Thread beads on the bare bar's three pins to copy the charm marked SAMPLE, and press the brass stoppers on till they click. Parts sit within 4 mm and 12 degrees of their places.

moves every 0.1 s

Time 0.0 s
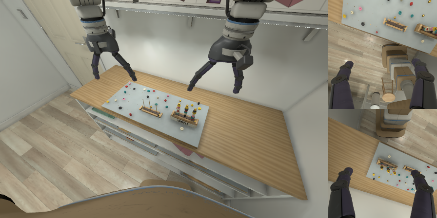C550 R539555322500600500400500508126t500426646i500574647e573481276 L452559344500600500600500492126t500575646i500426647e427487293

R500499498 L500499498
B501503498
B504510493
B508521486
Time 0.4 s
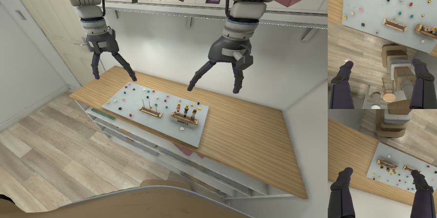C550 R539555323500600500400500508126t500426646i500574647e573481276 L452559344500600500600500492126t500575646i500426647e427487293

B511531480
B515540473
B519549467
B521554463
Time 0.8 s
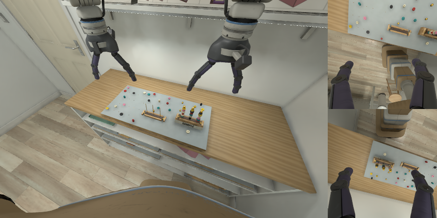C550 R539556323500600500400500508126t500426646i500574647e574481276 L452559345500600500600500492126t500575646i500426647e429487291

R501499499 B523560460
B525563458
B526565456
B525563458
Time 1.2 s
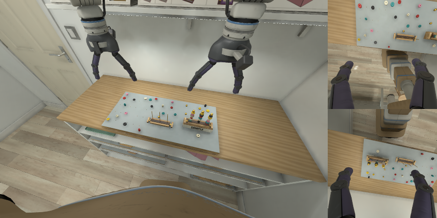C550 R540556323500600500400500508126t500426646i500574647e576481276 L452559344500600500600500492126t500575646i500426647e430487291

B523561460
B522558461
B520551465
B517544470
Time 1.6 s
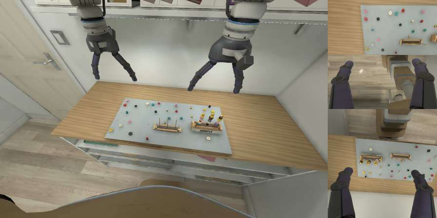C550 R540555322500600500400500508126t500426646i500574647e576481276 L452559344500600500600500492126t500575646i500426647e430487291

B513535477
B509524484
B505514491
hold
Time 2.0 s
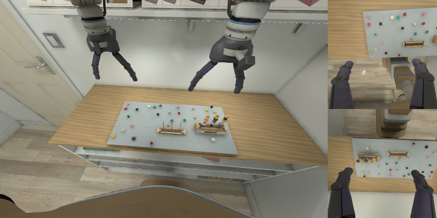C550 R540555322500600500400500508126t500426646i500574647e575481275 L453559344500600500600500492126t500575646i500426647e429486292

hold
hold
hold
hold
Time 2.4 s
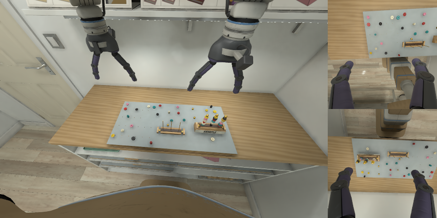C550 R539556323500600500400500508126t500426646i500574647e573481276 L452559344500600500600500492126t500575646i500426647e427487293

hold
hold
hold
R501501498 L501501498
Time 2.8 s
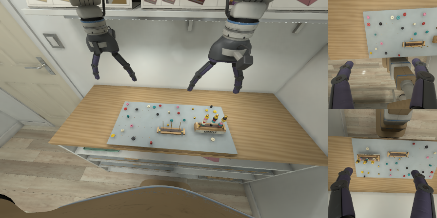C550 R539556322500600500400500508126t500426646i500574647e573481276 L452559344500600500600500492126t500575646i500426647e427487293

R500507499e501517510 L500507498e503509501
R500516499e502532516 L500516498e503517500
R501523498e502538515 L500523499e503522500
R501525498e501532509 L500524499e502523501
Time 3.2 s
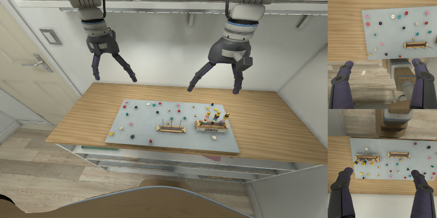C550 R539556322500600500400500508126t500426646i500574647e575484280 L452560344500600500600500492126t500575646i500426647e427485292

R500524498e499526505 L500523498e502522500
R500518497e496521501 L500517497e504520499
R500509497e495513499 L500509497e505513498
Re496505500
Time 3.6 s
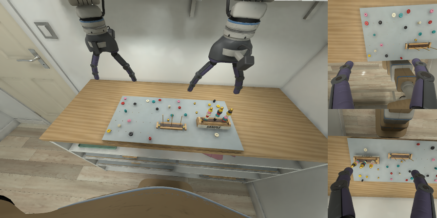C550 R539555322500600500400500508126t500426646i500574647e575485280 L452559343500600500600500492126t500575646i500426647e427485291

hold
hold
hold
hold
hold
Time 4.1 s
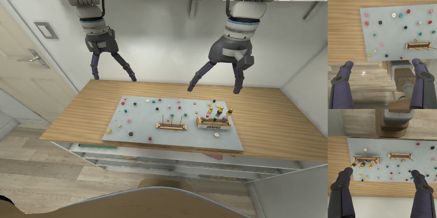C550 R539555322500600500400500508126t500426646i500574647e575485280 L452559343500600500600500492126t500575646i500426647e427485291

hold
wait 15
R500499499500489500500t500502500i500498500e496495496 L501503501501501500500t500498500i500502500
R500499499500476500500t500512500i500488500e495490491 L501509504503501500500t500488500i500512500
R501499498500464500500e494488489 L501516507505502499500t500488500i500512500
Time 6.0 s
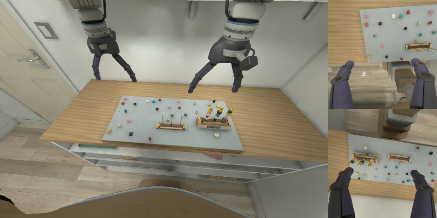C550 R539556322500600500400500491124t500429646i500570647e574483278 L452561345500600501600500491124t500571646i500430647e426486292

R500499498500458500500t500511500i500489500 L501521510507504498500t500489500i500511500e484516513
R500498498500455500500t500507499i500490499 L502527514509505498500t500493500i500511500
R500499499500454500500t500506500i500489500 L503533517511506498500t500494500i500511500
R501499499500453501500t500505500i500489500 L504532517512506498500t500495500i500511500e482524514
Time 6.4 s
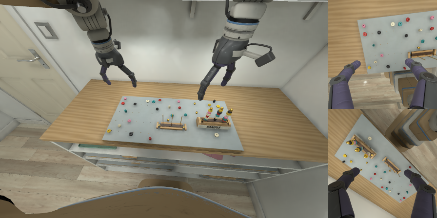C550 R539556322501600499425500434097t500442646i500555647e572480274 L453573351503599513599499484096t500558647i500445647e420492296

R501499498500453501500t500506500i500488499 L503530515512506498500t500495500i500511500
R501498498500454500500t500507500i500489495 L502523512510505498500t500493500i500511496
R500499498501453500500t500508500i500488491 L502518509509505498500t500492500i500511492
R500499498501453500500t500508500i500487485e498499500 L501511506507503499500t500492500i500512486
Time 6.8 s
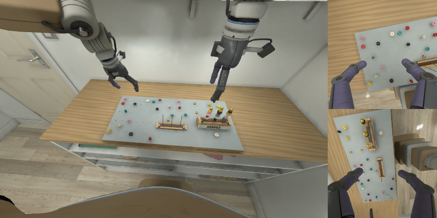C550 R539555322500600500484500401074t500450646i500541642e571478271 L454583357507596526597500477074t500550646i500459644e413499300

R501499498500453500500t500508497i500488488 L501506502504502499500t500492497i500511487
R501499499500453500500t500508494i500489493e499503504 L501502501t500492494i500511491
R501499499500455500500t500508491i500495498 Lt500492491i500509496
R501499499500461501500t500511487i500495499e500503504 Lt500490488i500502499
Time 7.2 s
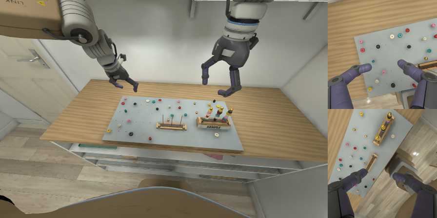C550 R539556322500600500549500413050t500461641i500527631e571478271 L454586359508595529597500475050t500540641i500472631e412501300

R501499498500470500500t500511489 Lt500489489i500504500
R503502501501480500500t500509493 Lt500491493
R506505504503487499500t500506498 Lt500494497
R510510509504487499500e507507509 Lt500495499i500501500
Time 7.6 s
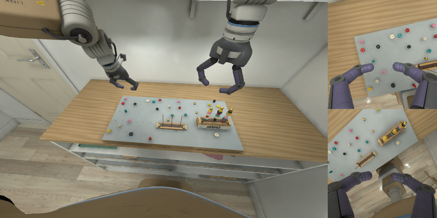C550 R540557323501600502575501434036t500472630i500525630e572478271 L454585359508595529597500475035t500528630i500476631e412501300

R513514512505485498500t500497503i500493498e509509511 Lt500505503i500504498
R516519516506484498500t500502500i500499500e512512513 Lt500498500i500500499
R519522519507483498500e516516516 Li500499500
R522524522507483498500i500503501e518519518 Li500498501
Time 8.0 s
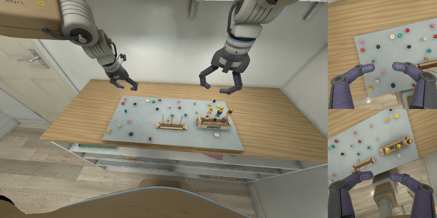C550 R547565330502600509588503453031t500474631i500522630e577482276 L454586359508595529597500475033t500527631i500477630e412501300

R524527524507483498500e520523519 Li500499501
R524528524507484498500e520525518
R523527524507483498500e520526517
R521524522507483497500e519524514
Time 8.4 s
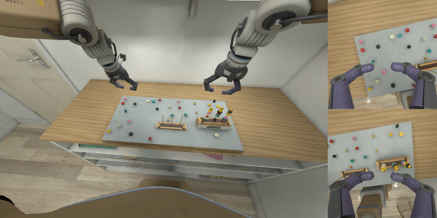C550 R556576341501598518597503476032t500475630i500524630e586492283 L454585359508595529597500475032t500525630i500476631e412501300

R518520519507483497500e518521510
R514516514507483498500e517518506 L500499498
R510512510507483498500e517516503
R507507506506487499500
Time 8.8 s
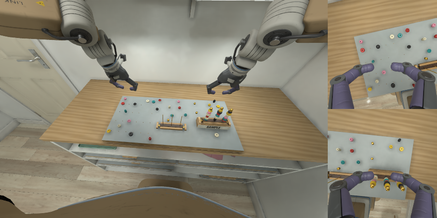C550 R562584348499596527600501502032t500475630i500524630e594499286 L454586358508595529597500475032t500525630i500476631e412501300

R505504504504492499500
R502501501502496499500
hold
hold
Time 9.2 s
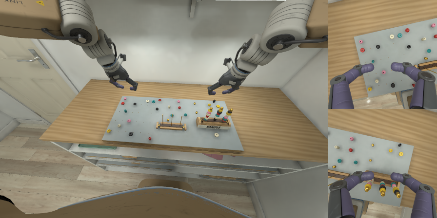C550 R563586350498595530600500509032t500475630i500524630e596500286 L454585359508595529597500475032t500525630i500476631e412501300

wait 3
R500498498 L500498498
R500497498 L499497497
hold
hold
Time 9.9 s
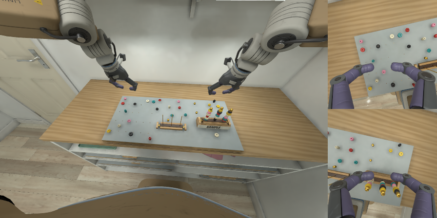C550 R563585350498595531600500509032t500475630i500524630e596500285 L454585358508595529597500475032t500525630i500476631e411500300

L500499499
hold
B501496500
B503484500
B504469499
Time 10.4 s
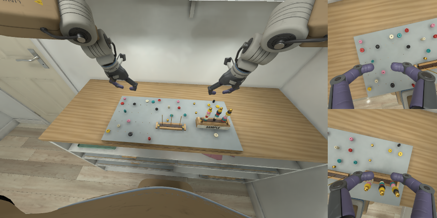C550 R564585350498595531600499509032t500475630i500524630e598500286 L454585358508595529597499475032t500525630i500476631e413501300

B506459499
B506459499
B505467499
B503482499
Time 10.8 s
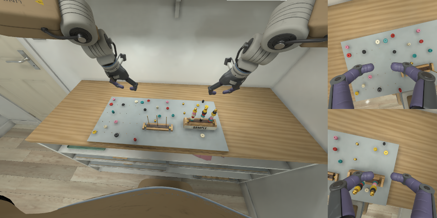C550 R563586350497595530600500509032t500475630i500524630e594500285 L453585358507595529597500475032t500525630i500476631e409501300

hold
hold
hold
hold
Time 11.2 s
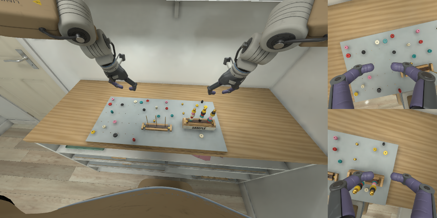C550 R564585350498595531600499509032t500475630i500524630e597500285 L454585358508595529597499475032t500525630i500476631e412501300

R504500499500500501500
hold
hold
hold
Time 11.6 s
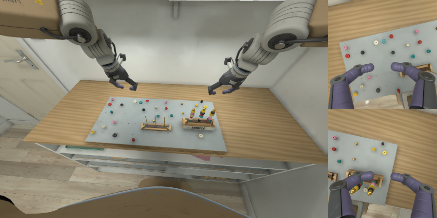C550 R563585350497595530600500509032t500475630i500524630e596500285 L454585358508595529597500475032t500525630i500476631e411501300

hold
hold
R500503503t500501499i500498499 L503503502500502500500t500499499i500502499
R499508508t500506497i500491496 L506508506501504500500t500497499i500505498
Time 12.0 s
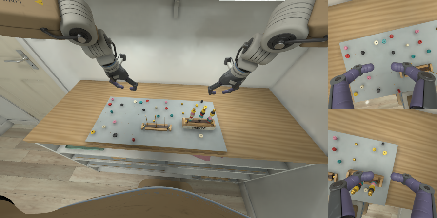C550 R563586350497595531600500509032t500476630i500524630e596501286 L454586359508595529597500474032t500525630i500476631e412501301

R498514514501501500500t500502499i500497499 L509514511501507500500t500499499i500502499
R498520520t500507497i500490496e490525517 L513520515501511499500t500497499i500505498
R498527526502502500500t500499501i500500501 L517528520501514499500t500501501i500498501e515530517
R497534530502502500500t500505499i500492498 L520533524502516499500
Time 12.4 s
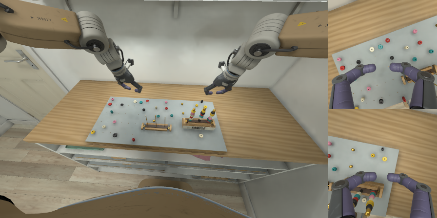C550 R563595359498595531600500508018t500481628i500516627e591510292 L460595366513595528592499460025t500522629i500480629e417509306

R496538533502502500500t500498502i500504503 L521538525502516499500
R497541533503502500500e470546519 L521541525502517499500
R498539528503502500500e472547515 L519539521503517499500
R498537522503502500500t500499501e470547510 L516537517503516498500
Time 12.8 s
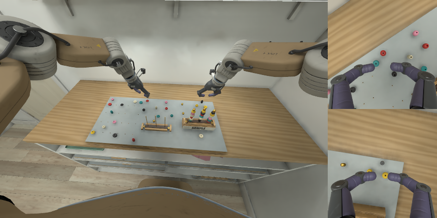C550 R562612373498594533600500505022t500480629i500519630e580527299 L468612376520594526579499439030t500524630i500477630e428524311

R498529514503502500500e475539504 L510530511503514498500
R498523507503502500500 L506523505502513499500
R499514503 L503514501502509499500
R500509499 L501509499502506500500
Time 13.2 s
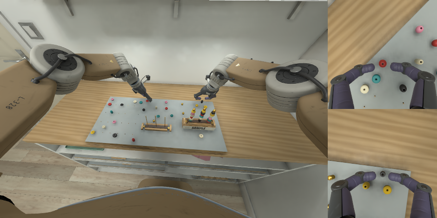C550 R561622378499594535600500502023t500479630i500519630e573538300 L472623379527594523567499426030t500524630i500477630e434535311

L499503499501502500500
R501500497
hold
hold
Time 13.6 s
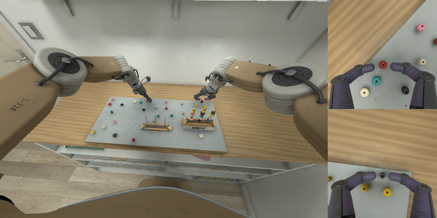C550 R561624378499593536600500502023t500479630i500519630e572539300 L472624380527593523566500424030t500524630i500477630e435536312

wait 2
R500498496
R501498495 L499498497
R501498495
hold
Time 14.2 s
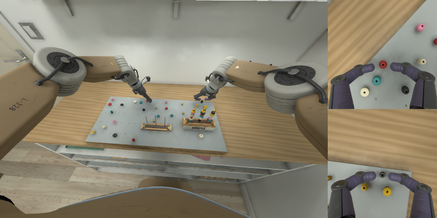C550 R561624378499593536600500502023t500479630i500519630e573539300 L472624380527593523566500425030t500524630i500477630e434536312

L500498497
hold
L500500497
L500506498
L501509498
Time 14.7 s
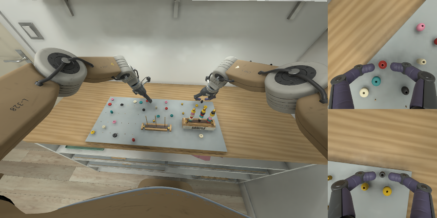C550 R561624378499593536600500502023t500479630i500519630e573538300 L472625380527593523566500425030t500524630i500477630e435537312

L501509498
L500506497
L499502497
hold
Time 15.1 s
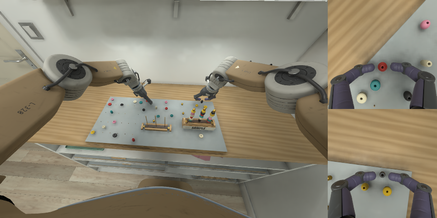C550 R561624378499593536600500502023t500479630i500519630e573538300 L472628380527593523566500425030t500524630i500477630e436540311

hold
Lt500496500i500503500
Lt500494500i500505500
hold
L500499497i500505501
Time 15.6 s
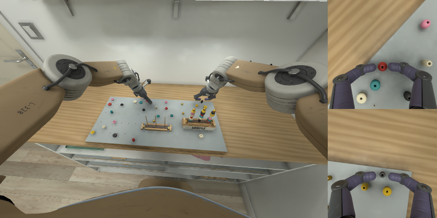C550 R561624378499593536600500502023t500479630i500519630e573538300 L472628380527593523566500425021t500519630i500481630e436540311

Lt500498500i500505500
Lt500498500i500505500
Lt500497500i500505500
Lt500496500i500505500
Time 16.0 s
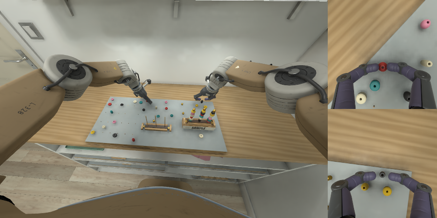C550 R561624378499593536600500502023t500479630i500519630e573538300 L472628380527593523566500425013t500516630i500486631e436540311

Lt500499500i500502500
Lt500500499i500503498
Lt500499498i500505497
L499498498t500498498
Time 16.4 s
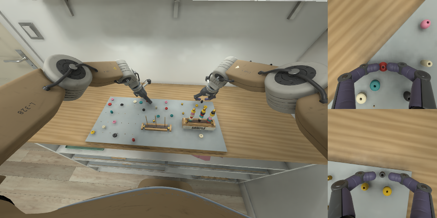C550 R561624378499593536600500502023t500479630i500519630e573538300 L472628380527593523566500425012t500516630i500487630e436540311

L499496498t500496498i500505498
L499492497
L500487496t500497499i500503499
L502480492500501500500
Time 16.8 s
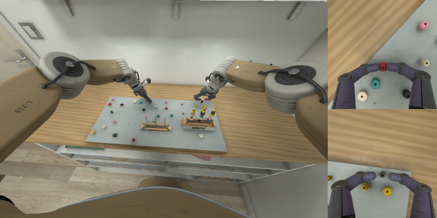C550 R561624378499593536600500502023t500479630i500519630e573538300 L472627380527593523566500425012t500516630i500487631e435537312

L505475485500502500500i500504498
L510471475500503500500
L514471466500504500500
L518470459499505500500
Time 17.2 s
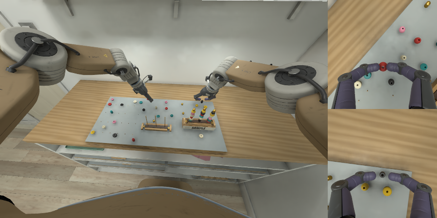C550 R561624378499593536600500502023t500479630i500519630e573538300 L477615371528593523563501422012t500516630i500487631e428525311

L520471455499505500500
L522473454499506500500
L522476453499506500500i500505497
L521479453499506500500t500496498i500506497
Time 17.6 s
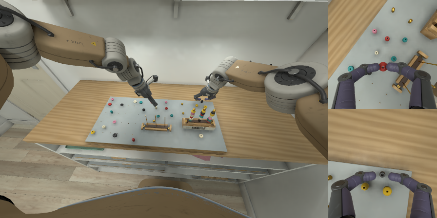C550 R561624378499593536600500502023t500479630i500519630e573539301 L484605355529593521557501418012t500516630i500487631e424513308

L522480452499506500500
L520484456499506500500
L519488460499506500500
L515493467499506500500
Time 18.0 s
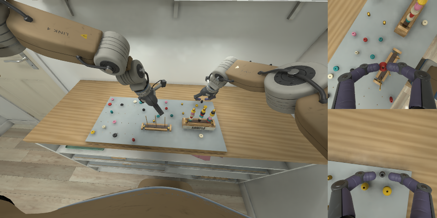C550 R561624378499593536600500502023t500479630i500519630e573539301 L493598337531593519550501413012t500516630i500487631e425506305

L512497474499505500500t500497499i500505498
L507500484499504500500i500504498
L503503492
hold
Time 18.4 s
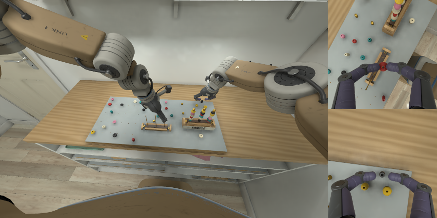C550 R561624378499593536600500502023t500479630i500519630e573539301 L497598327532593516544500410012t500516631i500487631e427506305

hold
hold
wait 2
L500499500
hold
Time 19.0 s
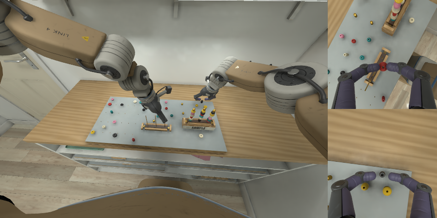C550 R561624378499593536600500502023t500479630i500519630e573539301 L497598328532593516544500410012t500516631i500487631e427506305

hold
hold
R500504497 L507503502
R501510497 L512507505
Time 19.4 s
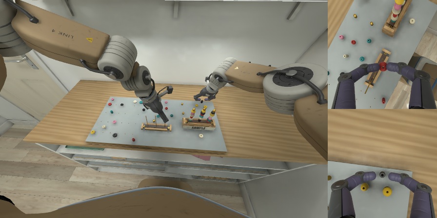C550 R561625378499593536600500502023t500479630i500519630e573539301 L499600329532593515544500410012t500516631i500487631e429507306

R501511497 L510507504
R500508497 L504506501
R499503497 L500504499
L499505498
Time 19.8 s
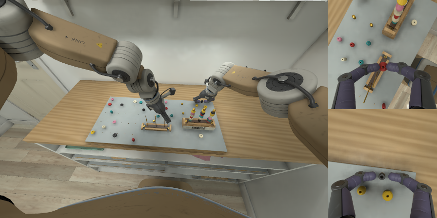C550 R561629378499593536600500502023t500479630i500519630e572542300 L501602329532593516544500410012t500516631i500487631e431509307

R500498497 L499508498
L499512499
L500516499
L500521498
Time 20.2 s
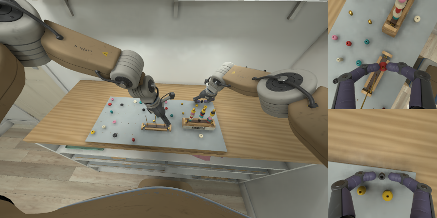C550 R561629378499593536600500502023t500479630i500519630e572543300 L501609329532593515544500410012t500516631i500487631e432513308

L499524499
L499524499
L499519499
L500510499
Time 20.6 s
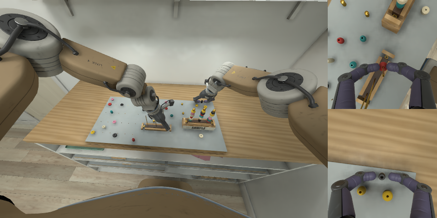C550 R561629378499593536600500502023t500479630i500519630e572543300 L501617329532593515544500410012t500516631i500487631e434520310

L500503499
hold
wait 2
Rt500506500i500496500 Lt500499499i500502499
Lt500501500i500501500
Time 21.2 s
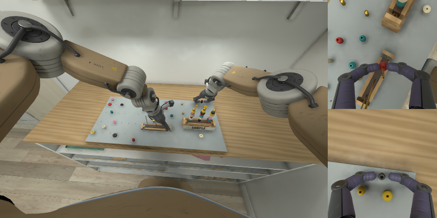C550 R561629378499593536600500502022t500480630i500519630e572543300 L501619329532593516544500410012t500516631i500487631e434521310

Ri500496500 L499500499t500502500i500498500
Rt500503500i500496500 Lt500504500i500495500
Rt500502500i500496500 Lt500509501i500488500
Rt500502500i500496500 L500498498t500507500i500490500
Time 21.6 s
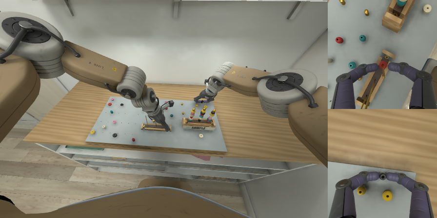C550 R561629378499593536600500502012t500486630i500514630e572543300 L501619329532593516544500410021t500521631i500483631e434521310

Rt500499500i500500501
Rt500500499i500498499 Lt500501499
hold
Rt500502498i500497498
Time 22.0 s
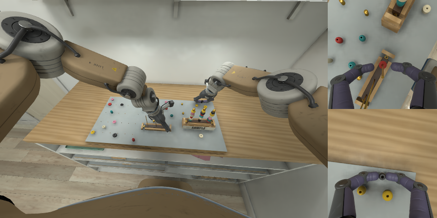C550 R561629378499593536600500502011t500486630i500513630e572543300 L501619329532593516544500410032t500525630i500476631e434521310

R500495497t500502499 L500495499
R500490497 L500489499
R497485494 L499481499
R491480490500499500500 L499473499
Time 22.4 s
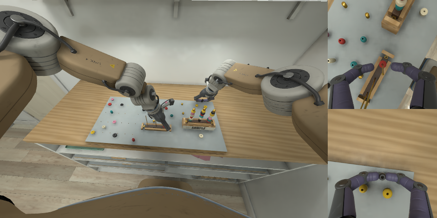C550 R561626377499593536600500502010t500486629i500513630e573540300 L501615329532593516544500410032t500525630i500476631e433518309

R484476486500497500500 L499464499
R476474480500494500500 L498456501
R469474475500492500500 L491458509
R465475473499490500500 L481470522499498501500
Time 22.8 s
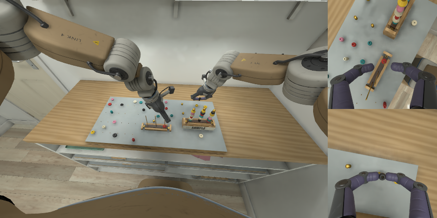C550 R553617372497593537600500508010t500486629i500513630e579529300 L500601330533593516544500410032t500525630i500476631e429508306

R461476471499489500500 L472484533499495501500e488493497
R460478471499489500500 L468500538499493502500
R460479471499490500500 L468511539499492502500
R459480470499489500500 L468518538499491502500
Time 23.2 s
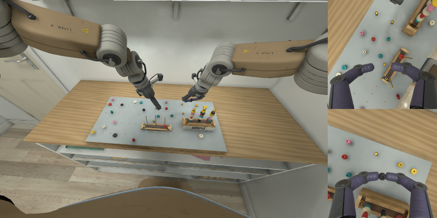C550 R537608360492593536597500523010t500486629i500513630e578521299 L489597344530594516550499414032t500525630i500476631e424508306

R460481470499489500500 L469522536499490502500
R461482470499489500500 L470523535499490502500
R459482470500489500500 L470526535499490503500
R460485470500489500500 L472527533499490503500
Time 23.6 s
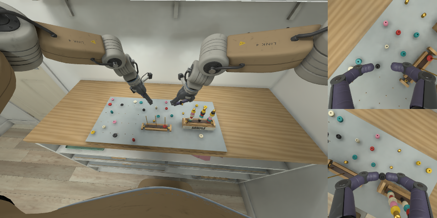C550 R518599347486593533592499540010t500486629i500513630e572515297 L474608362524596517563498423032t500525630i500476631e425517309

R459486470499489500500 L475527530499490503500
R458487469499489500500 L478526527500491502500
R461490471500490501500 L483523520500491502500
R467494474500490501500 L489518513500492502500
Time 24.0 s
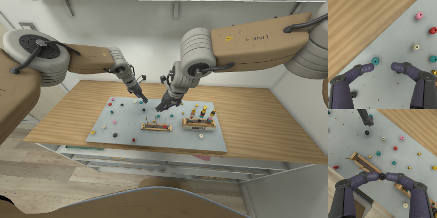C550 R501595335481593531585499553010t500486629i500513630e563511296 L465619374519597518573499432032t500525630i500476631e431529311

R472498478500490500500 L494513508500494502500
R480503484499491500500 L498508503501496501500
R488505489499493501500 L500504499
R495505494500495501500 L501501498500499501500
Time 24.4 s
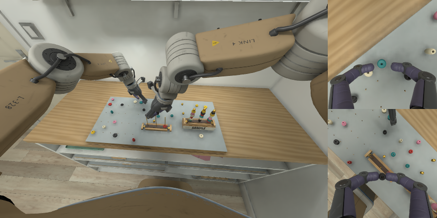C550 R492596328477593527577500564010t500486629i500513630e557512295 L463624376516597519577500437032t500525630i500476631e434534312

R499504497
hold
hold
hold
hold
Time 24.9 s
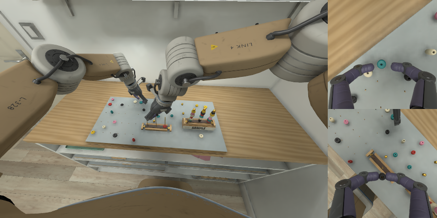C550 R491597327476593527576500565010t500486629i500513630e557513296 L463624376515597518577500437032t500525630i500476631e435534312

hold
R501499500 L501498497
R501499501
L500497497
hold
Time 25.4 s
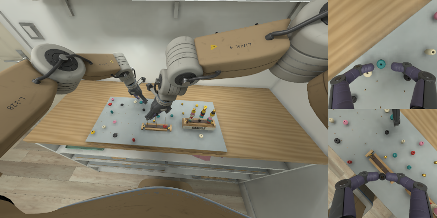C550 R491597328476593527576500565010t500486629i500513630e557513296 L463624376515597518577500437032t500525630i500476631e435534312

L500498497
R501499499
R498502502 L499504499
R494506506 L498510500
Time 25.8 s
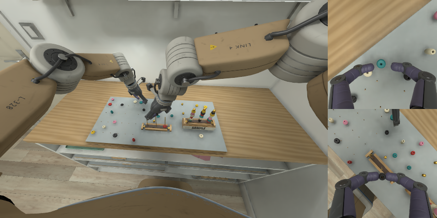C550 R491598329476593527576500565010t500486629i500513630e556513296 L463625376515597519577500437032t500525630i500476631e435535312

R495507505 L498511499
R498505502 L499508498
R501505499
R501505498 L501500497
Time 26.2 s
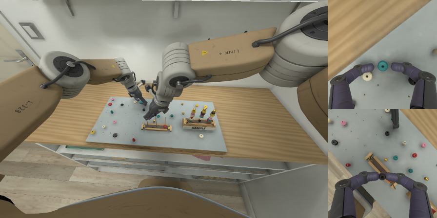C550 R489601330476593527576500566010t500486629i500513630e554516296 L462629377515597518577500437032t500525630i500476631e436538312

R501507498
R501510498
R501516499
R501521499
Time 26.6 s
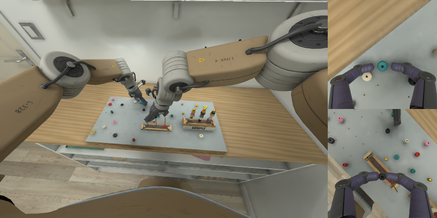C550 R489606330476593527576500565010t500486629i500513630e554519297 L462629377515597519577500437032t500525630i500476631e436538312

R501523499
R501524498
R501519498
R501511499
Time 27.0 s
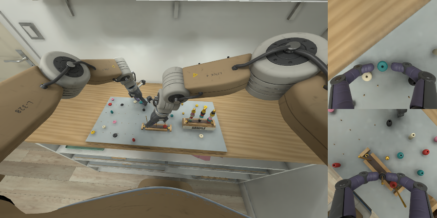C550 R489616330476593527576500565010t500486629i500513630e552526298 L462629377515597518577500437032t500525630i500476631e436538312

R501503499
hold
hold
Rt500501500i500498499 Lt500494500i500505500
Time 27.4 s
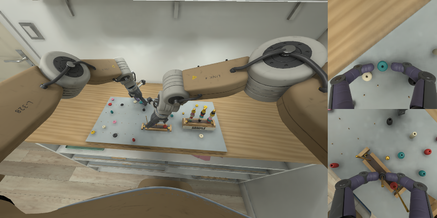C550 R489617330476593527576500565010t500486629i500513630e552526298 L462629377515597519577500437032t500525630i500476631e436538312

R501499499t500501500i500499500
Rt500498500i500502500 Li500505500
Rt500496500i500504500 Lt500497500i500505500
R501499498t500491501i500509500 Li500505500
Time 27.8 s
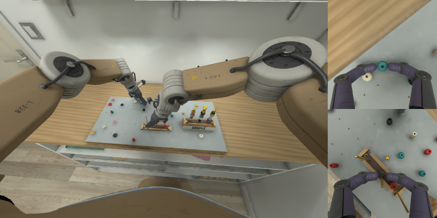C550 R489617330476593527576500565015t500483630i500515630e552527298 L462629377515597518577500437020t500519630i500482631e436538312

Rt500493500 Lt500498500i500505500
Lt500497500i500505500
Lt500499500i500503500
L500498498t500499499i500503498
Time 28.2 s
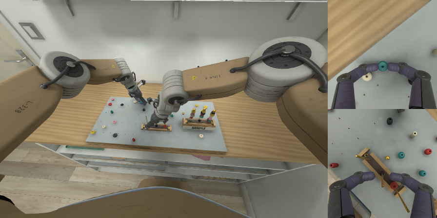C550 R489617330476593527576500565028t500477630i500522630e552527298 L462629377515597519577500437015t500517631i500485632e436538312

Lt500498497i500505496
R501496499 Lt500498498
R501490499 L501497497t500496498i500506497
R501482499 L501494497i500506498
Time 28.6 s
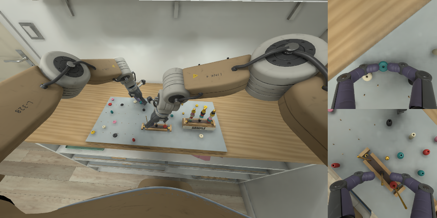C550 R489615330476593527576500565028t500477630i500522630e553526298 L462629377515597518577500437014t500517630i500486630e436538312

R501475498 L500490497t500495498i500507498
R501468498 L501484495t500495498i500508497
R502461499 L505478491500501500500
R508461505 L510475484500503500500t500494497i500509495
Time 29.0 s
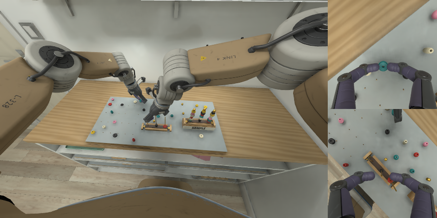C550 R489602330476593527576500565028t500477630i500522630e554518297 L463622375515597519577500436014t500517630i500486631e434532312

R521471515500501500500 L516473476500504500500
R533486524501502500500 L522473470500506500500
R538501528502503501500 L526473465499508500500
R538512528502504502500 L527475463499508500500
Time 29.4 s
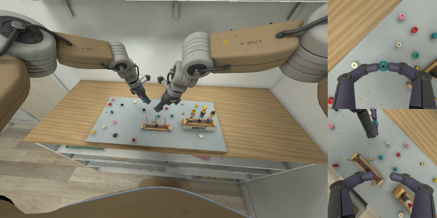C550 R502598341476592530578500563028t500477630i500522630e564514297 L472611363517597518570500429014t500517630i500486631e429520310

R538517529502504502500 L528476461499509500500
R536519528503504502500 L527478461499509500500
R535520527503505502500 L528479460499509500500
R531519523503505502500 L529481460499509500500
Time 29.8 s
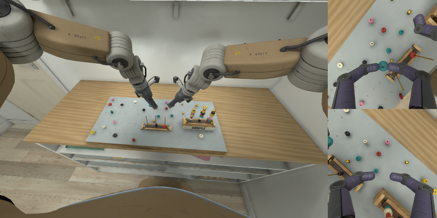C550 R515605352476591533581500558028t500477630i500522630e574520299 L483604349519597516562501422014t500517630i500486631e429511307

R527516519503505502500 L528483461499509500500
R522513515503505502500 L527486463499509500500
R515510511503504501500 L524489466499509500500
R510506507503503501500 L519494472499508500500
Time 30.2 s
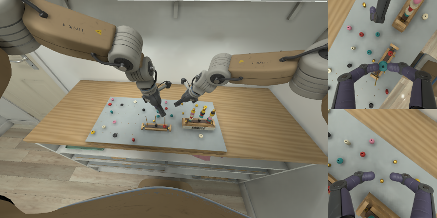C550 R525612360476589539585500553028t500477630i500522630e579526299 L495598332521597512550500413014t500517630i500486631e433506305

R506503504 L514497479500507500500
L510501485500505500500
L505502492499504500500
L501502496
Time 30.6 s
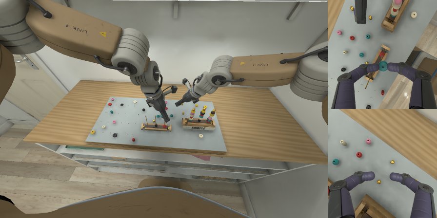C550 R526613361476588540586500552028t500477630i500522630e580527299 L498598327521597511544500410014t500517630i500486631e436505305

hold
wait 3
L500499499
R499499499 L499500500
hold
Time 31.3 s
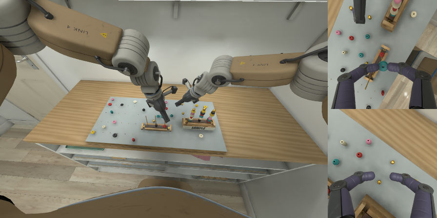C550 R526613361476588540586500552028t500477630i500522630e580527299 L498599327521597510544500410014t500517630i500486631e436506305

hold
R499498498
hold
L500499499
L504502502
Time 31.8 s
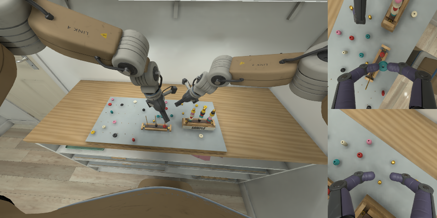C550 R526613361476588540586500552028t500477630i500522630e580527299 L499599328522597510544500410014t500517630i500486631e436506305

L509505505
L508506504
L503505501
L500504499501500499500
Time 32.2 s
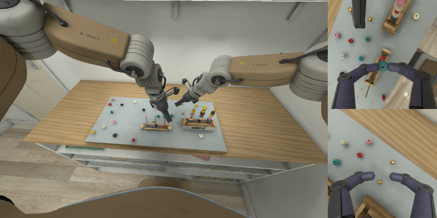C550 R525613361476588540585500552028t500477630i500522630e580527299 L501602329521597510544500410014t500517630i500486631e439508306

L499505499
L499508499
L499513499
L500519499
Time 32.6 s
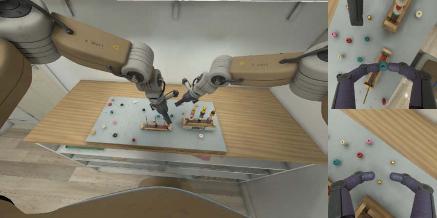C550 R526613361476588540586500552028t500477630i500522630e580527299 L501607330522597510544500410014t500517630i500486631e439511307

L500524498
L500527499
L499529499
L499522498t500495498i500508496
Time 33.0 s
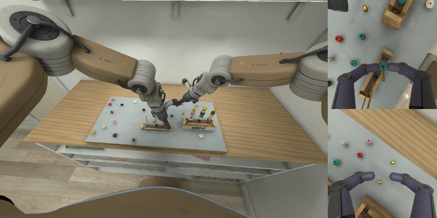C550 R526613361476588540586500552028t500477630i500522630e580527299 L501619330522597510544500410014t500517630i500486631e441519309

L499513498t500497499i500505498
hold
L500501499
L500499499
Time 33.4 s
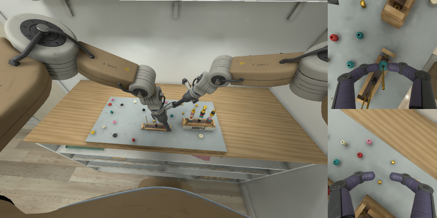C550 R526613361476588540585500552028t500477630i500522630e580527299 L501621329522597511544500410014t500517630i500487631e442521309

hold
Lt500498499i500504498
L499499499t500499499i500501499
Lt500501500i500499500
Lt500503500i500497500
Lt500506500i500494500
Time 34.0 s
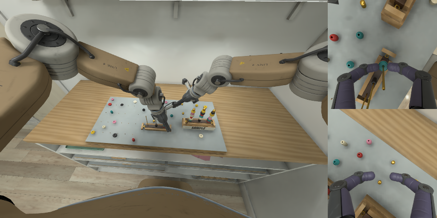C550 R526613361476588540586500552028t500477630i500522630e580527299 L501621329522597511544500410015t500518630i500486631e441521309

L500493499i500491500
L500486499i500493500
L499478499
L499471498
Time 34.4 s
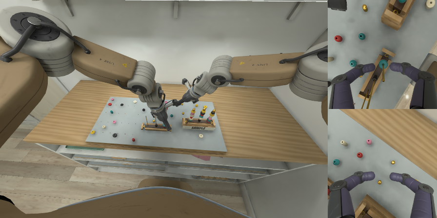C550 R526613361476588540585500552028t500477630i500522630e580527299 L501616329522597511544500410029t500523630i500478631e441518309

R497497497 L499463498
R493495494 L497458499
R487494489 L481464499499499501500
R482494486500501500500 L462477499499498501500
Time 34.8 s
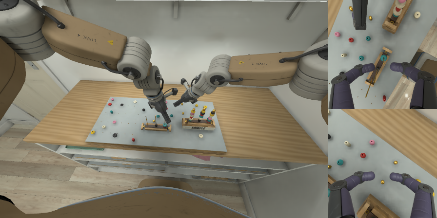C550 R523612359475588540585500552028t500477630i500522630e579526299 L498601329522597511544500410029t500523630i500477631e435508306

R476498482 L451489499499497502500
R471503480 L447497499498495503500
R476513482 L448502499497494503500
R482521485 L448504499497493503500e466499493
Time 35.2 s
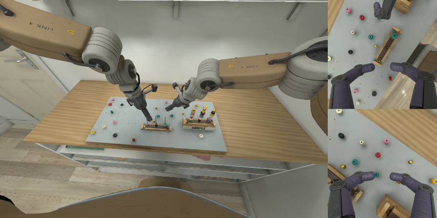C550 R513614352476588540586500551028t500477630i500522630e573527300 L477599329519598510550499413029t500523630i500477631e419505304

R490523491 L449506499497493504500
R496519495 L450507498497493504500
R499513497 L450509499497492504500
R500508498 L451511499497492504500e469514494
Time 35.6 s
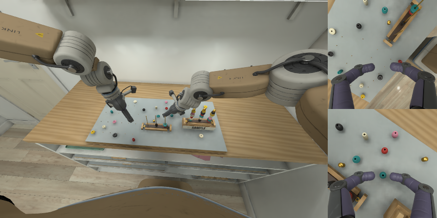C550 R510622349476589540586500551028t500477630i500522630e570533301 L455603329513599508559498419029t500523630i500477631e404505300

R501503499 L452513499497493504500e471517494
L451515498497493504500e472518493
L452517498498492504500e474521493
L455519499498492504500
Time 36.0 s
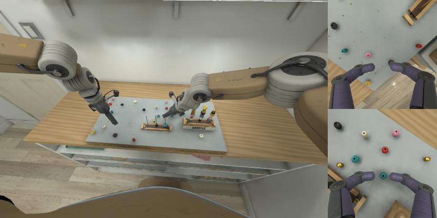C550 R510623349476588540586500551028t500477630i500522630e570534301 L435609329508600505567498426029t500523630i500477631e391513296

L460522499497493505500
L468522499498493504500e490521499
L478521499498493504500e494522502
L486519498499494503500e500517504
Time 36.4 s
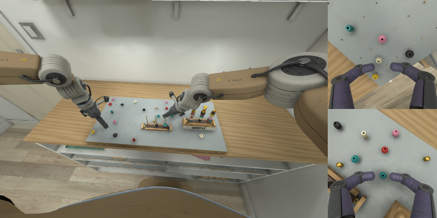C550 R510624349476588540586500551028t500477630i500522630e570534301 L420619329502600501575499434029t500523630i500477631e386522295

L494513499499496502500
L499508499
L501503499500499501500
hold
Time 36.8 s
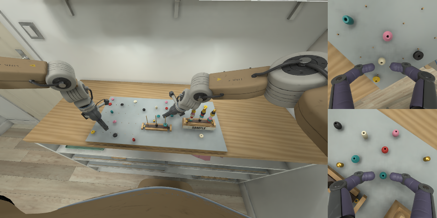C550 R510623349476588540586500551028t500477630i500522630e571533301 L418624329500600500577500437029t500523630i500477631e386524296

hold
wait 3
R502499499 L502498498
hold
hold
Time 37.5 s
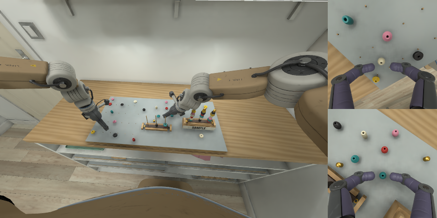C550 R510623350476588540586500551028t500477630i500522630e571533301 L419624329500600500578500437029t500523630i500477631e387524296

hold
R502506499
R503513499
R502513499
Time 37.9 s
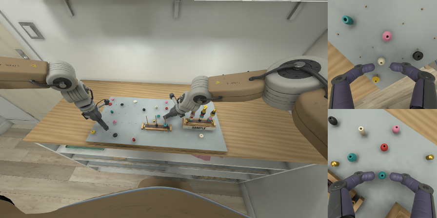C550 R511627350476589540586500551028t500477630i500522630e570535301 L419624329500600500578500437029t500523630i500477631e387524296

R501509499
R501504499
R501500499
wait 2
Rt500506500i500496500
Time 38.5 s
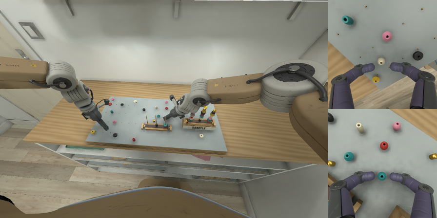C550 R511629350476588540586500551028t500477630i500522630e570537301 L419624329500600500578500437029t500523630i500477631e387524296

hold
Ri500496500
Rt500503500i500496500
Ri500496500
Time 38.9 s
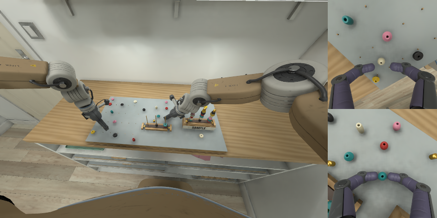C550 R511629350476588540586500551018t500483630i500518630e570537301 L419624329500600500578500437029t500523630i500477631e387524296

Rt500502500i500496500
Rt500503500i500496500
Rt500499500i500500501
Rt500500499i500498499
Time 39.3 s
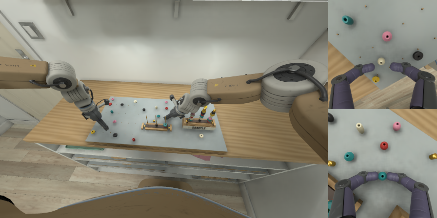C550 R511629350476588540586500551014t500484630i500515631e570537301 L419624329500600500578500437029t500523630i500477631e387524296

hold
R501496499t500502499i500497498
R501490498i500497499
R500481498500499500500
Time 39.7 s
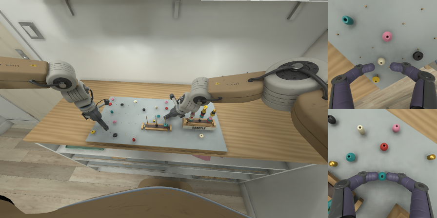C550 R511627350476588540586500551013t500484629i500514630e570536301 L419624329500600500578500437029t500523630i500477631e387524296

R498474497500498500500
R494465495500495500500
R488459490500493500500
R481457485500491500500
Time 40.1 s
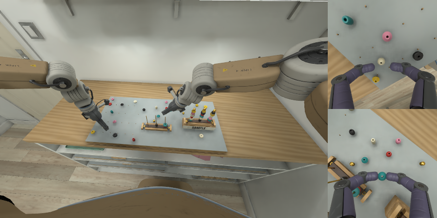C550 R507612347473588538582500558013t500484629i500514630e571527300 L419624329500600500578500437029t500523630i500477631e387524296

R474457480500489500500
R468461477500488500500
R463467474500488500500
R462476473499488500500
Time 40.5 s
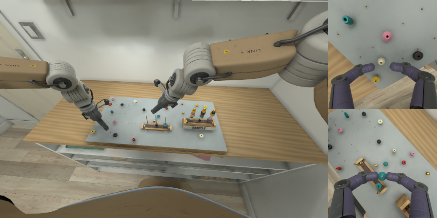C550 R495599339468588534572500569013t500484629i500514630e566517298 L419624329500600500578500437029t500523630i500477631e387524296

R464484474499488500500
R470494479500489500500
R479505484500490500500
R488510490500492501500
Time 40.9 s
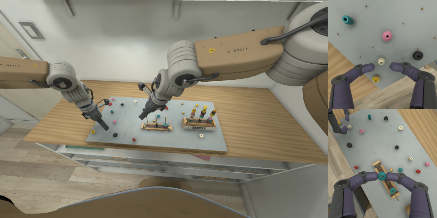C550 R482596330463589528560500580013t500484629i500514630e558515297 L419624329500600500578500437029t500523630i500477631e387524297

R495509495500495501500
R500504497
R501501498500499500500
hold
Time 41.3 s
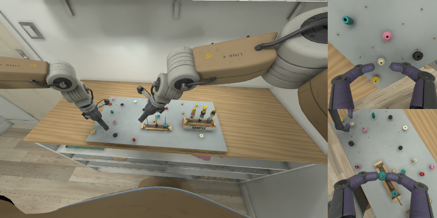C550 R480599329461588526556500583013t500484629i500514630e557517297 L419624329500600500578500437029t500523630i500477631e387524296

hold
hold
R496502502 L500507500
R491506506 L500516501
R493507505 L500515501
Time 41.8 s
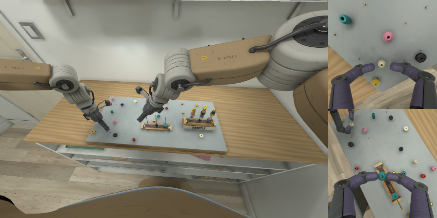C550 R478601331461588526556500583013t500484629i500514630e555519297 L419627329500600500578500437029t500523630i500477631e387526297

R498506501 L500509500
R502504498 L501503499
R502505498
R501506499
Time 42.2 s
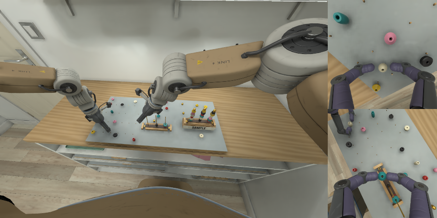C550 R477603331461588526556500583013t500484629i500514630e554521298 L418630330500600500578500437029t500523630i500477630e388527298

R501508499 Li500501500
R501512499
R501517499
R501519498
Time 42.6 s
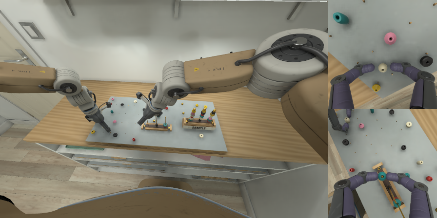C550 R477609331461589526556500583013t500484629i500514630e553525298 L418630330500600500578500437029t500523630i500477630e388527298

R501519498 Li500501501
R501513499
R501507499
R501502499
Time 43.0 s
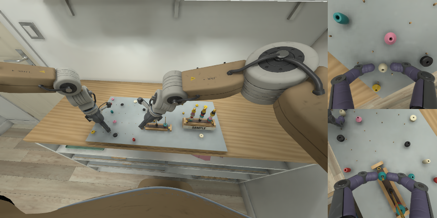C550 R477615331461589526556500583013t500484629i500514630e552529298 L418630330500600500578500437029t500523630i500477630e388527298

hold
hold
hold
Rt500501500i500498499 Lt500495500i500505500
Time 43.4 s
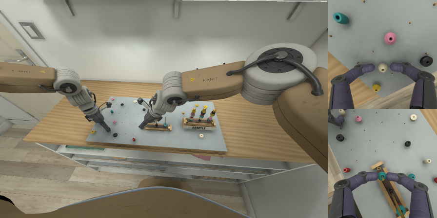C550 R477616331461588526556500583013t500484629i500514630e552529298 L418630330500600500578500437029t500523630i500477630e388527298

R502499499t500500499i500499500
Rt500498500i500502500 L501499498
R501499499t500495500i500505500 Lt500497500i500505500
Rt500491501i500510500 Li500504500
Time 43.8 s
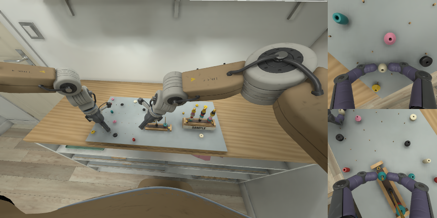C550 R477616331461588526556500583017t500482629i500516630e552529298 L419630330500600500578500437020t500519630i500482630e388527298

Lt500498500i500505500
Rt500496500 Lt500497500i500504500
Ri500502500 Lt500497500i500504500
Lt500501500i500501500
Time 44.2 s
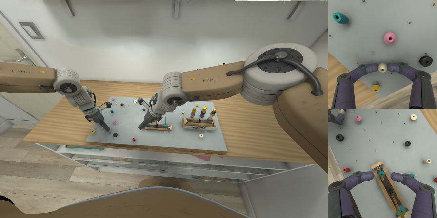C550 R477616331461588526556500583032t500475630i500524630e552529298 L418630330500600500578500437014t500517630i500486630e388527298

Lt500500499i500503498
R501495499 L501496499
R501489498 L501491499t500498499i500503499
R501481498 L506484499
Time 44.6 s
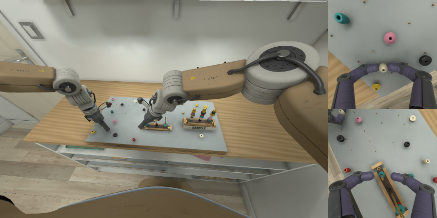C550 R477614331461588526556500583032t500475630i500524630e553528298 L418628330500600500578500437014t500517629i500487630e388527297

R501473498 L513477498500501500500
R505467498 L524473498
R513463497 L536471499500502500500
R525466494500502500500 L544472498500503500500
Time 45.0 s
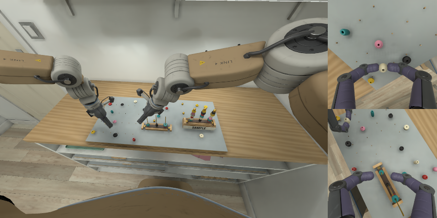C550 R480601331461588526556500583032t500475630i500524630e557519298 L428618330500600500577500436013t500517629i500487630e392521299

R538473491500504500500 L548473498500503500500
R547482490500506500500 L550475498500503500500
R552488489499509500500 L552475498500504500500
R553493488499511500500 L552477498499504500500e543484510
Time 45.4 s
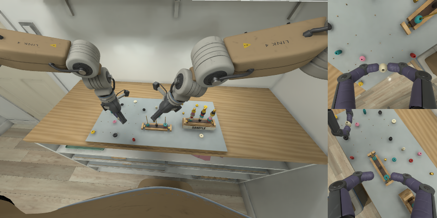C550 R497593327463588530563500577032t500475630i500524630e573512296 L448608329500600501573500432013t500517629i500487630e406515305

R552497488500511499500 L551479498499503500500e544487508
R552502488500511499500 L552480498500503500500
R552506489499511500500 L553482497500503500500
R551511489499511500500 L551484498500504500500
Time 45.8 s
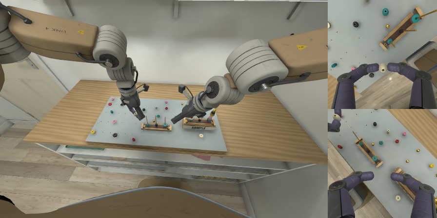C550 R519594323468588536575500566032t500475630i500524630e591511293 L470600329500600500570500429013t500517629i500487630e425510307

R549517489499511499500 L546487498500504499500
R546524489500511499500e530513491 L539491498501503499500
R541530491500511499500 L529496498501503499500
R533534492500511499500 L518500499
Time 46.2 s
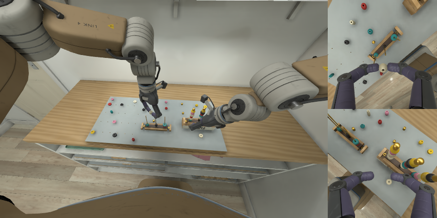C550 R538603320474588540584500553032t500475630i500524630e603516289 L486597329500600500566500425013t500517629i500487630e439509306

R524537494500512500500 L508503499500501500500
R516536495500511500500 L502503499
R508531497500509499500
R503523498500507499500
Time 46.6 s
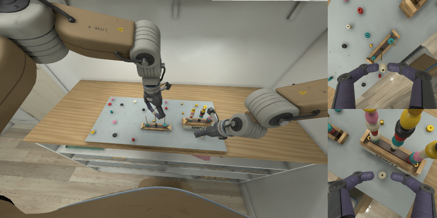C550 R546618318481588543592500540032t500475630i500524630e606528290 L488598329500600500566500425013t500517629i500487630e442510306

R500515498500505500500
R499507499
hold
R499499499
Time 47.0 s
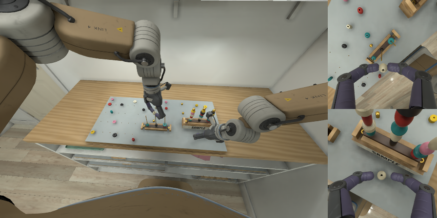C550 R547623318483588543593500536032t500475630i500524630e605532291 L489598329500600500566500425013t500517629i500487630e442510306

hold
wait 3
R498498499 L498499499
R497498499 L497499499
hold
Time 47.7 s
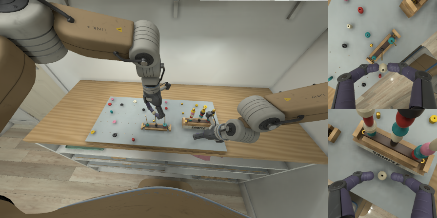C550 R546623318483588543593501536032t500475630i500524630e605532292 L488598329500600500566500425013t500517629i500487630e442510306

hold
R499499499 L499499498
hold
R500504499 L501502501
R500509499 L502506503
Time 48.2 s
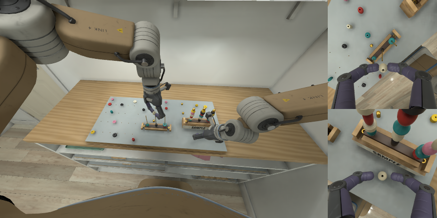C550 R546625318483588543593500536032t500475630i500524630e605532292 L489599329500600500566500425013t500517629i500487630e442510306

R501511499 L502508503
R500508499 L500506501
R499504498 L499505499
R499501498 L499505498
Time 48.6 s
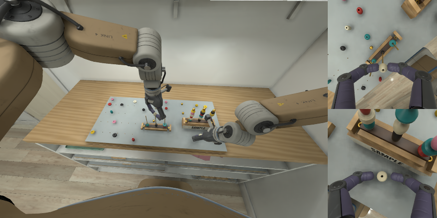C550 R546628318483588543593501536032t500475630i500524630e605536291 L489602330500600500566500425013t500517629i500487630e443513307

L499508499
L499512499
L499518499
L499524498
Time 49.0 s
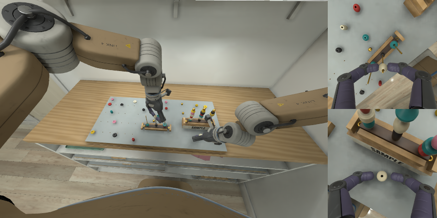C550 R546628318483588544593500536032t500475630i500524630e605536291 L489609330500600500566500425013t500517629i500487630e444516308

L499528498
R499498499 L499530499
L499523499
L499514499
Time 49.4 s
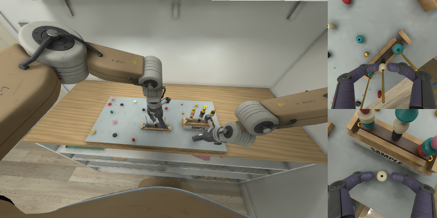C550 R546628318483588543593501536032t500475630i500524630e605536291 L489620330500600500566500425013t500517629i500487630e445524309

L499505499
L499501498
hold
hold
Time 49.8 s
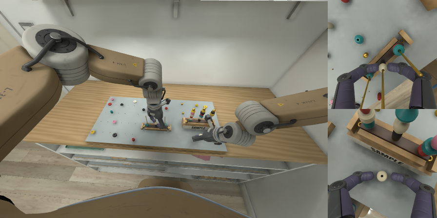C550 R546628318483588544593501536032t500475630i500524630e605536291 L489621330500600500566500425013t500517629i500487630e445525310

Rt500504500i500497500 Lt500499500
Rt500506500i500495500 L499499499i500501499
Lt500501500i500499500
Ri500495500 Lt500503500i500497500
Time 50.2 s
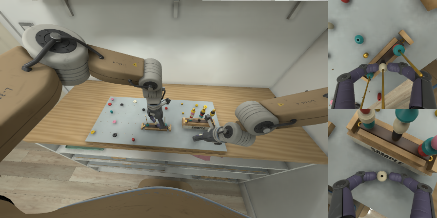C550 R546628318483588544593501536022t500481630i500520630e605536291 L489621330500600500566500425015t500518630i500486630e445525310

Rt500502500i500495500 Lt500505500i500495500
Ri500495500 Lt500506500i500492500
Rt500502500i500495500 Lt500503500i500494500
Rt500503500i500495500
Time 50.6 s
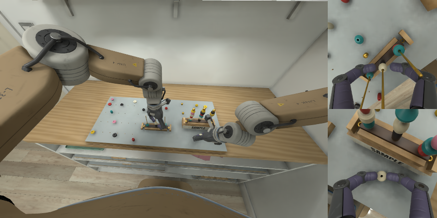C550 R546628318483588544593501536016t500482630i500515631e605536291 L489621330500600500566500425027t500523630i500479630e445525310

Rt500504500i500495500
Rt500500499i500497498
Rt500502498i500494497
Rt500504497i500492495
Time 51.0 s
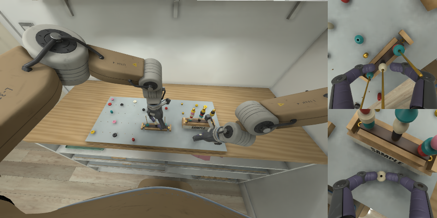C550 R546628318483588544593501536015t500482630i500514630e605536291 L489621330500600500566500425028t500523630i500478630e445525310

hold
R499498499i500494497 L499494499
R499497499t500503499i500496499 L499487499
R499492499 L498478499
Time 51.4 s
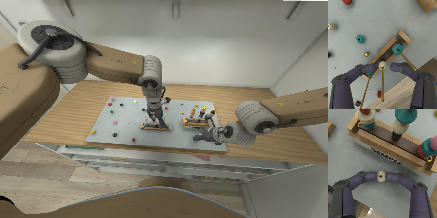C550 R546628318483588543593501536014t500483630i500514631e605536291 L489618330500600500566500425028t500523630i500478630e445524309

R499487499 L498470499
R493481500i500496498 L499462498
R485476501500498499500e484478506 L498455499
R474472503500495499500e477476509 L488457506
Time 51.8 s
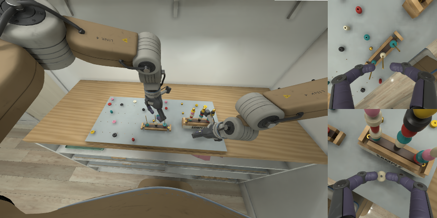C550 R543619319482588543593500538014t500483630i500514631e602529293 L488601330500600501566500425028t500523630i500478630e443514307

R465471505500492500500e473476509 L474465515
R457470507500490500500 L463478524
R453472507500488500500 L457490528500499500500
R451473507500488500500 L456498529502494499500
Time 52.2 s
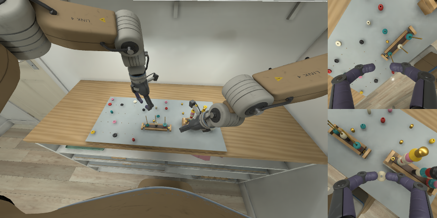C550 R525609322476588540586500551014t500483630i500514631e590521296 L474595341501600500567500426028t500523630i500478630e434508306

R451475507500488500500 L457502528504488498500
R451477507500488500500 L457505527505485498500
R451479507500488500500 L457507527506483497500
R450481507500488501500 L457509528506482497500
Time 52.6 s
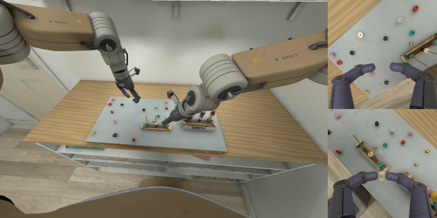C550 R504600325470589535575500566014t500483630i500514631e576516298 L456598353504600508582501443028t500523630i500478630e421511307

R450483507501488501500 L457510528506482497500
R454487507501488501500 L460511527506483497500
R457491506500488501500 L459513527506482498500
R467497505500490501500t500503498i500495497 L460515527506482498500
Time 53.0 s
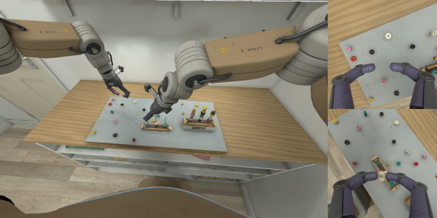C550 R487596328465589530565500576014t500483630i500514631e563515297 L441602364505599515593501462028t500523630i500478630e412516307

R476503503501491501500t500503499 L461516527507482497500
R487506501501493500500t500502499i500496498 L462519526506486498500
R495505500500496500500 L463521524504490499500
R500503499500498501500 L467523522503495499500
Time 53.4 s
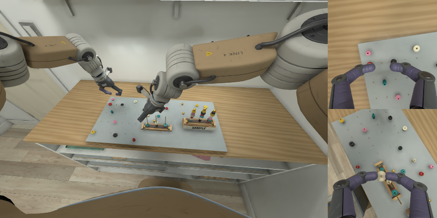C550 R480598329462589526556500583014t500483630i500513631e557518297 L422612377504597523599500484028t500523630i500478630e409525308

L473524519502498500500
L481523513
L489519508
L495514503
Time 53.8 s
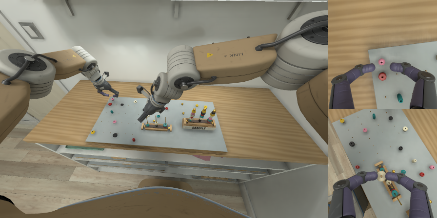C550 R480598329461588526556500583014t500483630i500513631e558518297 L414622383504597523599500484028t500523630i500478630e415536310

L499509500
L501504498
hold
hold
hold
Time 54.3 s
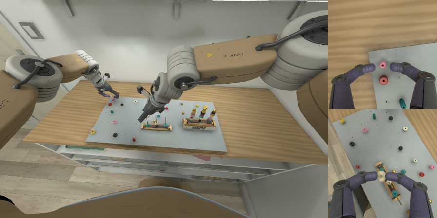C550 R480598329461588526556500583014t500483630i500513631e558518297 L414624383504597524599500484028t500523630i500478630e417540311

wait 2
R502499499 L502498496
R503499498 L503497495
R503499498 L503496494
hold
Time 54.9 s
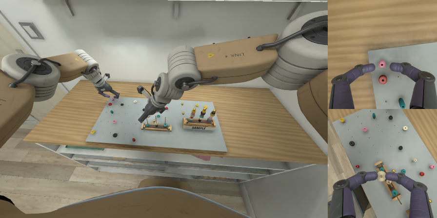C550 R480598328461588526556500583014t500483630i500513631e558518297 L414624383504597524599500484028t500523630i500478630e416538310

hold
hold
R496502504 L500507498
R491505508 L499515499
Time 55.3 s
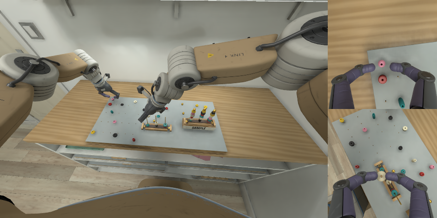C550 R480599329461588526556500583014t500483630i500513631e557519297 L414624383504597524599500484028t500523630i500478630e416539311

R493507506 L500516498
R498506502 L500509497
R501504499 L501502497
R501504498
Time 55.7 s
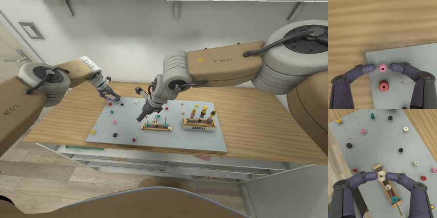C550 R478602331461588526556500583014t500483630i500513631e555521297 L414630383504597524599500484027t500523629i500478630e419544311

R501507498 Lt500500501i500499501
R501510499
R501514499
R501517499
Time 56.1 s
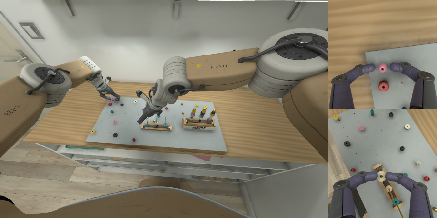C550 R477607331461588526556500583014t500483630i500513631e554524298 L414630383504597524599500484027t500522630i500478630e419545311

R501521499
R502520499 Li500499501
R501515498
R501508498
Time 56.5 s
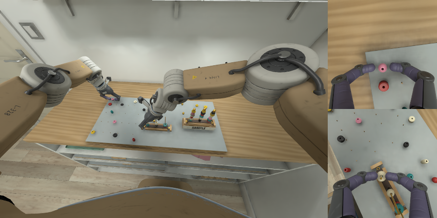C550 R477615331461588526556501583014t500483630i500513631e553530299 L414630383504597524599500484027t500522630i500478630e419545311

R501503499 Li500499502
R501500499
hold
L501500496t500500501
hold
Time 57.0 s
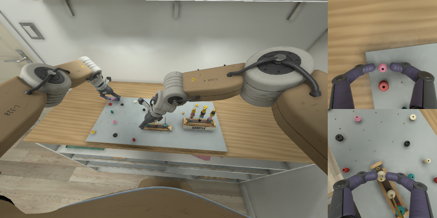C550 R477616331461588526556500583014t500483630i500513631e553531299 L414630383504597524599500484027t500522630i500478630e419545311

Ri500497499 Lt500495501i500504501
Rt500501500i500499500 Lt500495500i500505500
R501499499t500499500i500501500
Rt500496500i500503500 L501500496t500497500i500505500
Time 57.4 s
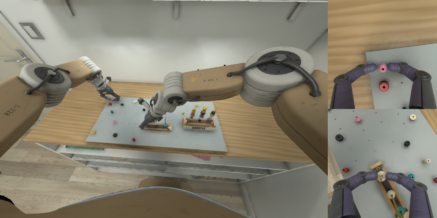C550 R477616331461588526556500583015t500482630i500514631e553531299 L414630383504597524599500484019t500518630i500482630e419545311

Rt500494500i500506500 Li500505500
Rt500493500i500510500 Lt500498500i500505500
Rt500496500 L501499496t500497500i500505500
Lt500501500i500501500
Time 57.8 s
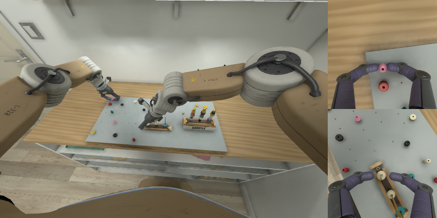C550 R477616331461588526556500583030t500476630i500523631e553531299 L414630383504597524599500484013t500516630i500486630e419545311

Lt500500499i500502499
hold
R501498498 L501498496t500498500i500503499
R501492498 L501493496
R501485499 L502488495
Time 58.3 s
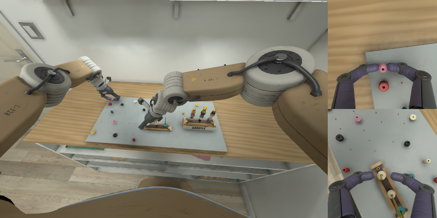C550 R477615331461588526556500583032t500475630i500524631e553530298 L414629383504597524599500484013t500516630i500486630e419544311

R501477499 L508482491500501500500
R502471498 L516477486500502500500
R504462499 L525475480500504500500
R509457501500501499500 L533475476500507500500
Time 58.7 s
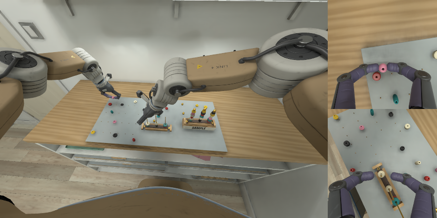C550 R478606331461588526556500583032t500475630i500524631e555522298 L418623380504597524598500482013t500516630i500486630e411533309

R522461506499503499500 L539476472499509500500
R536469511499505499500 L542477471499509500500
R545482514498507499500 L544479471499509500500
R549491515497509498500 L544481471499510499500
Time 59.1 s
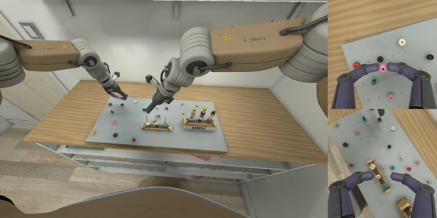C550 R491591336464589528562501579032t500475630i500524631e565513297 L436612369507597524595501469013t500516630i500486630e406524307

R550498516497511497500 L544482470499510499500
R551502515497511497500 L543483469499510500500
R549505514497511497500 L543484470499510500500
R550507515497511497500 L544484471499510500500
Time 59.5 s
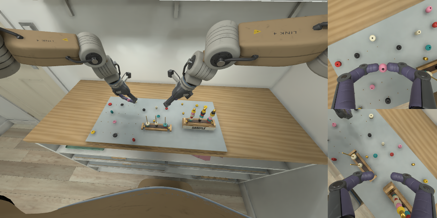C550 R511592343471591529573501568032t500475630i500524631e577513296 L454605357511597523589501455013t500516630i500486630e409518307

R549509515498512498500 L545485470499509500500
R547510514498512498500 L545486470499509500500
R541510511498511497500 L545487470499510500500
R533508509497510497500 L543488470499510500500
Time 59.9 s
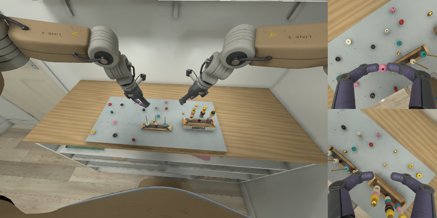C550 R530596349479593530583501555032t500475630i500524631e586515296 L472600345513597520582501443013t500516630i500486630e417514308

R525506507498510497500 L544489469500510499500
R517504505498509498500 L544491470500510499500
R511502503499506498500 L540494473499510500500
R506501500500503499500 L534498477499509500500
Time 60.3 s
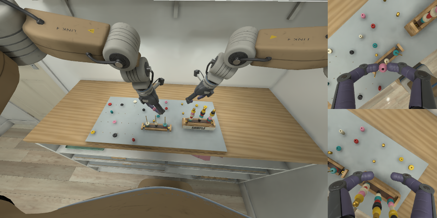C550 R539599352485595528589500545032t500475630i500524631e587516296 L491597333516597518573501432013t500516630i500486630e430512308

L526502481500508499500
R500499499500501500500 L519505486500507499500
L510506492500505500500
L504505496500503500500
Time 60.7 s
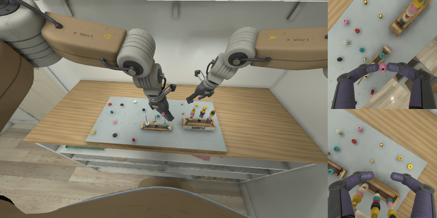C550 R540599352486595529590500543032t500475630i500524631e587516296 L499599327518597516566500425013t500516630i500486630e437513308

hold
hold
hold
hold
R499498499 L499499499
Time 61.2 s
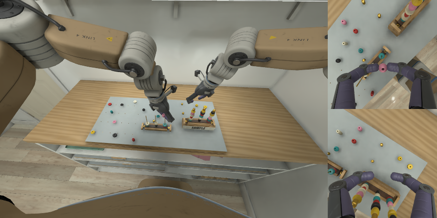C550 R540599352486595529590500543032t500475630i500524631e587516296 L500600327518597516565500424013t500516630i500486630e437513308

R498498499 L498499500
L498500501
hold
R499499498
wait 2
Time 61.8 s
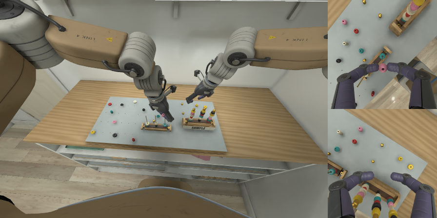C550 R539599352486595529590500543032t500475630i500524631e586516296 L499600328518597516566500424013t500516630i500486630e437514308

L502502502
L505506506
L504507504
L502505501
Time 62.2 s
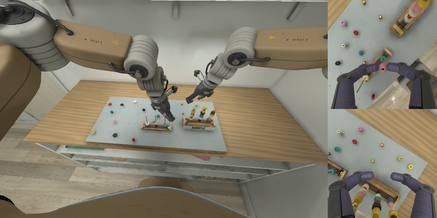C550 R539599352486595529590500543032t500475630i500524631e586516296 L501602330518597516566500424013t500516630i500486630e438515308

L500504499
L499505498
L499508498
L499510499
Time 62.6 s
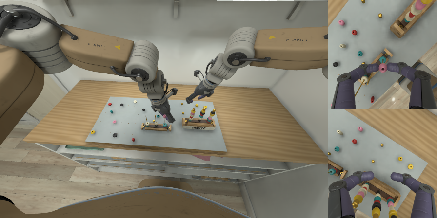C550 R539599352486595529590500543032t500475630i500524631e586516296 L501605330518597516566500424013t500516630i500486630e439517309

L499515499t500498499i500502500
L499520499
L500523498
L499523499
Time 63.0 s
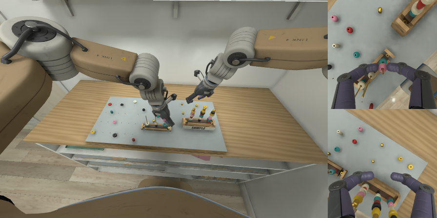C550 R539599352486595529590500543032t500475630i500524631e586516296 L501614330518597516565500424013t500516630i500486631e440523310

L499516499
L499509499t500498499i500504499
L499503498
hold
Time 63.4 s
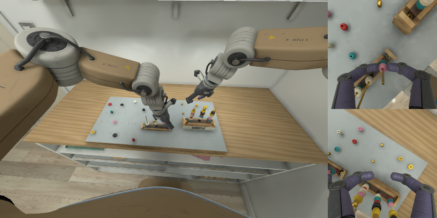C550 R539599352486595529590500543032t500475630i500524631e586516296 L501619329518597516565500424013t500516630i500486631e440526311

hold
hold
R503501501 L500499499t500499499i500502499
R507504503500499500500 Lt500499500i500501500
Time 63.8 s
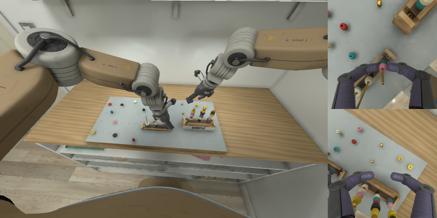C550 R540600353486595529590500543032t500475630i500524631e587517296 L501619329518597516566500424013t500516630i500486631e440526311

R513508507499499499500 Lt500502500i500498500
R518512510499498499500 L499498499t500505500i500495500
R523517512498498499500 L499492499t500507500i500492499
R528520515498498499500 L499484499t500504500i500494499
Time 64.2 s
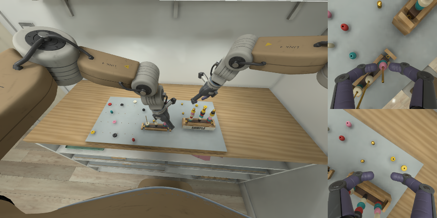C550 R547605357486595526589500546032t500475630i500524631e588520297 L501618329518597516566500424021t500520630i500482631e440526310

R531524517498498499500 L500474499t500501500i500497499
R530525517499497499500 L499467499t500499500
R527525514499497499500 L499458500
R521522511499498498500 L497455504
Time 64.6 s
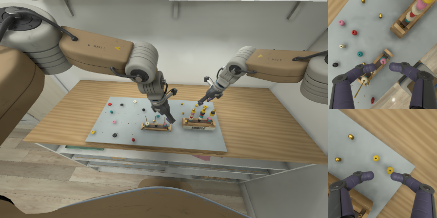C550 R560617365486597522587501549032t500475630i500524631e586528298 L501603330518597516565500424025t500521630i500479630e438517309

R515519508499498498500 L491466520
R508514504 L485486535
R503509502500499499500 L481508542
R501505500 L482523542
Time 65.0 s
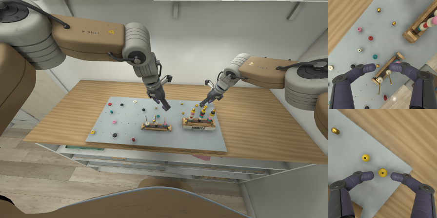C550 R564623367487597521586500551032t500475630i500524631e582534300 L496598342518597516566500424025t500521630i500479630e436514308

R500502498 L483533539
L485536535
L487536529
L489534524
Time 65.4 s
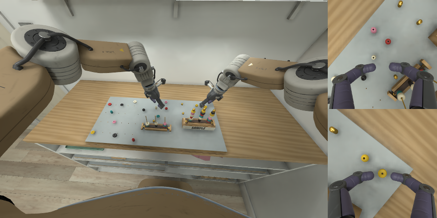C550 R564624367488597521586500551032t500475630i500524631e582535300 L489615359518597515565499424025t500521630i500479630e439525310

L492528517
L495522511
L497514504
L498508501
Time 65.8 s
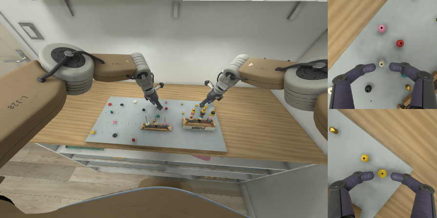C550 R564624367488597521586500551032t500475630i500524631e582535299 L487623363518597515565500424025t500521630i500479630e443533310

L499502499
hold
hold
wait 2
L499499497
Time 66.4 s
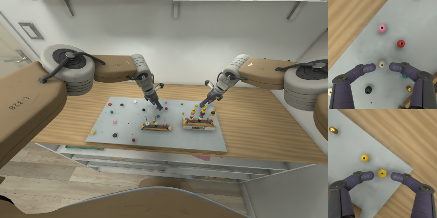C550 R564624367488597521586500551032t500475630i500524631e582535300 L487624364518597516566500424025t500521630i500479630e443534311

R500498496
hold
hold
hold
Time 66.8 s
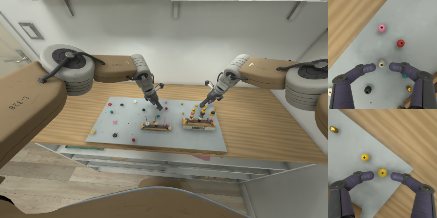C550 R564624367488597521586500551032t500475630i500524631e582535299 L487624363518597516566500424025t500521630i500479630e443534311

L499505499
L499511500
L499511499
L498507498
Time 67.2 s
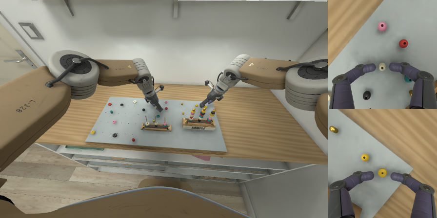C550 R564624367488597521586500551032t500475630i500524631e582535299 L487628364518597516565500424025t500521630i500479630e444537310

L498503498
hold
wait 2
Lt500495500i500505500
hold
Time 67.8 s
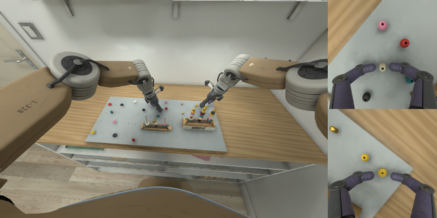C550 R564624367488597521586500551032t500475630i500524631e582535299 L487629364518597516565500424023t500520630i500480630e444538310

Li500505500
Lt500497500i500505500
Li500505500
Lt500497500i500505500
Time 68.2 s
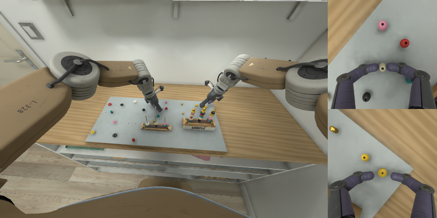C550 R564624367488597521586500551032t500475630i500524631e582535299 L487629364518597516566500424012t500515630i500486631e444538310

Lt500497500i500505500
Lt500500499i500501499
Lt500500499i500502498
L499499498
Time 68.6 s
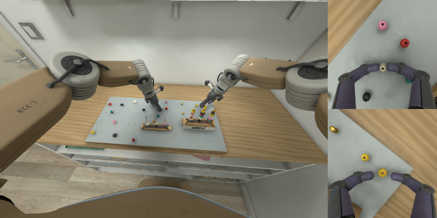C550 R564624367488597521586500551032t500475630i500524631e582535299 L487629364518597516566500424010t500515630i500488631e444538310

L499496498t500497499i500504499
L499491498
L500483495
L501477491
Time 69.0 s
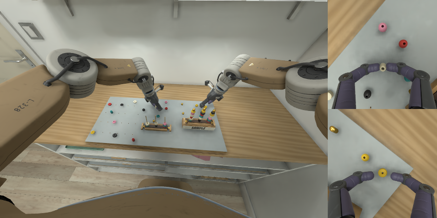C550 R564624367488597521586500551032t500475630i500524631e582535299 L488626364518597516566500424009t500514630i500488631e443535310

L503472483
L506468475
L509466468
L511466463
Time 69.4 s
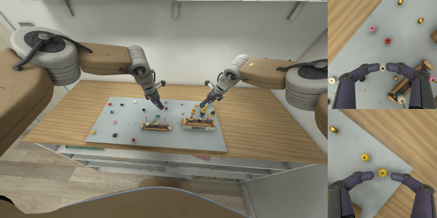C550 R564624367488597521586500551032t500475630i500524631e582535299 L490613355518597517566501424009t500514630i500488631e437525310

L512468459
L513470458
L513474459
L511481463
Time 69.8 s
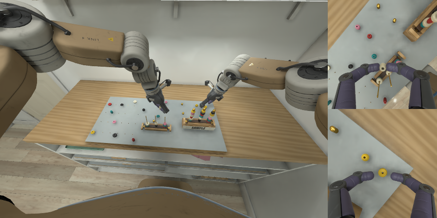C550 R564624367488597521586500551032t500475630i500524631e582535300 L496601339519597517566501425009t500514630i500488631e435516309

R499499498 L510487467
L508493474
L505499483
L502502491
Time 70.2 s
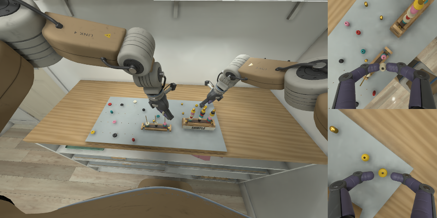C550 R564624367488597521586500551032t500475630i500524631e582535300 L499598328518597517566501425009t500514630i500488631e436513308

L500502496
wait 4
L499499499
hold
L499499500
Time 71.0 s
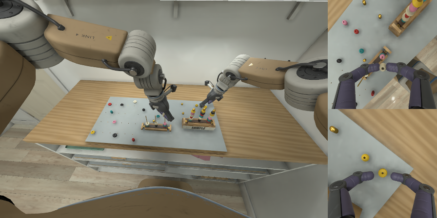C550 R564624367488597521586500551032t500475630i500524631e582535300 L500599328518597516566500424009t500514630i500488631e436513308

hold
hold
hold
R501504498 L501503501
R501510498 L503508503
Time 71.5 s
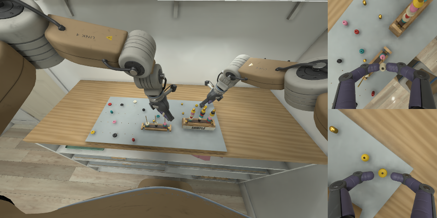C550 R564624367488597521586500551032t500475630i500524631e582535300 L500599328518597516566500424009t500514630i500488631e437514308

R501511498 L502508502
R500507498 L500506500
R499503498 L499504499t500499500i500504498
L499505498
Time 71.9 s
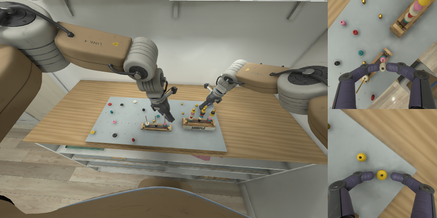C550 R564629367488597521586500551032t500475630i500524631e581538300 L500603329518597516566500424009t500514630i500488631e438516309

L499506499
L500509499
L500512499
L499516499
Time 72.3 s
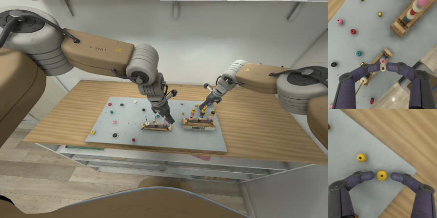C550 R564629367488597521586500551032t500475630i500524631e580539300 L501607329518597516566500424009t500515631i500489631e439519309

L499518498
L499518499
L499514498
L499507499
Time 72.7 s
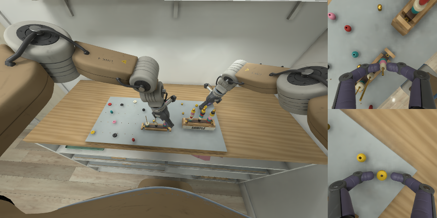C550 R564629367488597521586500551032t500475630i500524631e581539300 L501615329518597516566500424009t500515631i500489631e439524310

hold
hold
L499499499
hold
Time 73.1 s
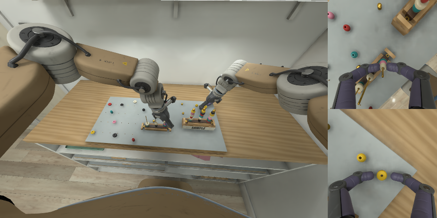C550 R564629367488597521586500551032t500475630i500524631e581539300 L501616329518597516565500424009t500515631i500489631e439524310

Rt500507500i500494500 Li500503498
Lt500499500i500501500
Lt500501500i500499500
Rt500503500i500494500 L499500498t500504500i500497500
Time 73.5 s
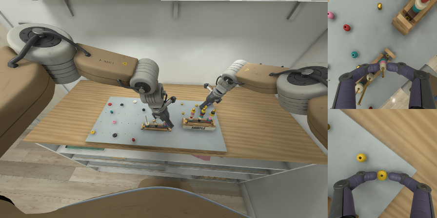C550 R564629367488597521586500551021t500482630i500519631e580539300 L501616329518597516566500424010t500515631i500488631e439524310

Ri500494500 Lt500506500i500495500
Rt500502500 Lt500507500i500491500
Rt500498499i500499499 L500498499t500503500i500493500
Rt500500498i500497497 Li500496500
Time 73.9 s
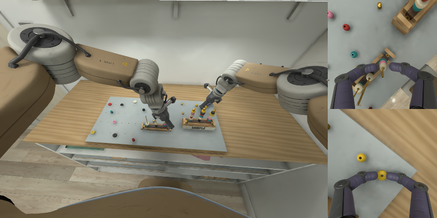C550 R564628367488597521586500551016t500483631i500515631e581538300 L501616329518597516566500424024t500522631i500481631e439525310

Rt500502498i500495497
Rt500504498i500494497 Lt500499500
Rt500503499i500495499 L499498499
R500497497i500496499 L499492499
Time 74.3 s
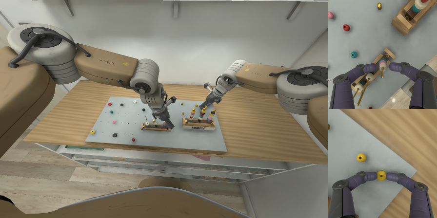C550 R564629367488597521586500551016t500482630i500514630e580539300 L501616329518597516566500424024t500521631i500480631e439525310

R500496497 L499485499
R499492497 L499476498
R498486497 L498469498
R495479495500499500500 L495461497
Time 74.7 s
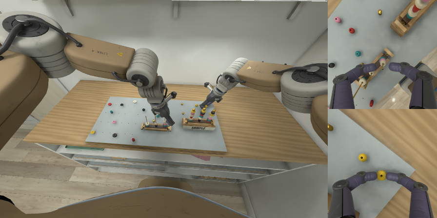C550 R564626367488597521586500551016t500482630i500514631e582536300 L501607329518597516565500424024t500521631i500480631e438519309

R491474491 L489458494499500501500
R482471486500499500500 L475470487498500502500e479477494
R473469481499498500500 L461487481497500503500
R466470476499497500500 L453505478496500504500
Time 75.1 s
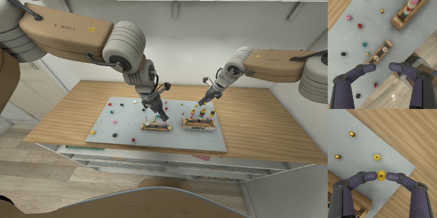C550 R559616364487597521585500553016t500482630i500514631e585527298 L493595326517597515565500424024t500521631i500480631e429510307

R462473474499497500500t500503499i500495498 L454518477495500505500
R460475473500497500500t500504499i500494497 L456525478495500506500
R460478472499497500500t500504498i500493496 L460525480495500506500
R459479471499497500500t500505498i500492496 L464524482495500506500
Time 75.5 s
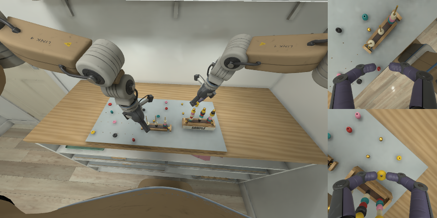C550 R542605352487597521583499556015t500482630i500514631e584518297 L473604316509599508565500424024t500521631i500480631e417514307

R457480471499497500500t500506497i500491495 L470522484495500506500
R458484472499497500500 L479517488495500505500
R459486471499497501500t500505497i500493496 L485511492496500505500
R458488471500497501500t500504498i500494497 L491506495497500504500
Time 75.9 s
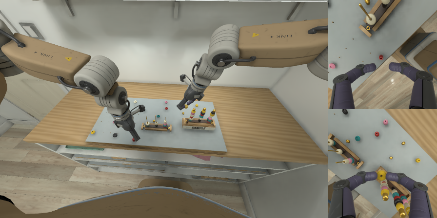C550 R524598340486597519580500560015t500482630i500514631e577513297 L463612311502600501565500424024t500521631i500480631e414518308

R458489471500497500500 L496503496
R462494474500497500500t500502498i500496498
R467498476499497500500 L500499499
R475503482499497501500
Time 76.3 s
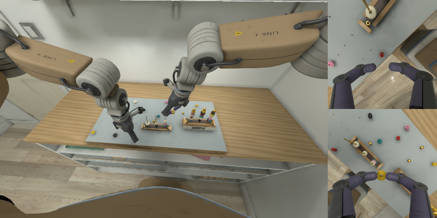C550 R509595331485597519578499563016t500482630i500514631e566511296 L462613310500600500565500424024t500521631i500480631e414519308

R483506487500497501500t500503499
R491507492
R497506496
hold
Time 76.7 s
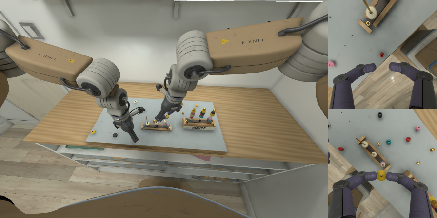C550 R502598326484597518576500565016t500482630i500514631e562513297 L462613310500600500565500424024t500521631i500480631e414519308

hold
hold
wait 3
R502499500 L502499498
hold
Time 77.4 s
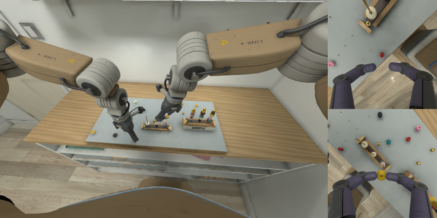C550 R502599327484597518576500565016t500482630i500514631e562514297 L462613310500600500565500424024t500521631i500480631e415519308

hold
hold
R497502504
R494505509
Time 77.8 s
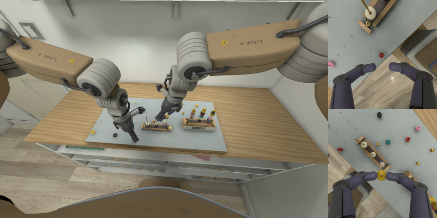C550 R502599328484597518576500565016t500482630i500514631e561514297 L462613310500600500565500424024t500521631i500480631e415519309

R495507507
R499506502
R501505499
R501504498
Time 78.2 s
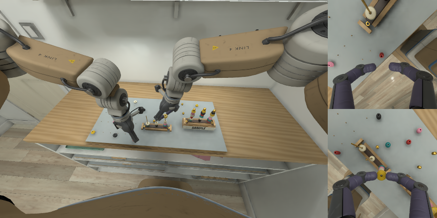C550 R501602330484597518576500565016t500482630i500514631e559516297 L462614310500600500565500424024t500521631i500480631e415519308

R501506498
R501508498
R501511499
R501513499
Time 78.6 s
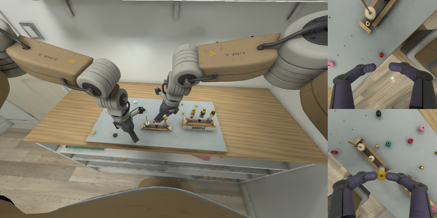C550 R501606330484597518576500565016t500482630i500514631e559519298 L462613310500600500565500424024t500521631i500480631e415519308

R501511499
R501506498
R501502498
hold
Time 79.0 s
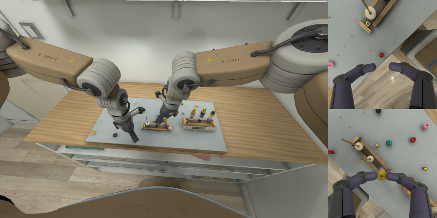C550 R501610330484597518576500565016t500482630i500514631e559521298 L462613310500600500565500424024t500521631i500480631e415519308

R501499499
hold
Rt500502499i500497499 L501499499
Rt500501500i500499500 L501503499
R501499499t500499500i500501500 L501507499
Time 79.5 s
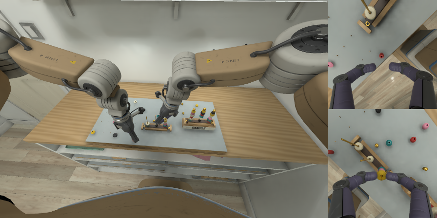C550 R501610330484597518576500565016t500482630i500514631e559521299 L462615310500600500565500424024t500521631i500480631e415520309

Rt500496500i500503500 L501513499
Rt500494500i500506500 L500518499
R501494498t500494500i500509500 L500517499
R501487498 L500514498
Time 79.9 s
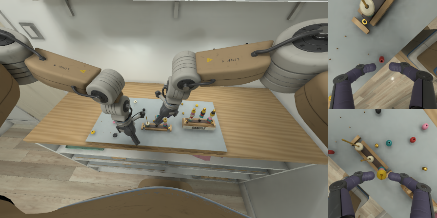C550 R501609330484597518576500565028t500476630i500521631e559521298 L462622310500600500565500424024t500521631i500480631e416525310

R501479499 L501509498
R503475500 L501504499
R513474504 L501501499
R524477509t500501500
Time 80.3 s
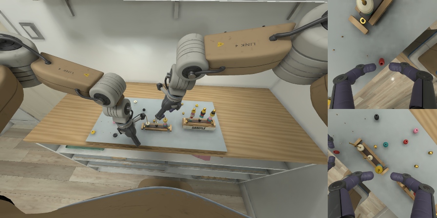C550 R504599331484597519576500565032t500475630i500524631e562515297 L462624310500600500565500424024t500521631i500480631e416527310

R534486514
R539496516
R536502515
R529504512
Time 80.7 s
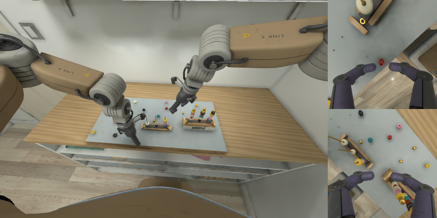C550 R518598338484597518576500565031t500476630i500524631e572513297 L462624310500600500565500424024t500521631i500480631e416527310

R521503508
R515502505
R509501502
R505500501
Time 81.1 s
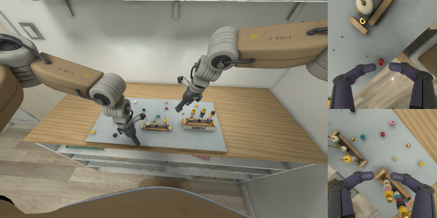C550 R524599340484597518576500565031t500476630i500524631e577514297 L462624310500600500565500424024t500521631i500480631e416527310

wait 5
R500499498
hold
hold
hold
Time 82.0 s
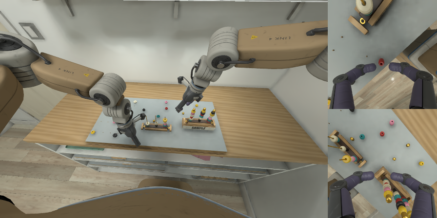C550 R524599340484597518576500565031t500476630i500524631e577514297 L462624310500600500565500424024t500521631i500480631e416527310

L500506500
L499512501
L499512501e504506501
L500508500e502504501
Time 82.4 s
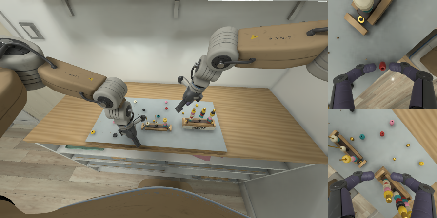C550 R524599340484597518576500565031t500476630i500524631e577514297 L462628311500600500565500424024t500521631i500480631e417529311

hold
L500500498
hold
hold
Lt500495500i500505500
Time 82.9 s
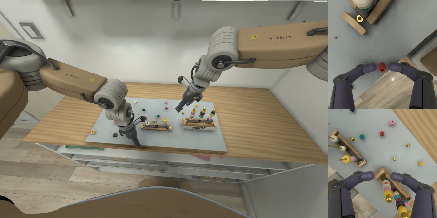C550 R524599340484597518576500565031t500476630i500524631e577514297 L462629311500600500565500424024t500521631i500480631e417530311

hold
Li500505500
Lt500497500i500505500
Lt500497500i500505500
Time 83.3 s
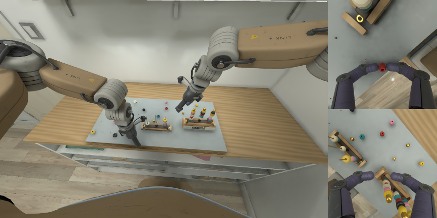C550 R524599340484597518576500565031t500476630i500524631e577514297 L462629311500600500565500424014t500516631i500485631e417530311

Li500505500
Lt500501499i500501499
Lt500499498i500503498
L500498499
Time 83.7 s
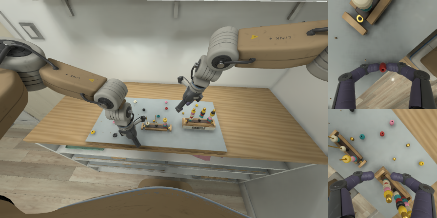C550 R524599340484597518576500565031t500476630i500524631e577514297 L462629311500600500565500424011t500515630i500488631e417530311

L500493499t500497499i500503499
L501487499
L503480501i500503499
L506473505
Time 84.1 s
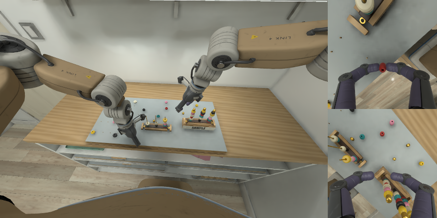C550 R524599340484597518576500565031t500476630i500524631e577514297 L462625311500600500565500424009t500514630i500488631e416527310

L511467511
L515464517
L519462522
L521463524
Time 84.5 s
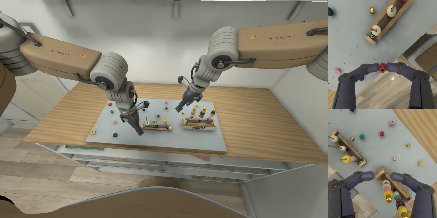C550 R524599340484597518576500565031t500476630i500524631e577514297 L468610318501600500565500424009t500514630i500488631e420517309

L521469523
L520475521
L515483516e522487496
L511489511e519487495
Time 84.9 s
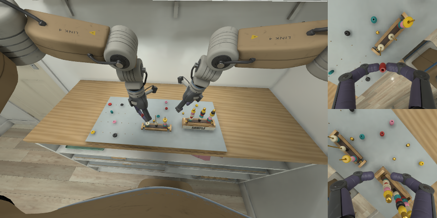C550 R524599340484597518576500565031t500476630i500524631e577514297 L475600327500600500565500424009t500514630i500488631e429511307

L506495507e513493497
L503499503
hold
hold
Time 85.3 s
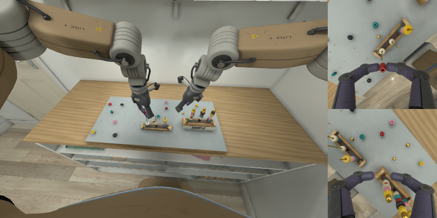C550 R524599340484597518576500565031t500476630i500524631e577514297 L477599330500600500565500424009t500514630i500488631e432509307

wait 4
L499499499
hold
hold
hold
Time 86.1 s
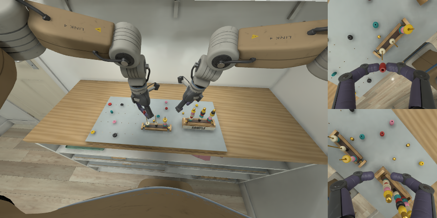C550 R524599340484597518576500565031t500476630i500524631e577514297 L477599330500600500565500424009t500514630i500488631e431509307

L501503500
L502507501
L502507501
L501505500
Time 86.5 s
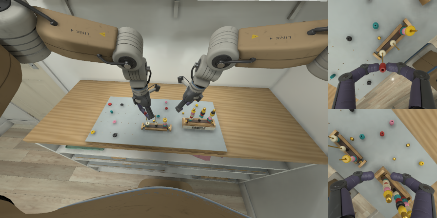C550 R524599340484597518576500565031t500476630i500524631e577514297 L478602331500600500565500424009t500514630i500488631e432510307

L500504499
L500505498
L500508498
L500511499
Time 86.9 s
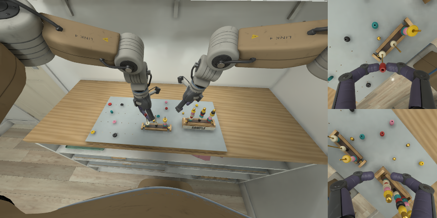C550 R524599340484597518576500565031t500476630i500524631e577514297 L478605330500600500565500424009t500514630i500488631e433512308

L499516499
L499521498t500499500i500504498
L500524499
L500524499
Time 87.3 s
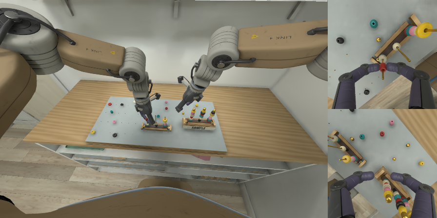C550 R524599340484597518576500565031t500476630i500524631e577514297 L478615331500600500565500424009t500515631i500488630e434518310

L500517499
L500509498
L500503498
hold
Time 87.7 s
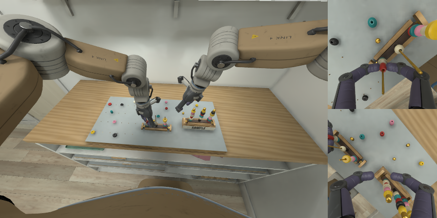C550 R524599340484597518576500565031t500476630i500524631e577514297 L478619330500600500565500424009t500515631i500489630e434522310

L500499499
hold
hold
R500501502t500502500i500498500 Li500503498
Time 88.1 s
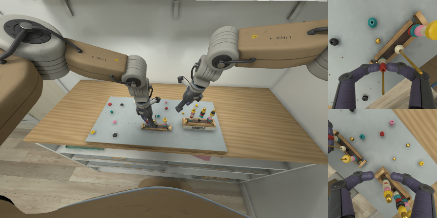C550 R524599340484597518576500565031t500476630i500524631e577514297 L478619331500600500565500424009t500515631i500489630e434522310

R500505507501500501500t500502499i500497499 L500499498t500499499i500501499
R501509513503500502500t500500499i500499500 Lt500501500i500499500
R502512518505500503500t500502499i500496498 L500498499t500503500i500497500
R502515523506500505500t500500501i500501500 L500493499t500505500i500496500
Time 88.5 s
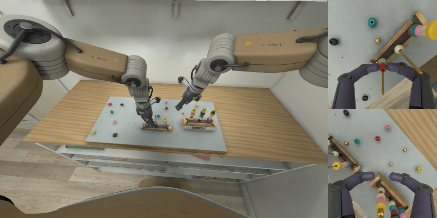C550 R524603346482596521576500565028t500477629i500522630e577517298 L478619330500600500565500424012t500516631i500487631e434522310

R502517527507500506500t500500501i500501500 L500486499t500510500i500489500
R502516526507500506500i500501501 L500478499t500507500i500491500
R502515524507500506500 L499471499t500504499
R501511518507500506500 L500464499
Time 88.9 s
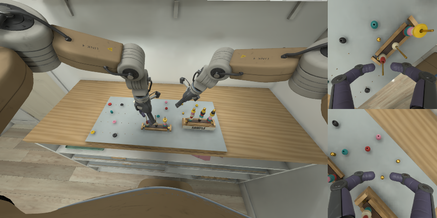C550 R524610357474592529576501566028t500477630i500522631e579525299 L478611330501600500565500424029t500524630i500478631e433516309

R501507512506500504500 L503461502t500499500
R501503506504500503500 L511470512500499500500
R500501503503500502500 L518484522501497499500
L521501526504492497500
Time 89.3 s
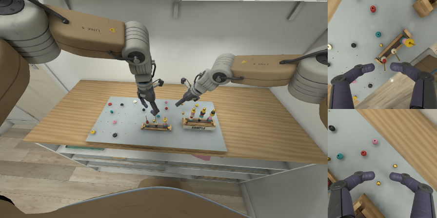C550 R524613362469588535575500566028t500477630i500522631e581529300 L483600337502600501568500427029t500523630i500477631e438510307

L520512524506489495500
L515522519506490495500
L511528515505492496500
L508532510503495497500
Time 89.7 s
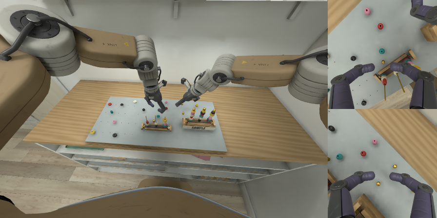C550 R524613362469588535575500566028t500477630i500522631e581529299 L489610346507599508577500436029t500523630i500477631e443518308

L506534507
L503531503
L501524501
L500516499
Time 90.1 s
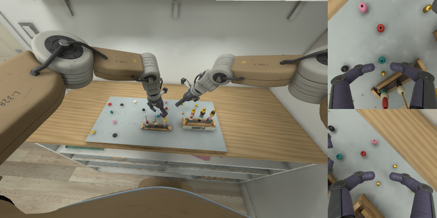C550 R524613361469588535575500566028t500477630i500522631e581529299 L491622347507599509578500437029t500523630i500477631e446528309

L500510498
L499504499
L499501499
hold
hold
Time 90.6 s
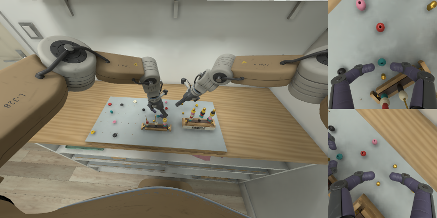C550 R524613362469588535575500566028t500477630i500522631e581529299 L491624348508599509578500437029t500523630i500477631e447530310

L499504499
L498508500
L499509500
L499507499
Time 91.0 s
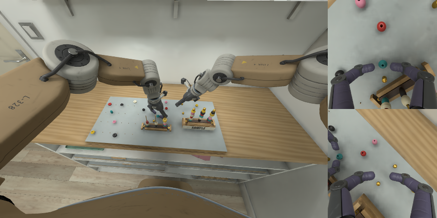C550 R524613362469588535575500566028t500477630i500522631e581529299 L491627348508599509578500437029t500523630i500477631e447532310

L500504498
hold
hold
hold
Lt500495500i500505500
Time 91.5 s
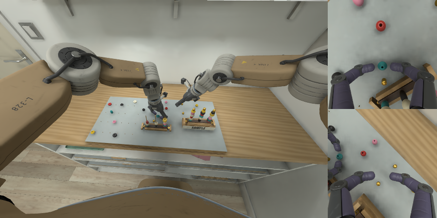C550 R524613362469588535575500566028t500477630i500522631e581529299 L491628348508599509578500437029t500523630i500477631e448533310

hold
Li500505500
Lt500497500i500505500
Li500505500
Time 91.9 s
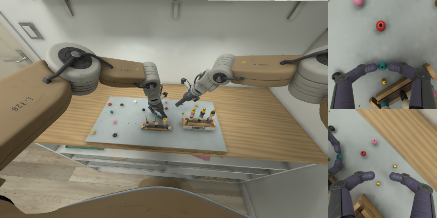C550 R524613362469588535575500566028t500477630i500522631e581529299 L491628348508599509578500437018t500518630i500483631e448533310

Lt500497500i500505500
Lt500497500i500505500
Lt500496500i500505500
Lt500500499i500502499
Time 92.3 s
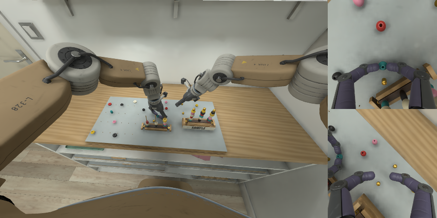C550 R524613362469588535575500566028t500477630i500522631e581529299 L491628348508599509578500437012t500516631i500486632e448533310

Lt500498498i500505497
L499499499t500498497
L499497499t500496498i500506497
L499494498
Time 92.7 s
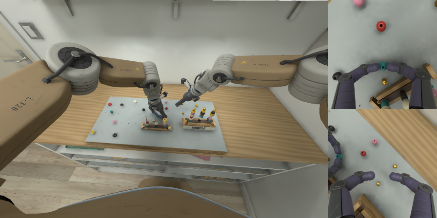C550 R524613362469588535575500566028t500477630i500522631e581529299 L491628348508599509578500437012t500516630i500487631e448533310

L499490498
L499483497
L499476496500501500500
L498468493500502500500
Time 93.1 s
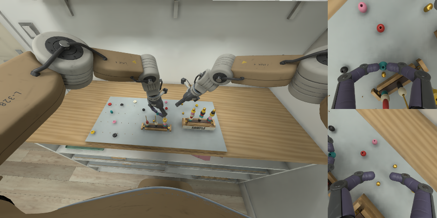C550 R524613362469588535575500566028t500477630i500522631e581529299 L491620347508599509577500436012t500516630i500487631e446528310

L497462487500503500500
L496458480500505500500
L496457475500506500500
L495461472499506500500
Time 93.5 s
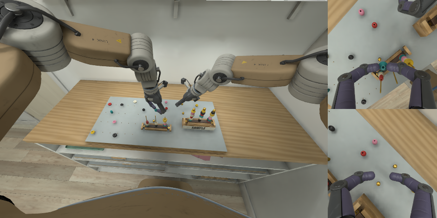C550 R524613362469588535575500566028t500477630i500522631e581529299 L490603339509599510572500431012t500516630i500487631e439515308

L495467471499506501500
L496478473499506501500
L497489477499505500500
L498497484499504500500
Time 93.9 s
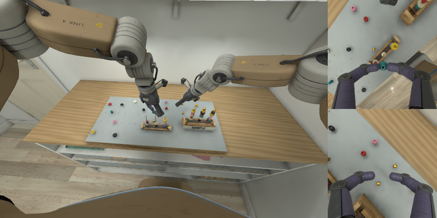C550 R524613362469588535575500566028t500477630i500522631e581529299 L488596330510599509567500425012t500516630i500487631e433508306

L498502492
L499503497
hold
hold
hold
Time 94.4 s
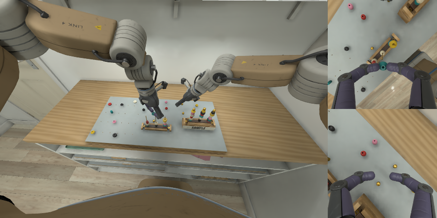C550 R524613362469588535575500566028t500477630i500522631e581529299 L488597328509599508566500425012t500516630i500487631e433508306

L502503502
L504506504
L503507503
L501505501
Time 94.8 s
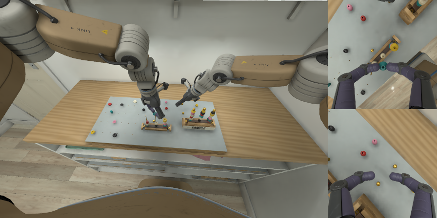C550 R524613362469588535575500566028t500477630i500522631e581529299 L489599330509599508566500425012t500516630i500487631e435510307

L500505499
L499505498
L499507498
L499510499
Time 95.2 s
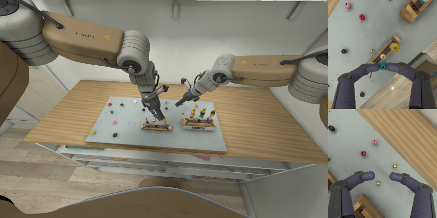C550 R524613362469588535575500566028t500477630i500522631e581529299 L489603330509599508566500425012t500516630i500487631e435512308

L500515499
L500520498
L500522498
L499522499
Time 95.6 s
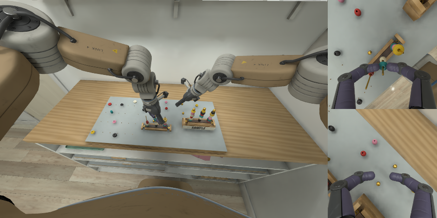C550 R524613362469588535575500566028t500477630i500522631e581529299 L489611330509599508566500425012t500516630i500487631e436517309

L500516499
L500509499
L499504498
hold
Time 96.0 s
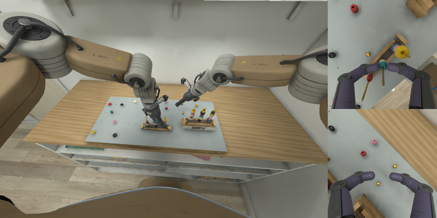C550 R524613362469588535575500566028t500477630i500522631e581529299 L489616330509599508566500425012t500516630i500487631e437521310

hold
L500498499
Lt500497499i500507496
hold
Lt500498499i500503498
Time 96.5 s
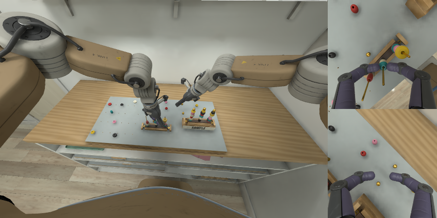C550 R524613362469588535575500566028t500477630i500522631e581529299 L489615330509599508566500425012t500516631i500487631e436521310

L499499499t500500499i500499500
L500500499t500502499i500497500
Lt500505500i500495500
R498499499 L500495498t500509501i500489500
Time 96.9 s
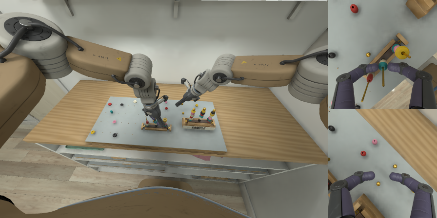C550 R524613362469588535575500566028t500477630i500522631e581529299 L489616330509599508566500425019t500519630i500484631e437521310

R493500499 L499488498t500507500i500491500
R487501499 L499480499t500504500
R480502500 L499472499
R474505500 L496465498
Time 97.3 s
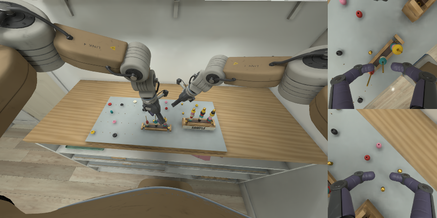C550 R518614362469588535575500566028t500477630i500522631e577530300 L489607330510599508566500425032t500525630i500476631e435516309

R468507501 L490461496
R467510501 L478468493499501501500
R470512500 L462486490499502501500
R477513500 L453504488499503501500
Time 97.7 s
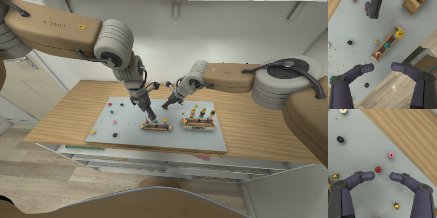C550 R505619363469589535575500566028t500477630i500522631e563535301 L477597327509599508564500423032t500525630i500476631e425508306

R484512500 L450515487498504502500
R492509499 L452520487498504503500
R497506498 L453523487498504503500
L455524487498504503500
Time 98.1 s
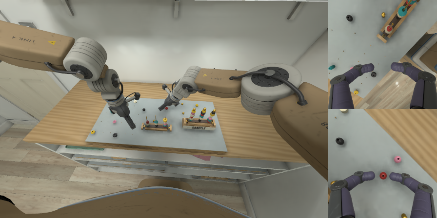C550 R502623363470589535575500566028t500477630i500522631e558539300 L460605323507600505560500420032t500525630i500476631e408512304

R501500498 L456526488498504503500e473515494
L460527489498504503500e477514494
L466525491498504503500
L474522492498504503500
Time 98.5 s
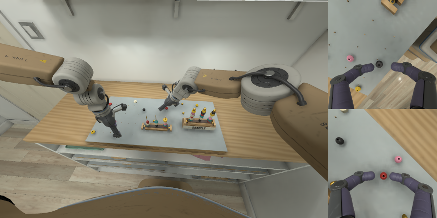C550 R502623363469588535575500566028t500477630i500522631e558539300 L441618318503600501555500416032t500525630i500476631e397518302

L481519494498504503500
L488514496499503502500
L495508497
L499504498500501501500
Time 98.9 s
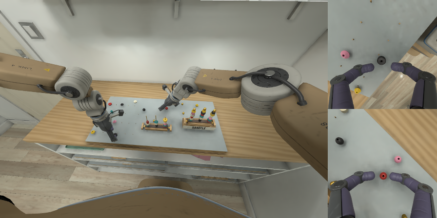C550 R502623363469588535575500566028t500477630i500522631e558539300 L437623317501600500552499414032t500525630i500476631e394522301

hold
hold
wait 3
R502498498 L502497499
hold
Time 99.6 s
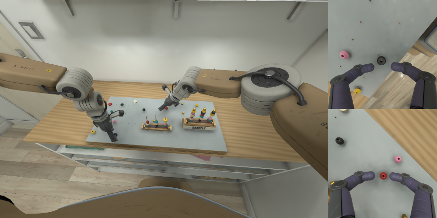C550 R502623363469588535575500566028t500477630i500522631e558539300 L437624317500600500551500414032t500525630i500476631e395523302

hold
hold
R503507499
R504514500
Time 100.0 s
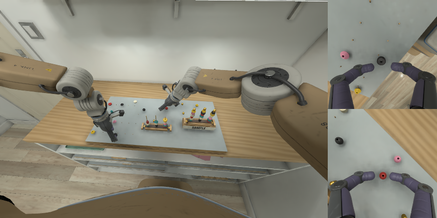C550 R503625363470588535576500566028t500477630i500522631e558540300 L437623317500600500551500414032t500525630i500476631e395522302

R503514500
R501508498
R501503498
hold
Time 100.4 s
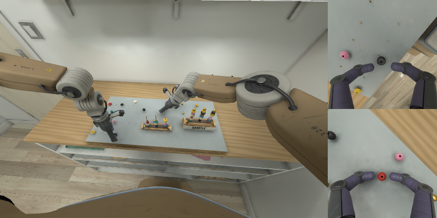C550 R503629364469588535575500566028t500477630i500522631e557543299 L437623317500600500551500414032t500525630i500476631e395522302

hold
hold
Rt500506500i500495500
hold
Ri500495500
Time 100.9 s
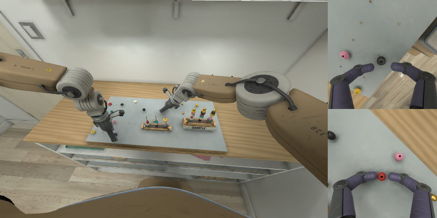C550 R503629364469588535575500566019t500482630i500518630e557543299 L437623317500600500551500414032t500525630i500476631e395522302

Rt500503500i500495500
Ri500495500
Rt500502500i500495500
Rt500500501i500498500
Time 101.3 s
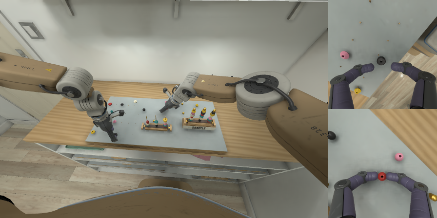C550 R503629364469588535575500566014t500484630i500514631e557543299 L437623317500600500551500414032t500525630i500476631e395522302

Rt500500499i500498498
R502496498
R501491498t500502499i500497499
R500483497
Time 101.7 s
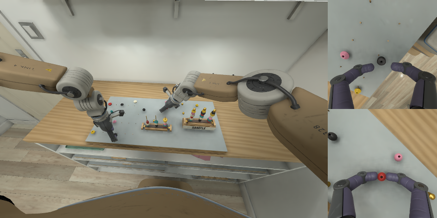C550 R503627364469588535576500566014t500484630i500514630e558542299 L437623317500600500551500414032t500525630i500476631e395522302

R500475494
R498467487i500497499
R495462479
R491460471
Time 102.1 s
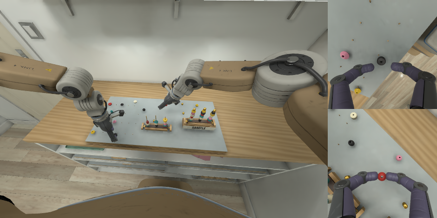C550 R501614358469588536576500565013t500484630i500514631e562533300 L437623317500600500551500414032t500525630i500476631e395522302

R489463465
R488466460
R487469457
R487473457
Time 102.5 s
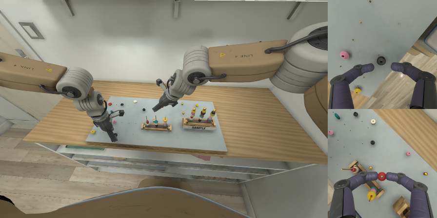C550 R496600342469588536576500566013t500484630i500514631e566521299 L437623317500600500551500414032t500525630i500476631e395522302

R487479460
R489487466
R492495474
R495500482
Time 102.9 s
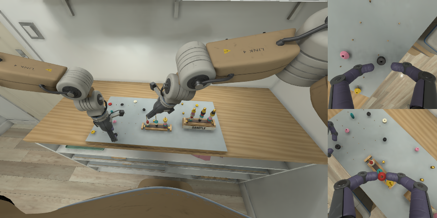C550 R491596329469588536576500566013t500484630i500514631e564516298 L437623317500600500551500414032t500525630i500476631e395522302

R498503490
R500502495
R501501498
hold
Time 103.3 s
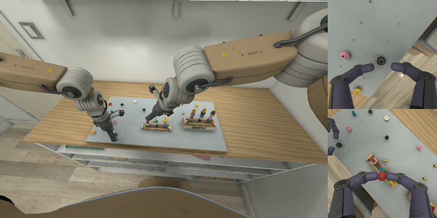C550 R491597328469588535576500566013t500484630i500514631e563517298 L437623317500600500551500414032t500525630i500476631e395522302

hold
hold
R497502504 L500505500
R494506508 L499511501
R496507506 L499512501
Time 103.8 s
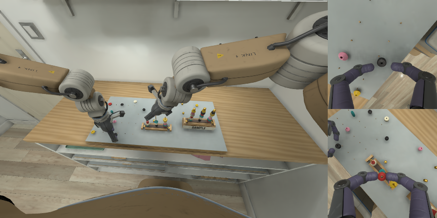C550 R489599330470589535576500566013t500484630i500514631e561518298 L436626318500600500551500414032t500525630i500476631e395524302

R499505501 L500508500
R501505499
R501505498 L502500498
R501508499
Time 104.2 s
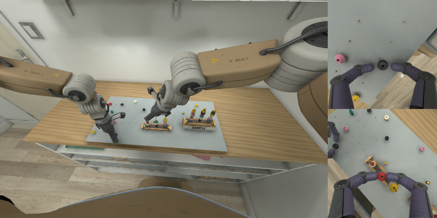C550 R489602330469588535576500566013t500484630i500514631e560520299 L436629318500600500551500414032t500525630i500476631e396526303

R501513499
R501518499
R501521498
R502518498
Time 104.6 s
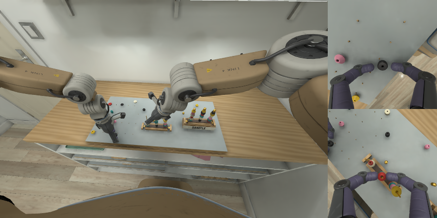C550 R489609331470589535576500566013t500484630i500514631e560525299 L436629318500600500551500414032t500525630i500476631e396526303

R501511499
hold
R501500498
hold
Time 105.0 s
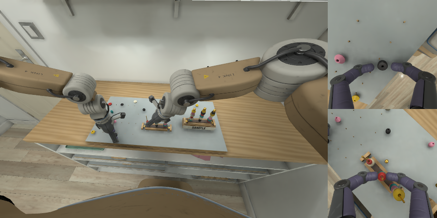C550 R489613330469588535575500566013t500484630i500514631e560527300 L436629318500600500551500414032t500525630i500476631e396526303

hold
hold
hold
R501498500
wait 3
Rt500501500i500498499 Lt500494500i500505500
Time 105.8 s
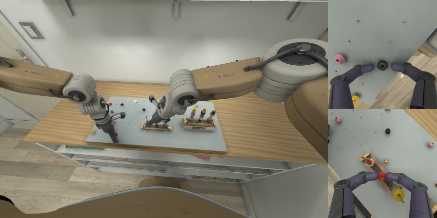C550 R489612331469588535576500566013t500484630i500514631e560527300 L436629318500600500551500414032t500525630i500476631e396526303

R501500499t500499500i500499500
Rt500498500i500502500 Lt500494500i500505500
Rt500496500i500505500 Li500505500
Rt500493500i500509500 Li500505500
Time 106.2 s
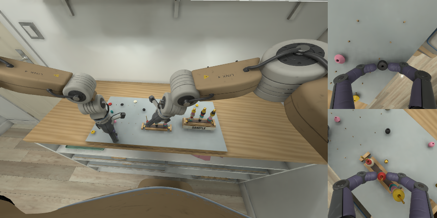C550 R489613331470588535576500566017t500482630i500515631e560528300 L436629318500600500551500414020t500518630i500481631e396526303

Rt500495500i500507500 Lt500498500i500505500
Rt500498500 Lt500497500i500505500
Lt500496500i500502500
Lt500500498i500503498
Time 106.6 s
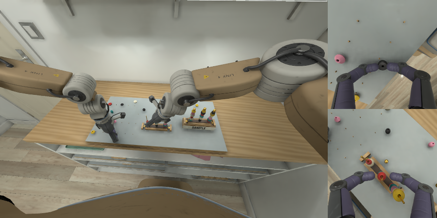C550 R489613331469588535575500566028t500477630i500522631e560528300 L436629318500600500551500414015t500517631i500485631e396526303

Lt500498498i500505497
R501495498 L500498499
R501488498 L500497499t500497499i500506498
R501480499 L501494499
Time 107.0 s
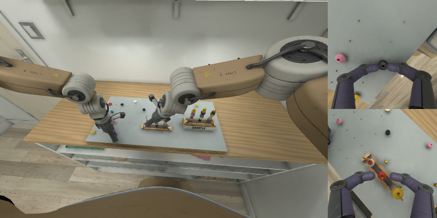C550 R489610331469588535576500566028t500478630i500522631e560526300 L436628318500600500551500414014t500517630i500486630e396526303

R501472499 L501490499t500495498i500507497
R503463500 L504483499i500508496
R507456502 L510477501500499500500t500494497
R516457508 L519472502500498500500i500509496
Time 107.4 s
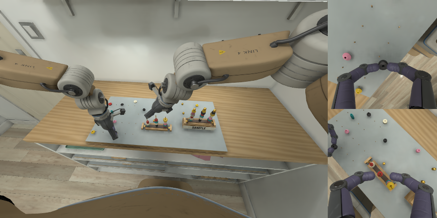C550 R491594332469588536575500566028t500478630i500522631e562517298 L439621318501600500552500415014t500517630i500486631e396522302

R529467516499500499500 L529470504500498501500
R540481524 L538469506500497501500
R546495528498500499500 L543469508500496500500
R546506528498500499500 L545470508500496500500
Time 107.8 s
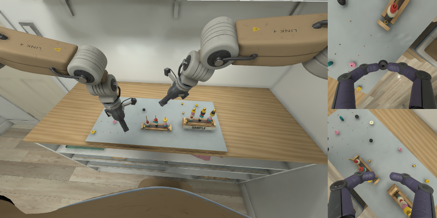C550 R507589342470589534575500566028t500478630i500522631e574513297 L454609322500600500556500417014t500517630i500486631e407515305

R544513526498500498500 L545473507500496500500e541484505
R544518525 L546475507500496500500
R544522525499500498500 L547477508500496500500
R543524525499500499500 L546480508500496500500
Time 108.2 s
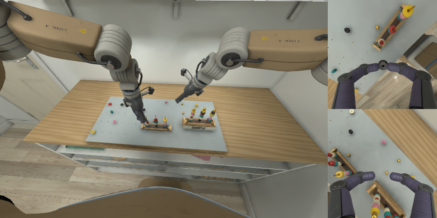C550 R525597354472591531575500566028t500478630i500522631e584518297 L474599325500600500561500421014t500517630i500487631e425509306

R540525524499500499500 L541484507500496500500
R538527522499501498500 L533490505500497499500
R537529522499501498500 L524495503501497499500
R534530520499500498500 L515500502
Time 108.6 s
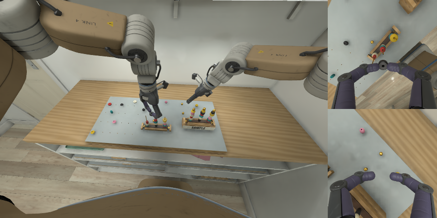C550 R541610364474592529576501565028t500478630i500522631e587525298 L486595328500600500565500424014t500517630i500486631e438508306

R530530518 L508502501
R522526513499500499500 L502502500500499500500
R515523509
R508516504500500498500
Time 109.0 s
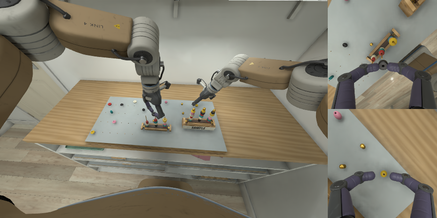C550 R550621369475593527575501566028t500478630i500522631e583534299 L488597328500600500565500424014t500517630i500486631e441509305

R504510501 L499499498
R501504499
R499501498500501500500
hold
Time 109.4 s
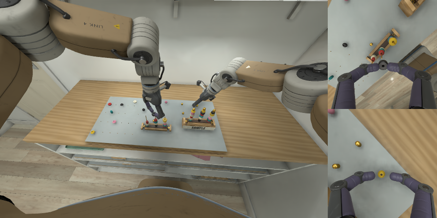C550 R551623370476593527576500566028t500478630i500522631e582537300 L488597328500600500565500424014t500517630i500486631e441509306

hold
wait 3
R499498497 L498499498
L497499498
hold
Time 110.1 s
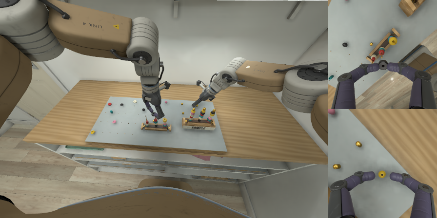C550 R551623370476593527576500565028t500478630i500522631e582536300 L487597328500600500565500424014t500517630i500486631e441509306

hold
L499499499
R499500498 L500500499
R499507498 L502503502
R500514498 L504506505
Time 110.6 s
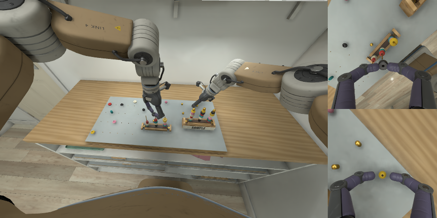C550 R550626370476593527576500565028t500478630i500522631e582538300 L488598329500600500565500424014t500517630i500486631e441509306

R500514498 L503507504
R500509498 L501506501
R499503498 L499505499
L499505499
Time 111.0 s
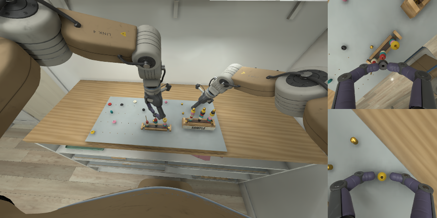C550 R551629370476593527576500565028t500478630i500522630e580541300 L489601330500600500565500424014t500517630i500486631e443511306

L499506499
L499508499
L499511498
L499513498
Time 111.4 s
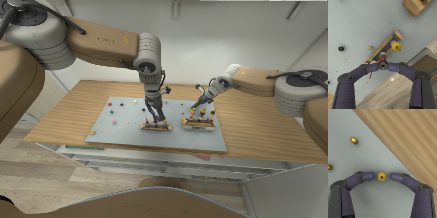C550 R551629370476593527576500565028t500478630i500522630e580541300 L489605330500600500565500424014t500517630i500486631e443514307

L499510499
Rt500499501 L499506499
hold
L500500499
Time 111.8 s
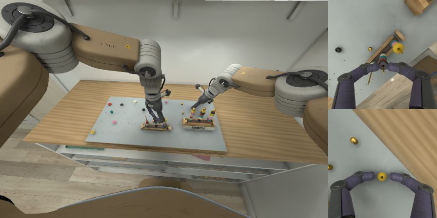C550 R551629370476593527576500565028t500478630i500522630e580541300 L489608330500600500565500424014t500517630i500486631e444516308

Ri500500501 L500499499
Li500509494
Rt500504501i500495501 Lt500496498i500507496
Rt500505500 Lt500499500i500503499
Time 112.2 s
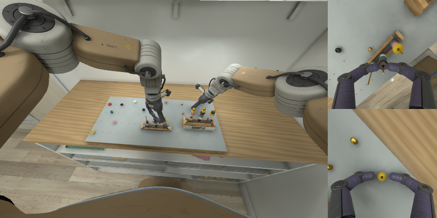C550 R551629370476593527576500565025t500479630i500521631e580541300 L489608330500600500565500424014t500517630i500487631e444516308

Ri500495500 L499499499t500501500i500499500
Rt500503500i500495500 Lt500503500i500496500
Rt500502500i500495500 Lt500506499i500494500
Rt500502500i500495500 L499499498t500507500i500490500
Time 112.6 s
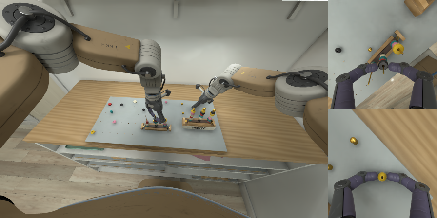C550 R550629370476593527576500565016t500483630i500516630e580541300 L489608330500600500565500424022t500521630i500483631e444516308

Rt500503500i500495500
Rt500503500i500498500 Lt500502500
Rt500500499i500498499
Ri500497498
R500499498t500501499i500496498 L499498499
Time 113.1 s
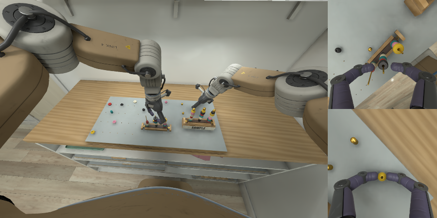C550 R551629370476593527576500565014t500484629i500514630e580541300 L489608330500600500565500424032t500525630i500476631e444516308

R500494497i500497499 L499493499
R498488496 L499486498
R494480494 L498478499
R488476490 L495473503
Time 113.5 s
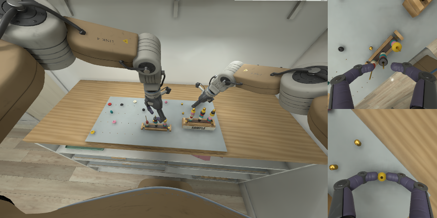C550 R549625369476593527576500565013t500484630i500514630e582537299 L489603330500600500565500424032t500525630i500476631e443513307

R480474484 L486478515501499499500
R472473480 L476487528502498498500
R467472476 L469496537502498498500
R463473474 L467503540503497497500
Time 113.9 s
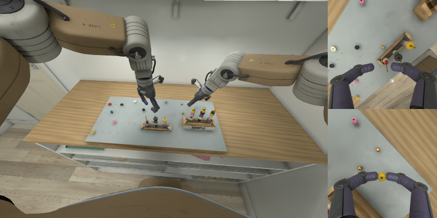C550 R539615362476593528576500565013t500484630i500514630e584529299 L481597341502600502567500425032t500525630i500476631e438510307

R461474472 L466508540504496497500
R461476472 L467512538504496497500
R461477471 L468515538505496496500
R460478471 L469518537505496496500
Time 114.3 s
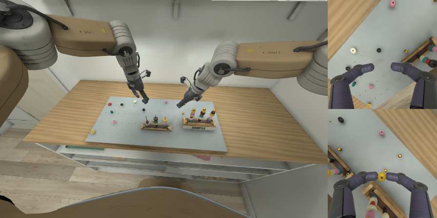C550 R523605350477593528576500565013t500484630i500514630e580522298 L467602358507600506571500429032t500525630i500476631e432516309

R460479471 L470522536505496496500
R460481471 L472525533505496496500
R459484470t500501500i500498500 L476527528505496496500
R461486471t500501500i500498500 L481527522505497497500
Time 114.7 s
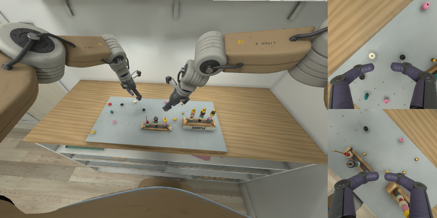C550 R509598340477593528576500565010t500485629i500512629e570516298 L457611371511599512574499433032t500525630i500476631e430526311

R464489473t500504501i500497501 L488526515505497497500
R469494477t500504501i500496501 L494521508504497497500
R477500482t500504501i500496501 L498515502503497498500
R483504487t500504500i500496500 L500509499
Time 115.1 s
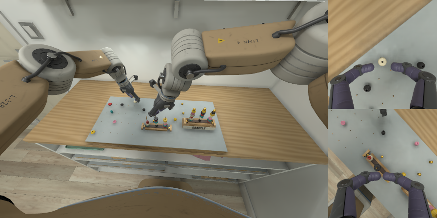C550 R493595329477593527576500565002t500489630i500508630e559515297 L452623377515597517577499436032t500525630i500476631e429535312

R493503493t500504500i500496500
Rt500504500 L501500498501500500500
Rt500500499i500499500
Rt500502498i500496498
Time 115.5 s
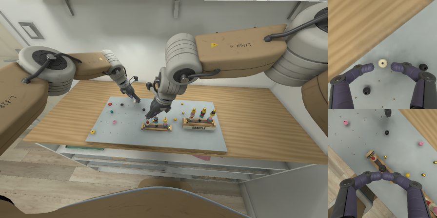C550 R491596328477593527576500565000t500492631i500506631e557515297 L452624378515597519577500437032t500525630i500476631e428535312

R502499499
R507498502t500497500i500503499
R512498505t500490501i500512500
R517499508499502499500t500486501i500516500
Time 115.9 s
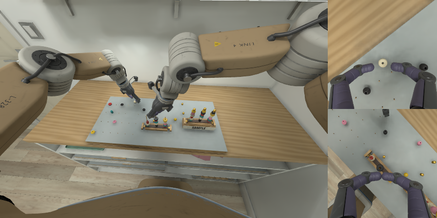C550 R493596329477593527576500565003t500489630i500508630e560515297 L452624378515597519577500437032t500525630i500476631e428535312

R520501510497504498500i500514500
R522503512493509496500t500494499i500508500
R523505512490512494500t500498500
R525509512489514493500t500499499
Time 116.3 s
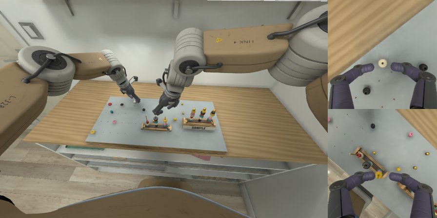C550 R502598334484597521583501556027t500478630i500521630e560516297 L452624378515597519577500437032t500525630i500476631e428535312

R526514513490514493500
R524520511492512494500
R521525510493510495500
R517530508
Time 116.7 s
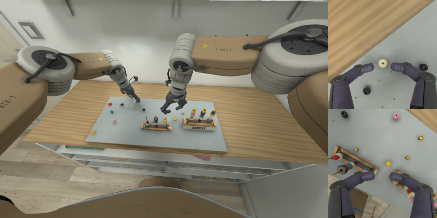C550 R512607340496600509591500541028t500477630i500522630e553522297 L452624378515597519577500437032t500525630i500476631e428535312

R513533506
R510532502
R506526500
R502516499
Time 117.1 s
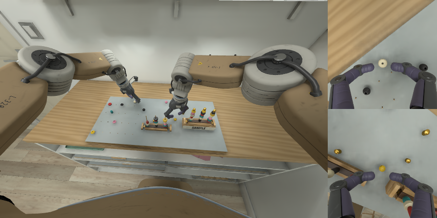C550 R515620342496600508592500539028t500477630i500522630e553531298 L452624378515597519577500437032t500525630i500476631e428535312

R501509499
R501504498
hold
hold
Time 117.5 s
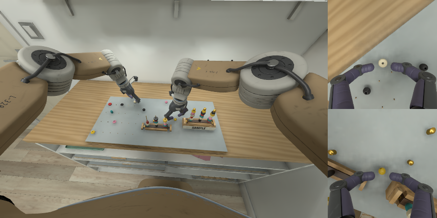C550 R516623342497600508592500539028t500477630i500522630e553533299 L452624378515597519577500437032t500525630i500476631e428535312

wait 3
R502498498
hold
R502499498
hold
hold
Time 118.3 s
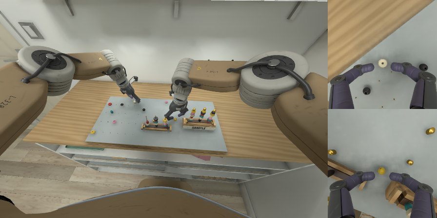C550 R516623342496600508592500539028t500477630i500522630e553532299 L452624378515597519577500437032t500525630i500476631e428535312

R501501498
R501504498
R501509498
R501514498
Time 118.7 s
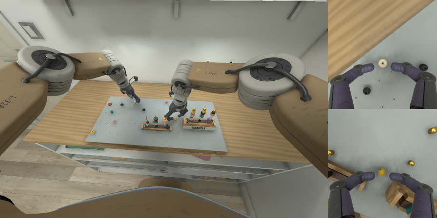C550 R516625342496600508592500539028t500477630i500522630e553534299 L452624378515597519577500437032t500525630i500476631e428535312

R501513498
R502508499
R502504498
hold
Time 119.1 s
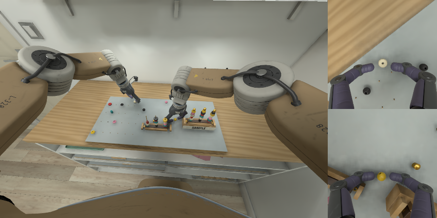C550 R516629342497600508592500539028t500477630i500522630e552537298 L452624378515597519577500437032t500525630i500476631e428535312

hold
Rt500506500i500496500
hold
Ri500495500
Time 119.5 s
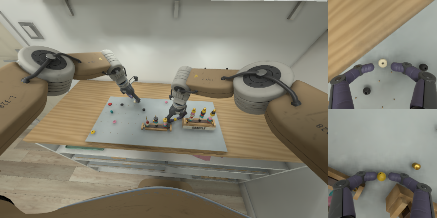C550 R516630342497600508592500539020t500482630i500519630e552537298 L452624378515597519577500437032t500525630i500476631e428535312

Rt500503500i500496500
Ri500496500
Rt500502500i500496500
Rt500503500i500495500
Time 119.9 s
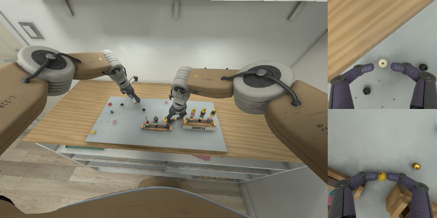C550 R516630342497600508592500539014t500484630i500515630e552537298 L452624378515597519577500437032t500525630i500476631e428535312

Rt500500499i500498499
hold
R501499498t500502499i500496498
Ri500497499e495494500
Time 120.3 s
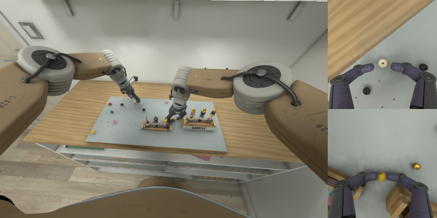C550 R516630342496600508592500539013t500484629i500514630e552537298 L452624378515597519577500437032t500525630i500476631e428535312

Re495489498
R501496498
R501491498e497489499
R501484498
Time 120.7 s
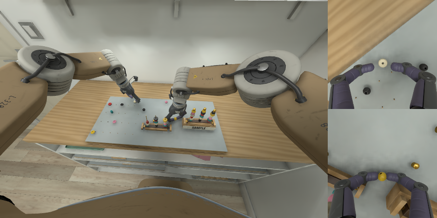C550 R516627342497600508592500539013t500484630i500514630e551532298 L452624378515597519577500437032t500525630i500476631e428535312

R502476497501501501500
R502468497503501502500
R503459497506500502500
R504453495508500503500
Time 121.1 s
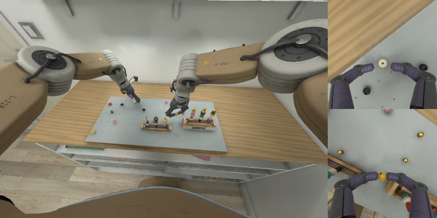C550 R516614341494599515592500539013t500484630i500514630e556521298 L452624378515597519577500437032t500525630i500476631e428535312

R506448492510501504500
R509449487512501505500
R513454480512500505500
R518467472512500505500
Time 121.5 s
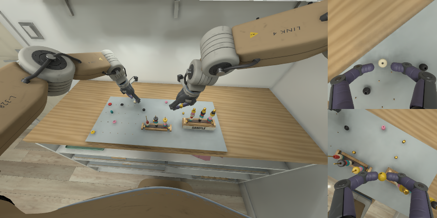C550 R520593336487594532592499538013t500484630i500514630e571505294 L452624378515597519577500437032t500525630i500476631e428535312

R523490465511501505500
R525512463511501504500
R523528465512501504500
R520537469512500505500e507525510
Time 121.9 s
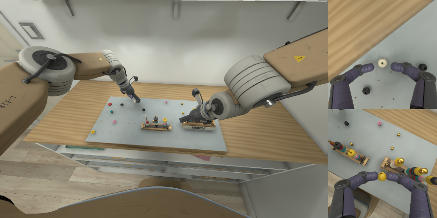C550 R529600322482586548593499537013t500484630i500514630e583504292 L452624378515597519577500437032t500525630i500476631e428535312

R516543473512500505500
R513543477512500505500 L500498498
R510542481513501505500
R507534486512500505500
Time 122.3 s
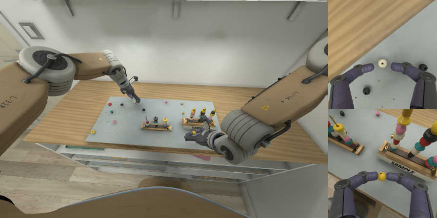C550 R534616315477576560593500536013t500484630i500514630e581522298 L452624378515597519577500437032t500525630i500476631e428535312

R503524490509500504500e514542503
R504518492506502501500e484520504
R502512494505501501500e431500506
R498507497506500501500e425501503
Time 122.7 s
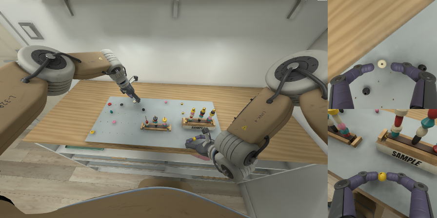C550 R535624312473568568593500536013t500484630i500514630e571532301 L452623378515597519577500437032t500525630i500476631e427534312

R498504502505500501500e457512499
R500504501e481519497
R502507499e486523497
R501503499e489518497
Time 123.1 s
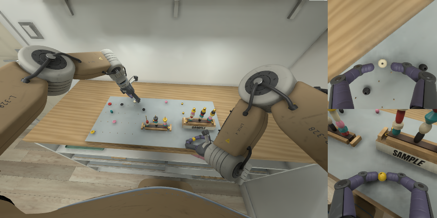C550 R536627313473566570593500536013t500484630i500514630e559539300 L452623378515597519577500437032t500525630i500476631e428535312

R499502498e493513497
Re497508498
hold
hold
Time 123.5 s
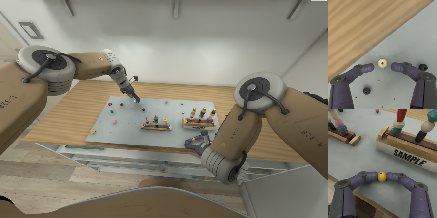C550 R535628313473566570593500536013t500484630i500514630e558543300 L452623378515597519577500437032t500525630i500476631e428535312

hold
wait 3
R500498495
hold
hold
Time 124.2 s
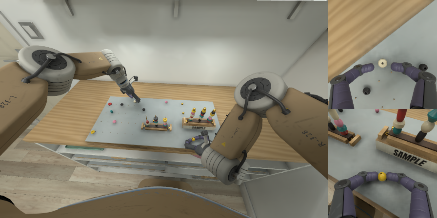C550 R535628313473566570593500536013t500484630i500514630e559543300 L452623378515597519577500437032t500525630i500476631e428535312

hold
Rt500501500i500499500
Rt500499500i500501500
Rt500497500i500503500
Rt500495500i500505499
Rt500494500i500507500
Ri500505500
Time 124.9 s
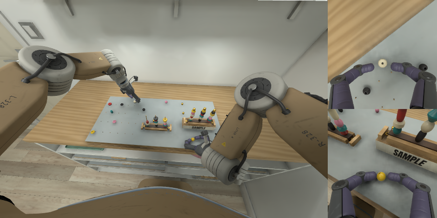C550 R535628313473566570593500536023t500480630i500519630e559543300 L452623378515597519577500437032t500525630i500476631e428535312

Rt500498500
hold
hold
hold
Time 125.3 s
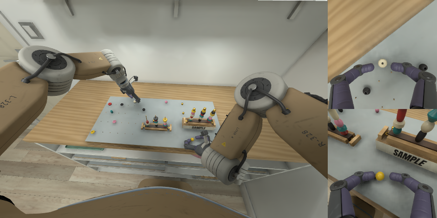C550 R535628313473566570593500536027t500478630i500522631e559543300 L452623378515597519577500437032t500525630i500476631e428535312

R500496495e515501502
R500491495e534503502
R500488494e550507501
R500485494e557512497
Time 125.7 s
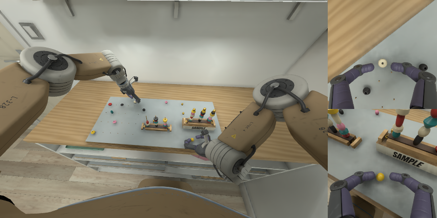C550 R535626313474566570594499535027t500478630i500522631e572546300 L452624378515597519577500437032t500525630i500476631e428536312

R500486496e545510494
R500489496e528505495
R498493495e513501498
Re504499500
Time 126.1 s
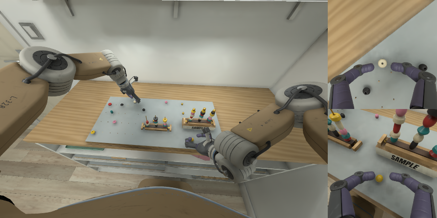C550 R535623313473566570593500536027t500478630i500522631e586549298 L452624378515597519577500437032t500525630i500476631e428535312

hold
hold
hold
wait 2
Re495490504
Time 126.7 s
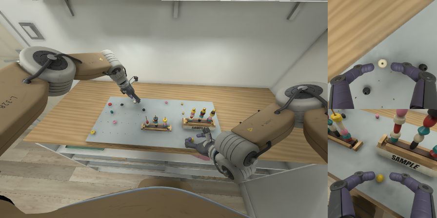C550 R535623313473566570593500536027t500478630i500522631e586549298 L452624378515597519577500437032t500525630i500476631e428535312

Re492482506
Re490479506
R500499496499500499500e492476504
R501499495497498497500e501468502
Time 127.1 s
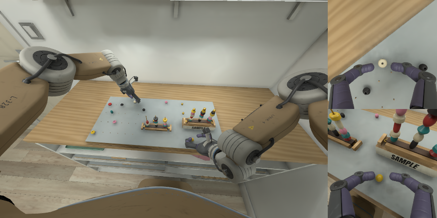C550 R536623313474566570594499535027t500478630i500522631e584542299 L452624378515597519577500437032t500525630i500476631e428535312

R498495496494495495500e508466498
R496492497491492493500e513473496
R496492497489491491500e511480496
R497494498488490490500e513484496
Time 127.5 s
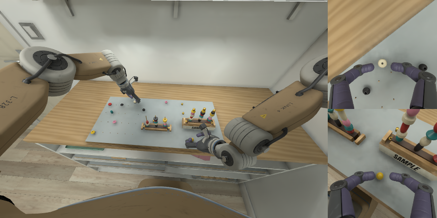C550 R535622312475577558589494546027t500478630i500522631e587531298 L452624378515597519577500437032t500525630i500476631e428535312

R499494499488491489500e509484495
R499494499488491489500
R499495499488491489500
R498498499488491490500
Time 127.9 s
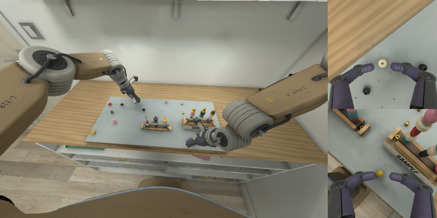C550 R535621312481589541580489559027t500478630i500522631e588523297 L452624378515597519577500437032t500525630i500476631e428535312

R497500499488491490500
R498501498488491490500
R499501498488491489500
R500502499488491489500
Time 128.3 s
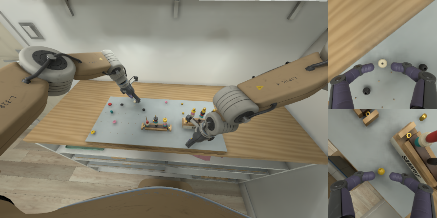C550 R535622311491597523570489571027t500478630i500522631e583520298 L452624378515597519577500437032t500525630i500476631e428535312

R500501499488491489500
R500500499488491490500
R500500499489491490500
R501501499489491490500
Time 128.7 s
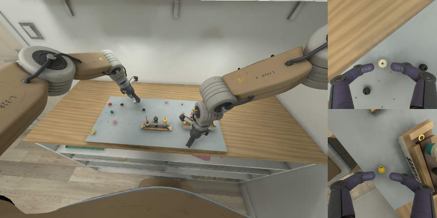C550 R535623311504600506558493581027t500478630i500522631e575519298 L452624378515597519577500437032t500525630i500476631e428535312

R501500499489491489500
R500500499489491489500
R499499499489491490500
R500499498492493493500
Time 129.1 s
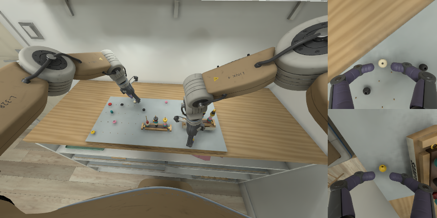C550 R535623310519598492546499589027t500478630i500522631e563520298 L452624378515597519577500437032t500525630i500476631e428535312

R501499498495496495500
hold
R501499499
hold
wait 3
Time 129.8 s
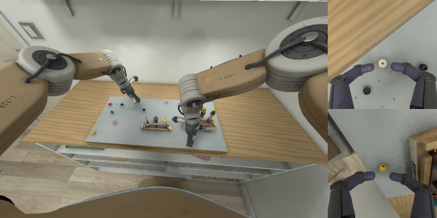C550 R535623310522597489544500590027t500478630i500522631e558520298 L452624378515597519577500437032t500525630i500476631e428535312

R501499500
hold
R501499500
hold
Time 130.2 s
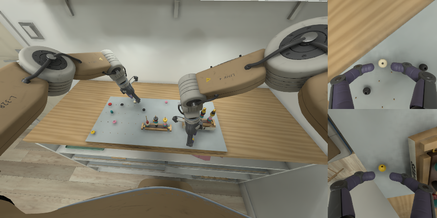C550 R535623311522597489544500590027t500478630i500522631e558521298 L452624378515597519577500437032t500525630i500476631e428535312

hold
R500502499500498500500
R500505499500496500500
R500509499
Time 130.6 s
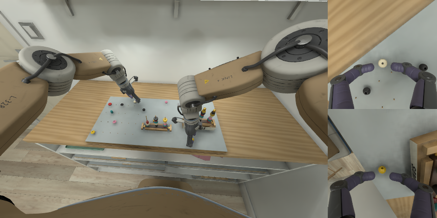C550 R535625311522597490541500591027t500478630i500522631e557521298 L452624378515597519577500437032t500525630i500476631e428535312

R501512499
R501512498
R501509498
hold
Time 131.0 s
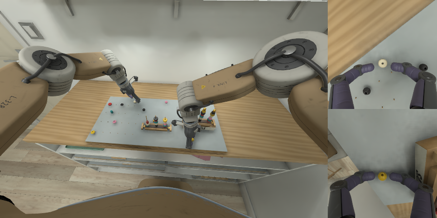C550 R535629311522597490541500591027t500478630i500522630e557525299 L452624378515597519577500437032t500525630i500476631e428535312

hold
R501500499
hold
Rt500506501i500496501
hold
Ri500495500
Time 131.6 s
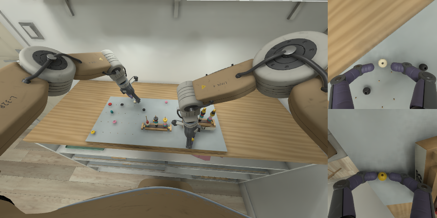C550 R535629311522597490541500591022t500481630i500520631e557525299 L452624378515597519577500437032t500525630i500476631e428535312

Rt500503500i500495500
Ri500495500
Rt500502500i500495500
Rt500502500i500495500
Rt500499500i500499500
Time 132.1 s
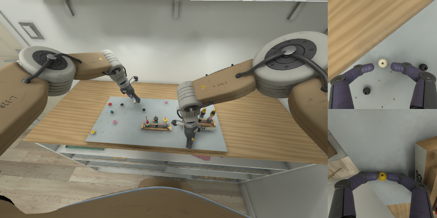C550 R535629311522597490541500591014t500484630i500515630e557525299 L452624378515597519577500437032t500525630i500476631e428535312

R501499499t500500499i500498499
R501495499
R501489499500500501500t500502499i500497499
R500482499502500504500
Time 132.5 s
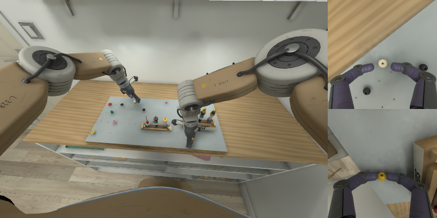C550 R535628311522597490541500591014t500483629i500514630e557524298 L452624378515597519577500437032t500525630i500476631e428535312

R500477498504501507500t500502500
R498472500506502511500
R495469501507502514500
R490465503508502515500
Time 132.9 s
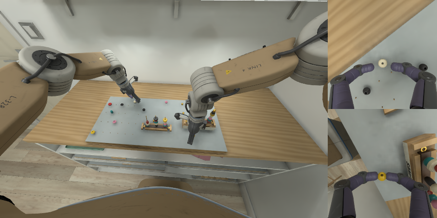C550 R533617312507600498543499590013t500484630i500514630e570515297 L452624378515597519577500437032t500525630i500476631e428535312

R484463505509502515500
R478465507509503515500
R473468509508503516500
R470473510508502516500
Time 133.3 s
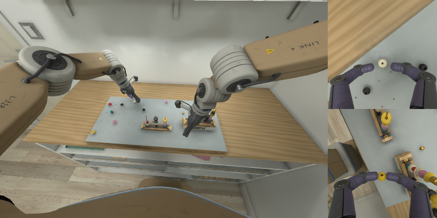C550 R524603315485598511547497588013t500484630i500514630e580508294 L452624378515597519577500437032t500525630i500476631e428535312

R467477512509502516500e508499498
R464483513509502516500e504504501
R463487512509502516500e501510504
R464492512509502516500e502515506
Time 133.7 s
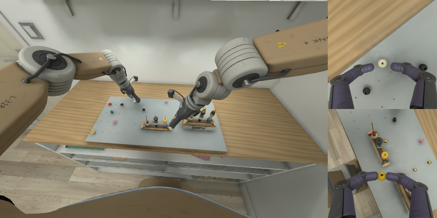C550 R508595321465590524550497586013t500484630i500514630e582508294 L452624378515597519577500437032t500525630i500476631e428535312

R467496511509502517500
R472501509509502517500
R478504507509502516500
R485506504509502516500
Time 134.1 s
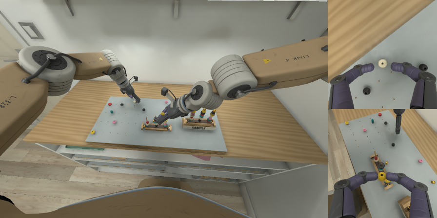C550 R497594326448578534553499585013t500484630i500514630e584517297 L452624378515597519577500437032t500525630i500476631e428535312

R491507502509503516500
R496506500508502513500
R499504499506501509500
R501502499
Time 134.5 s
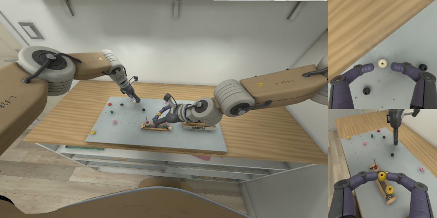C550 R492597327435562544556500583013t500484630i500514630e590530297 L452624378515597519577500437032t500525630i500476631e428535312

hold
R500500499500500501500
R500499498
hold
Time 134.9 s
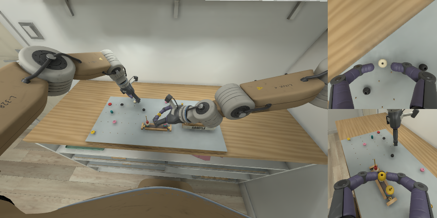C550 R493597327434560545556500583013t500484630i500514630e591531297 L452624378515597519577500437032t500525630i500476631e428535312

R499499499
R494500503
R489501506
R489502506
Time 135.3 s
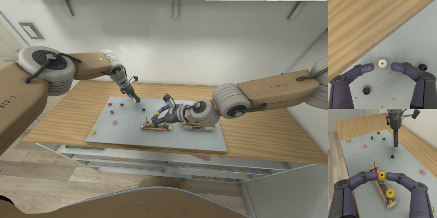C550 R490598329434560544556500583013t500484630i500514630e589532298 L452624378515597519577500437032t500525630i500476631e428535312

R492503504
R496504502
R499505499
R500505499
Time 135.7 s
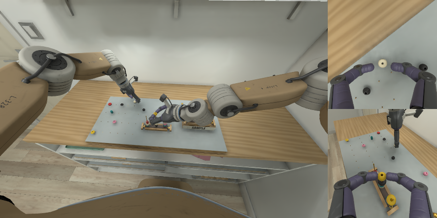C550 R488600330434560544556500583013t500484630i500514630e586534299 L452624378515597519577500437032t500525630i500476631e428535312

R500505499
R501507499
R501510499
R501510499
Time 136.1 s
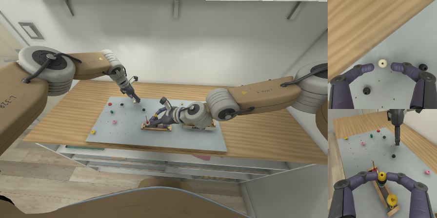C550 R488604331434560544556500583013t500484630i500514630e586537299 L452624378515597519577500437032t500525630i500476631e428535312

R500507499
hold
R500500498
hold
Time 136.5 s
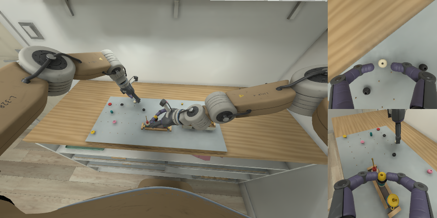C550 R488606331434560545556500583013t500484630i500514630e586539299 L452624378515597519577500437032t500525630i500476631e428535312

hold
R501499499i500498499 L500494497
Rt500501500i500499500 L500491497
Rt500499500i500501500 L501495497
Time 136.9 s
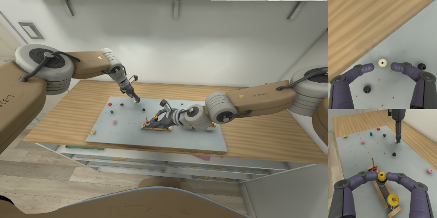C550 R488606330434560545556500583013t500484630i500514630e586539299 L452622378515597519577500437032t500525630i500476631e427534312

R500498499t500496500i500503500 L502501496
R500493499t500494501i500505500 L502504497
R500485499t500492500i500509500 L500502497
R502476500t500495500 L500500497
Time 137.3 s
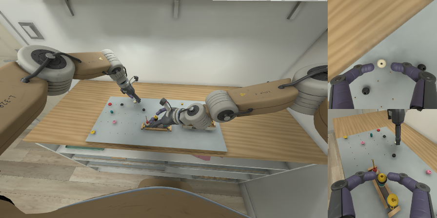C550 R488603330434560545556500583024t500478631i500519631e586537299 L452623377515597519577500437032t500525630i500476631e428535312

R506471502500501499500
R518471508499502498500e512474495
R531478516498504498500e519476492
R541488522497505497500
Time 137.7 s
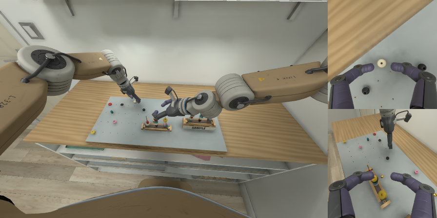C550 R493594333436561546558500582032t500475630i500524631e592527297 L453624377515597519577500437032t500525630i500476631e428535312

R546497525496506496500
R548504526495508495500
R545508524495508494500
R540509521495508494500
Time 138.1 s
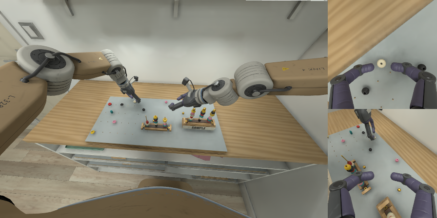C550 R514594345445569548566501575032t500475630i500524631e600524293 L452623377515597519577500437032t500525630i500476631e428535312

R534508518496508495500
R526507514496508495500
R519505509497506495500
R510502505498504496500
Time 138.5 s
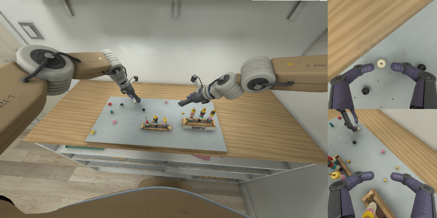C550 R526598352455575549574500568032t500476630i500524631e602523292 L452623377515597519577500437032t500525630i500476631e427535312

R505501502499503498500
hold
R501499499
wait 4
R499498499
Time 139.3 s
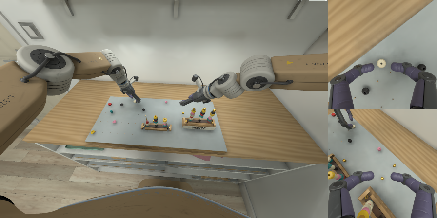C550 R528598353458576549575500566032t500476630i500524631e601523292 L452623377515597519577500437032t500525630i500476631e428535312

L500498496
hold
R499499498
hold
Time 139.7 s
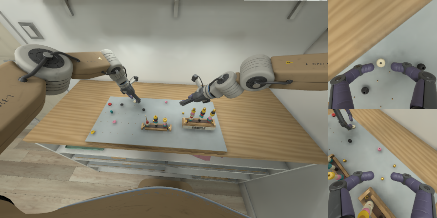C550 R527598353458576549575500566032t500476630i500524631e601523292 L452623377515597519577500437032t500525630i500476631e427534312

hold
L499502500
L498504502
L498506500
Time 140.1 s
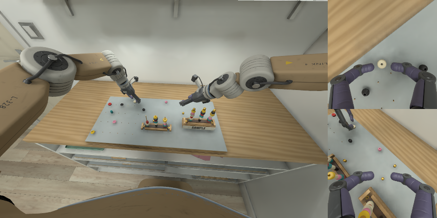C550 R527599353458576549575500566032t500476630i500524631e601523292 L452625378515597518577500437032t500525630i500476631e429536312

R500498499 L499506499
L500507497
L500507497
hold
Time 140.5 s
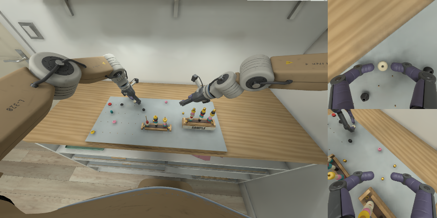C550 R527598353458576549575500566032t500476630i500524631e601523292 L452628378515597519577500437032t500525630i500476631e430539312

hold
hold
Lt500493500i500505500
hold
Lt500494500i500505500
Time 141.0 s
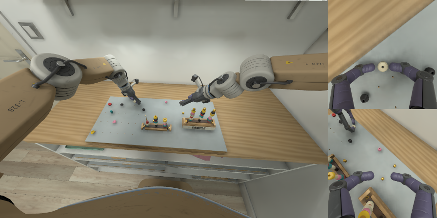C550 R527598353458576549575500566032t500476630i500524631e601523292 L452628378515597519577500437027t500521630i500478631e430539312

Li500505500
Lt500499500i500505500
Lt500499500i500505500
Lt500497500i500505500
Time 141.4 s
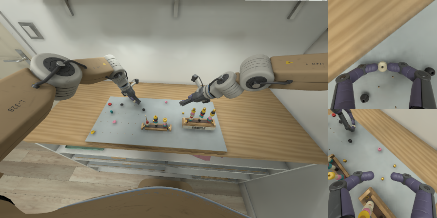C550 R527598353458576549575500566032t500476630i500524631e601523292 L452628378515597519577500437016t500517630i500484631e430539312

Lt500501500i500501500
Lt500499499i500504498
Lt500498497i500506496
Lt500497498i500505497
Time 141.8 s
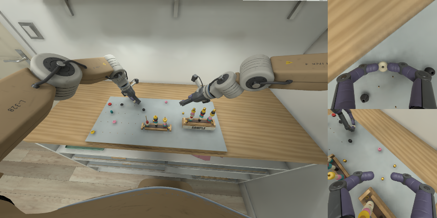C550 R527598353458576549575500566032t500476630i500524631e601523292 L452628378515597519577500437015t500517630i500486631e430539312

Lt500496498i500506497
L499496497
L499491497t500495498i500507497
L500486496i500506497
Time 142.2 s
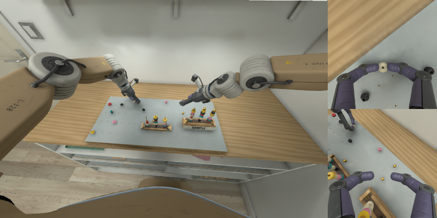C550 R527598353458576549575500566032t500476630i500524631e601523292 L452627378515597519577500437014t500517630i500486630e429538312

L503479492t500497499i500504499
L506475485t500499500i500502500
L510471474500502500500t500498502i500502502
L514470466500503500500t500497502i500503502
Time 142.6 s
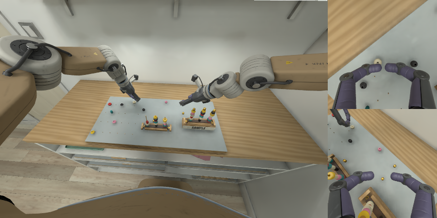C550 R527598353458576549575500566032t500476630i500524631e601523292 L454619375515597519577500437005t500513628i500491629e422528311

L512478472t500496502i500503502
L506490486499501500500t500496501i500504501
Lt500495500i500503500
Lt500500499i500501499
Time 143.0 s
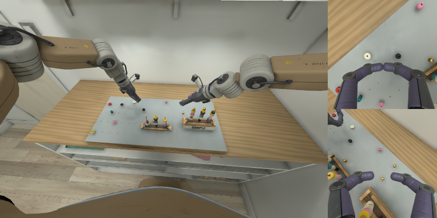C550 R527598353458576549575500566032t500476630i500524631e601523292 L458612366516597519576500434000t500508631i500494631e418523310

Lt500498498i500504497
Lt500498498
L499499500t500499499i500502499
L497500504t500506500i500493500
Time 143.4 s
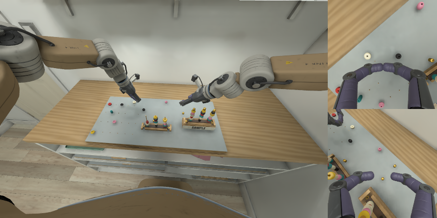C550 R527598353458576549575500566032t500476630i500524631e601523292 L458613367516597518576500434000t500508630i500495630e418523310

L494503508t500513501i500484501
L490507513501499500500t500515501i500482500
L488511516t500511501
L488515516500498500500i500493500
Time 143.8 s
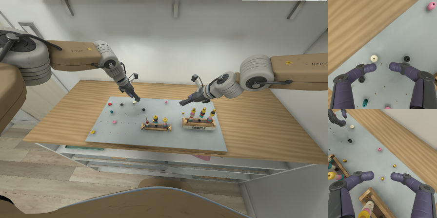C550 R527598353458576549575500566032t500476630i500524631e601523292 L454616372516597519576500435027t500523631i500479630e421527311

L491516513
L495514507501499500500
L497510503501499500500t500500499
L498506499
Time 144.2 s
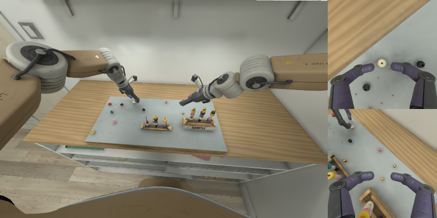C550 R527598353458576549575500566032t500476630i500524631e601523292 L451622376515597518577500436031t500525631i500477631e425533312

L500502498
L500500498
hold
hold
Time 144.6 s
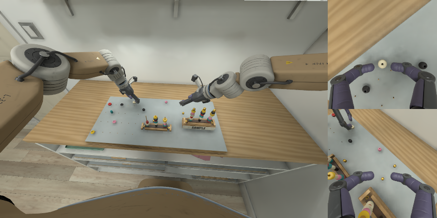C550 R527598353458576549575500566032t500476630i500524631e601523292 L451623377515597519577500437031t500525630i500476631e425534312

L499504498
L499510498
L499512497
L499507498
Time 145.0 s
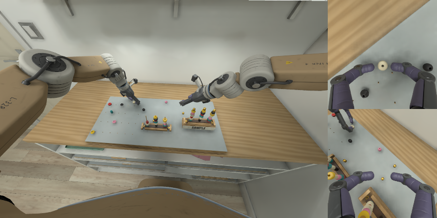C550 R527598353458576549575500566032t500476630i500524631e601523292 L451628377515597519577500437031t500525630i500476631e426537312

L500503497
L500500497
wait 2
Lt500495500i500505500
hold
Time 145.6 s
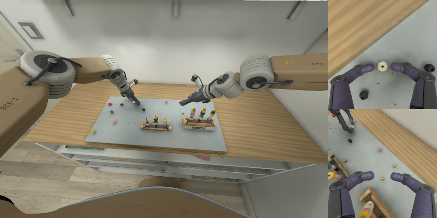C550 R527598353458576549575500566032t500476630i500524631e601523292 L451628377515597519577500437030t500524630i500477631e426538312

Li500505500
Lt500497500i500505500
Li500505500
Lt500498500i500505500
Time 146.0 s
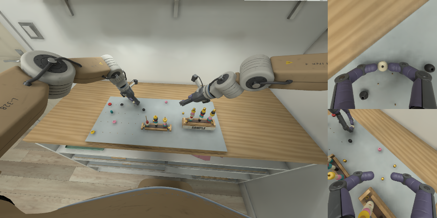C550 R527598353458576549575500566032t500476630i500524631e601523292 L451628377515597519577500437018t500519630i500483631e426538312

Lt500497500i500505500
Lt500496500i500505500
Lt500501500i500501500
Lt500499498i500504497
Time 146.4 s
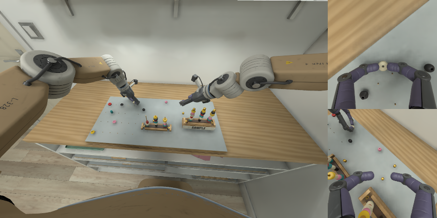C550 R527598353458576549575500566032t500476630i500524631e601523292 L451628377515597519577500437014t500517631i500486632e426538312

Lt500498497i500506496
Lt500497498i500505497
Lt500495498i500506497
L500497498i500507497
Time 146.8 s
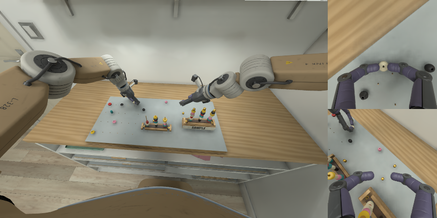C550 R527598353458576549575500566032t500476630i500524631e601523292 L451628377515597519577500437014t500518630i500487630e426538312

L500494498t500496499i500505498
L500489497t500497499i500504498
L501483494
L504477489
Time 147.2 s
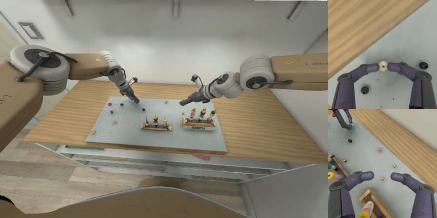C550 R527598353458576549575500566032t500476630i500524631e601523292 L451624376515597519578500437014t500518630i500487631e425535312

L508472481500501500500
L513470472500502500500i500505498
L516471465499503500500t500496498
L519471459499504500500i500506497
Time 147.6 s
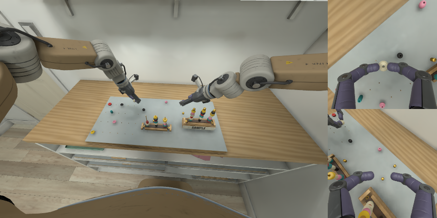C550 R527598353458576549575500566032t500476630i500524631e601523292 L457612364516597519575500434014t500517630i500487631e417523310

L521472457499504500500t500495498i500507497
L523474455499504500500i500508496
L523477455499504500500t500494497i500509495
L523478454499505500500
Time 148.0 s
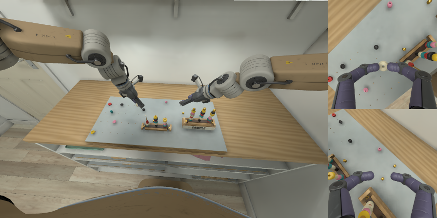C550 R527598353458576549575500566032t500476630i500524631e601523292 L467602346517597519571501430014t500517630i500487631e412514306

L521482457499504500500
L519486461499504500500
L516492468498504500500
L513497475498504500500
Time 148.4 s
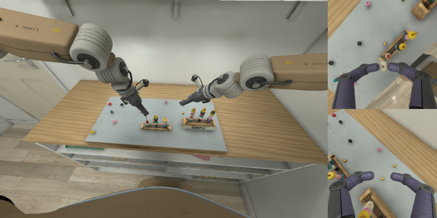C550 R527598353458576549575500566032t500476630i500524631e601523292 L474597332518597517567500426014t500517630i500487631e413509305

L509500483t500495497i500508496
L504502491500501500500t500497498i500505497
L501503495500501500500i500504498
hold
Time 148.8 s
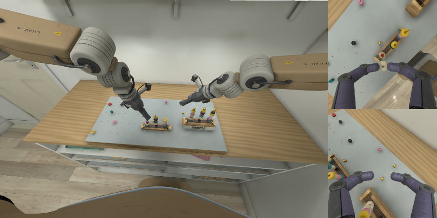C550 R527598353458576549575500566032t500476630i500524631e601523292 L476598329518597516566500425014t500517630i500487631e414510305

hold
hold
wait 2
L500499500
hold
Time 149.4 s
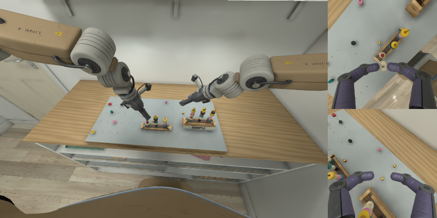C550 R527598353458576549575500566032t500476630i500524631e601523292 L476598329518597516566500425014t500517630i500487631e414510305

hold
L500498499
hold
L500499500
L503503503
L506506507
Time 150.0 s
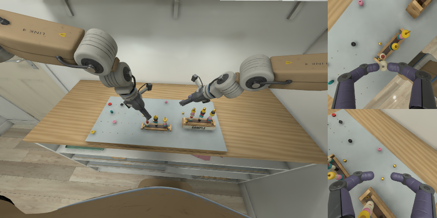C550 R527598353458576549575500566032t500476630i500524631e601523292 L477599330518597516566500425014t500517630i500487631e415510306

L505506505
L502505501
L500505499
L499505498
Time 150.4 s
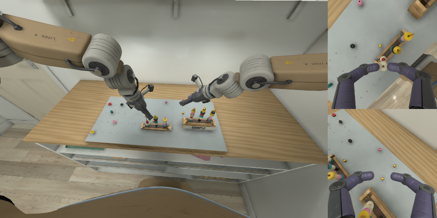C550 R527598353458576549575500566032t500476630i500524631e601523292 L478602331518597516566500425014t500517630i500487631e417512307

L500508498
L500512499
L500518499
L499520499
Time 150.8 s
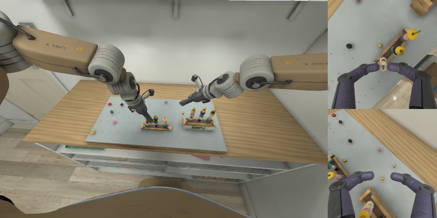C550 R527598353458576549575500566032t500476630i500524631e601523292 L478609331518597516566500425014t500517630i500487631e417516308

L499516499
L500510499
hold
hold
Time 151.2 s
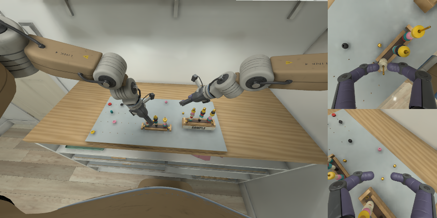C550 R527598353458576549575500566032t500476630i500524631e601523292 L478613331518597516566500425014t500517630i500487631e418520309

L499499499
hold
Lt500498499i500503498
L500499498t500499500i500501500
L500500498t500501500i500499500
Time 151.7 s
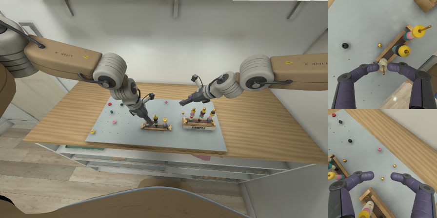C550 R527598353458576549575500566032t500476630i500524631e601523292 L478613331518597516566500425014t500517630i500487631e418520309

Lt500504500i500497500
L500498499t500506500i500494500
L500492499i500491500
L500484499i500493500
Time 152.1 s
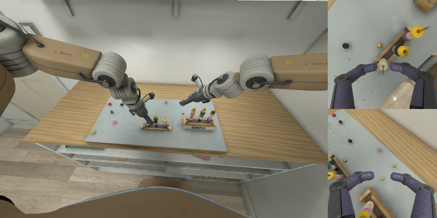C550 R527598353458576549575500566032t500476630i500524631e601523292 L478611331518597516566500425026t500523630i500480631e418519309

L499475499
L501470501
L509473514
L517481529501500499500
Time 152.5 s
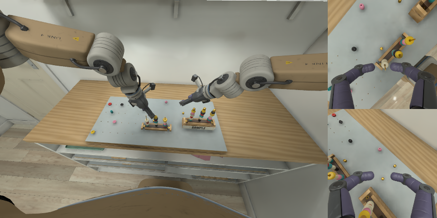C550 R527598353458576549575500566032t500476630i500524631e601523292 L479602334519597516566500425029t500523630i500477631e419513308

L523495539502500498500
L526506545503500496500
L526515545504500495500
L525518544505500495500
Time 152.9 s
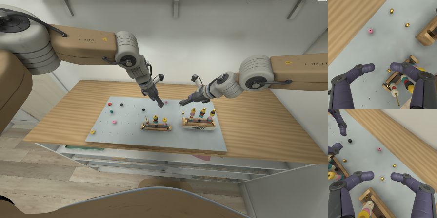C550 R527598353458576549575500566032t500476630i500524631e601523292 L491604354524595519566499425029t500523630i500477631e430518310

L524521542506500495500
L523524541507500495500
L521527537506500494500
L517526531506500494500
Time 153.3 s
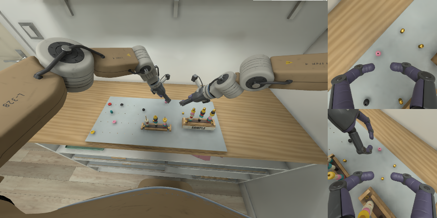C550 R527598353458576549575500566032t500476630i500524631e601523292 L500615371530592525565499424029t500523630i500477631e445531310

L512524522506500495500
L507520513506500496500
L503514506504500497500
L500509502503499498500
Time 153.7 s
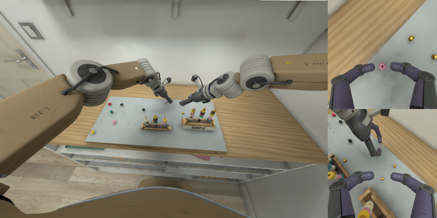C550 R527598353458576549575500566032t500476630i500524631e601523292 L504623377535589530565500424029t500523630i500477631e452541308

L500504499
L499500497501500499500
hold
hold
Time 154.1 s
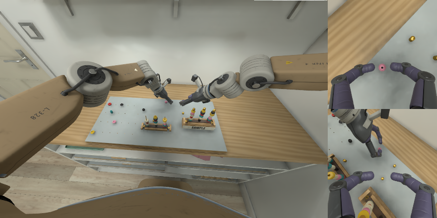C550 R527598353457576549575500566032t500476630i500524631e601523292 L504623377536588531565500424029t500523630i500477631e451542308

hold
hold
L497498497
L497498496
hold
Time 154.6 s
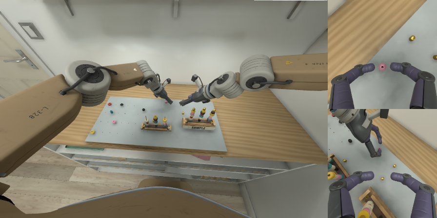C550 R527598353457576549575500566032t500476630i500524631e601523292 L504623377536588531565500424029t500523630i500477631e450542309

hold
hold
L498507498
L497514498
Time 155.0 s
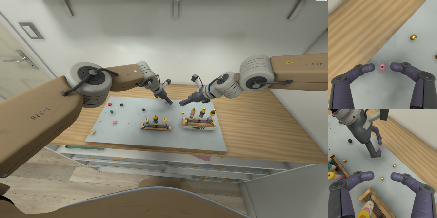C550 R527598353458576549575500566032t500476630i500524631e601523292 L503626377535588531565500424029t500523630i500477631e451543309

L498514498
L498509498
hold
hold
hold
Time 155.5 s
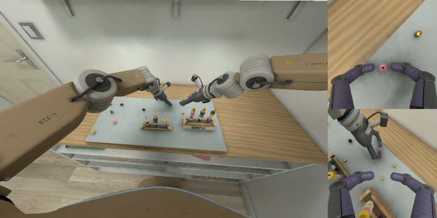C550 R527598353458576549575500566032t500476630i500524631e601523292 L503629377536588531565500424029t500523630i500477631e453547307

Lt500493500i500505500
hold
Li500505500
Li500505500
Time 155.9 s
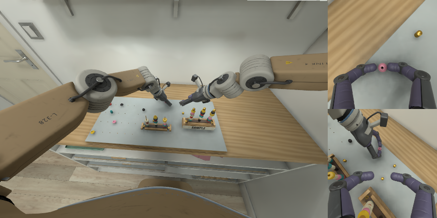C550 R527598353457576549575500566032t500476630i500524631e601523292 L503629377535588531565500424019t500517630i500481630e453547307

Lt500499500i500505500
Lt500498500i500505500
Lt500497500i500505500
Lt500501500i500501500
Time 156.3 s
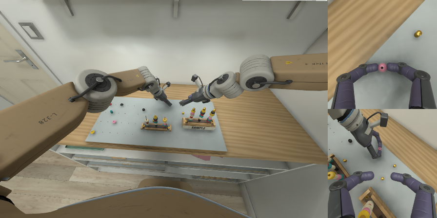C550 R527598353457576549575500566032t500476630i500524631e601523292 L503629377535588531565500424014t500516630i500485631e453547307

Lt500500499i500503498
hold
L499498496t500498499i500503499
L498493496
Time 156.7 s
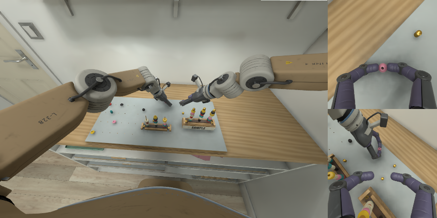C550 R527598353457576549575500566032t500476630i500524631e601523292 L503629377535588531565500424013t500516629i500486630e453547307

L497487496
L494480492
L491475485
L486470476
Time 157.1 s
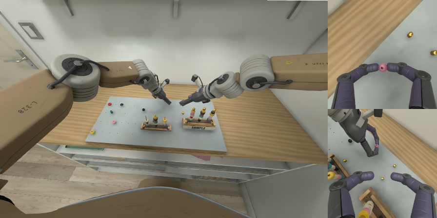C550 R527598353457576549575500566032t500476630i500524631e601523292 L501621373535588532566501425013t500516629i500486631e444539310

L481469468
L478469461
L476471458
L476474458
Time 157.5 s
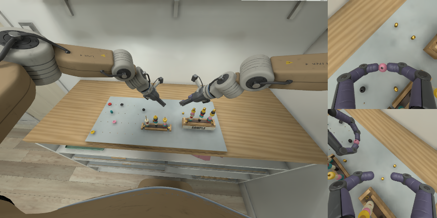C550 R527598353457576549575500566032t500476630i500524631e601523292 L492609358536588532566501425013t500516629i500486631e425526311

L475475457
L475477456
L475481456
L477484458
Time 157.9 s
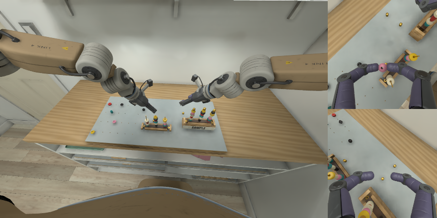C550 R527598353457576549575500566032t500476630i500524631e601523292 L482600340536588532566501424013t500516629i500486631e409518307

L480488464
L484494472e486492492
L488499479e489494494
L493502487
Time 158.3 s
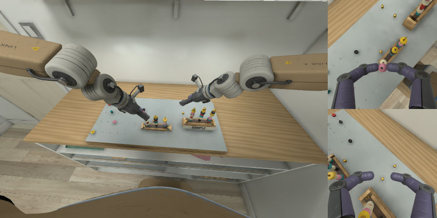C550 R527598353458576549575500566032t500476630i500524631e601523292 L476598329536588531565500424013t500516629i500486631e402514303

L497502494
L499502497
hold
hold
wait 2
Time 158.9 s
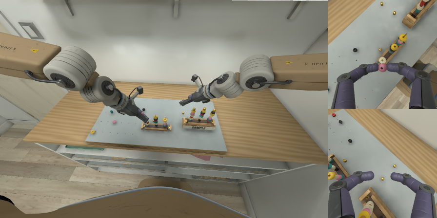C550 R527598353458576549575500566032t500476630i500524631e601523292 L476599329536588531565500424013t500516629i500486631e401515303

hold
L502499500
L502499501
Lt500499500i500504498
hold
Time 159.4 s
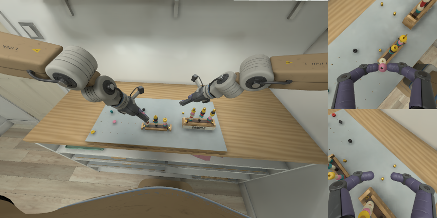C550 R527598353458576549575500566032t500476630i500524631e601523292 L476599329536588531565500424013t500516629i500486630e402515303

hold
L505502503
L508506507
L507507505
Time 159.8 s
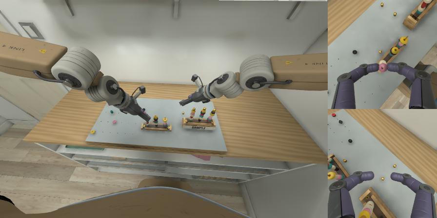C550 R527598353458576549575500566032t500476630i500524631e601523292 L478600331536588531565500424013t500516630i500487630e404516304

L503505501
L500504499
L499505499
L499507499
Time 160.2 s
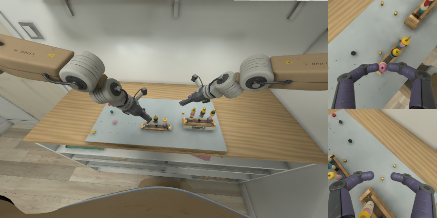C550 R527598353458576549575500566032t500476630i500524631e601523292 L478603332536588531565500424013t500516630i500487630e405518305

L500509499
L500513498
L500516498
L500512499
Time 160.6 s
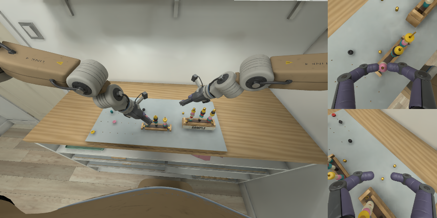C550 R527598353458576549575500566032t500476630i500524631e601523292 L478609331536588531565500424013t500516630i500487630e405522306

L500508499
hold
hold
hold
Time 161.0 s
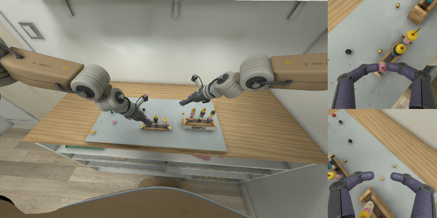C550 R527598353458576549575500566032t500476630i500524631e601523292 L478611331536588531565500424013t500516630i500487630e405524307

R504499499498502499500 L500499499i500501500
R509498498496505498500 Lt500499500i500501500
R515498498494509496500 Lt500502500i500498500
R520498497492511495500 Lt500505500i500496499
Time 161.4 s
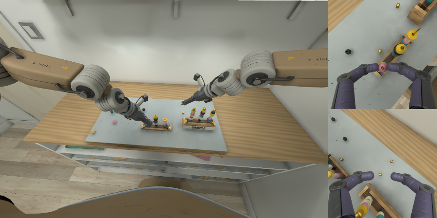C550 R532598353465581547581501559032t500476630i500524631e600521292 L478612332536588531565500424015t500518630i500486631e405524307

R523499497491512494500 L500493498t500508500i500492500
R523498497491512494500 L500486499t500505500
R519498497490513494500 L500477499t500502500
R513498498490512494500 L499472501
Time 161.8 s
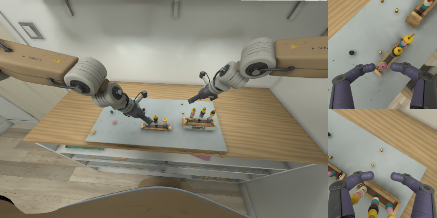C550 R541599352479589540590501543032t500476630i500524631e597517292 L478605332536588531565500424028t500523630i500479631e404521306

R507499498493509495500 L497472509t500499500
R504499498495507497500 L493478519499499501500
L492491524496498503500
R500498499499501499500 L492506525493497507500
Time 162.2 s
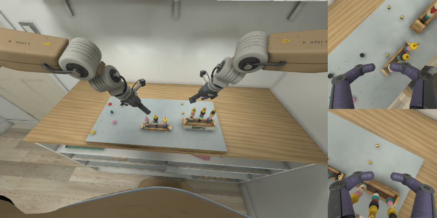C550 R543599352486592536594501535032t500476630i500524631e593515294 L476599340533590528567499426027t500523630i500478631e404516304

L493515524491496510500
R501499499 L493518523489494512500
L493519521488494512500
L494520520488494512500
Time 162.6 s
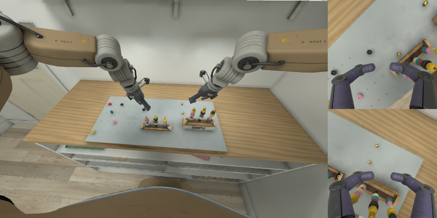C550 R543599352486592536593500536032t500476630i500524631e592515294 L472608349516598514572498431027t500522630i500478631e418518309

L494521518489494513500
L494520517490494512500
L495519514493495508500
L496518513497497504500
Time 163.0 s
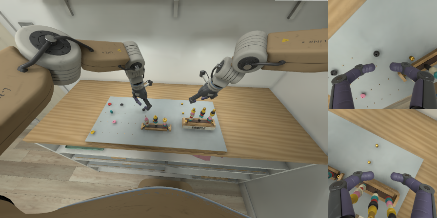C550 R543599351486592536593500536032t500476630i500524631e592515294 L469617356501600500578499437027t500522630i500478631e439526310

L496517510
L496515507501500501500
L497511503
L498507501
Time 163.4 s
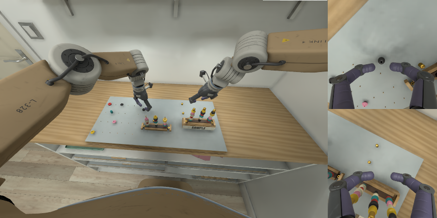C550 R543599351486592536593500536032t500476630i500524631e592515294 L468623359500600500578500437027t500522630i500478631e446533310

hold
hold
hold
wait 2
L498499496
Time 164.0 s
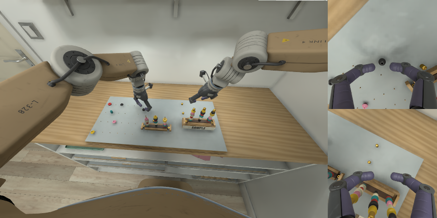C550 R543599352486592536593500536032t500476630i500524631e592515294 L468623360500600500578500437027t500522630i500478631e447534310

hold
L498498496
hold
hold
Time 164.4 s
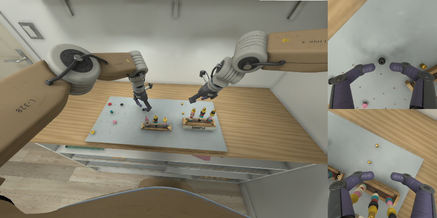C550 R543599352486592536593500536032t500476630i500524631e592515294 L468623359500600500578500437027t500522630i500478631e446534310

hold
L499508498
L499516499
L498516499
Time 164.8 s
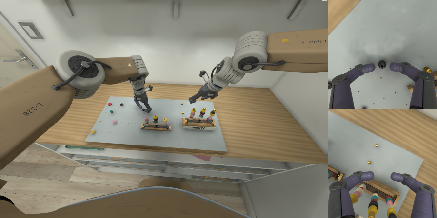C550 R543599352486592536593500536032t500476630i500524631e592515294 L468628360500600500578500437027t500522630i500478631e447537310

L499509499
L499504497
hold
hold
Lt500496500i500505500
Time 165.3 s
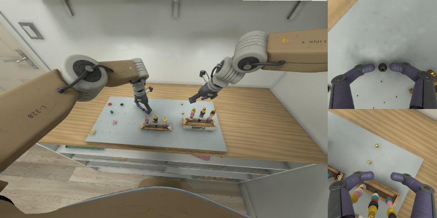C550 R543599352486592536593500536032t500476630i500524631e592515294 L468630360500600500578500437027t500522630i500478630e448539310

hold
Lt500496500
Lt500497500i500504500
Li500504501
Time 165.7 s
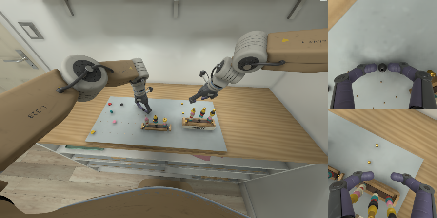C550 R543599352486592536593500536032t500476630i500524631e592515294 L468630360500600500578500437018t500518629i500483630e448539310

Lt500497501i500504501
Lt500497501i500504501
Lt500497500i500505500
L499500497t500501499i500501499
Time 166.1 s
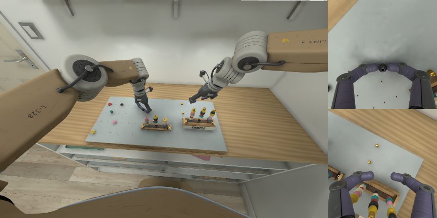C550 R543599352486592536593500536032t500476630i500524631e592515294 L468629360500600500578500437014t500516630i500485631e448539310

Lt500500499i500503498
L499499497
L499495497t500498500
L499489496
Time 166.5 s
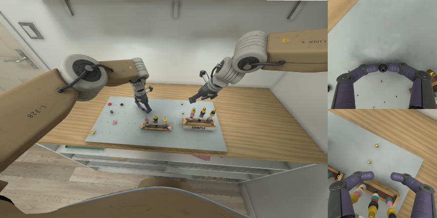C550 R543599352486592536593500536032t500476630i500524631e592515294 L468629360500600500578500437014t500517630i500486630e448539309

L500480495
L503474492500501500500
L509470487500502500500
L515467480499502500500
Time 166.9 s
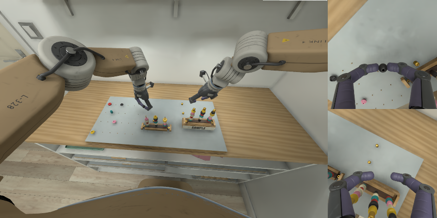C550 R543599351486592536593500536032t500476630i500524631e592515294 L471618357500600501577501436013t500516630i500486630e445530310

L521466474499503500500
L525467470500504500500
L528470468500504500500
L529474467499504500500
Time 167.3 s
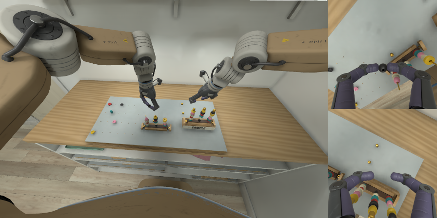C550 R543599352486592536593500536032t500476630i500524631e592515294 L482605345500600502573501432013t500516630i500486630e443518308

L531478467499504500500
L531481467499504500500
L528486469499504500500e518486490
L523490473499504500500e517490491
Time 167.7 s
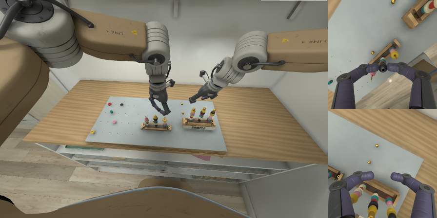C550 R543599352486592536593500536032t500476630i500524631e592515294 L493599334500600501569501428013t500516630i500486630e449512305

L517496479499504500500
L513501485
L506503492500502499500
L502503496
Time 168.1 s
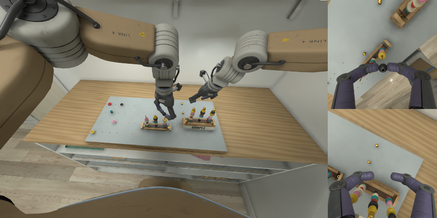C550 R543599352486592536593500536032t500476630i500524631e592515294 L499599328500600501566500425013t500516630i500486630e453511303

hold
L499500498
hold
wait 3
L498499500
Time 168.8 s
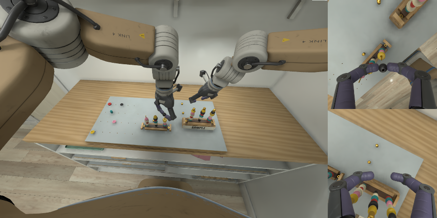C550 R543598352486592536593500536032t500476630i500524631e592515294 L500599328500600501566500425013t500516630i500486630e453511304

hold
Lt500498498i500502500
L499499499
hold
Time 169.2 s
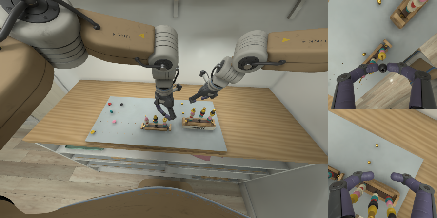C550 R543599352486592536593500536032t500476630i500524631e592515294 L500599328500600501566500425013t500516629i500486630e453512304

hold
L501503501
L502506502
L501507501
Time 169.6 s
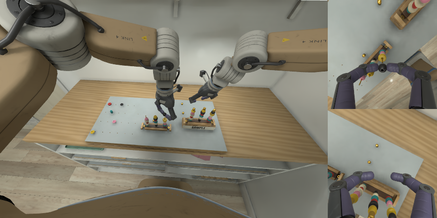C550 R543598352486592536593500536032t500476630i500524631e592515294 L500601329500600500566500425013t500516629i500485631e454513304

L500505500500500500500
L499505499
L499505499
L499508499
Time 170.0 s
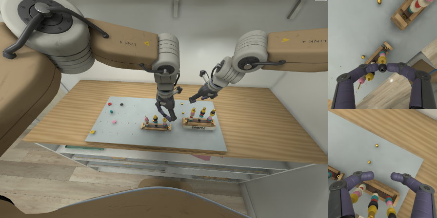C550 R543599352486592536593500536032t500476630i500524631e592515294 L500604329500600500566500425013t500516629i500485631e455515304

L499510498
L499510498
L498507499
L498503499
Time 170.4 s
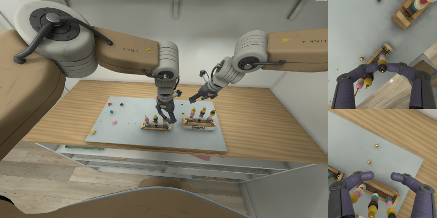C550 R543599352486592536593500536032t500476630i500524631e592515294 L501608329500600500566500425013t500516629i500485631e455517305

hold
hold
hold
R495502499t500502500i500499500 L499499499t500499500i500502499
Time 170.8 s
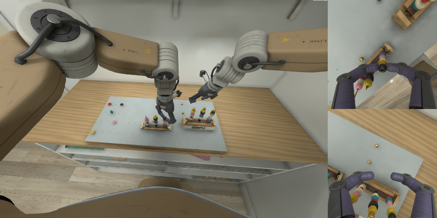C550 R543598352486592536593500536032t500476630i500524631e592515294 L500608329500600500566500425013t500516629i500485631e455518305

R491507500t500503499i500496499 Lt500499500i500501500
R488511501499498499500t500501500i500499500 Lt500502500i500498500
R487513501498495499500t500502499i500497499 Lt500505500i500495500
R485516501497489498500t500503500i500497500 L499493498t500509502i500491500
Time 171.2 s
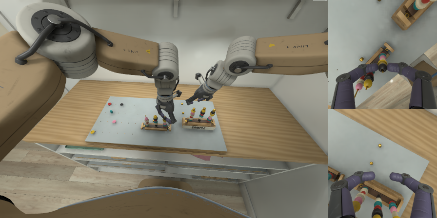C550 R539602352486593534593500537028t500478630i500522630e588518296 L501609329500600500566500425015t500517629i500484631e455518305

R484519501495485497500t500500499i500497499 L499486498t500506501
R483520501494483496500t500501500i500497499 L496479498i500496500
R482521501494483496500t500499500i500499500 L492475498
R484521501496486497500t500501500i500498500 L478476497500499500500
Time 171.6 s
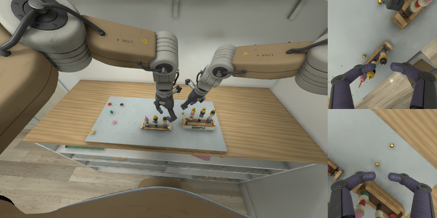C550 R532612353484596522581500559023t500479629i500519629e577523299 L499601329500600501566500425030t500524630i500477631e453513304

R487520501497491498500i500500501 L463482496500498500500
R489519500t500502500i500498500 L452491495499497500500
R492517500t500501501i500501501 L449498495499496500500
R496513499 L447502494499495501500
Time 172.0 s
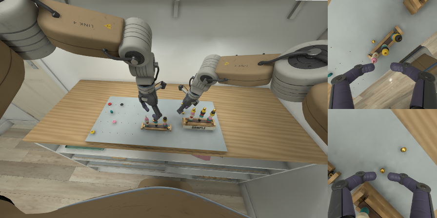C550 R528621354484597518576500565021t500480629i500518630e570529300 L482597328501600501569500427030t500524630i500477631e434508306

R499506499 L448505494500495501500
R500502498 L448507494500495501500
L448509494499495500500
L450510495499495500500
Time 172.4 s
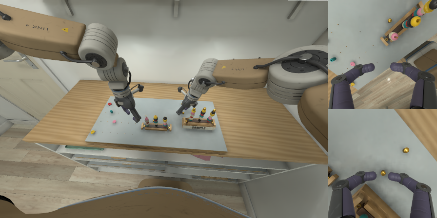C550 R527623354484597518576500565022t500480630i500519631e569531301 L463600326500600501573500432030t500524630i500477631e414509305

L449511495500495501500
L450512495500495501500
L451513495500494501500
L451515495500494501500e464509484
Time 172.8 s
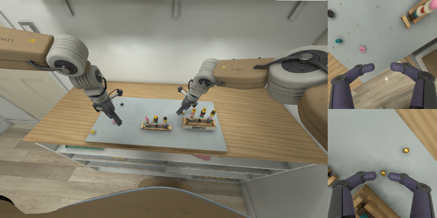C550 R527623354484597518576500565022t500480630i500519631e570531301 L439606324501600501579500439030t500524630i500477631e396514299

L451516494500495501500
L453517495500495500500
L455518495500495500500
L460518496500495501500
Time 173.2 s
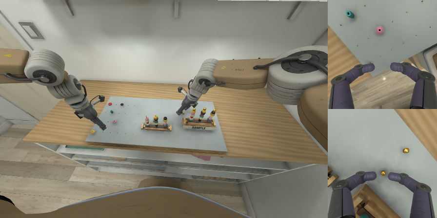C550 R528623354484597518576500565022t500480630i500519631e570531301 L418614323501600500583499445030t500524630i500477631e382519291

L467518496500495501500
L475517497500495501500e488517492
L484514497e493516496
L491510498501498500500
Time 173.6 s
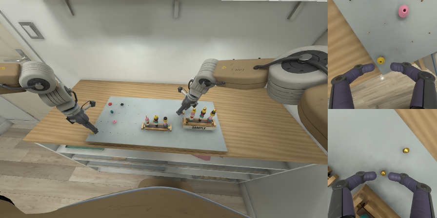C550 R528623354484597518576500565022t500480630i500519631e570531301 L408621322500600500586500450030t500524630i500477631e376526287

L497506499501498500500
hold
hold
hold
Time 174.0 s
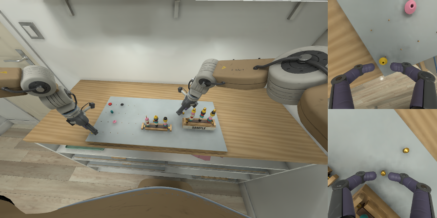C550 R528624354484597518576500565022t500480630i500519631e570531301 L406624322500600500587500451030t500524630i500477631e375527286

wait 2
R502499498 L503498499
hold
L503498498
hold
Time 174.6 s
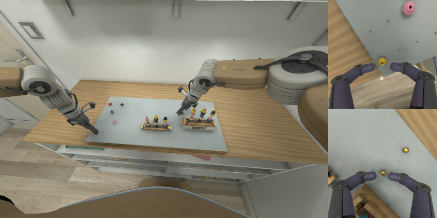C550 R528624354484597518576500565022t500480630i500519631e570531301 L407624321500600500587500451030t500524630i500477631e375527286

L501498499
hold
L500501499
L500507499
L499510499
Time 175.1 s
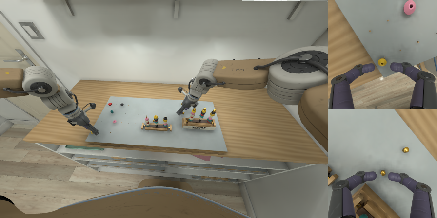C550 R528624354484597518576500565022t500480630i500519631e570531301 L407625322500600500587500452030t500524630i500477631e375528287

L500508499
L501504499
L501501499
hold
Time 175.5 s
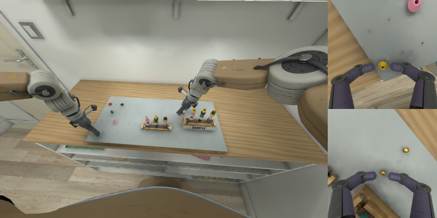C550 R528624354484597518576500565022t500480630i500519631e570531301 L406628322500600500587500451030t500524630i500477631e376529287

hold
Lt500498500i500502500
Lt500494500i500505500
Li500505500
Li500505500
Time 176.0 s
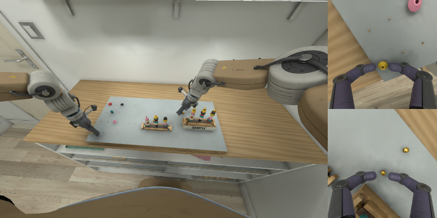C550 R528624354484597518576500565022t500480630i500519631e570531301 L406628322500600500587500451022t500519630i500481631e376529287

Lt500498500i500505500
Lt500498500i500505500
Lt500497500i500505500
Lt500497500i500505500
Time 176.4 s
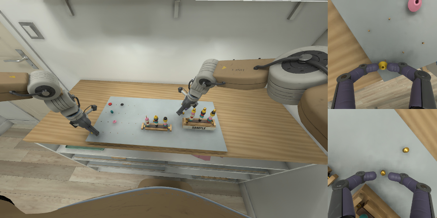C550 R528624354484597518576500565022t500480630i500519631e570531301 L406628322500600500587500451014t500517630i500486631e376529287

L501498499t500501500i500501499
Lt500499498i500504497
Lt500498498i500505497
L501498499t500496498i500505498
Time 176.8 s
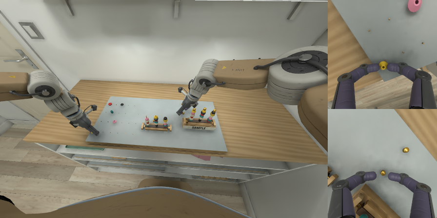C550 R528624354484597518576500565022t500480630i500519631e570531301 L406628322500600500587500451013t500517630i500487630e376529287

L501497499
L501493498
L501489498
L505484499
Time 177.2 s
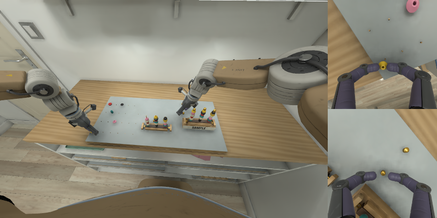C550 R528624354484597518576500565022t500480630i500519631e570531301 L406626322500600500587500452013t500516630i500487631e375528287

L510479500
L520476501500501501500
L529474502
L538473503500502500500
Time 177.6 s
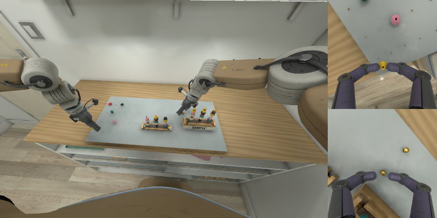C550 R528624354484597518576500565022t500480630i500519631e570531301 L412618322500600501587500451012t500516630i500487631e379524289

L543474503499503500500e527482520
R501498498 L545475503499503500500e532481521
L546477503500502500500
L547478503500502499500
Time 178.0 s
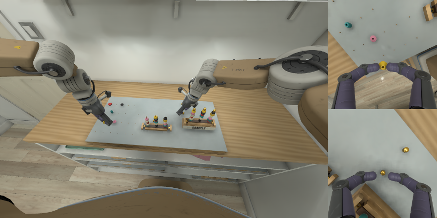C550 R528624354484597518576500565022t500480630i500519631e570531301 L432607324500600501585501448012t500516630i500487631e391516297

L547480503500503499500
L548481504e543480513
L548482504500502500500
L549483504500502500500
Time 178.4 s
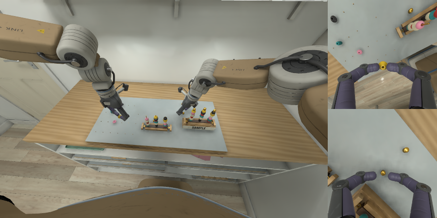C550 R528623354484597518576500565022t500480630i500519631e570531301 L452599327500600500583500445012t500516630i500487631e408509303

L549486503500503500500
L546490503500503500500
L540494503
L532499502500502499500
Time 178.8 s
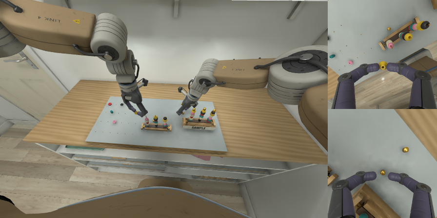C550 R528623354484597518576500565022t500480630i500519631e569531301 L470595329499600500581500442012t500516630i500487631e425507306

L522504501
L513506500501502499500
L506506499
hold
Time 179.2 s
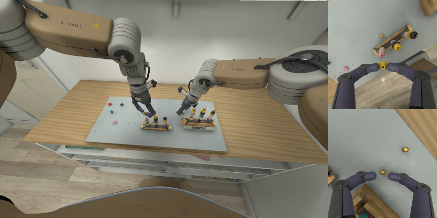C550 R528623354484597518576500565022t500480630i500519631e569531301 L477598329500600500580500440012t500516630i500487631e431509307

L500500499500500500500
hold
hold
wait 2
L499499498
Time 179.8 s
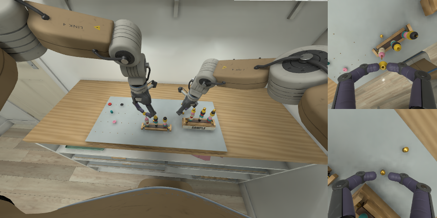C550 R528623354484597518576500565022t500480630i500519631e570531301 L477598329500600500580500440012t500516630i500487631e431509307

L498500498
hold
hold
R500500499 L500499499
R501506499 L502502502
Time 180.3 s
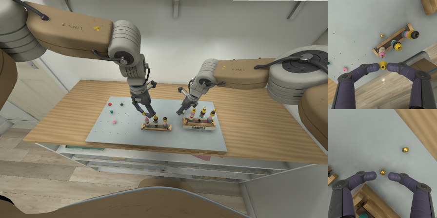C550 R528624354484597518576500565022t500480630i500519631e569531301 L477599329500600500580500440012t500516630i500487631e431509307

R501512500 L503505504
R501512500 L502506503
R500508499 L500506500
R501503498 L500505499
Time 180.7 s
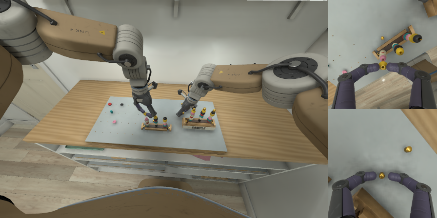C550 R528628354484597518576500565022t500480630i500519631e568534301 L478601331500600500580500440012t500516630i500487631e432511307

L500505498
L500506498
L500508498
L500507499
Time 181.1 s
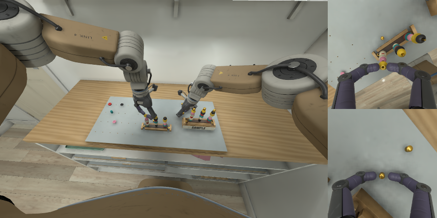C550 R528629354484597518576500565022t500480630i500519631e568535301 L478605331500600500580500440012t500516630i500487631e432513308

L500505499
R500499498 L500502499
hold
hold
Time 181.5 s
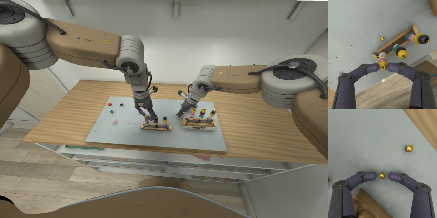C550 R528629354484597518576500565022t500480630i500519631e568535301 L478606331500600500580500440012t500516630i500487631e433514309

L500499498
Rt500505500i500495500 Lt500498499i500504498
Lt500499500i500502500
Ri500495500 L500500499t500501500i500499500
Rt500503500i500495500 Lt500504500i500497500
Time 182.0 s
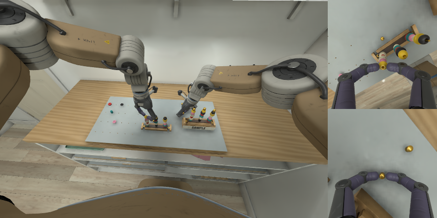C550 R528629354484597518576500565013t500485630i500514631e568535301 L478607331500600500580500440013t500517630i500487631e433515309

Rt500503500i500495500 Lt500506501i500494500
Rt500503500i500495500 Lt500505500i500492500
Rt500499499i500499499
Rt500500499i500497498
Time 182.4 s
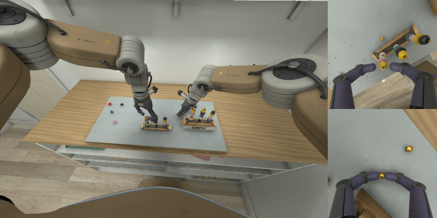C550 R528629354484597518576500565009t500486630i500512631e568535301 L478607331500600500580500440026t500522630i500479631e433515309

Rt500500498
Rt500503499i500496499
R500497499i500497499 L500497498
R500493499 L500493498
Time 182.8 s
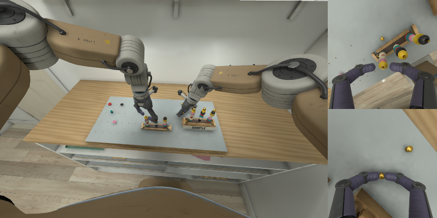C550 R528629354484597518576500565008t500486630i500511631e568535301 L478606331500600500580500440027t500522630i500478631e433515309

R500486498 L499487499
R499478496 L499480500500499500500
R497470494 L499477504500497500500
R491463490500499500500 L495485516500494500500
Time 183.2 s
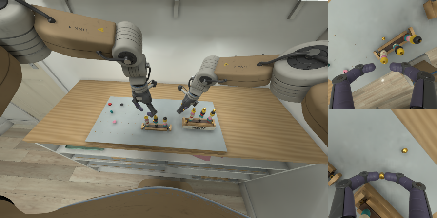C550 R527619353484597519576500565008t500486630i500511631e570529300 L477599333500600500582500442027t500522630i500478631e432511307

R486459484 L491498528500490500500
R479460478 L490513533500487500500
R474462472 L490523532500484500500
R470469468 L491525527501483501500
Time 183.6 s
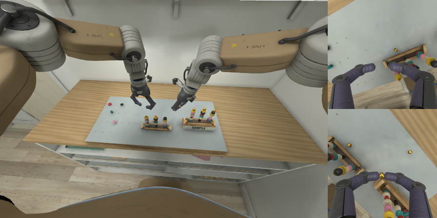C550 R518603344484597519575500566008t500486630i500511631e570517298 L473605346500600499591499460027t500522630i500478631e436516309

R467474465 L492522521501482501500
R468482465 L495517515501484500500
R472489470 L497512510502486500500
R478497477 L498507505502490500500
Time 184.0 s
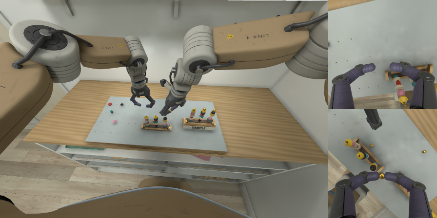C550 R506597332484597519575499566008t500486630i500511631e564511296 L471612352500600499598500479027t500522630i500478631e441524310

R484502483 L499503502501494500500
R492505489
R497504495
R500502498
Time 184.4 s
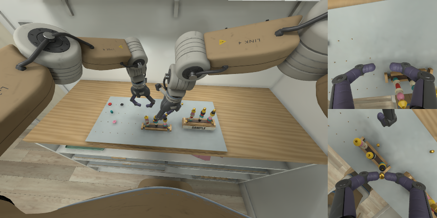C550 R502599328484597518575500566008t500486630i500511631e561512296 L471613353500600500599500484027t500522630i500478631e441525310

L500499498
hold
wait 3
L500499497
hold
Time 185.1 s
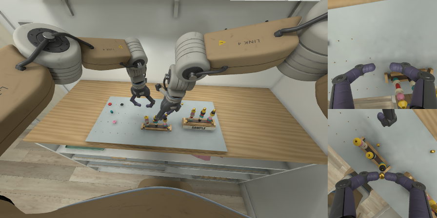C550 R502599328484597518575500566008t500486630i500511631e561513296 L471613353500600500599500484027t500522630i500478631e441525310

hold
hold
R498503502
R497507505
R497508504
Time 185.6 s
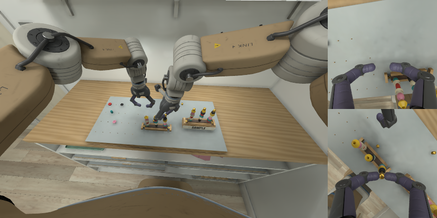C550 R501601329484597518575500566008t500486630i500511631e559514296 L471613353500600500599500484027t500522630i500478631e441525310

R499506501
R501505498
R501504498
R501502498
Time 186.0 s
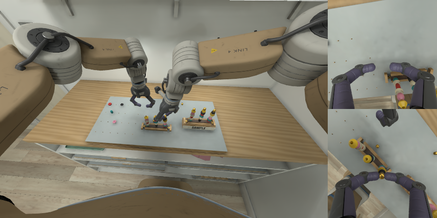C550 R501604329484597518575500566008t500486630i500511631e559516297 L471613353500600500599500484027t500522630i500478631e441525310

hold
R501499499
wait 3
Rt500505498i500491495
Rt500510495i500484490
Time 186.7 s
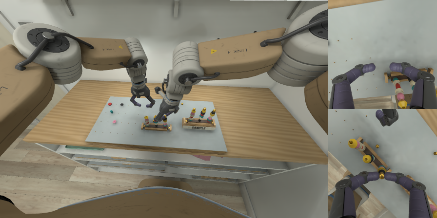C550 R501604329484597518575500566008t500487630i500511631e559516297 L471613353500600500599500484027t500522630i500478631e441525310

R500500499t500514491i500478484
R500502498i500479485
R500502498t500514491i500478485
R501503498
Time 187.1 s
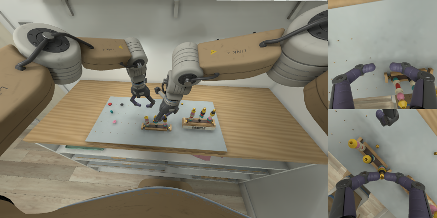C550 R500604329484597519575500566006t500487630i500510630e559516297 L471613353500600500599500484027t500522630i500478631e441525310

R501504499
R501505499
hold
hold
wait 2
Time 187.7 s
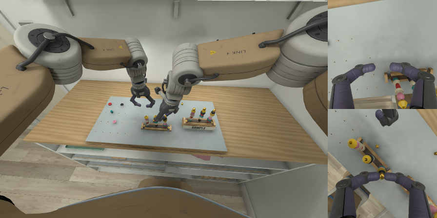C550 R501604330484597519575500566006t500487629i500511630e559517297 L471613353500600500599500484027t500522630i500478631e441525311

R501501498
R501499498
R501497498
R501495498
R500495498
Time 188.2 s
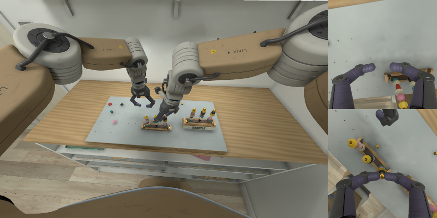C550 R501604329484597518575500566006t500487630i500510630e559516297 L471613353500600500599500484027t500522630i500478631e441525310

hold
hold
R501498499
hold
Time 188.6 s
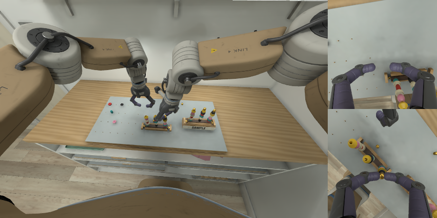C550 R501603329484597518575500566006t500487630i500510630e559516297 L471613353500600500599500484027t500522630i500478631e441525310

hold
R500500498t500512492i500481487 Lt500497500i500503499
R500502498t500505497i500491495 Lt500496499i500504498
Rt500499500i500501500 Lt500499500i500501499
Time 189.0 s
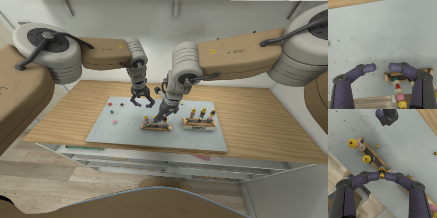C550 R500604329484597518575500566006t500487630i500510630e559516297 L471613353500600500599500484022t500519629i500481630e441525310

R501500499t500497500i500503500 Lt500498499i500502499
Rt500495500i500505500 Lt500499500
R501498499t500493500i500508500
R501492499 Lt500501501i500499501
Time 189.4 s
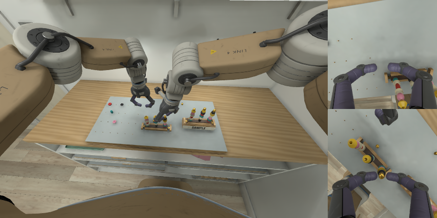C550 R501604329484597518575500566019t500481630i500516631e559516297 L471613353500600500599500484020t500519629i500482630e441525310

R502485500t500498500i500504500 Li500499501
R506484506
R511488514 L501498497
R517496525501500501500 L504499494
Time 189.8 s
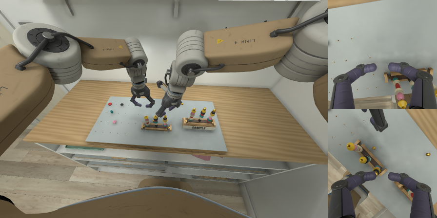C550 R503599334484597518575500566022t500480630i500519631e560513296 L471613353500600500599500484022t500520630i500481630e441525310

R522505532502500502500 L509501490499500500500
R525513537 L515504484497500501500
R526516538502500502500 L520507479496500501500
R526518537503500502500 L523511475495500501500
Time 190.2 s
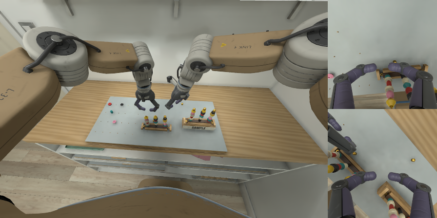C550 R513604350481596520575501566022t500480630i500519631e564518298 L478616347499600496599500484022t500520630i500481630e444526310

R525521537504500502500 L523514475495500501500
R524523537 L519516479495500501500
R523524534503500502500 L512514487496500500500
R519523529504500502500 L505511492497500500500
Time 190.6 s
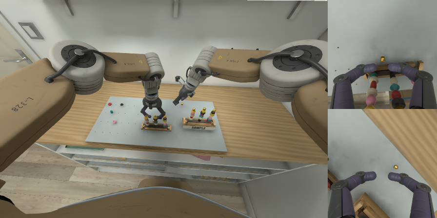C550 R523615365479595523575501566022t500480630i500519631e563528300 L485622340498599489599500484022t500520630i500481630e452531308

R516521524504501502500 L501506496
R511517516 L500502497499500500500
R507514510502500501500
R503509504502500501500
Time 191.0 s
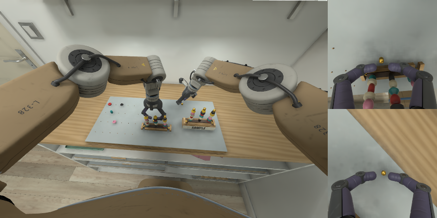C550 R528622373477594526575500566022t500480630i500519631e558539300 L485624339498599488599500484022t500520630i500481630e454533308

R501505500502500501500
R501502498
hold
hold
hold
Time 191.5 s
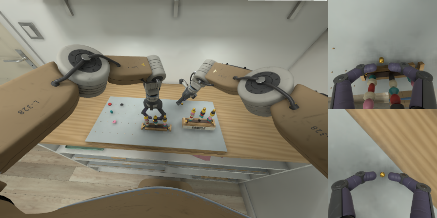C550 R528623373477593527575500566022t500480630i500519631e558541300 L485624339498599488599500484022t500520630i500481630e454533308

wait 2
R500497495 L498499497
hold
L498498498
hold
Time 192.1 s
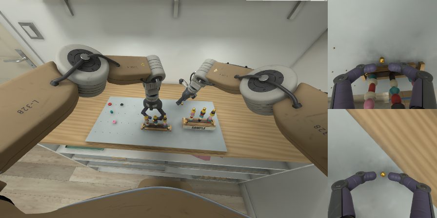C550 R527623373477593527575500566022t500480630i500519631e559540300 L485624339498599488599500484022t500520630i500481630e453533308

hold
L498506497
L498513497
L498513497
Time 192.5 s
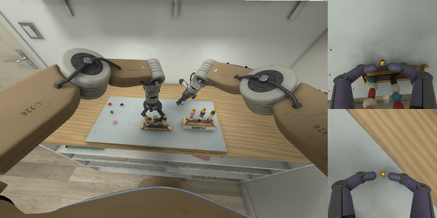C550 R528623373477593527575500566022t500480630i500519631e559540300 L485627339498599488599500484022t500520630i500481630e454535308

L499509498
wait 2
L499499497
hold
Lt500495500i500505500
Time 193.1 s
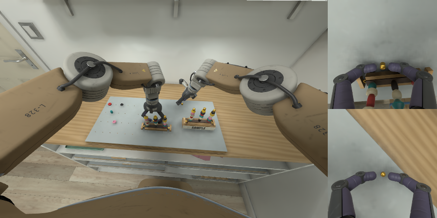C550 R528623373477593527575500566022t500480630i500519631e559540300 L485629339498599488599500484022t500520630i500481630e454537308

hold
Lt500495500i500505500
Lt500497500i500505500
Lt500497500i500505500
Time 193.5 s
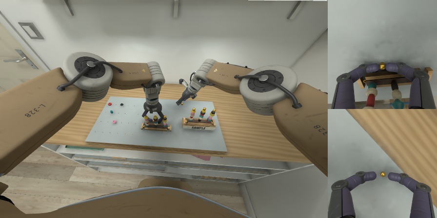C550 R528623373477593527575500566022t500480630i500519631e559540300 L485629339498599488599500484011t500514630i500486630e454537308

Lt500497500i500505500
Lt500501499i500501499
Lt500500499i500502498
L499498498
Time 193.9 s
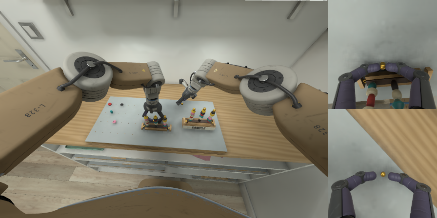C550 R528623373477593527575500566022t500480630i500519631e559540300 L485629339498599488599500484009t500514630i500488631e454537308

L499493498t500497499i500504499
L499487498i500503499
L499480497
L498473497
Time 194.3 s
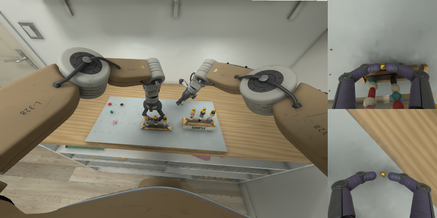C550 R527623373476593527575500566022t500480630i500519631e559540300 L485625339498599488599500484008t500513630i500488630e453534308

L497464496
L497458494
L496459493500501500500e494471497
L495464492500503500500e495473496
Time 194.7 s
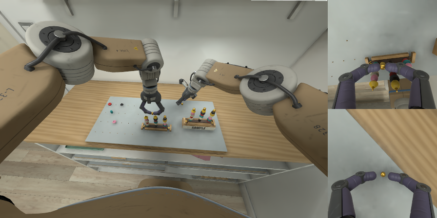C550 R528623373476593527575500566022t500480630i500519631e559540300 L484609338498599489599500483008t500513630i500488630e449522308

L494472492499508500500e498478495
L495478492499513500500
L494482492499516501500
L494484491500517501500
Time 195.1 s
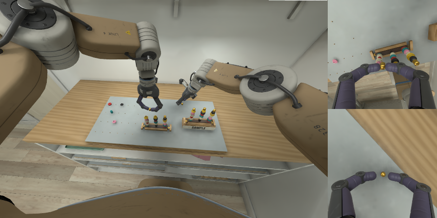C550 R528623373477593527575500566022t500480630i500519631e559540300 L482600336497599489595500470008t500513630i500488630e446513306

L494487490500518500500
L493490489499518500500
L493494489499516500500
L493499489500512500500
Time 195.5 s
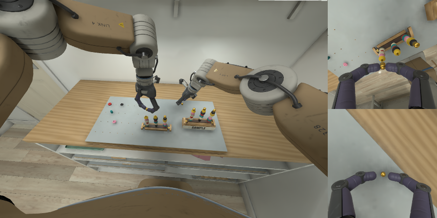C550 R528623373476593527575500566022t500480630i500519631e559540300 L479595332493599490583500445008t500513630i500488630e443508305

L494504491500507500500
L495508492
L497508495
L498505497
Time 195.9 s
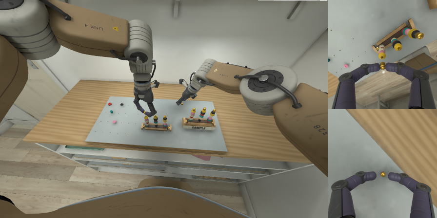C550 R528623373477593527575500566022t500480630i500519631e559540300 L477598329493599490580500439008t500513630i500488630e440508305

L499502498
hold
hold
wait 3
L501499499
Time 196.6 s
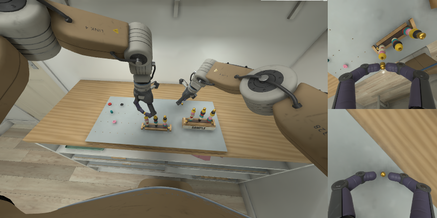C550 R528623373477593527575500566022t500480630i500519631e559540300 L477599329493599490580500440008t500513630i500488630e440509306

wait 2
L500498499
hold
L500499499
L499503499
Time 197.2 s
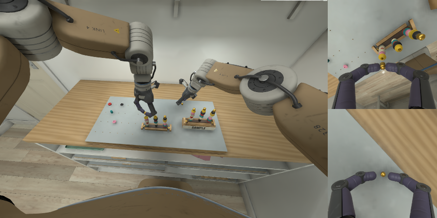C550 R528623373477593527575500566022t500480630i500519631e559540300 L477599330493599490580500440008t500513630i500488630e441509306

L499507500
L500507500
L500506499
L500505499
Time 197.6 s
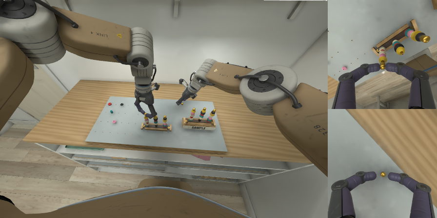C550 R528623373477593527575500566022t500480630i500519631e559540300 L477602330493599490580500440008t500513630i500488630e441511306

L500504499
L500502498
hold
hold
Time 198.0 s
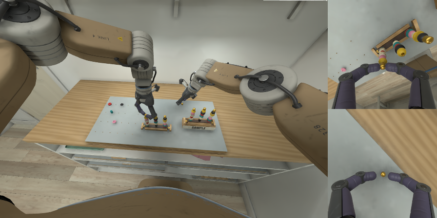C550 R528623373477593527575500566022t500480630i500519631e559540300 L477604330493599490580500440008t500513630i500488630e441512307

hold
Lt500495497i500509495
R501500497 Lt500490494i500516490
R502506497 L500500499t500486491i500522485
R503511498 L500502499
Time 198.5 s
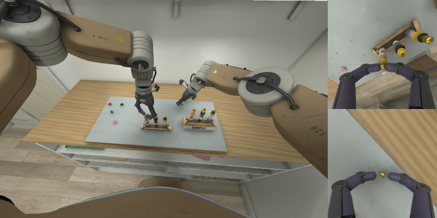C550 R528625373477593527575500566022t500480630i500519631e559541300 L477604330493599490580500440006t500512629i500490630e441512307

R502511498 L500503498
R501508497 L500502498
R501504496 L499502498
R501500497 L499503499
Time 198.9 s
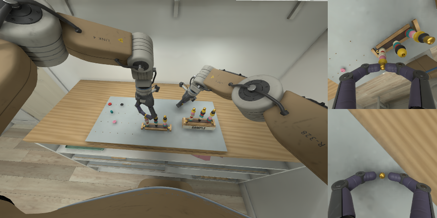C550 R528629373477593527575500566022t500480630i500519631e557546299 L477605330493599491580500440006t500512629i500490629e441512307

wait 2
L500502498
hold
L500500498
L500497498
L500495498
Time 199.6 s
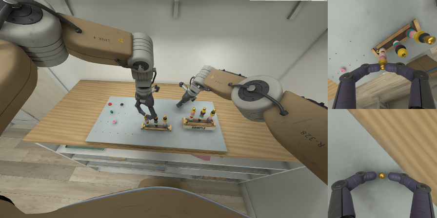C550 R528629373477593527575500566022t500480630i500519631e557546299 L477605330493599490580500440006t500512629i500490630e441512307

L500493498
hold
hold
hold
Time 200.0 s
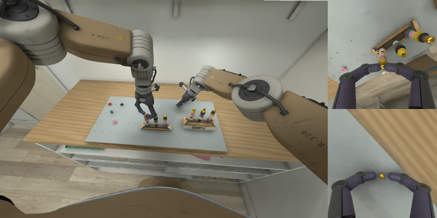C550 R528629373477593527575500566022t500480630i500519631e557546299 L477603330493599491580500440006t500512629i500490630e441511307

Rt500507500i500495500 Lt500490495i500517490
Lt500497498i500506497
Ri500495500 L500499499t500501500i500499500
Rt500503500i500495500 Lt500503500i500497500
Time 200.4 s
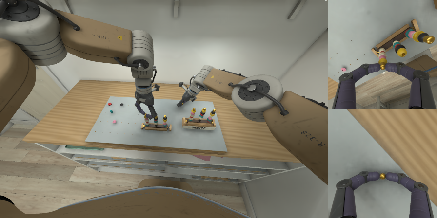C550 R528629373477593527575500566011t500487630i500514631e557546299 L477603330493599490580500440008t500514630i500489630e441511307

Rt500502500i500495500 Lt500505500i500495500
Rt500498500i500499500 L499499498t500513501i500487500
Rt500500499i500497498 Lt500510501
Ri500498498 Li500492500
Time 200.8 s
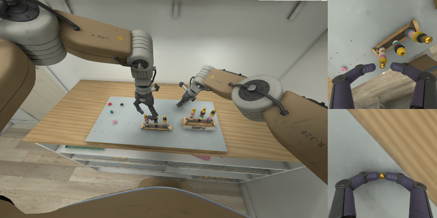C550 R528629373477593527575500566010t500486630i500512631e557546299 L477603330493599490580500440031t500525631i500477630e441511307

Rt500503498i500497498 Lt500501500
Ri500497499 Lt500499499
Rt500502499
hold
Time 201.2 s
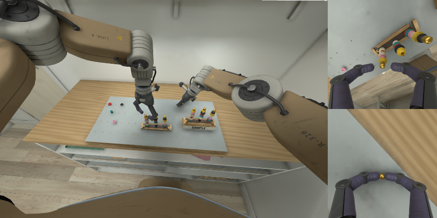C550 R528629373477593527575500566008t500487629i500512630e557546299 L477603330493599490580500440031t500524630i500476630e441511307

L500498499
R501493497 L500493499
R500488496 L499486499
R498481492 L494481501
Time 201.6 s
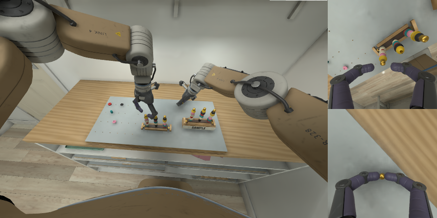C550 R528626373477593527575500566008t500487630i500512630e558544299 L477600330493599490580500440031t500524630i500476630e441510306

R493477487 L486480505
R487473480e515468502 L473491511
R481472473 L463506516
R476472469 L460519518
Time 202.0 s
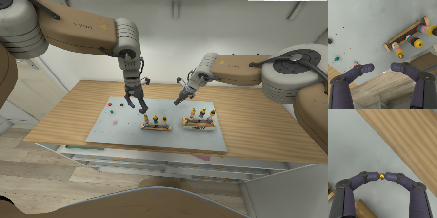C550 R523617367477593528576499566008t500487630i500512630e565530300 L467598335493599490580500440031t500524630i500476630e434508306

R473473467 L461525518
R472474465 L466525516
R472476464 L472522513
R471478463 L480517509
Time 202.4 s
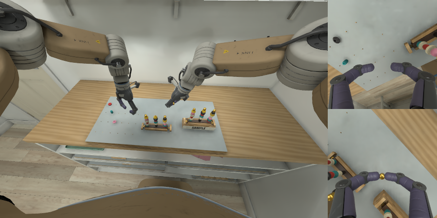C550 R510605351477593528576499566008t500487630i500512630e567519299 L452610343493599490580499440031t500524630i500476630e428515309

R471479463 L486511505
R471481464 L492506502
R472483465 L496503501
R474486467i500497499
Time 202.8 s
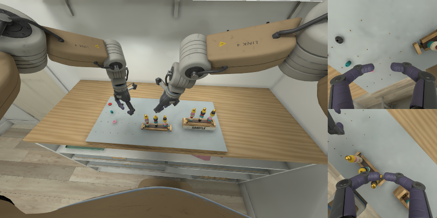C550 R498597336477593528576499566005t500488629i500510630e562513296 L448613345493599490580500440031t500524630i500476630e426517309

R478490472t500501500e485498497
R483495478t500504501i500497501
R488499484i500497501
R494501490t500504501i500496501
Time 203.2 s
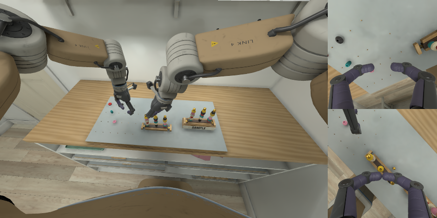C550 R491596328477593527576500566000t500491630i500507630e557512295 L448613345493599490580500440031t500524630i500476630e426517309

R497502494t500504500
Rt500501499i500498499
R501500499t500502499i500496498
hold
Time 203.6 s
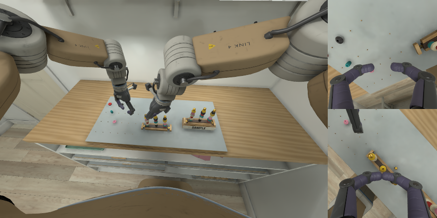C550 R490597328477593527575500566000t500492630i500506631e556512295 L448613345493599490580500440031t500524630i500476630e426517309

R502498498t500502499i500497498 L501497498
R506496498t500497499i500503499 L501493498
R512495498t500489500i500512500 L501487498
R520493497t500484500i500518500 L501480498
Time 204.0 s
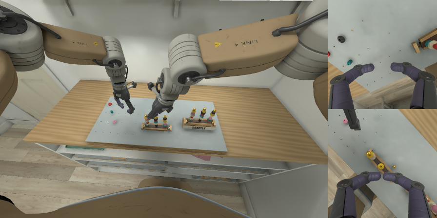C550 R493596327477593527575500566008t500486630i500511630e558511295 L449610345493599491580500440031t500524630i500476630e426516309

R528490497t500486501 L501473499
R536488496 L500469498
R542487496 L501469498
R545485495 L501475498
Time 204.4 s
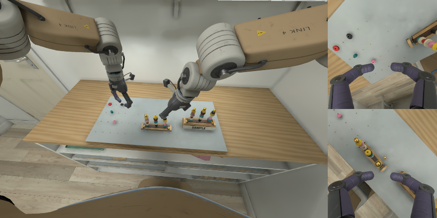C550 R506592327476593528575500566032t500475631i500523630e572508295 L448599345493599491580500440031t500524630i500476630e426508306

R545485495t500500499 L501482498
R541487496 L500488498
R534489496 L500494499
R525491497
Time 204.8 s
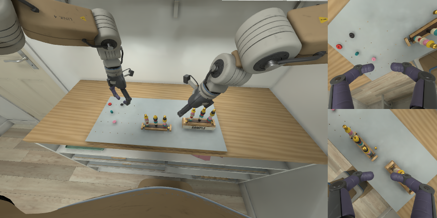C550 R524586325476593527575500566032t500475630i500524630e589505291 L448594345493599491580500440031t500524630i500476630e426506305

R518493498
R510496498
R506498498
R502498499
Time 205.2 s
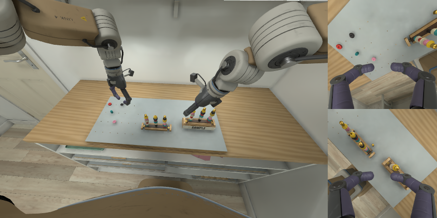C550 R528585325476593527575500566032t500475630i500524630e594504289 L448594345493599490580500440031t500524630i500476630e427506305

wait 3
L500498498
R500499499
R500500500 L500498498
hold
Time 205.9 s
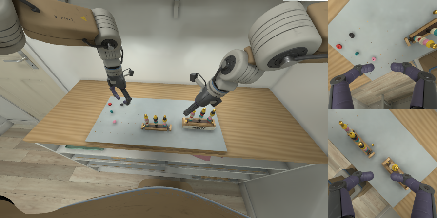C550 R528585325477593527575500566032t500475630i500524630e594504289 L448594345493599490580500440031t500524630i500476630e427506305

R500499500
hold
hold
B500499500
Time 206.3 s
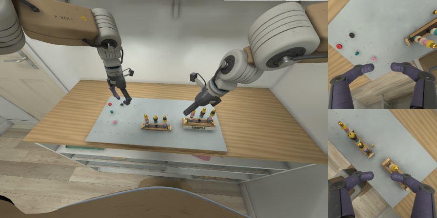C550 R528585326477593527575500566032t500475630i500524630e593504289 L448594345493599490580500440031t500524630i500476630e427506305

B500490500
B500475500
B500461500
B501456500
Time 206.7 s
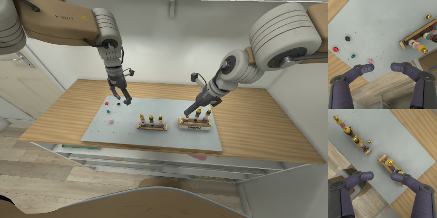C550 R530585326477593527575500566032t500475630i500524630e596504288 L450594345493599490580500440031t500524630i500476630e429506305

B501459500
B500471499
hold
hold
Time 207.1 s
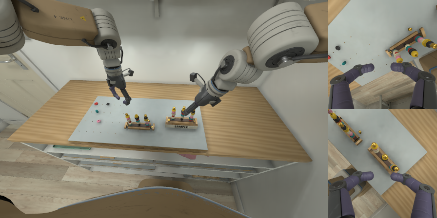C550 R527585326476593527575500566032t500475630i500524630e591504289 L447594345492599490580500440031t500524630i500476630e424506305

hold
hold
hold
hold
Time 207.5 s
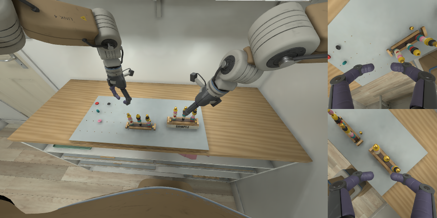C550 R528585326477593527575500566032t500475630i500524630e594504289 L448594345493599490580500440031t500524630i500476630e427506305

hold
hold
hold
hold
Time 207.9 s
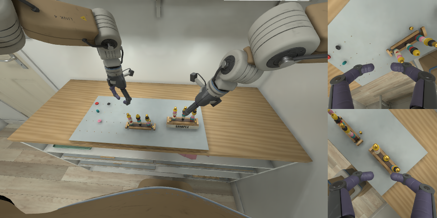C550 R528585326477593527575500566032t500475630i500524630e594504289 L448594345493599490580500440031t500524630i500476630e427506305

L505501497500499500500t500498500i500502500
L510505496500497500500t500499500
L517510495499493500500t500498500i500503499
L523513495499490501500t500500501i500501500
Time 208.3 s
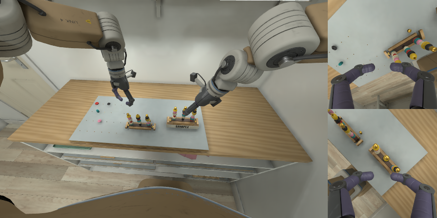C550 R528585326477593527575500566032t500475630i500524630e594504289 L452596344493599489583500444028t500523630i500478630e429508306

L530518494499487501500t500499499i500503499
L535523492499486500500t500501500i500501500
L539529491498485500500t500499499i500503499
L538532491498485501500i500501500
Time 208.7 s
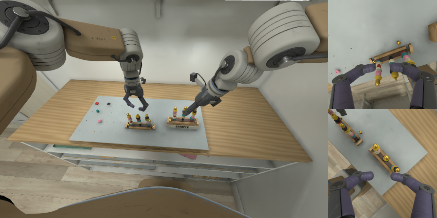C550 R528585326477593527575500566032t500475630i500524630e593504289 L466606342494599485592499461026t500523629i500480630e440517309

L532531492499485501500t500498500i500502500
L526530493499485500500t500499501i500500501
L517525496499487500500t500498500i500502500
L509520497499489500500t500499500i500501500
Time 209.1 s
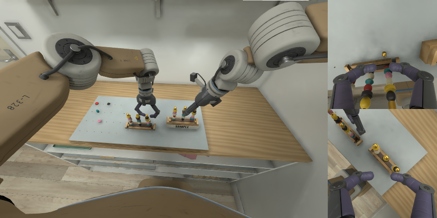C550 R528585326477593527575500566032t500475630i500524630e593504289 L478619339496598481598500481023t500521630i500481630e451529309

L504513498500492500500t500498499i500503499
L501508498500495500500t500499501i500499501
hold
Lt500500501
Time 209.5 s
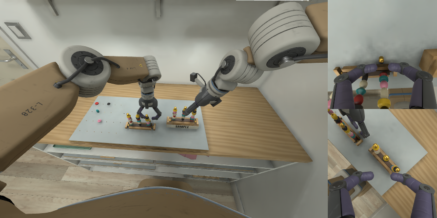C550 R528585326477593527575500566032t500475630i500524630e593504289 L479624339498598480599500490021t500519630i500482630e453534308

hold
hold
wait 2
L498499497
hold
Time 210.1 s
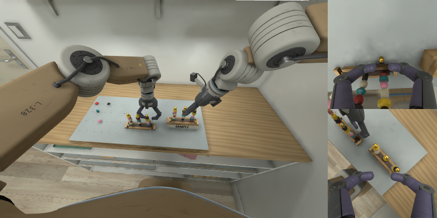C550 R528585326476593527575500566032t500475630i500524630e593504289 L479624339498598481599500489022t500519630i500481631e453533308

hold
L498499498
hold
L498500498
L498506497
L497511497
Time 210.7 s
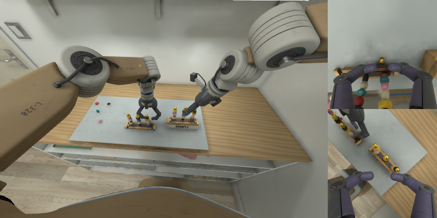C550 R528585326476593527575500566032t500475630i500524630e593504289 L479625339498598481599500489022t500519630i500481631e453534308

L497512498
L498509498
hold
hold
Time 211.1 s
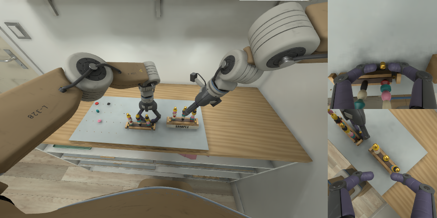C550 R528585326476593527575500566032t500475630i500524630e593504289 L478629339498598481599500489022t500519630i500481631e453537308

hold
L498499498t500495500i500505500
hold
Lt500495500i500505500
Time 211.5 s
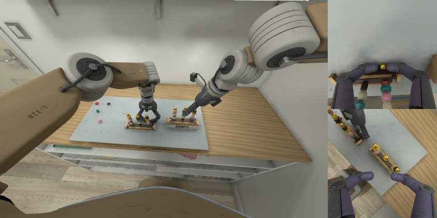C550 R528585326476593527575500566032t500475630i500524630e593504289 L478629340498598481599500489015t500516630i500484631e453537308

Lt500497500i500505500
Lt500497500i500505500
Lt500497500i500505500
Lt500501499i500502499
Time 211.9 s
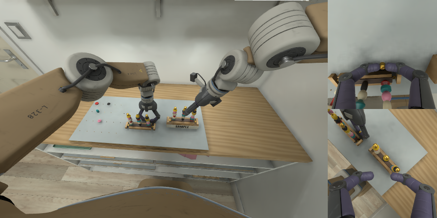C550 R528585326476593527575500566032t500475630i500524630e593504289 L478629340498598481599500489008t500513631i500488632e453537308

Lt500500498i500503497
L499496497t500498498i500505497
L499491497i500504499
L499483498i500503499
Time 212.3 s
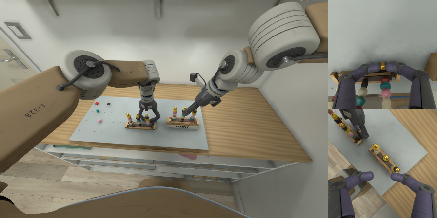C550 R528585326476593527575500566032t500475630i500524630e593504289 L478627339498598481599500489008t500514630i500489631e452536308

L498475498
L497467496
L495459495
L494458493
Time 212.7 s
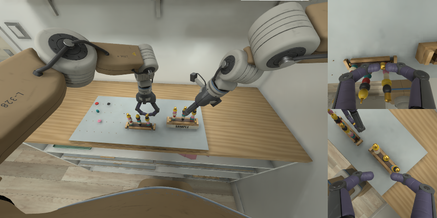C550 R528585326476593527575500566032t500475630i500524630e593504289 L477612339498598482599500489008t500514630i500489631e449526309

L493462492500502500500
L492470492499506500500
L491476492499512500500
L492481491499516500500
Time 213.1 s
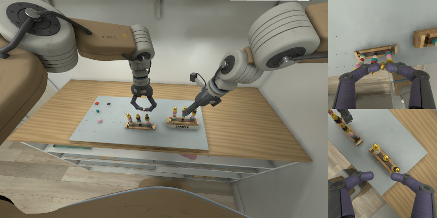C550 R528585326476593527575500566032t500475630i500524630e593504289 L475601336496598482597500477008t500514630i500489631e444516308

L491484490500518500500
L490487490500518500500
L490490491500518500500
L490493491499518500500
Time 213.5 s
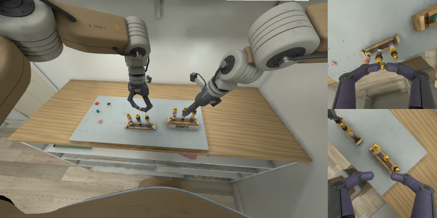C550 R528585326476593527575500566032t500475630i500524630e593504289 L471596334492598484590500456008t500514630i500489631e441509306

L491495491499516501500
L491498491500512501500
L492502491500507500500e494496499
L493504493
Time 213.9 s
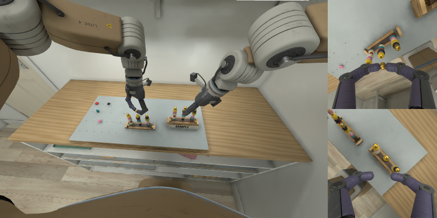C550 R528585326476593527575500566032t500475630i500524630e593504289 L467596330488598485580500440008t500514630i500489631e438506305

L496503496
L498502498
hold
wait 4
L500499499
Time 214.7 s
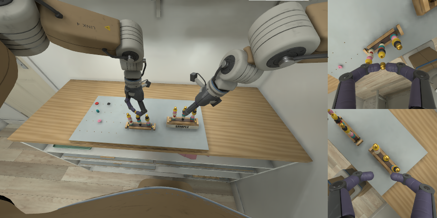C550 R528585326477593527575500566032t500475630i500524630e593504289 L467597330489598485580500440008t500514630i500489631e437506305

hold
hold
hold
L500503501
L500506503
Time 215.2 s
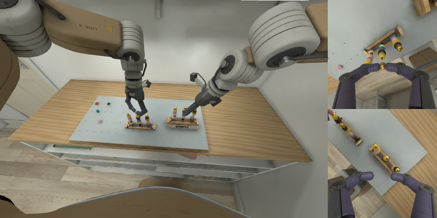C550 R528585326477593527575500566032t500475630i500524630e593504289 L467598331489598485580500440008t500514630i500489631e437507306

L500507502
L500506500
L500505498
L500504498
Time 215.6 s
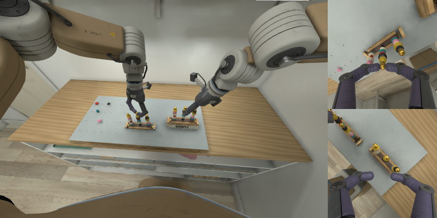C550 R528585326477593527575500566032t500475630i500524630e593504289 L467601331488598485580500440008t500514630i500489631e438509306

L499502498
hold
hold
L500499499
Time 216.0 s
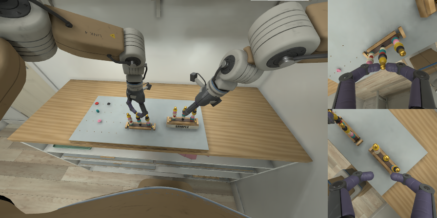C550 R528585326477593527575500566032t500475630i500524630e593504289 L467602331489598485580500440008t500514630i500489631e438510307

Lt500498500i500504498
hold
Lt500497499i500506496
Lt500492496i500513492
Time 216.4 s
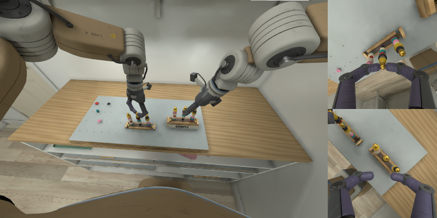C550 R528585326477593527575500566032t500475630i500524630e593504289 L467602331489598485580500440007t500514630i500489630e438510307

Lt500487492i500519487
L499500498t500486491i500521485
L499502498
L500503498i500522485
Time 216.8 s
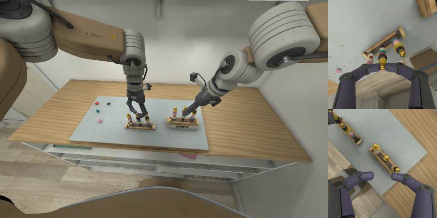C550 R528585326477593527575500566032t500475630i500524630e593504289 L467603331489598485580500440006t500512629i500489630e438510307

L500502499
L500503499
hold
L499503498
hold
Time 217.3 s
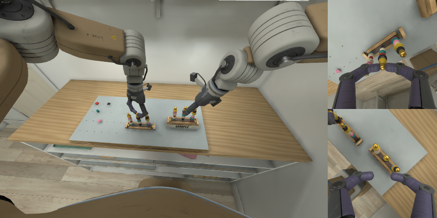C550 R528585326477593527575500566032t500475630i500524630e593504289 L467603331489598485580500440006t500512629i500489630e438510307

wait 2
L500500499
L500498499
L500496499
L500494498
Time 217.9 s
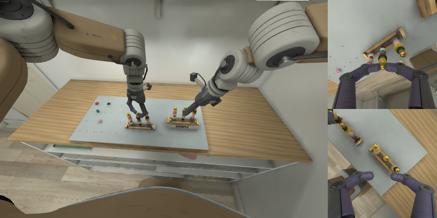C550 R528585326477593527575500566032t500475630i500524630e593504289 L467603331489598485580500440006t500512630i500489630e438510307

hold
L499497498
hold
hold
L500500498t500490494i500517490
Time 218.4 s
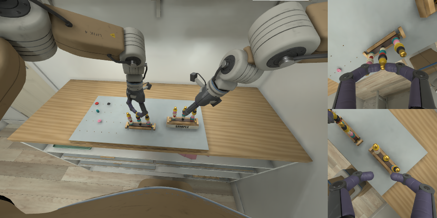C550 R528585326477593527575500566032t500475630i500524630e593504289 L467602331488598485580500440006t500512630i500490630e438509306

L500502498t500496498i500506497
Lt500501500i500499500
Lt500503500i500497500
Lt500505500i500495500
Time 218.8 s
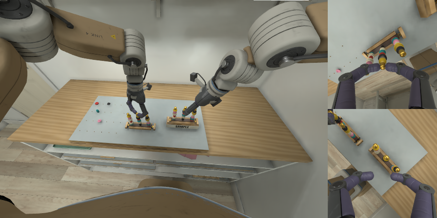C550 R528585326477593527575500566032t500475630i500524630e593504289 L467603331489598485580500440008t500513630i500488631e438510307

L499497499t500513500i500487500
L499491499t500511500
L497484499t500506500i500492500
L490480499
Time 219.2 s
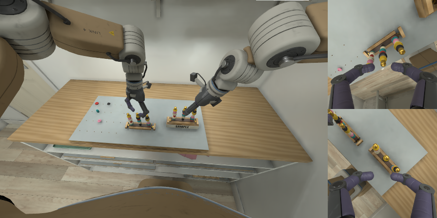C550 R528585326476593527575500566032t500475630i500524630e593504289 L467599331489598485580500440032t500526630i500476631e438508306

L480479500
L465483500
L454490501
L449495502
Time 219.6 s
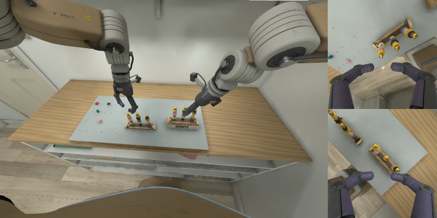C550 R528585326476593527575500566032t500475630i500524630e593504289 L457593332489598485580500440032t500525630i500476631e427503304

L446498503
L451501502
L460502501
L469501501
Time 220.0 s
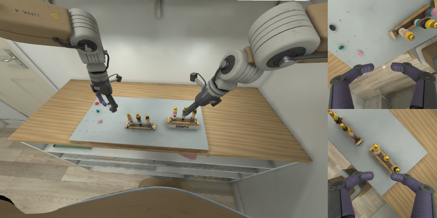C550 R528585326477593527575500566032t500475630i500524630e594504289 L434593333489598485580499440032t500525630i500476631e414502301

L479501500
L487500499
L494500499
L498499499
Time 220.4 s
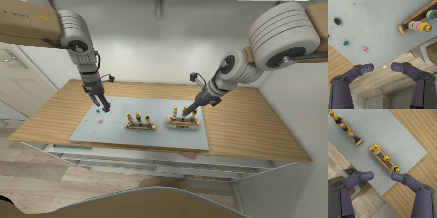C550 R528585326477593527575500566032t500475630i500524630e594504289 L427594334489598485580500440032t500525630i500476631e410502300

hold
hold
hold
hold
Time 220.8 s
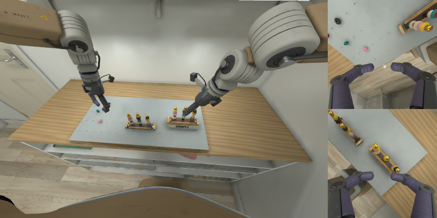C550 R528585326477593527575500566032t500475630i500524630e594504289 L427594334489598485580500440032t500525630i500476631e410502300

hold
hold
hold
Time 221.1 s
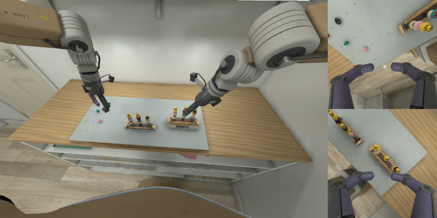C550 R528585326477593527575500566032t500475630i500524630e594504289 L427594334489598485580500440032t500525630i500476631e410502300

hold
hold
hold
hold
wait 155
done
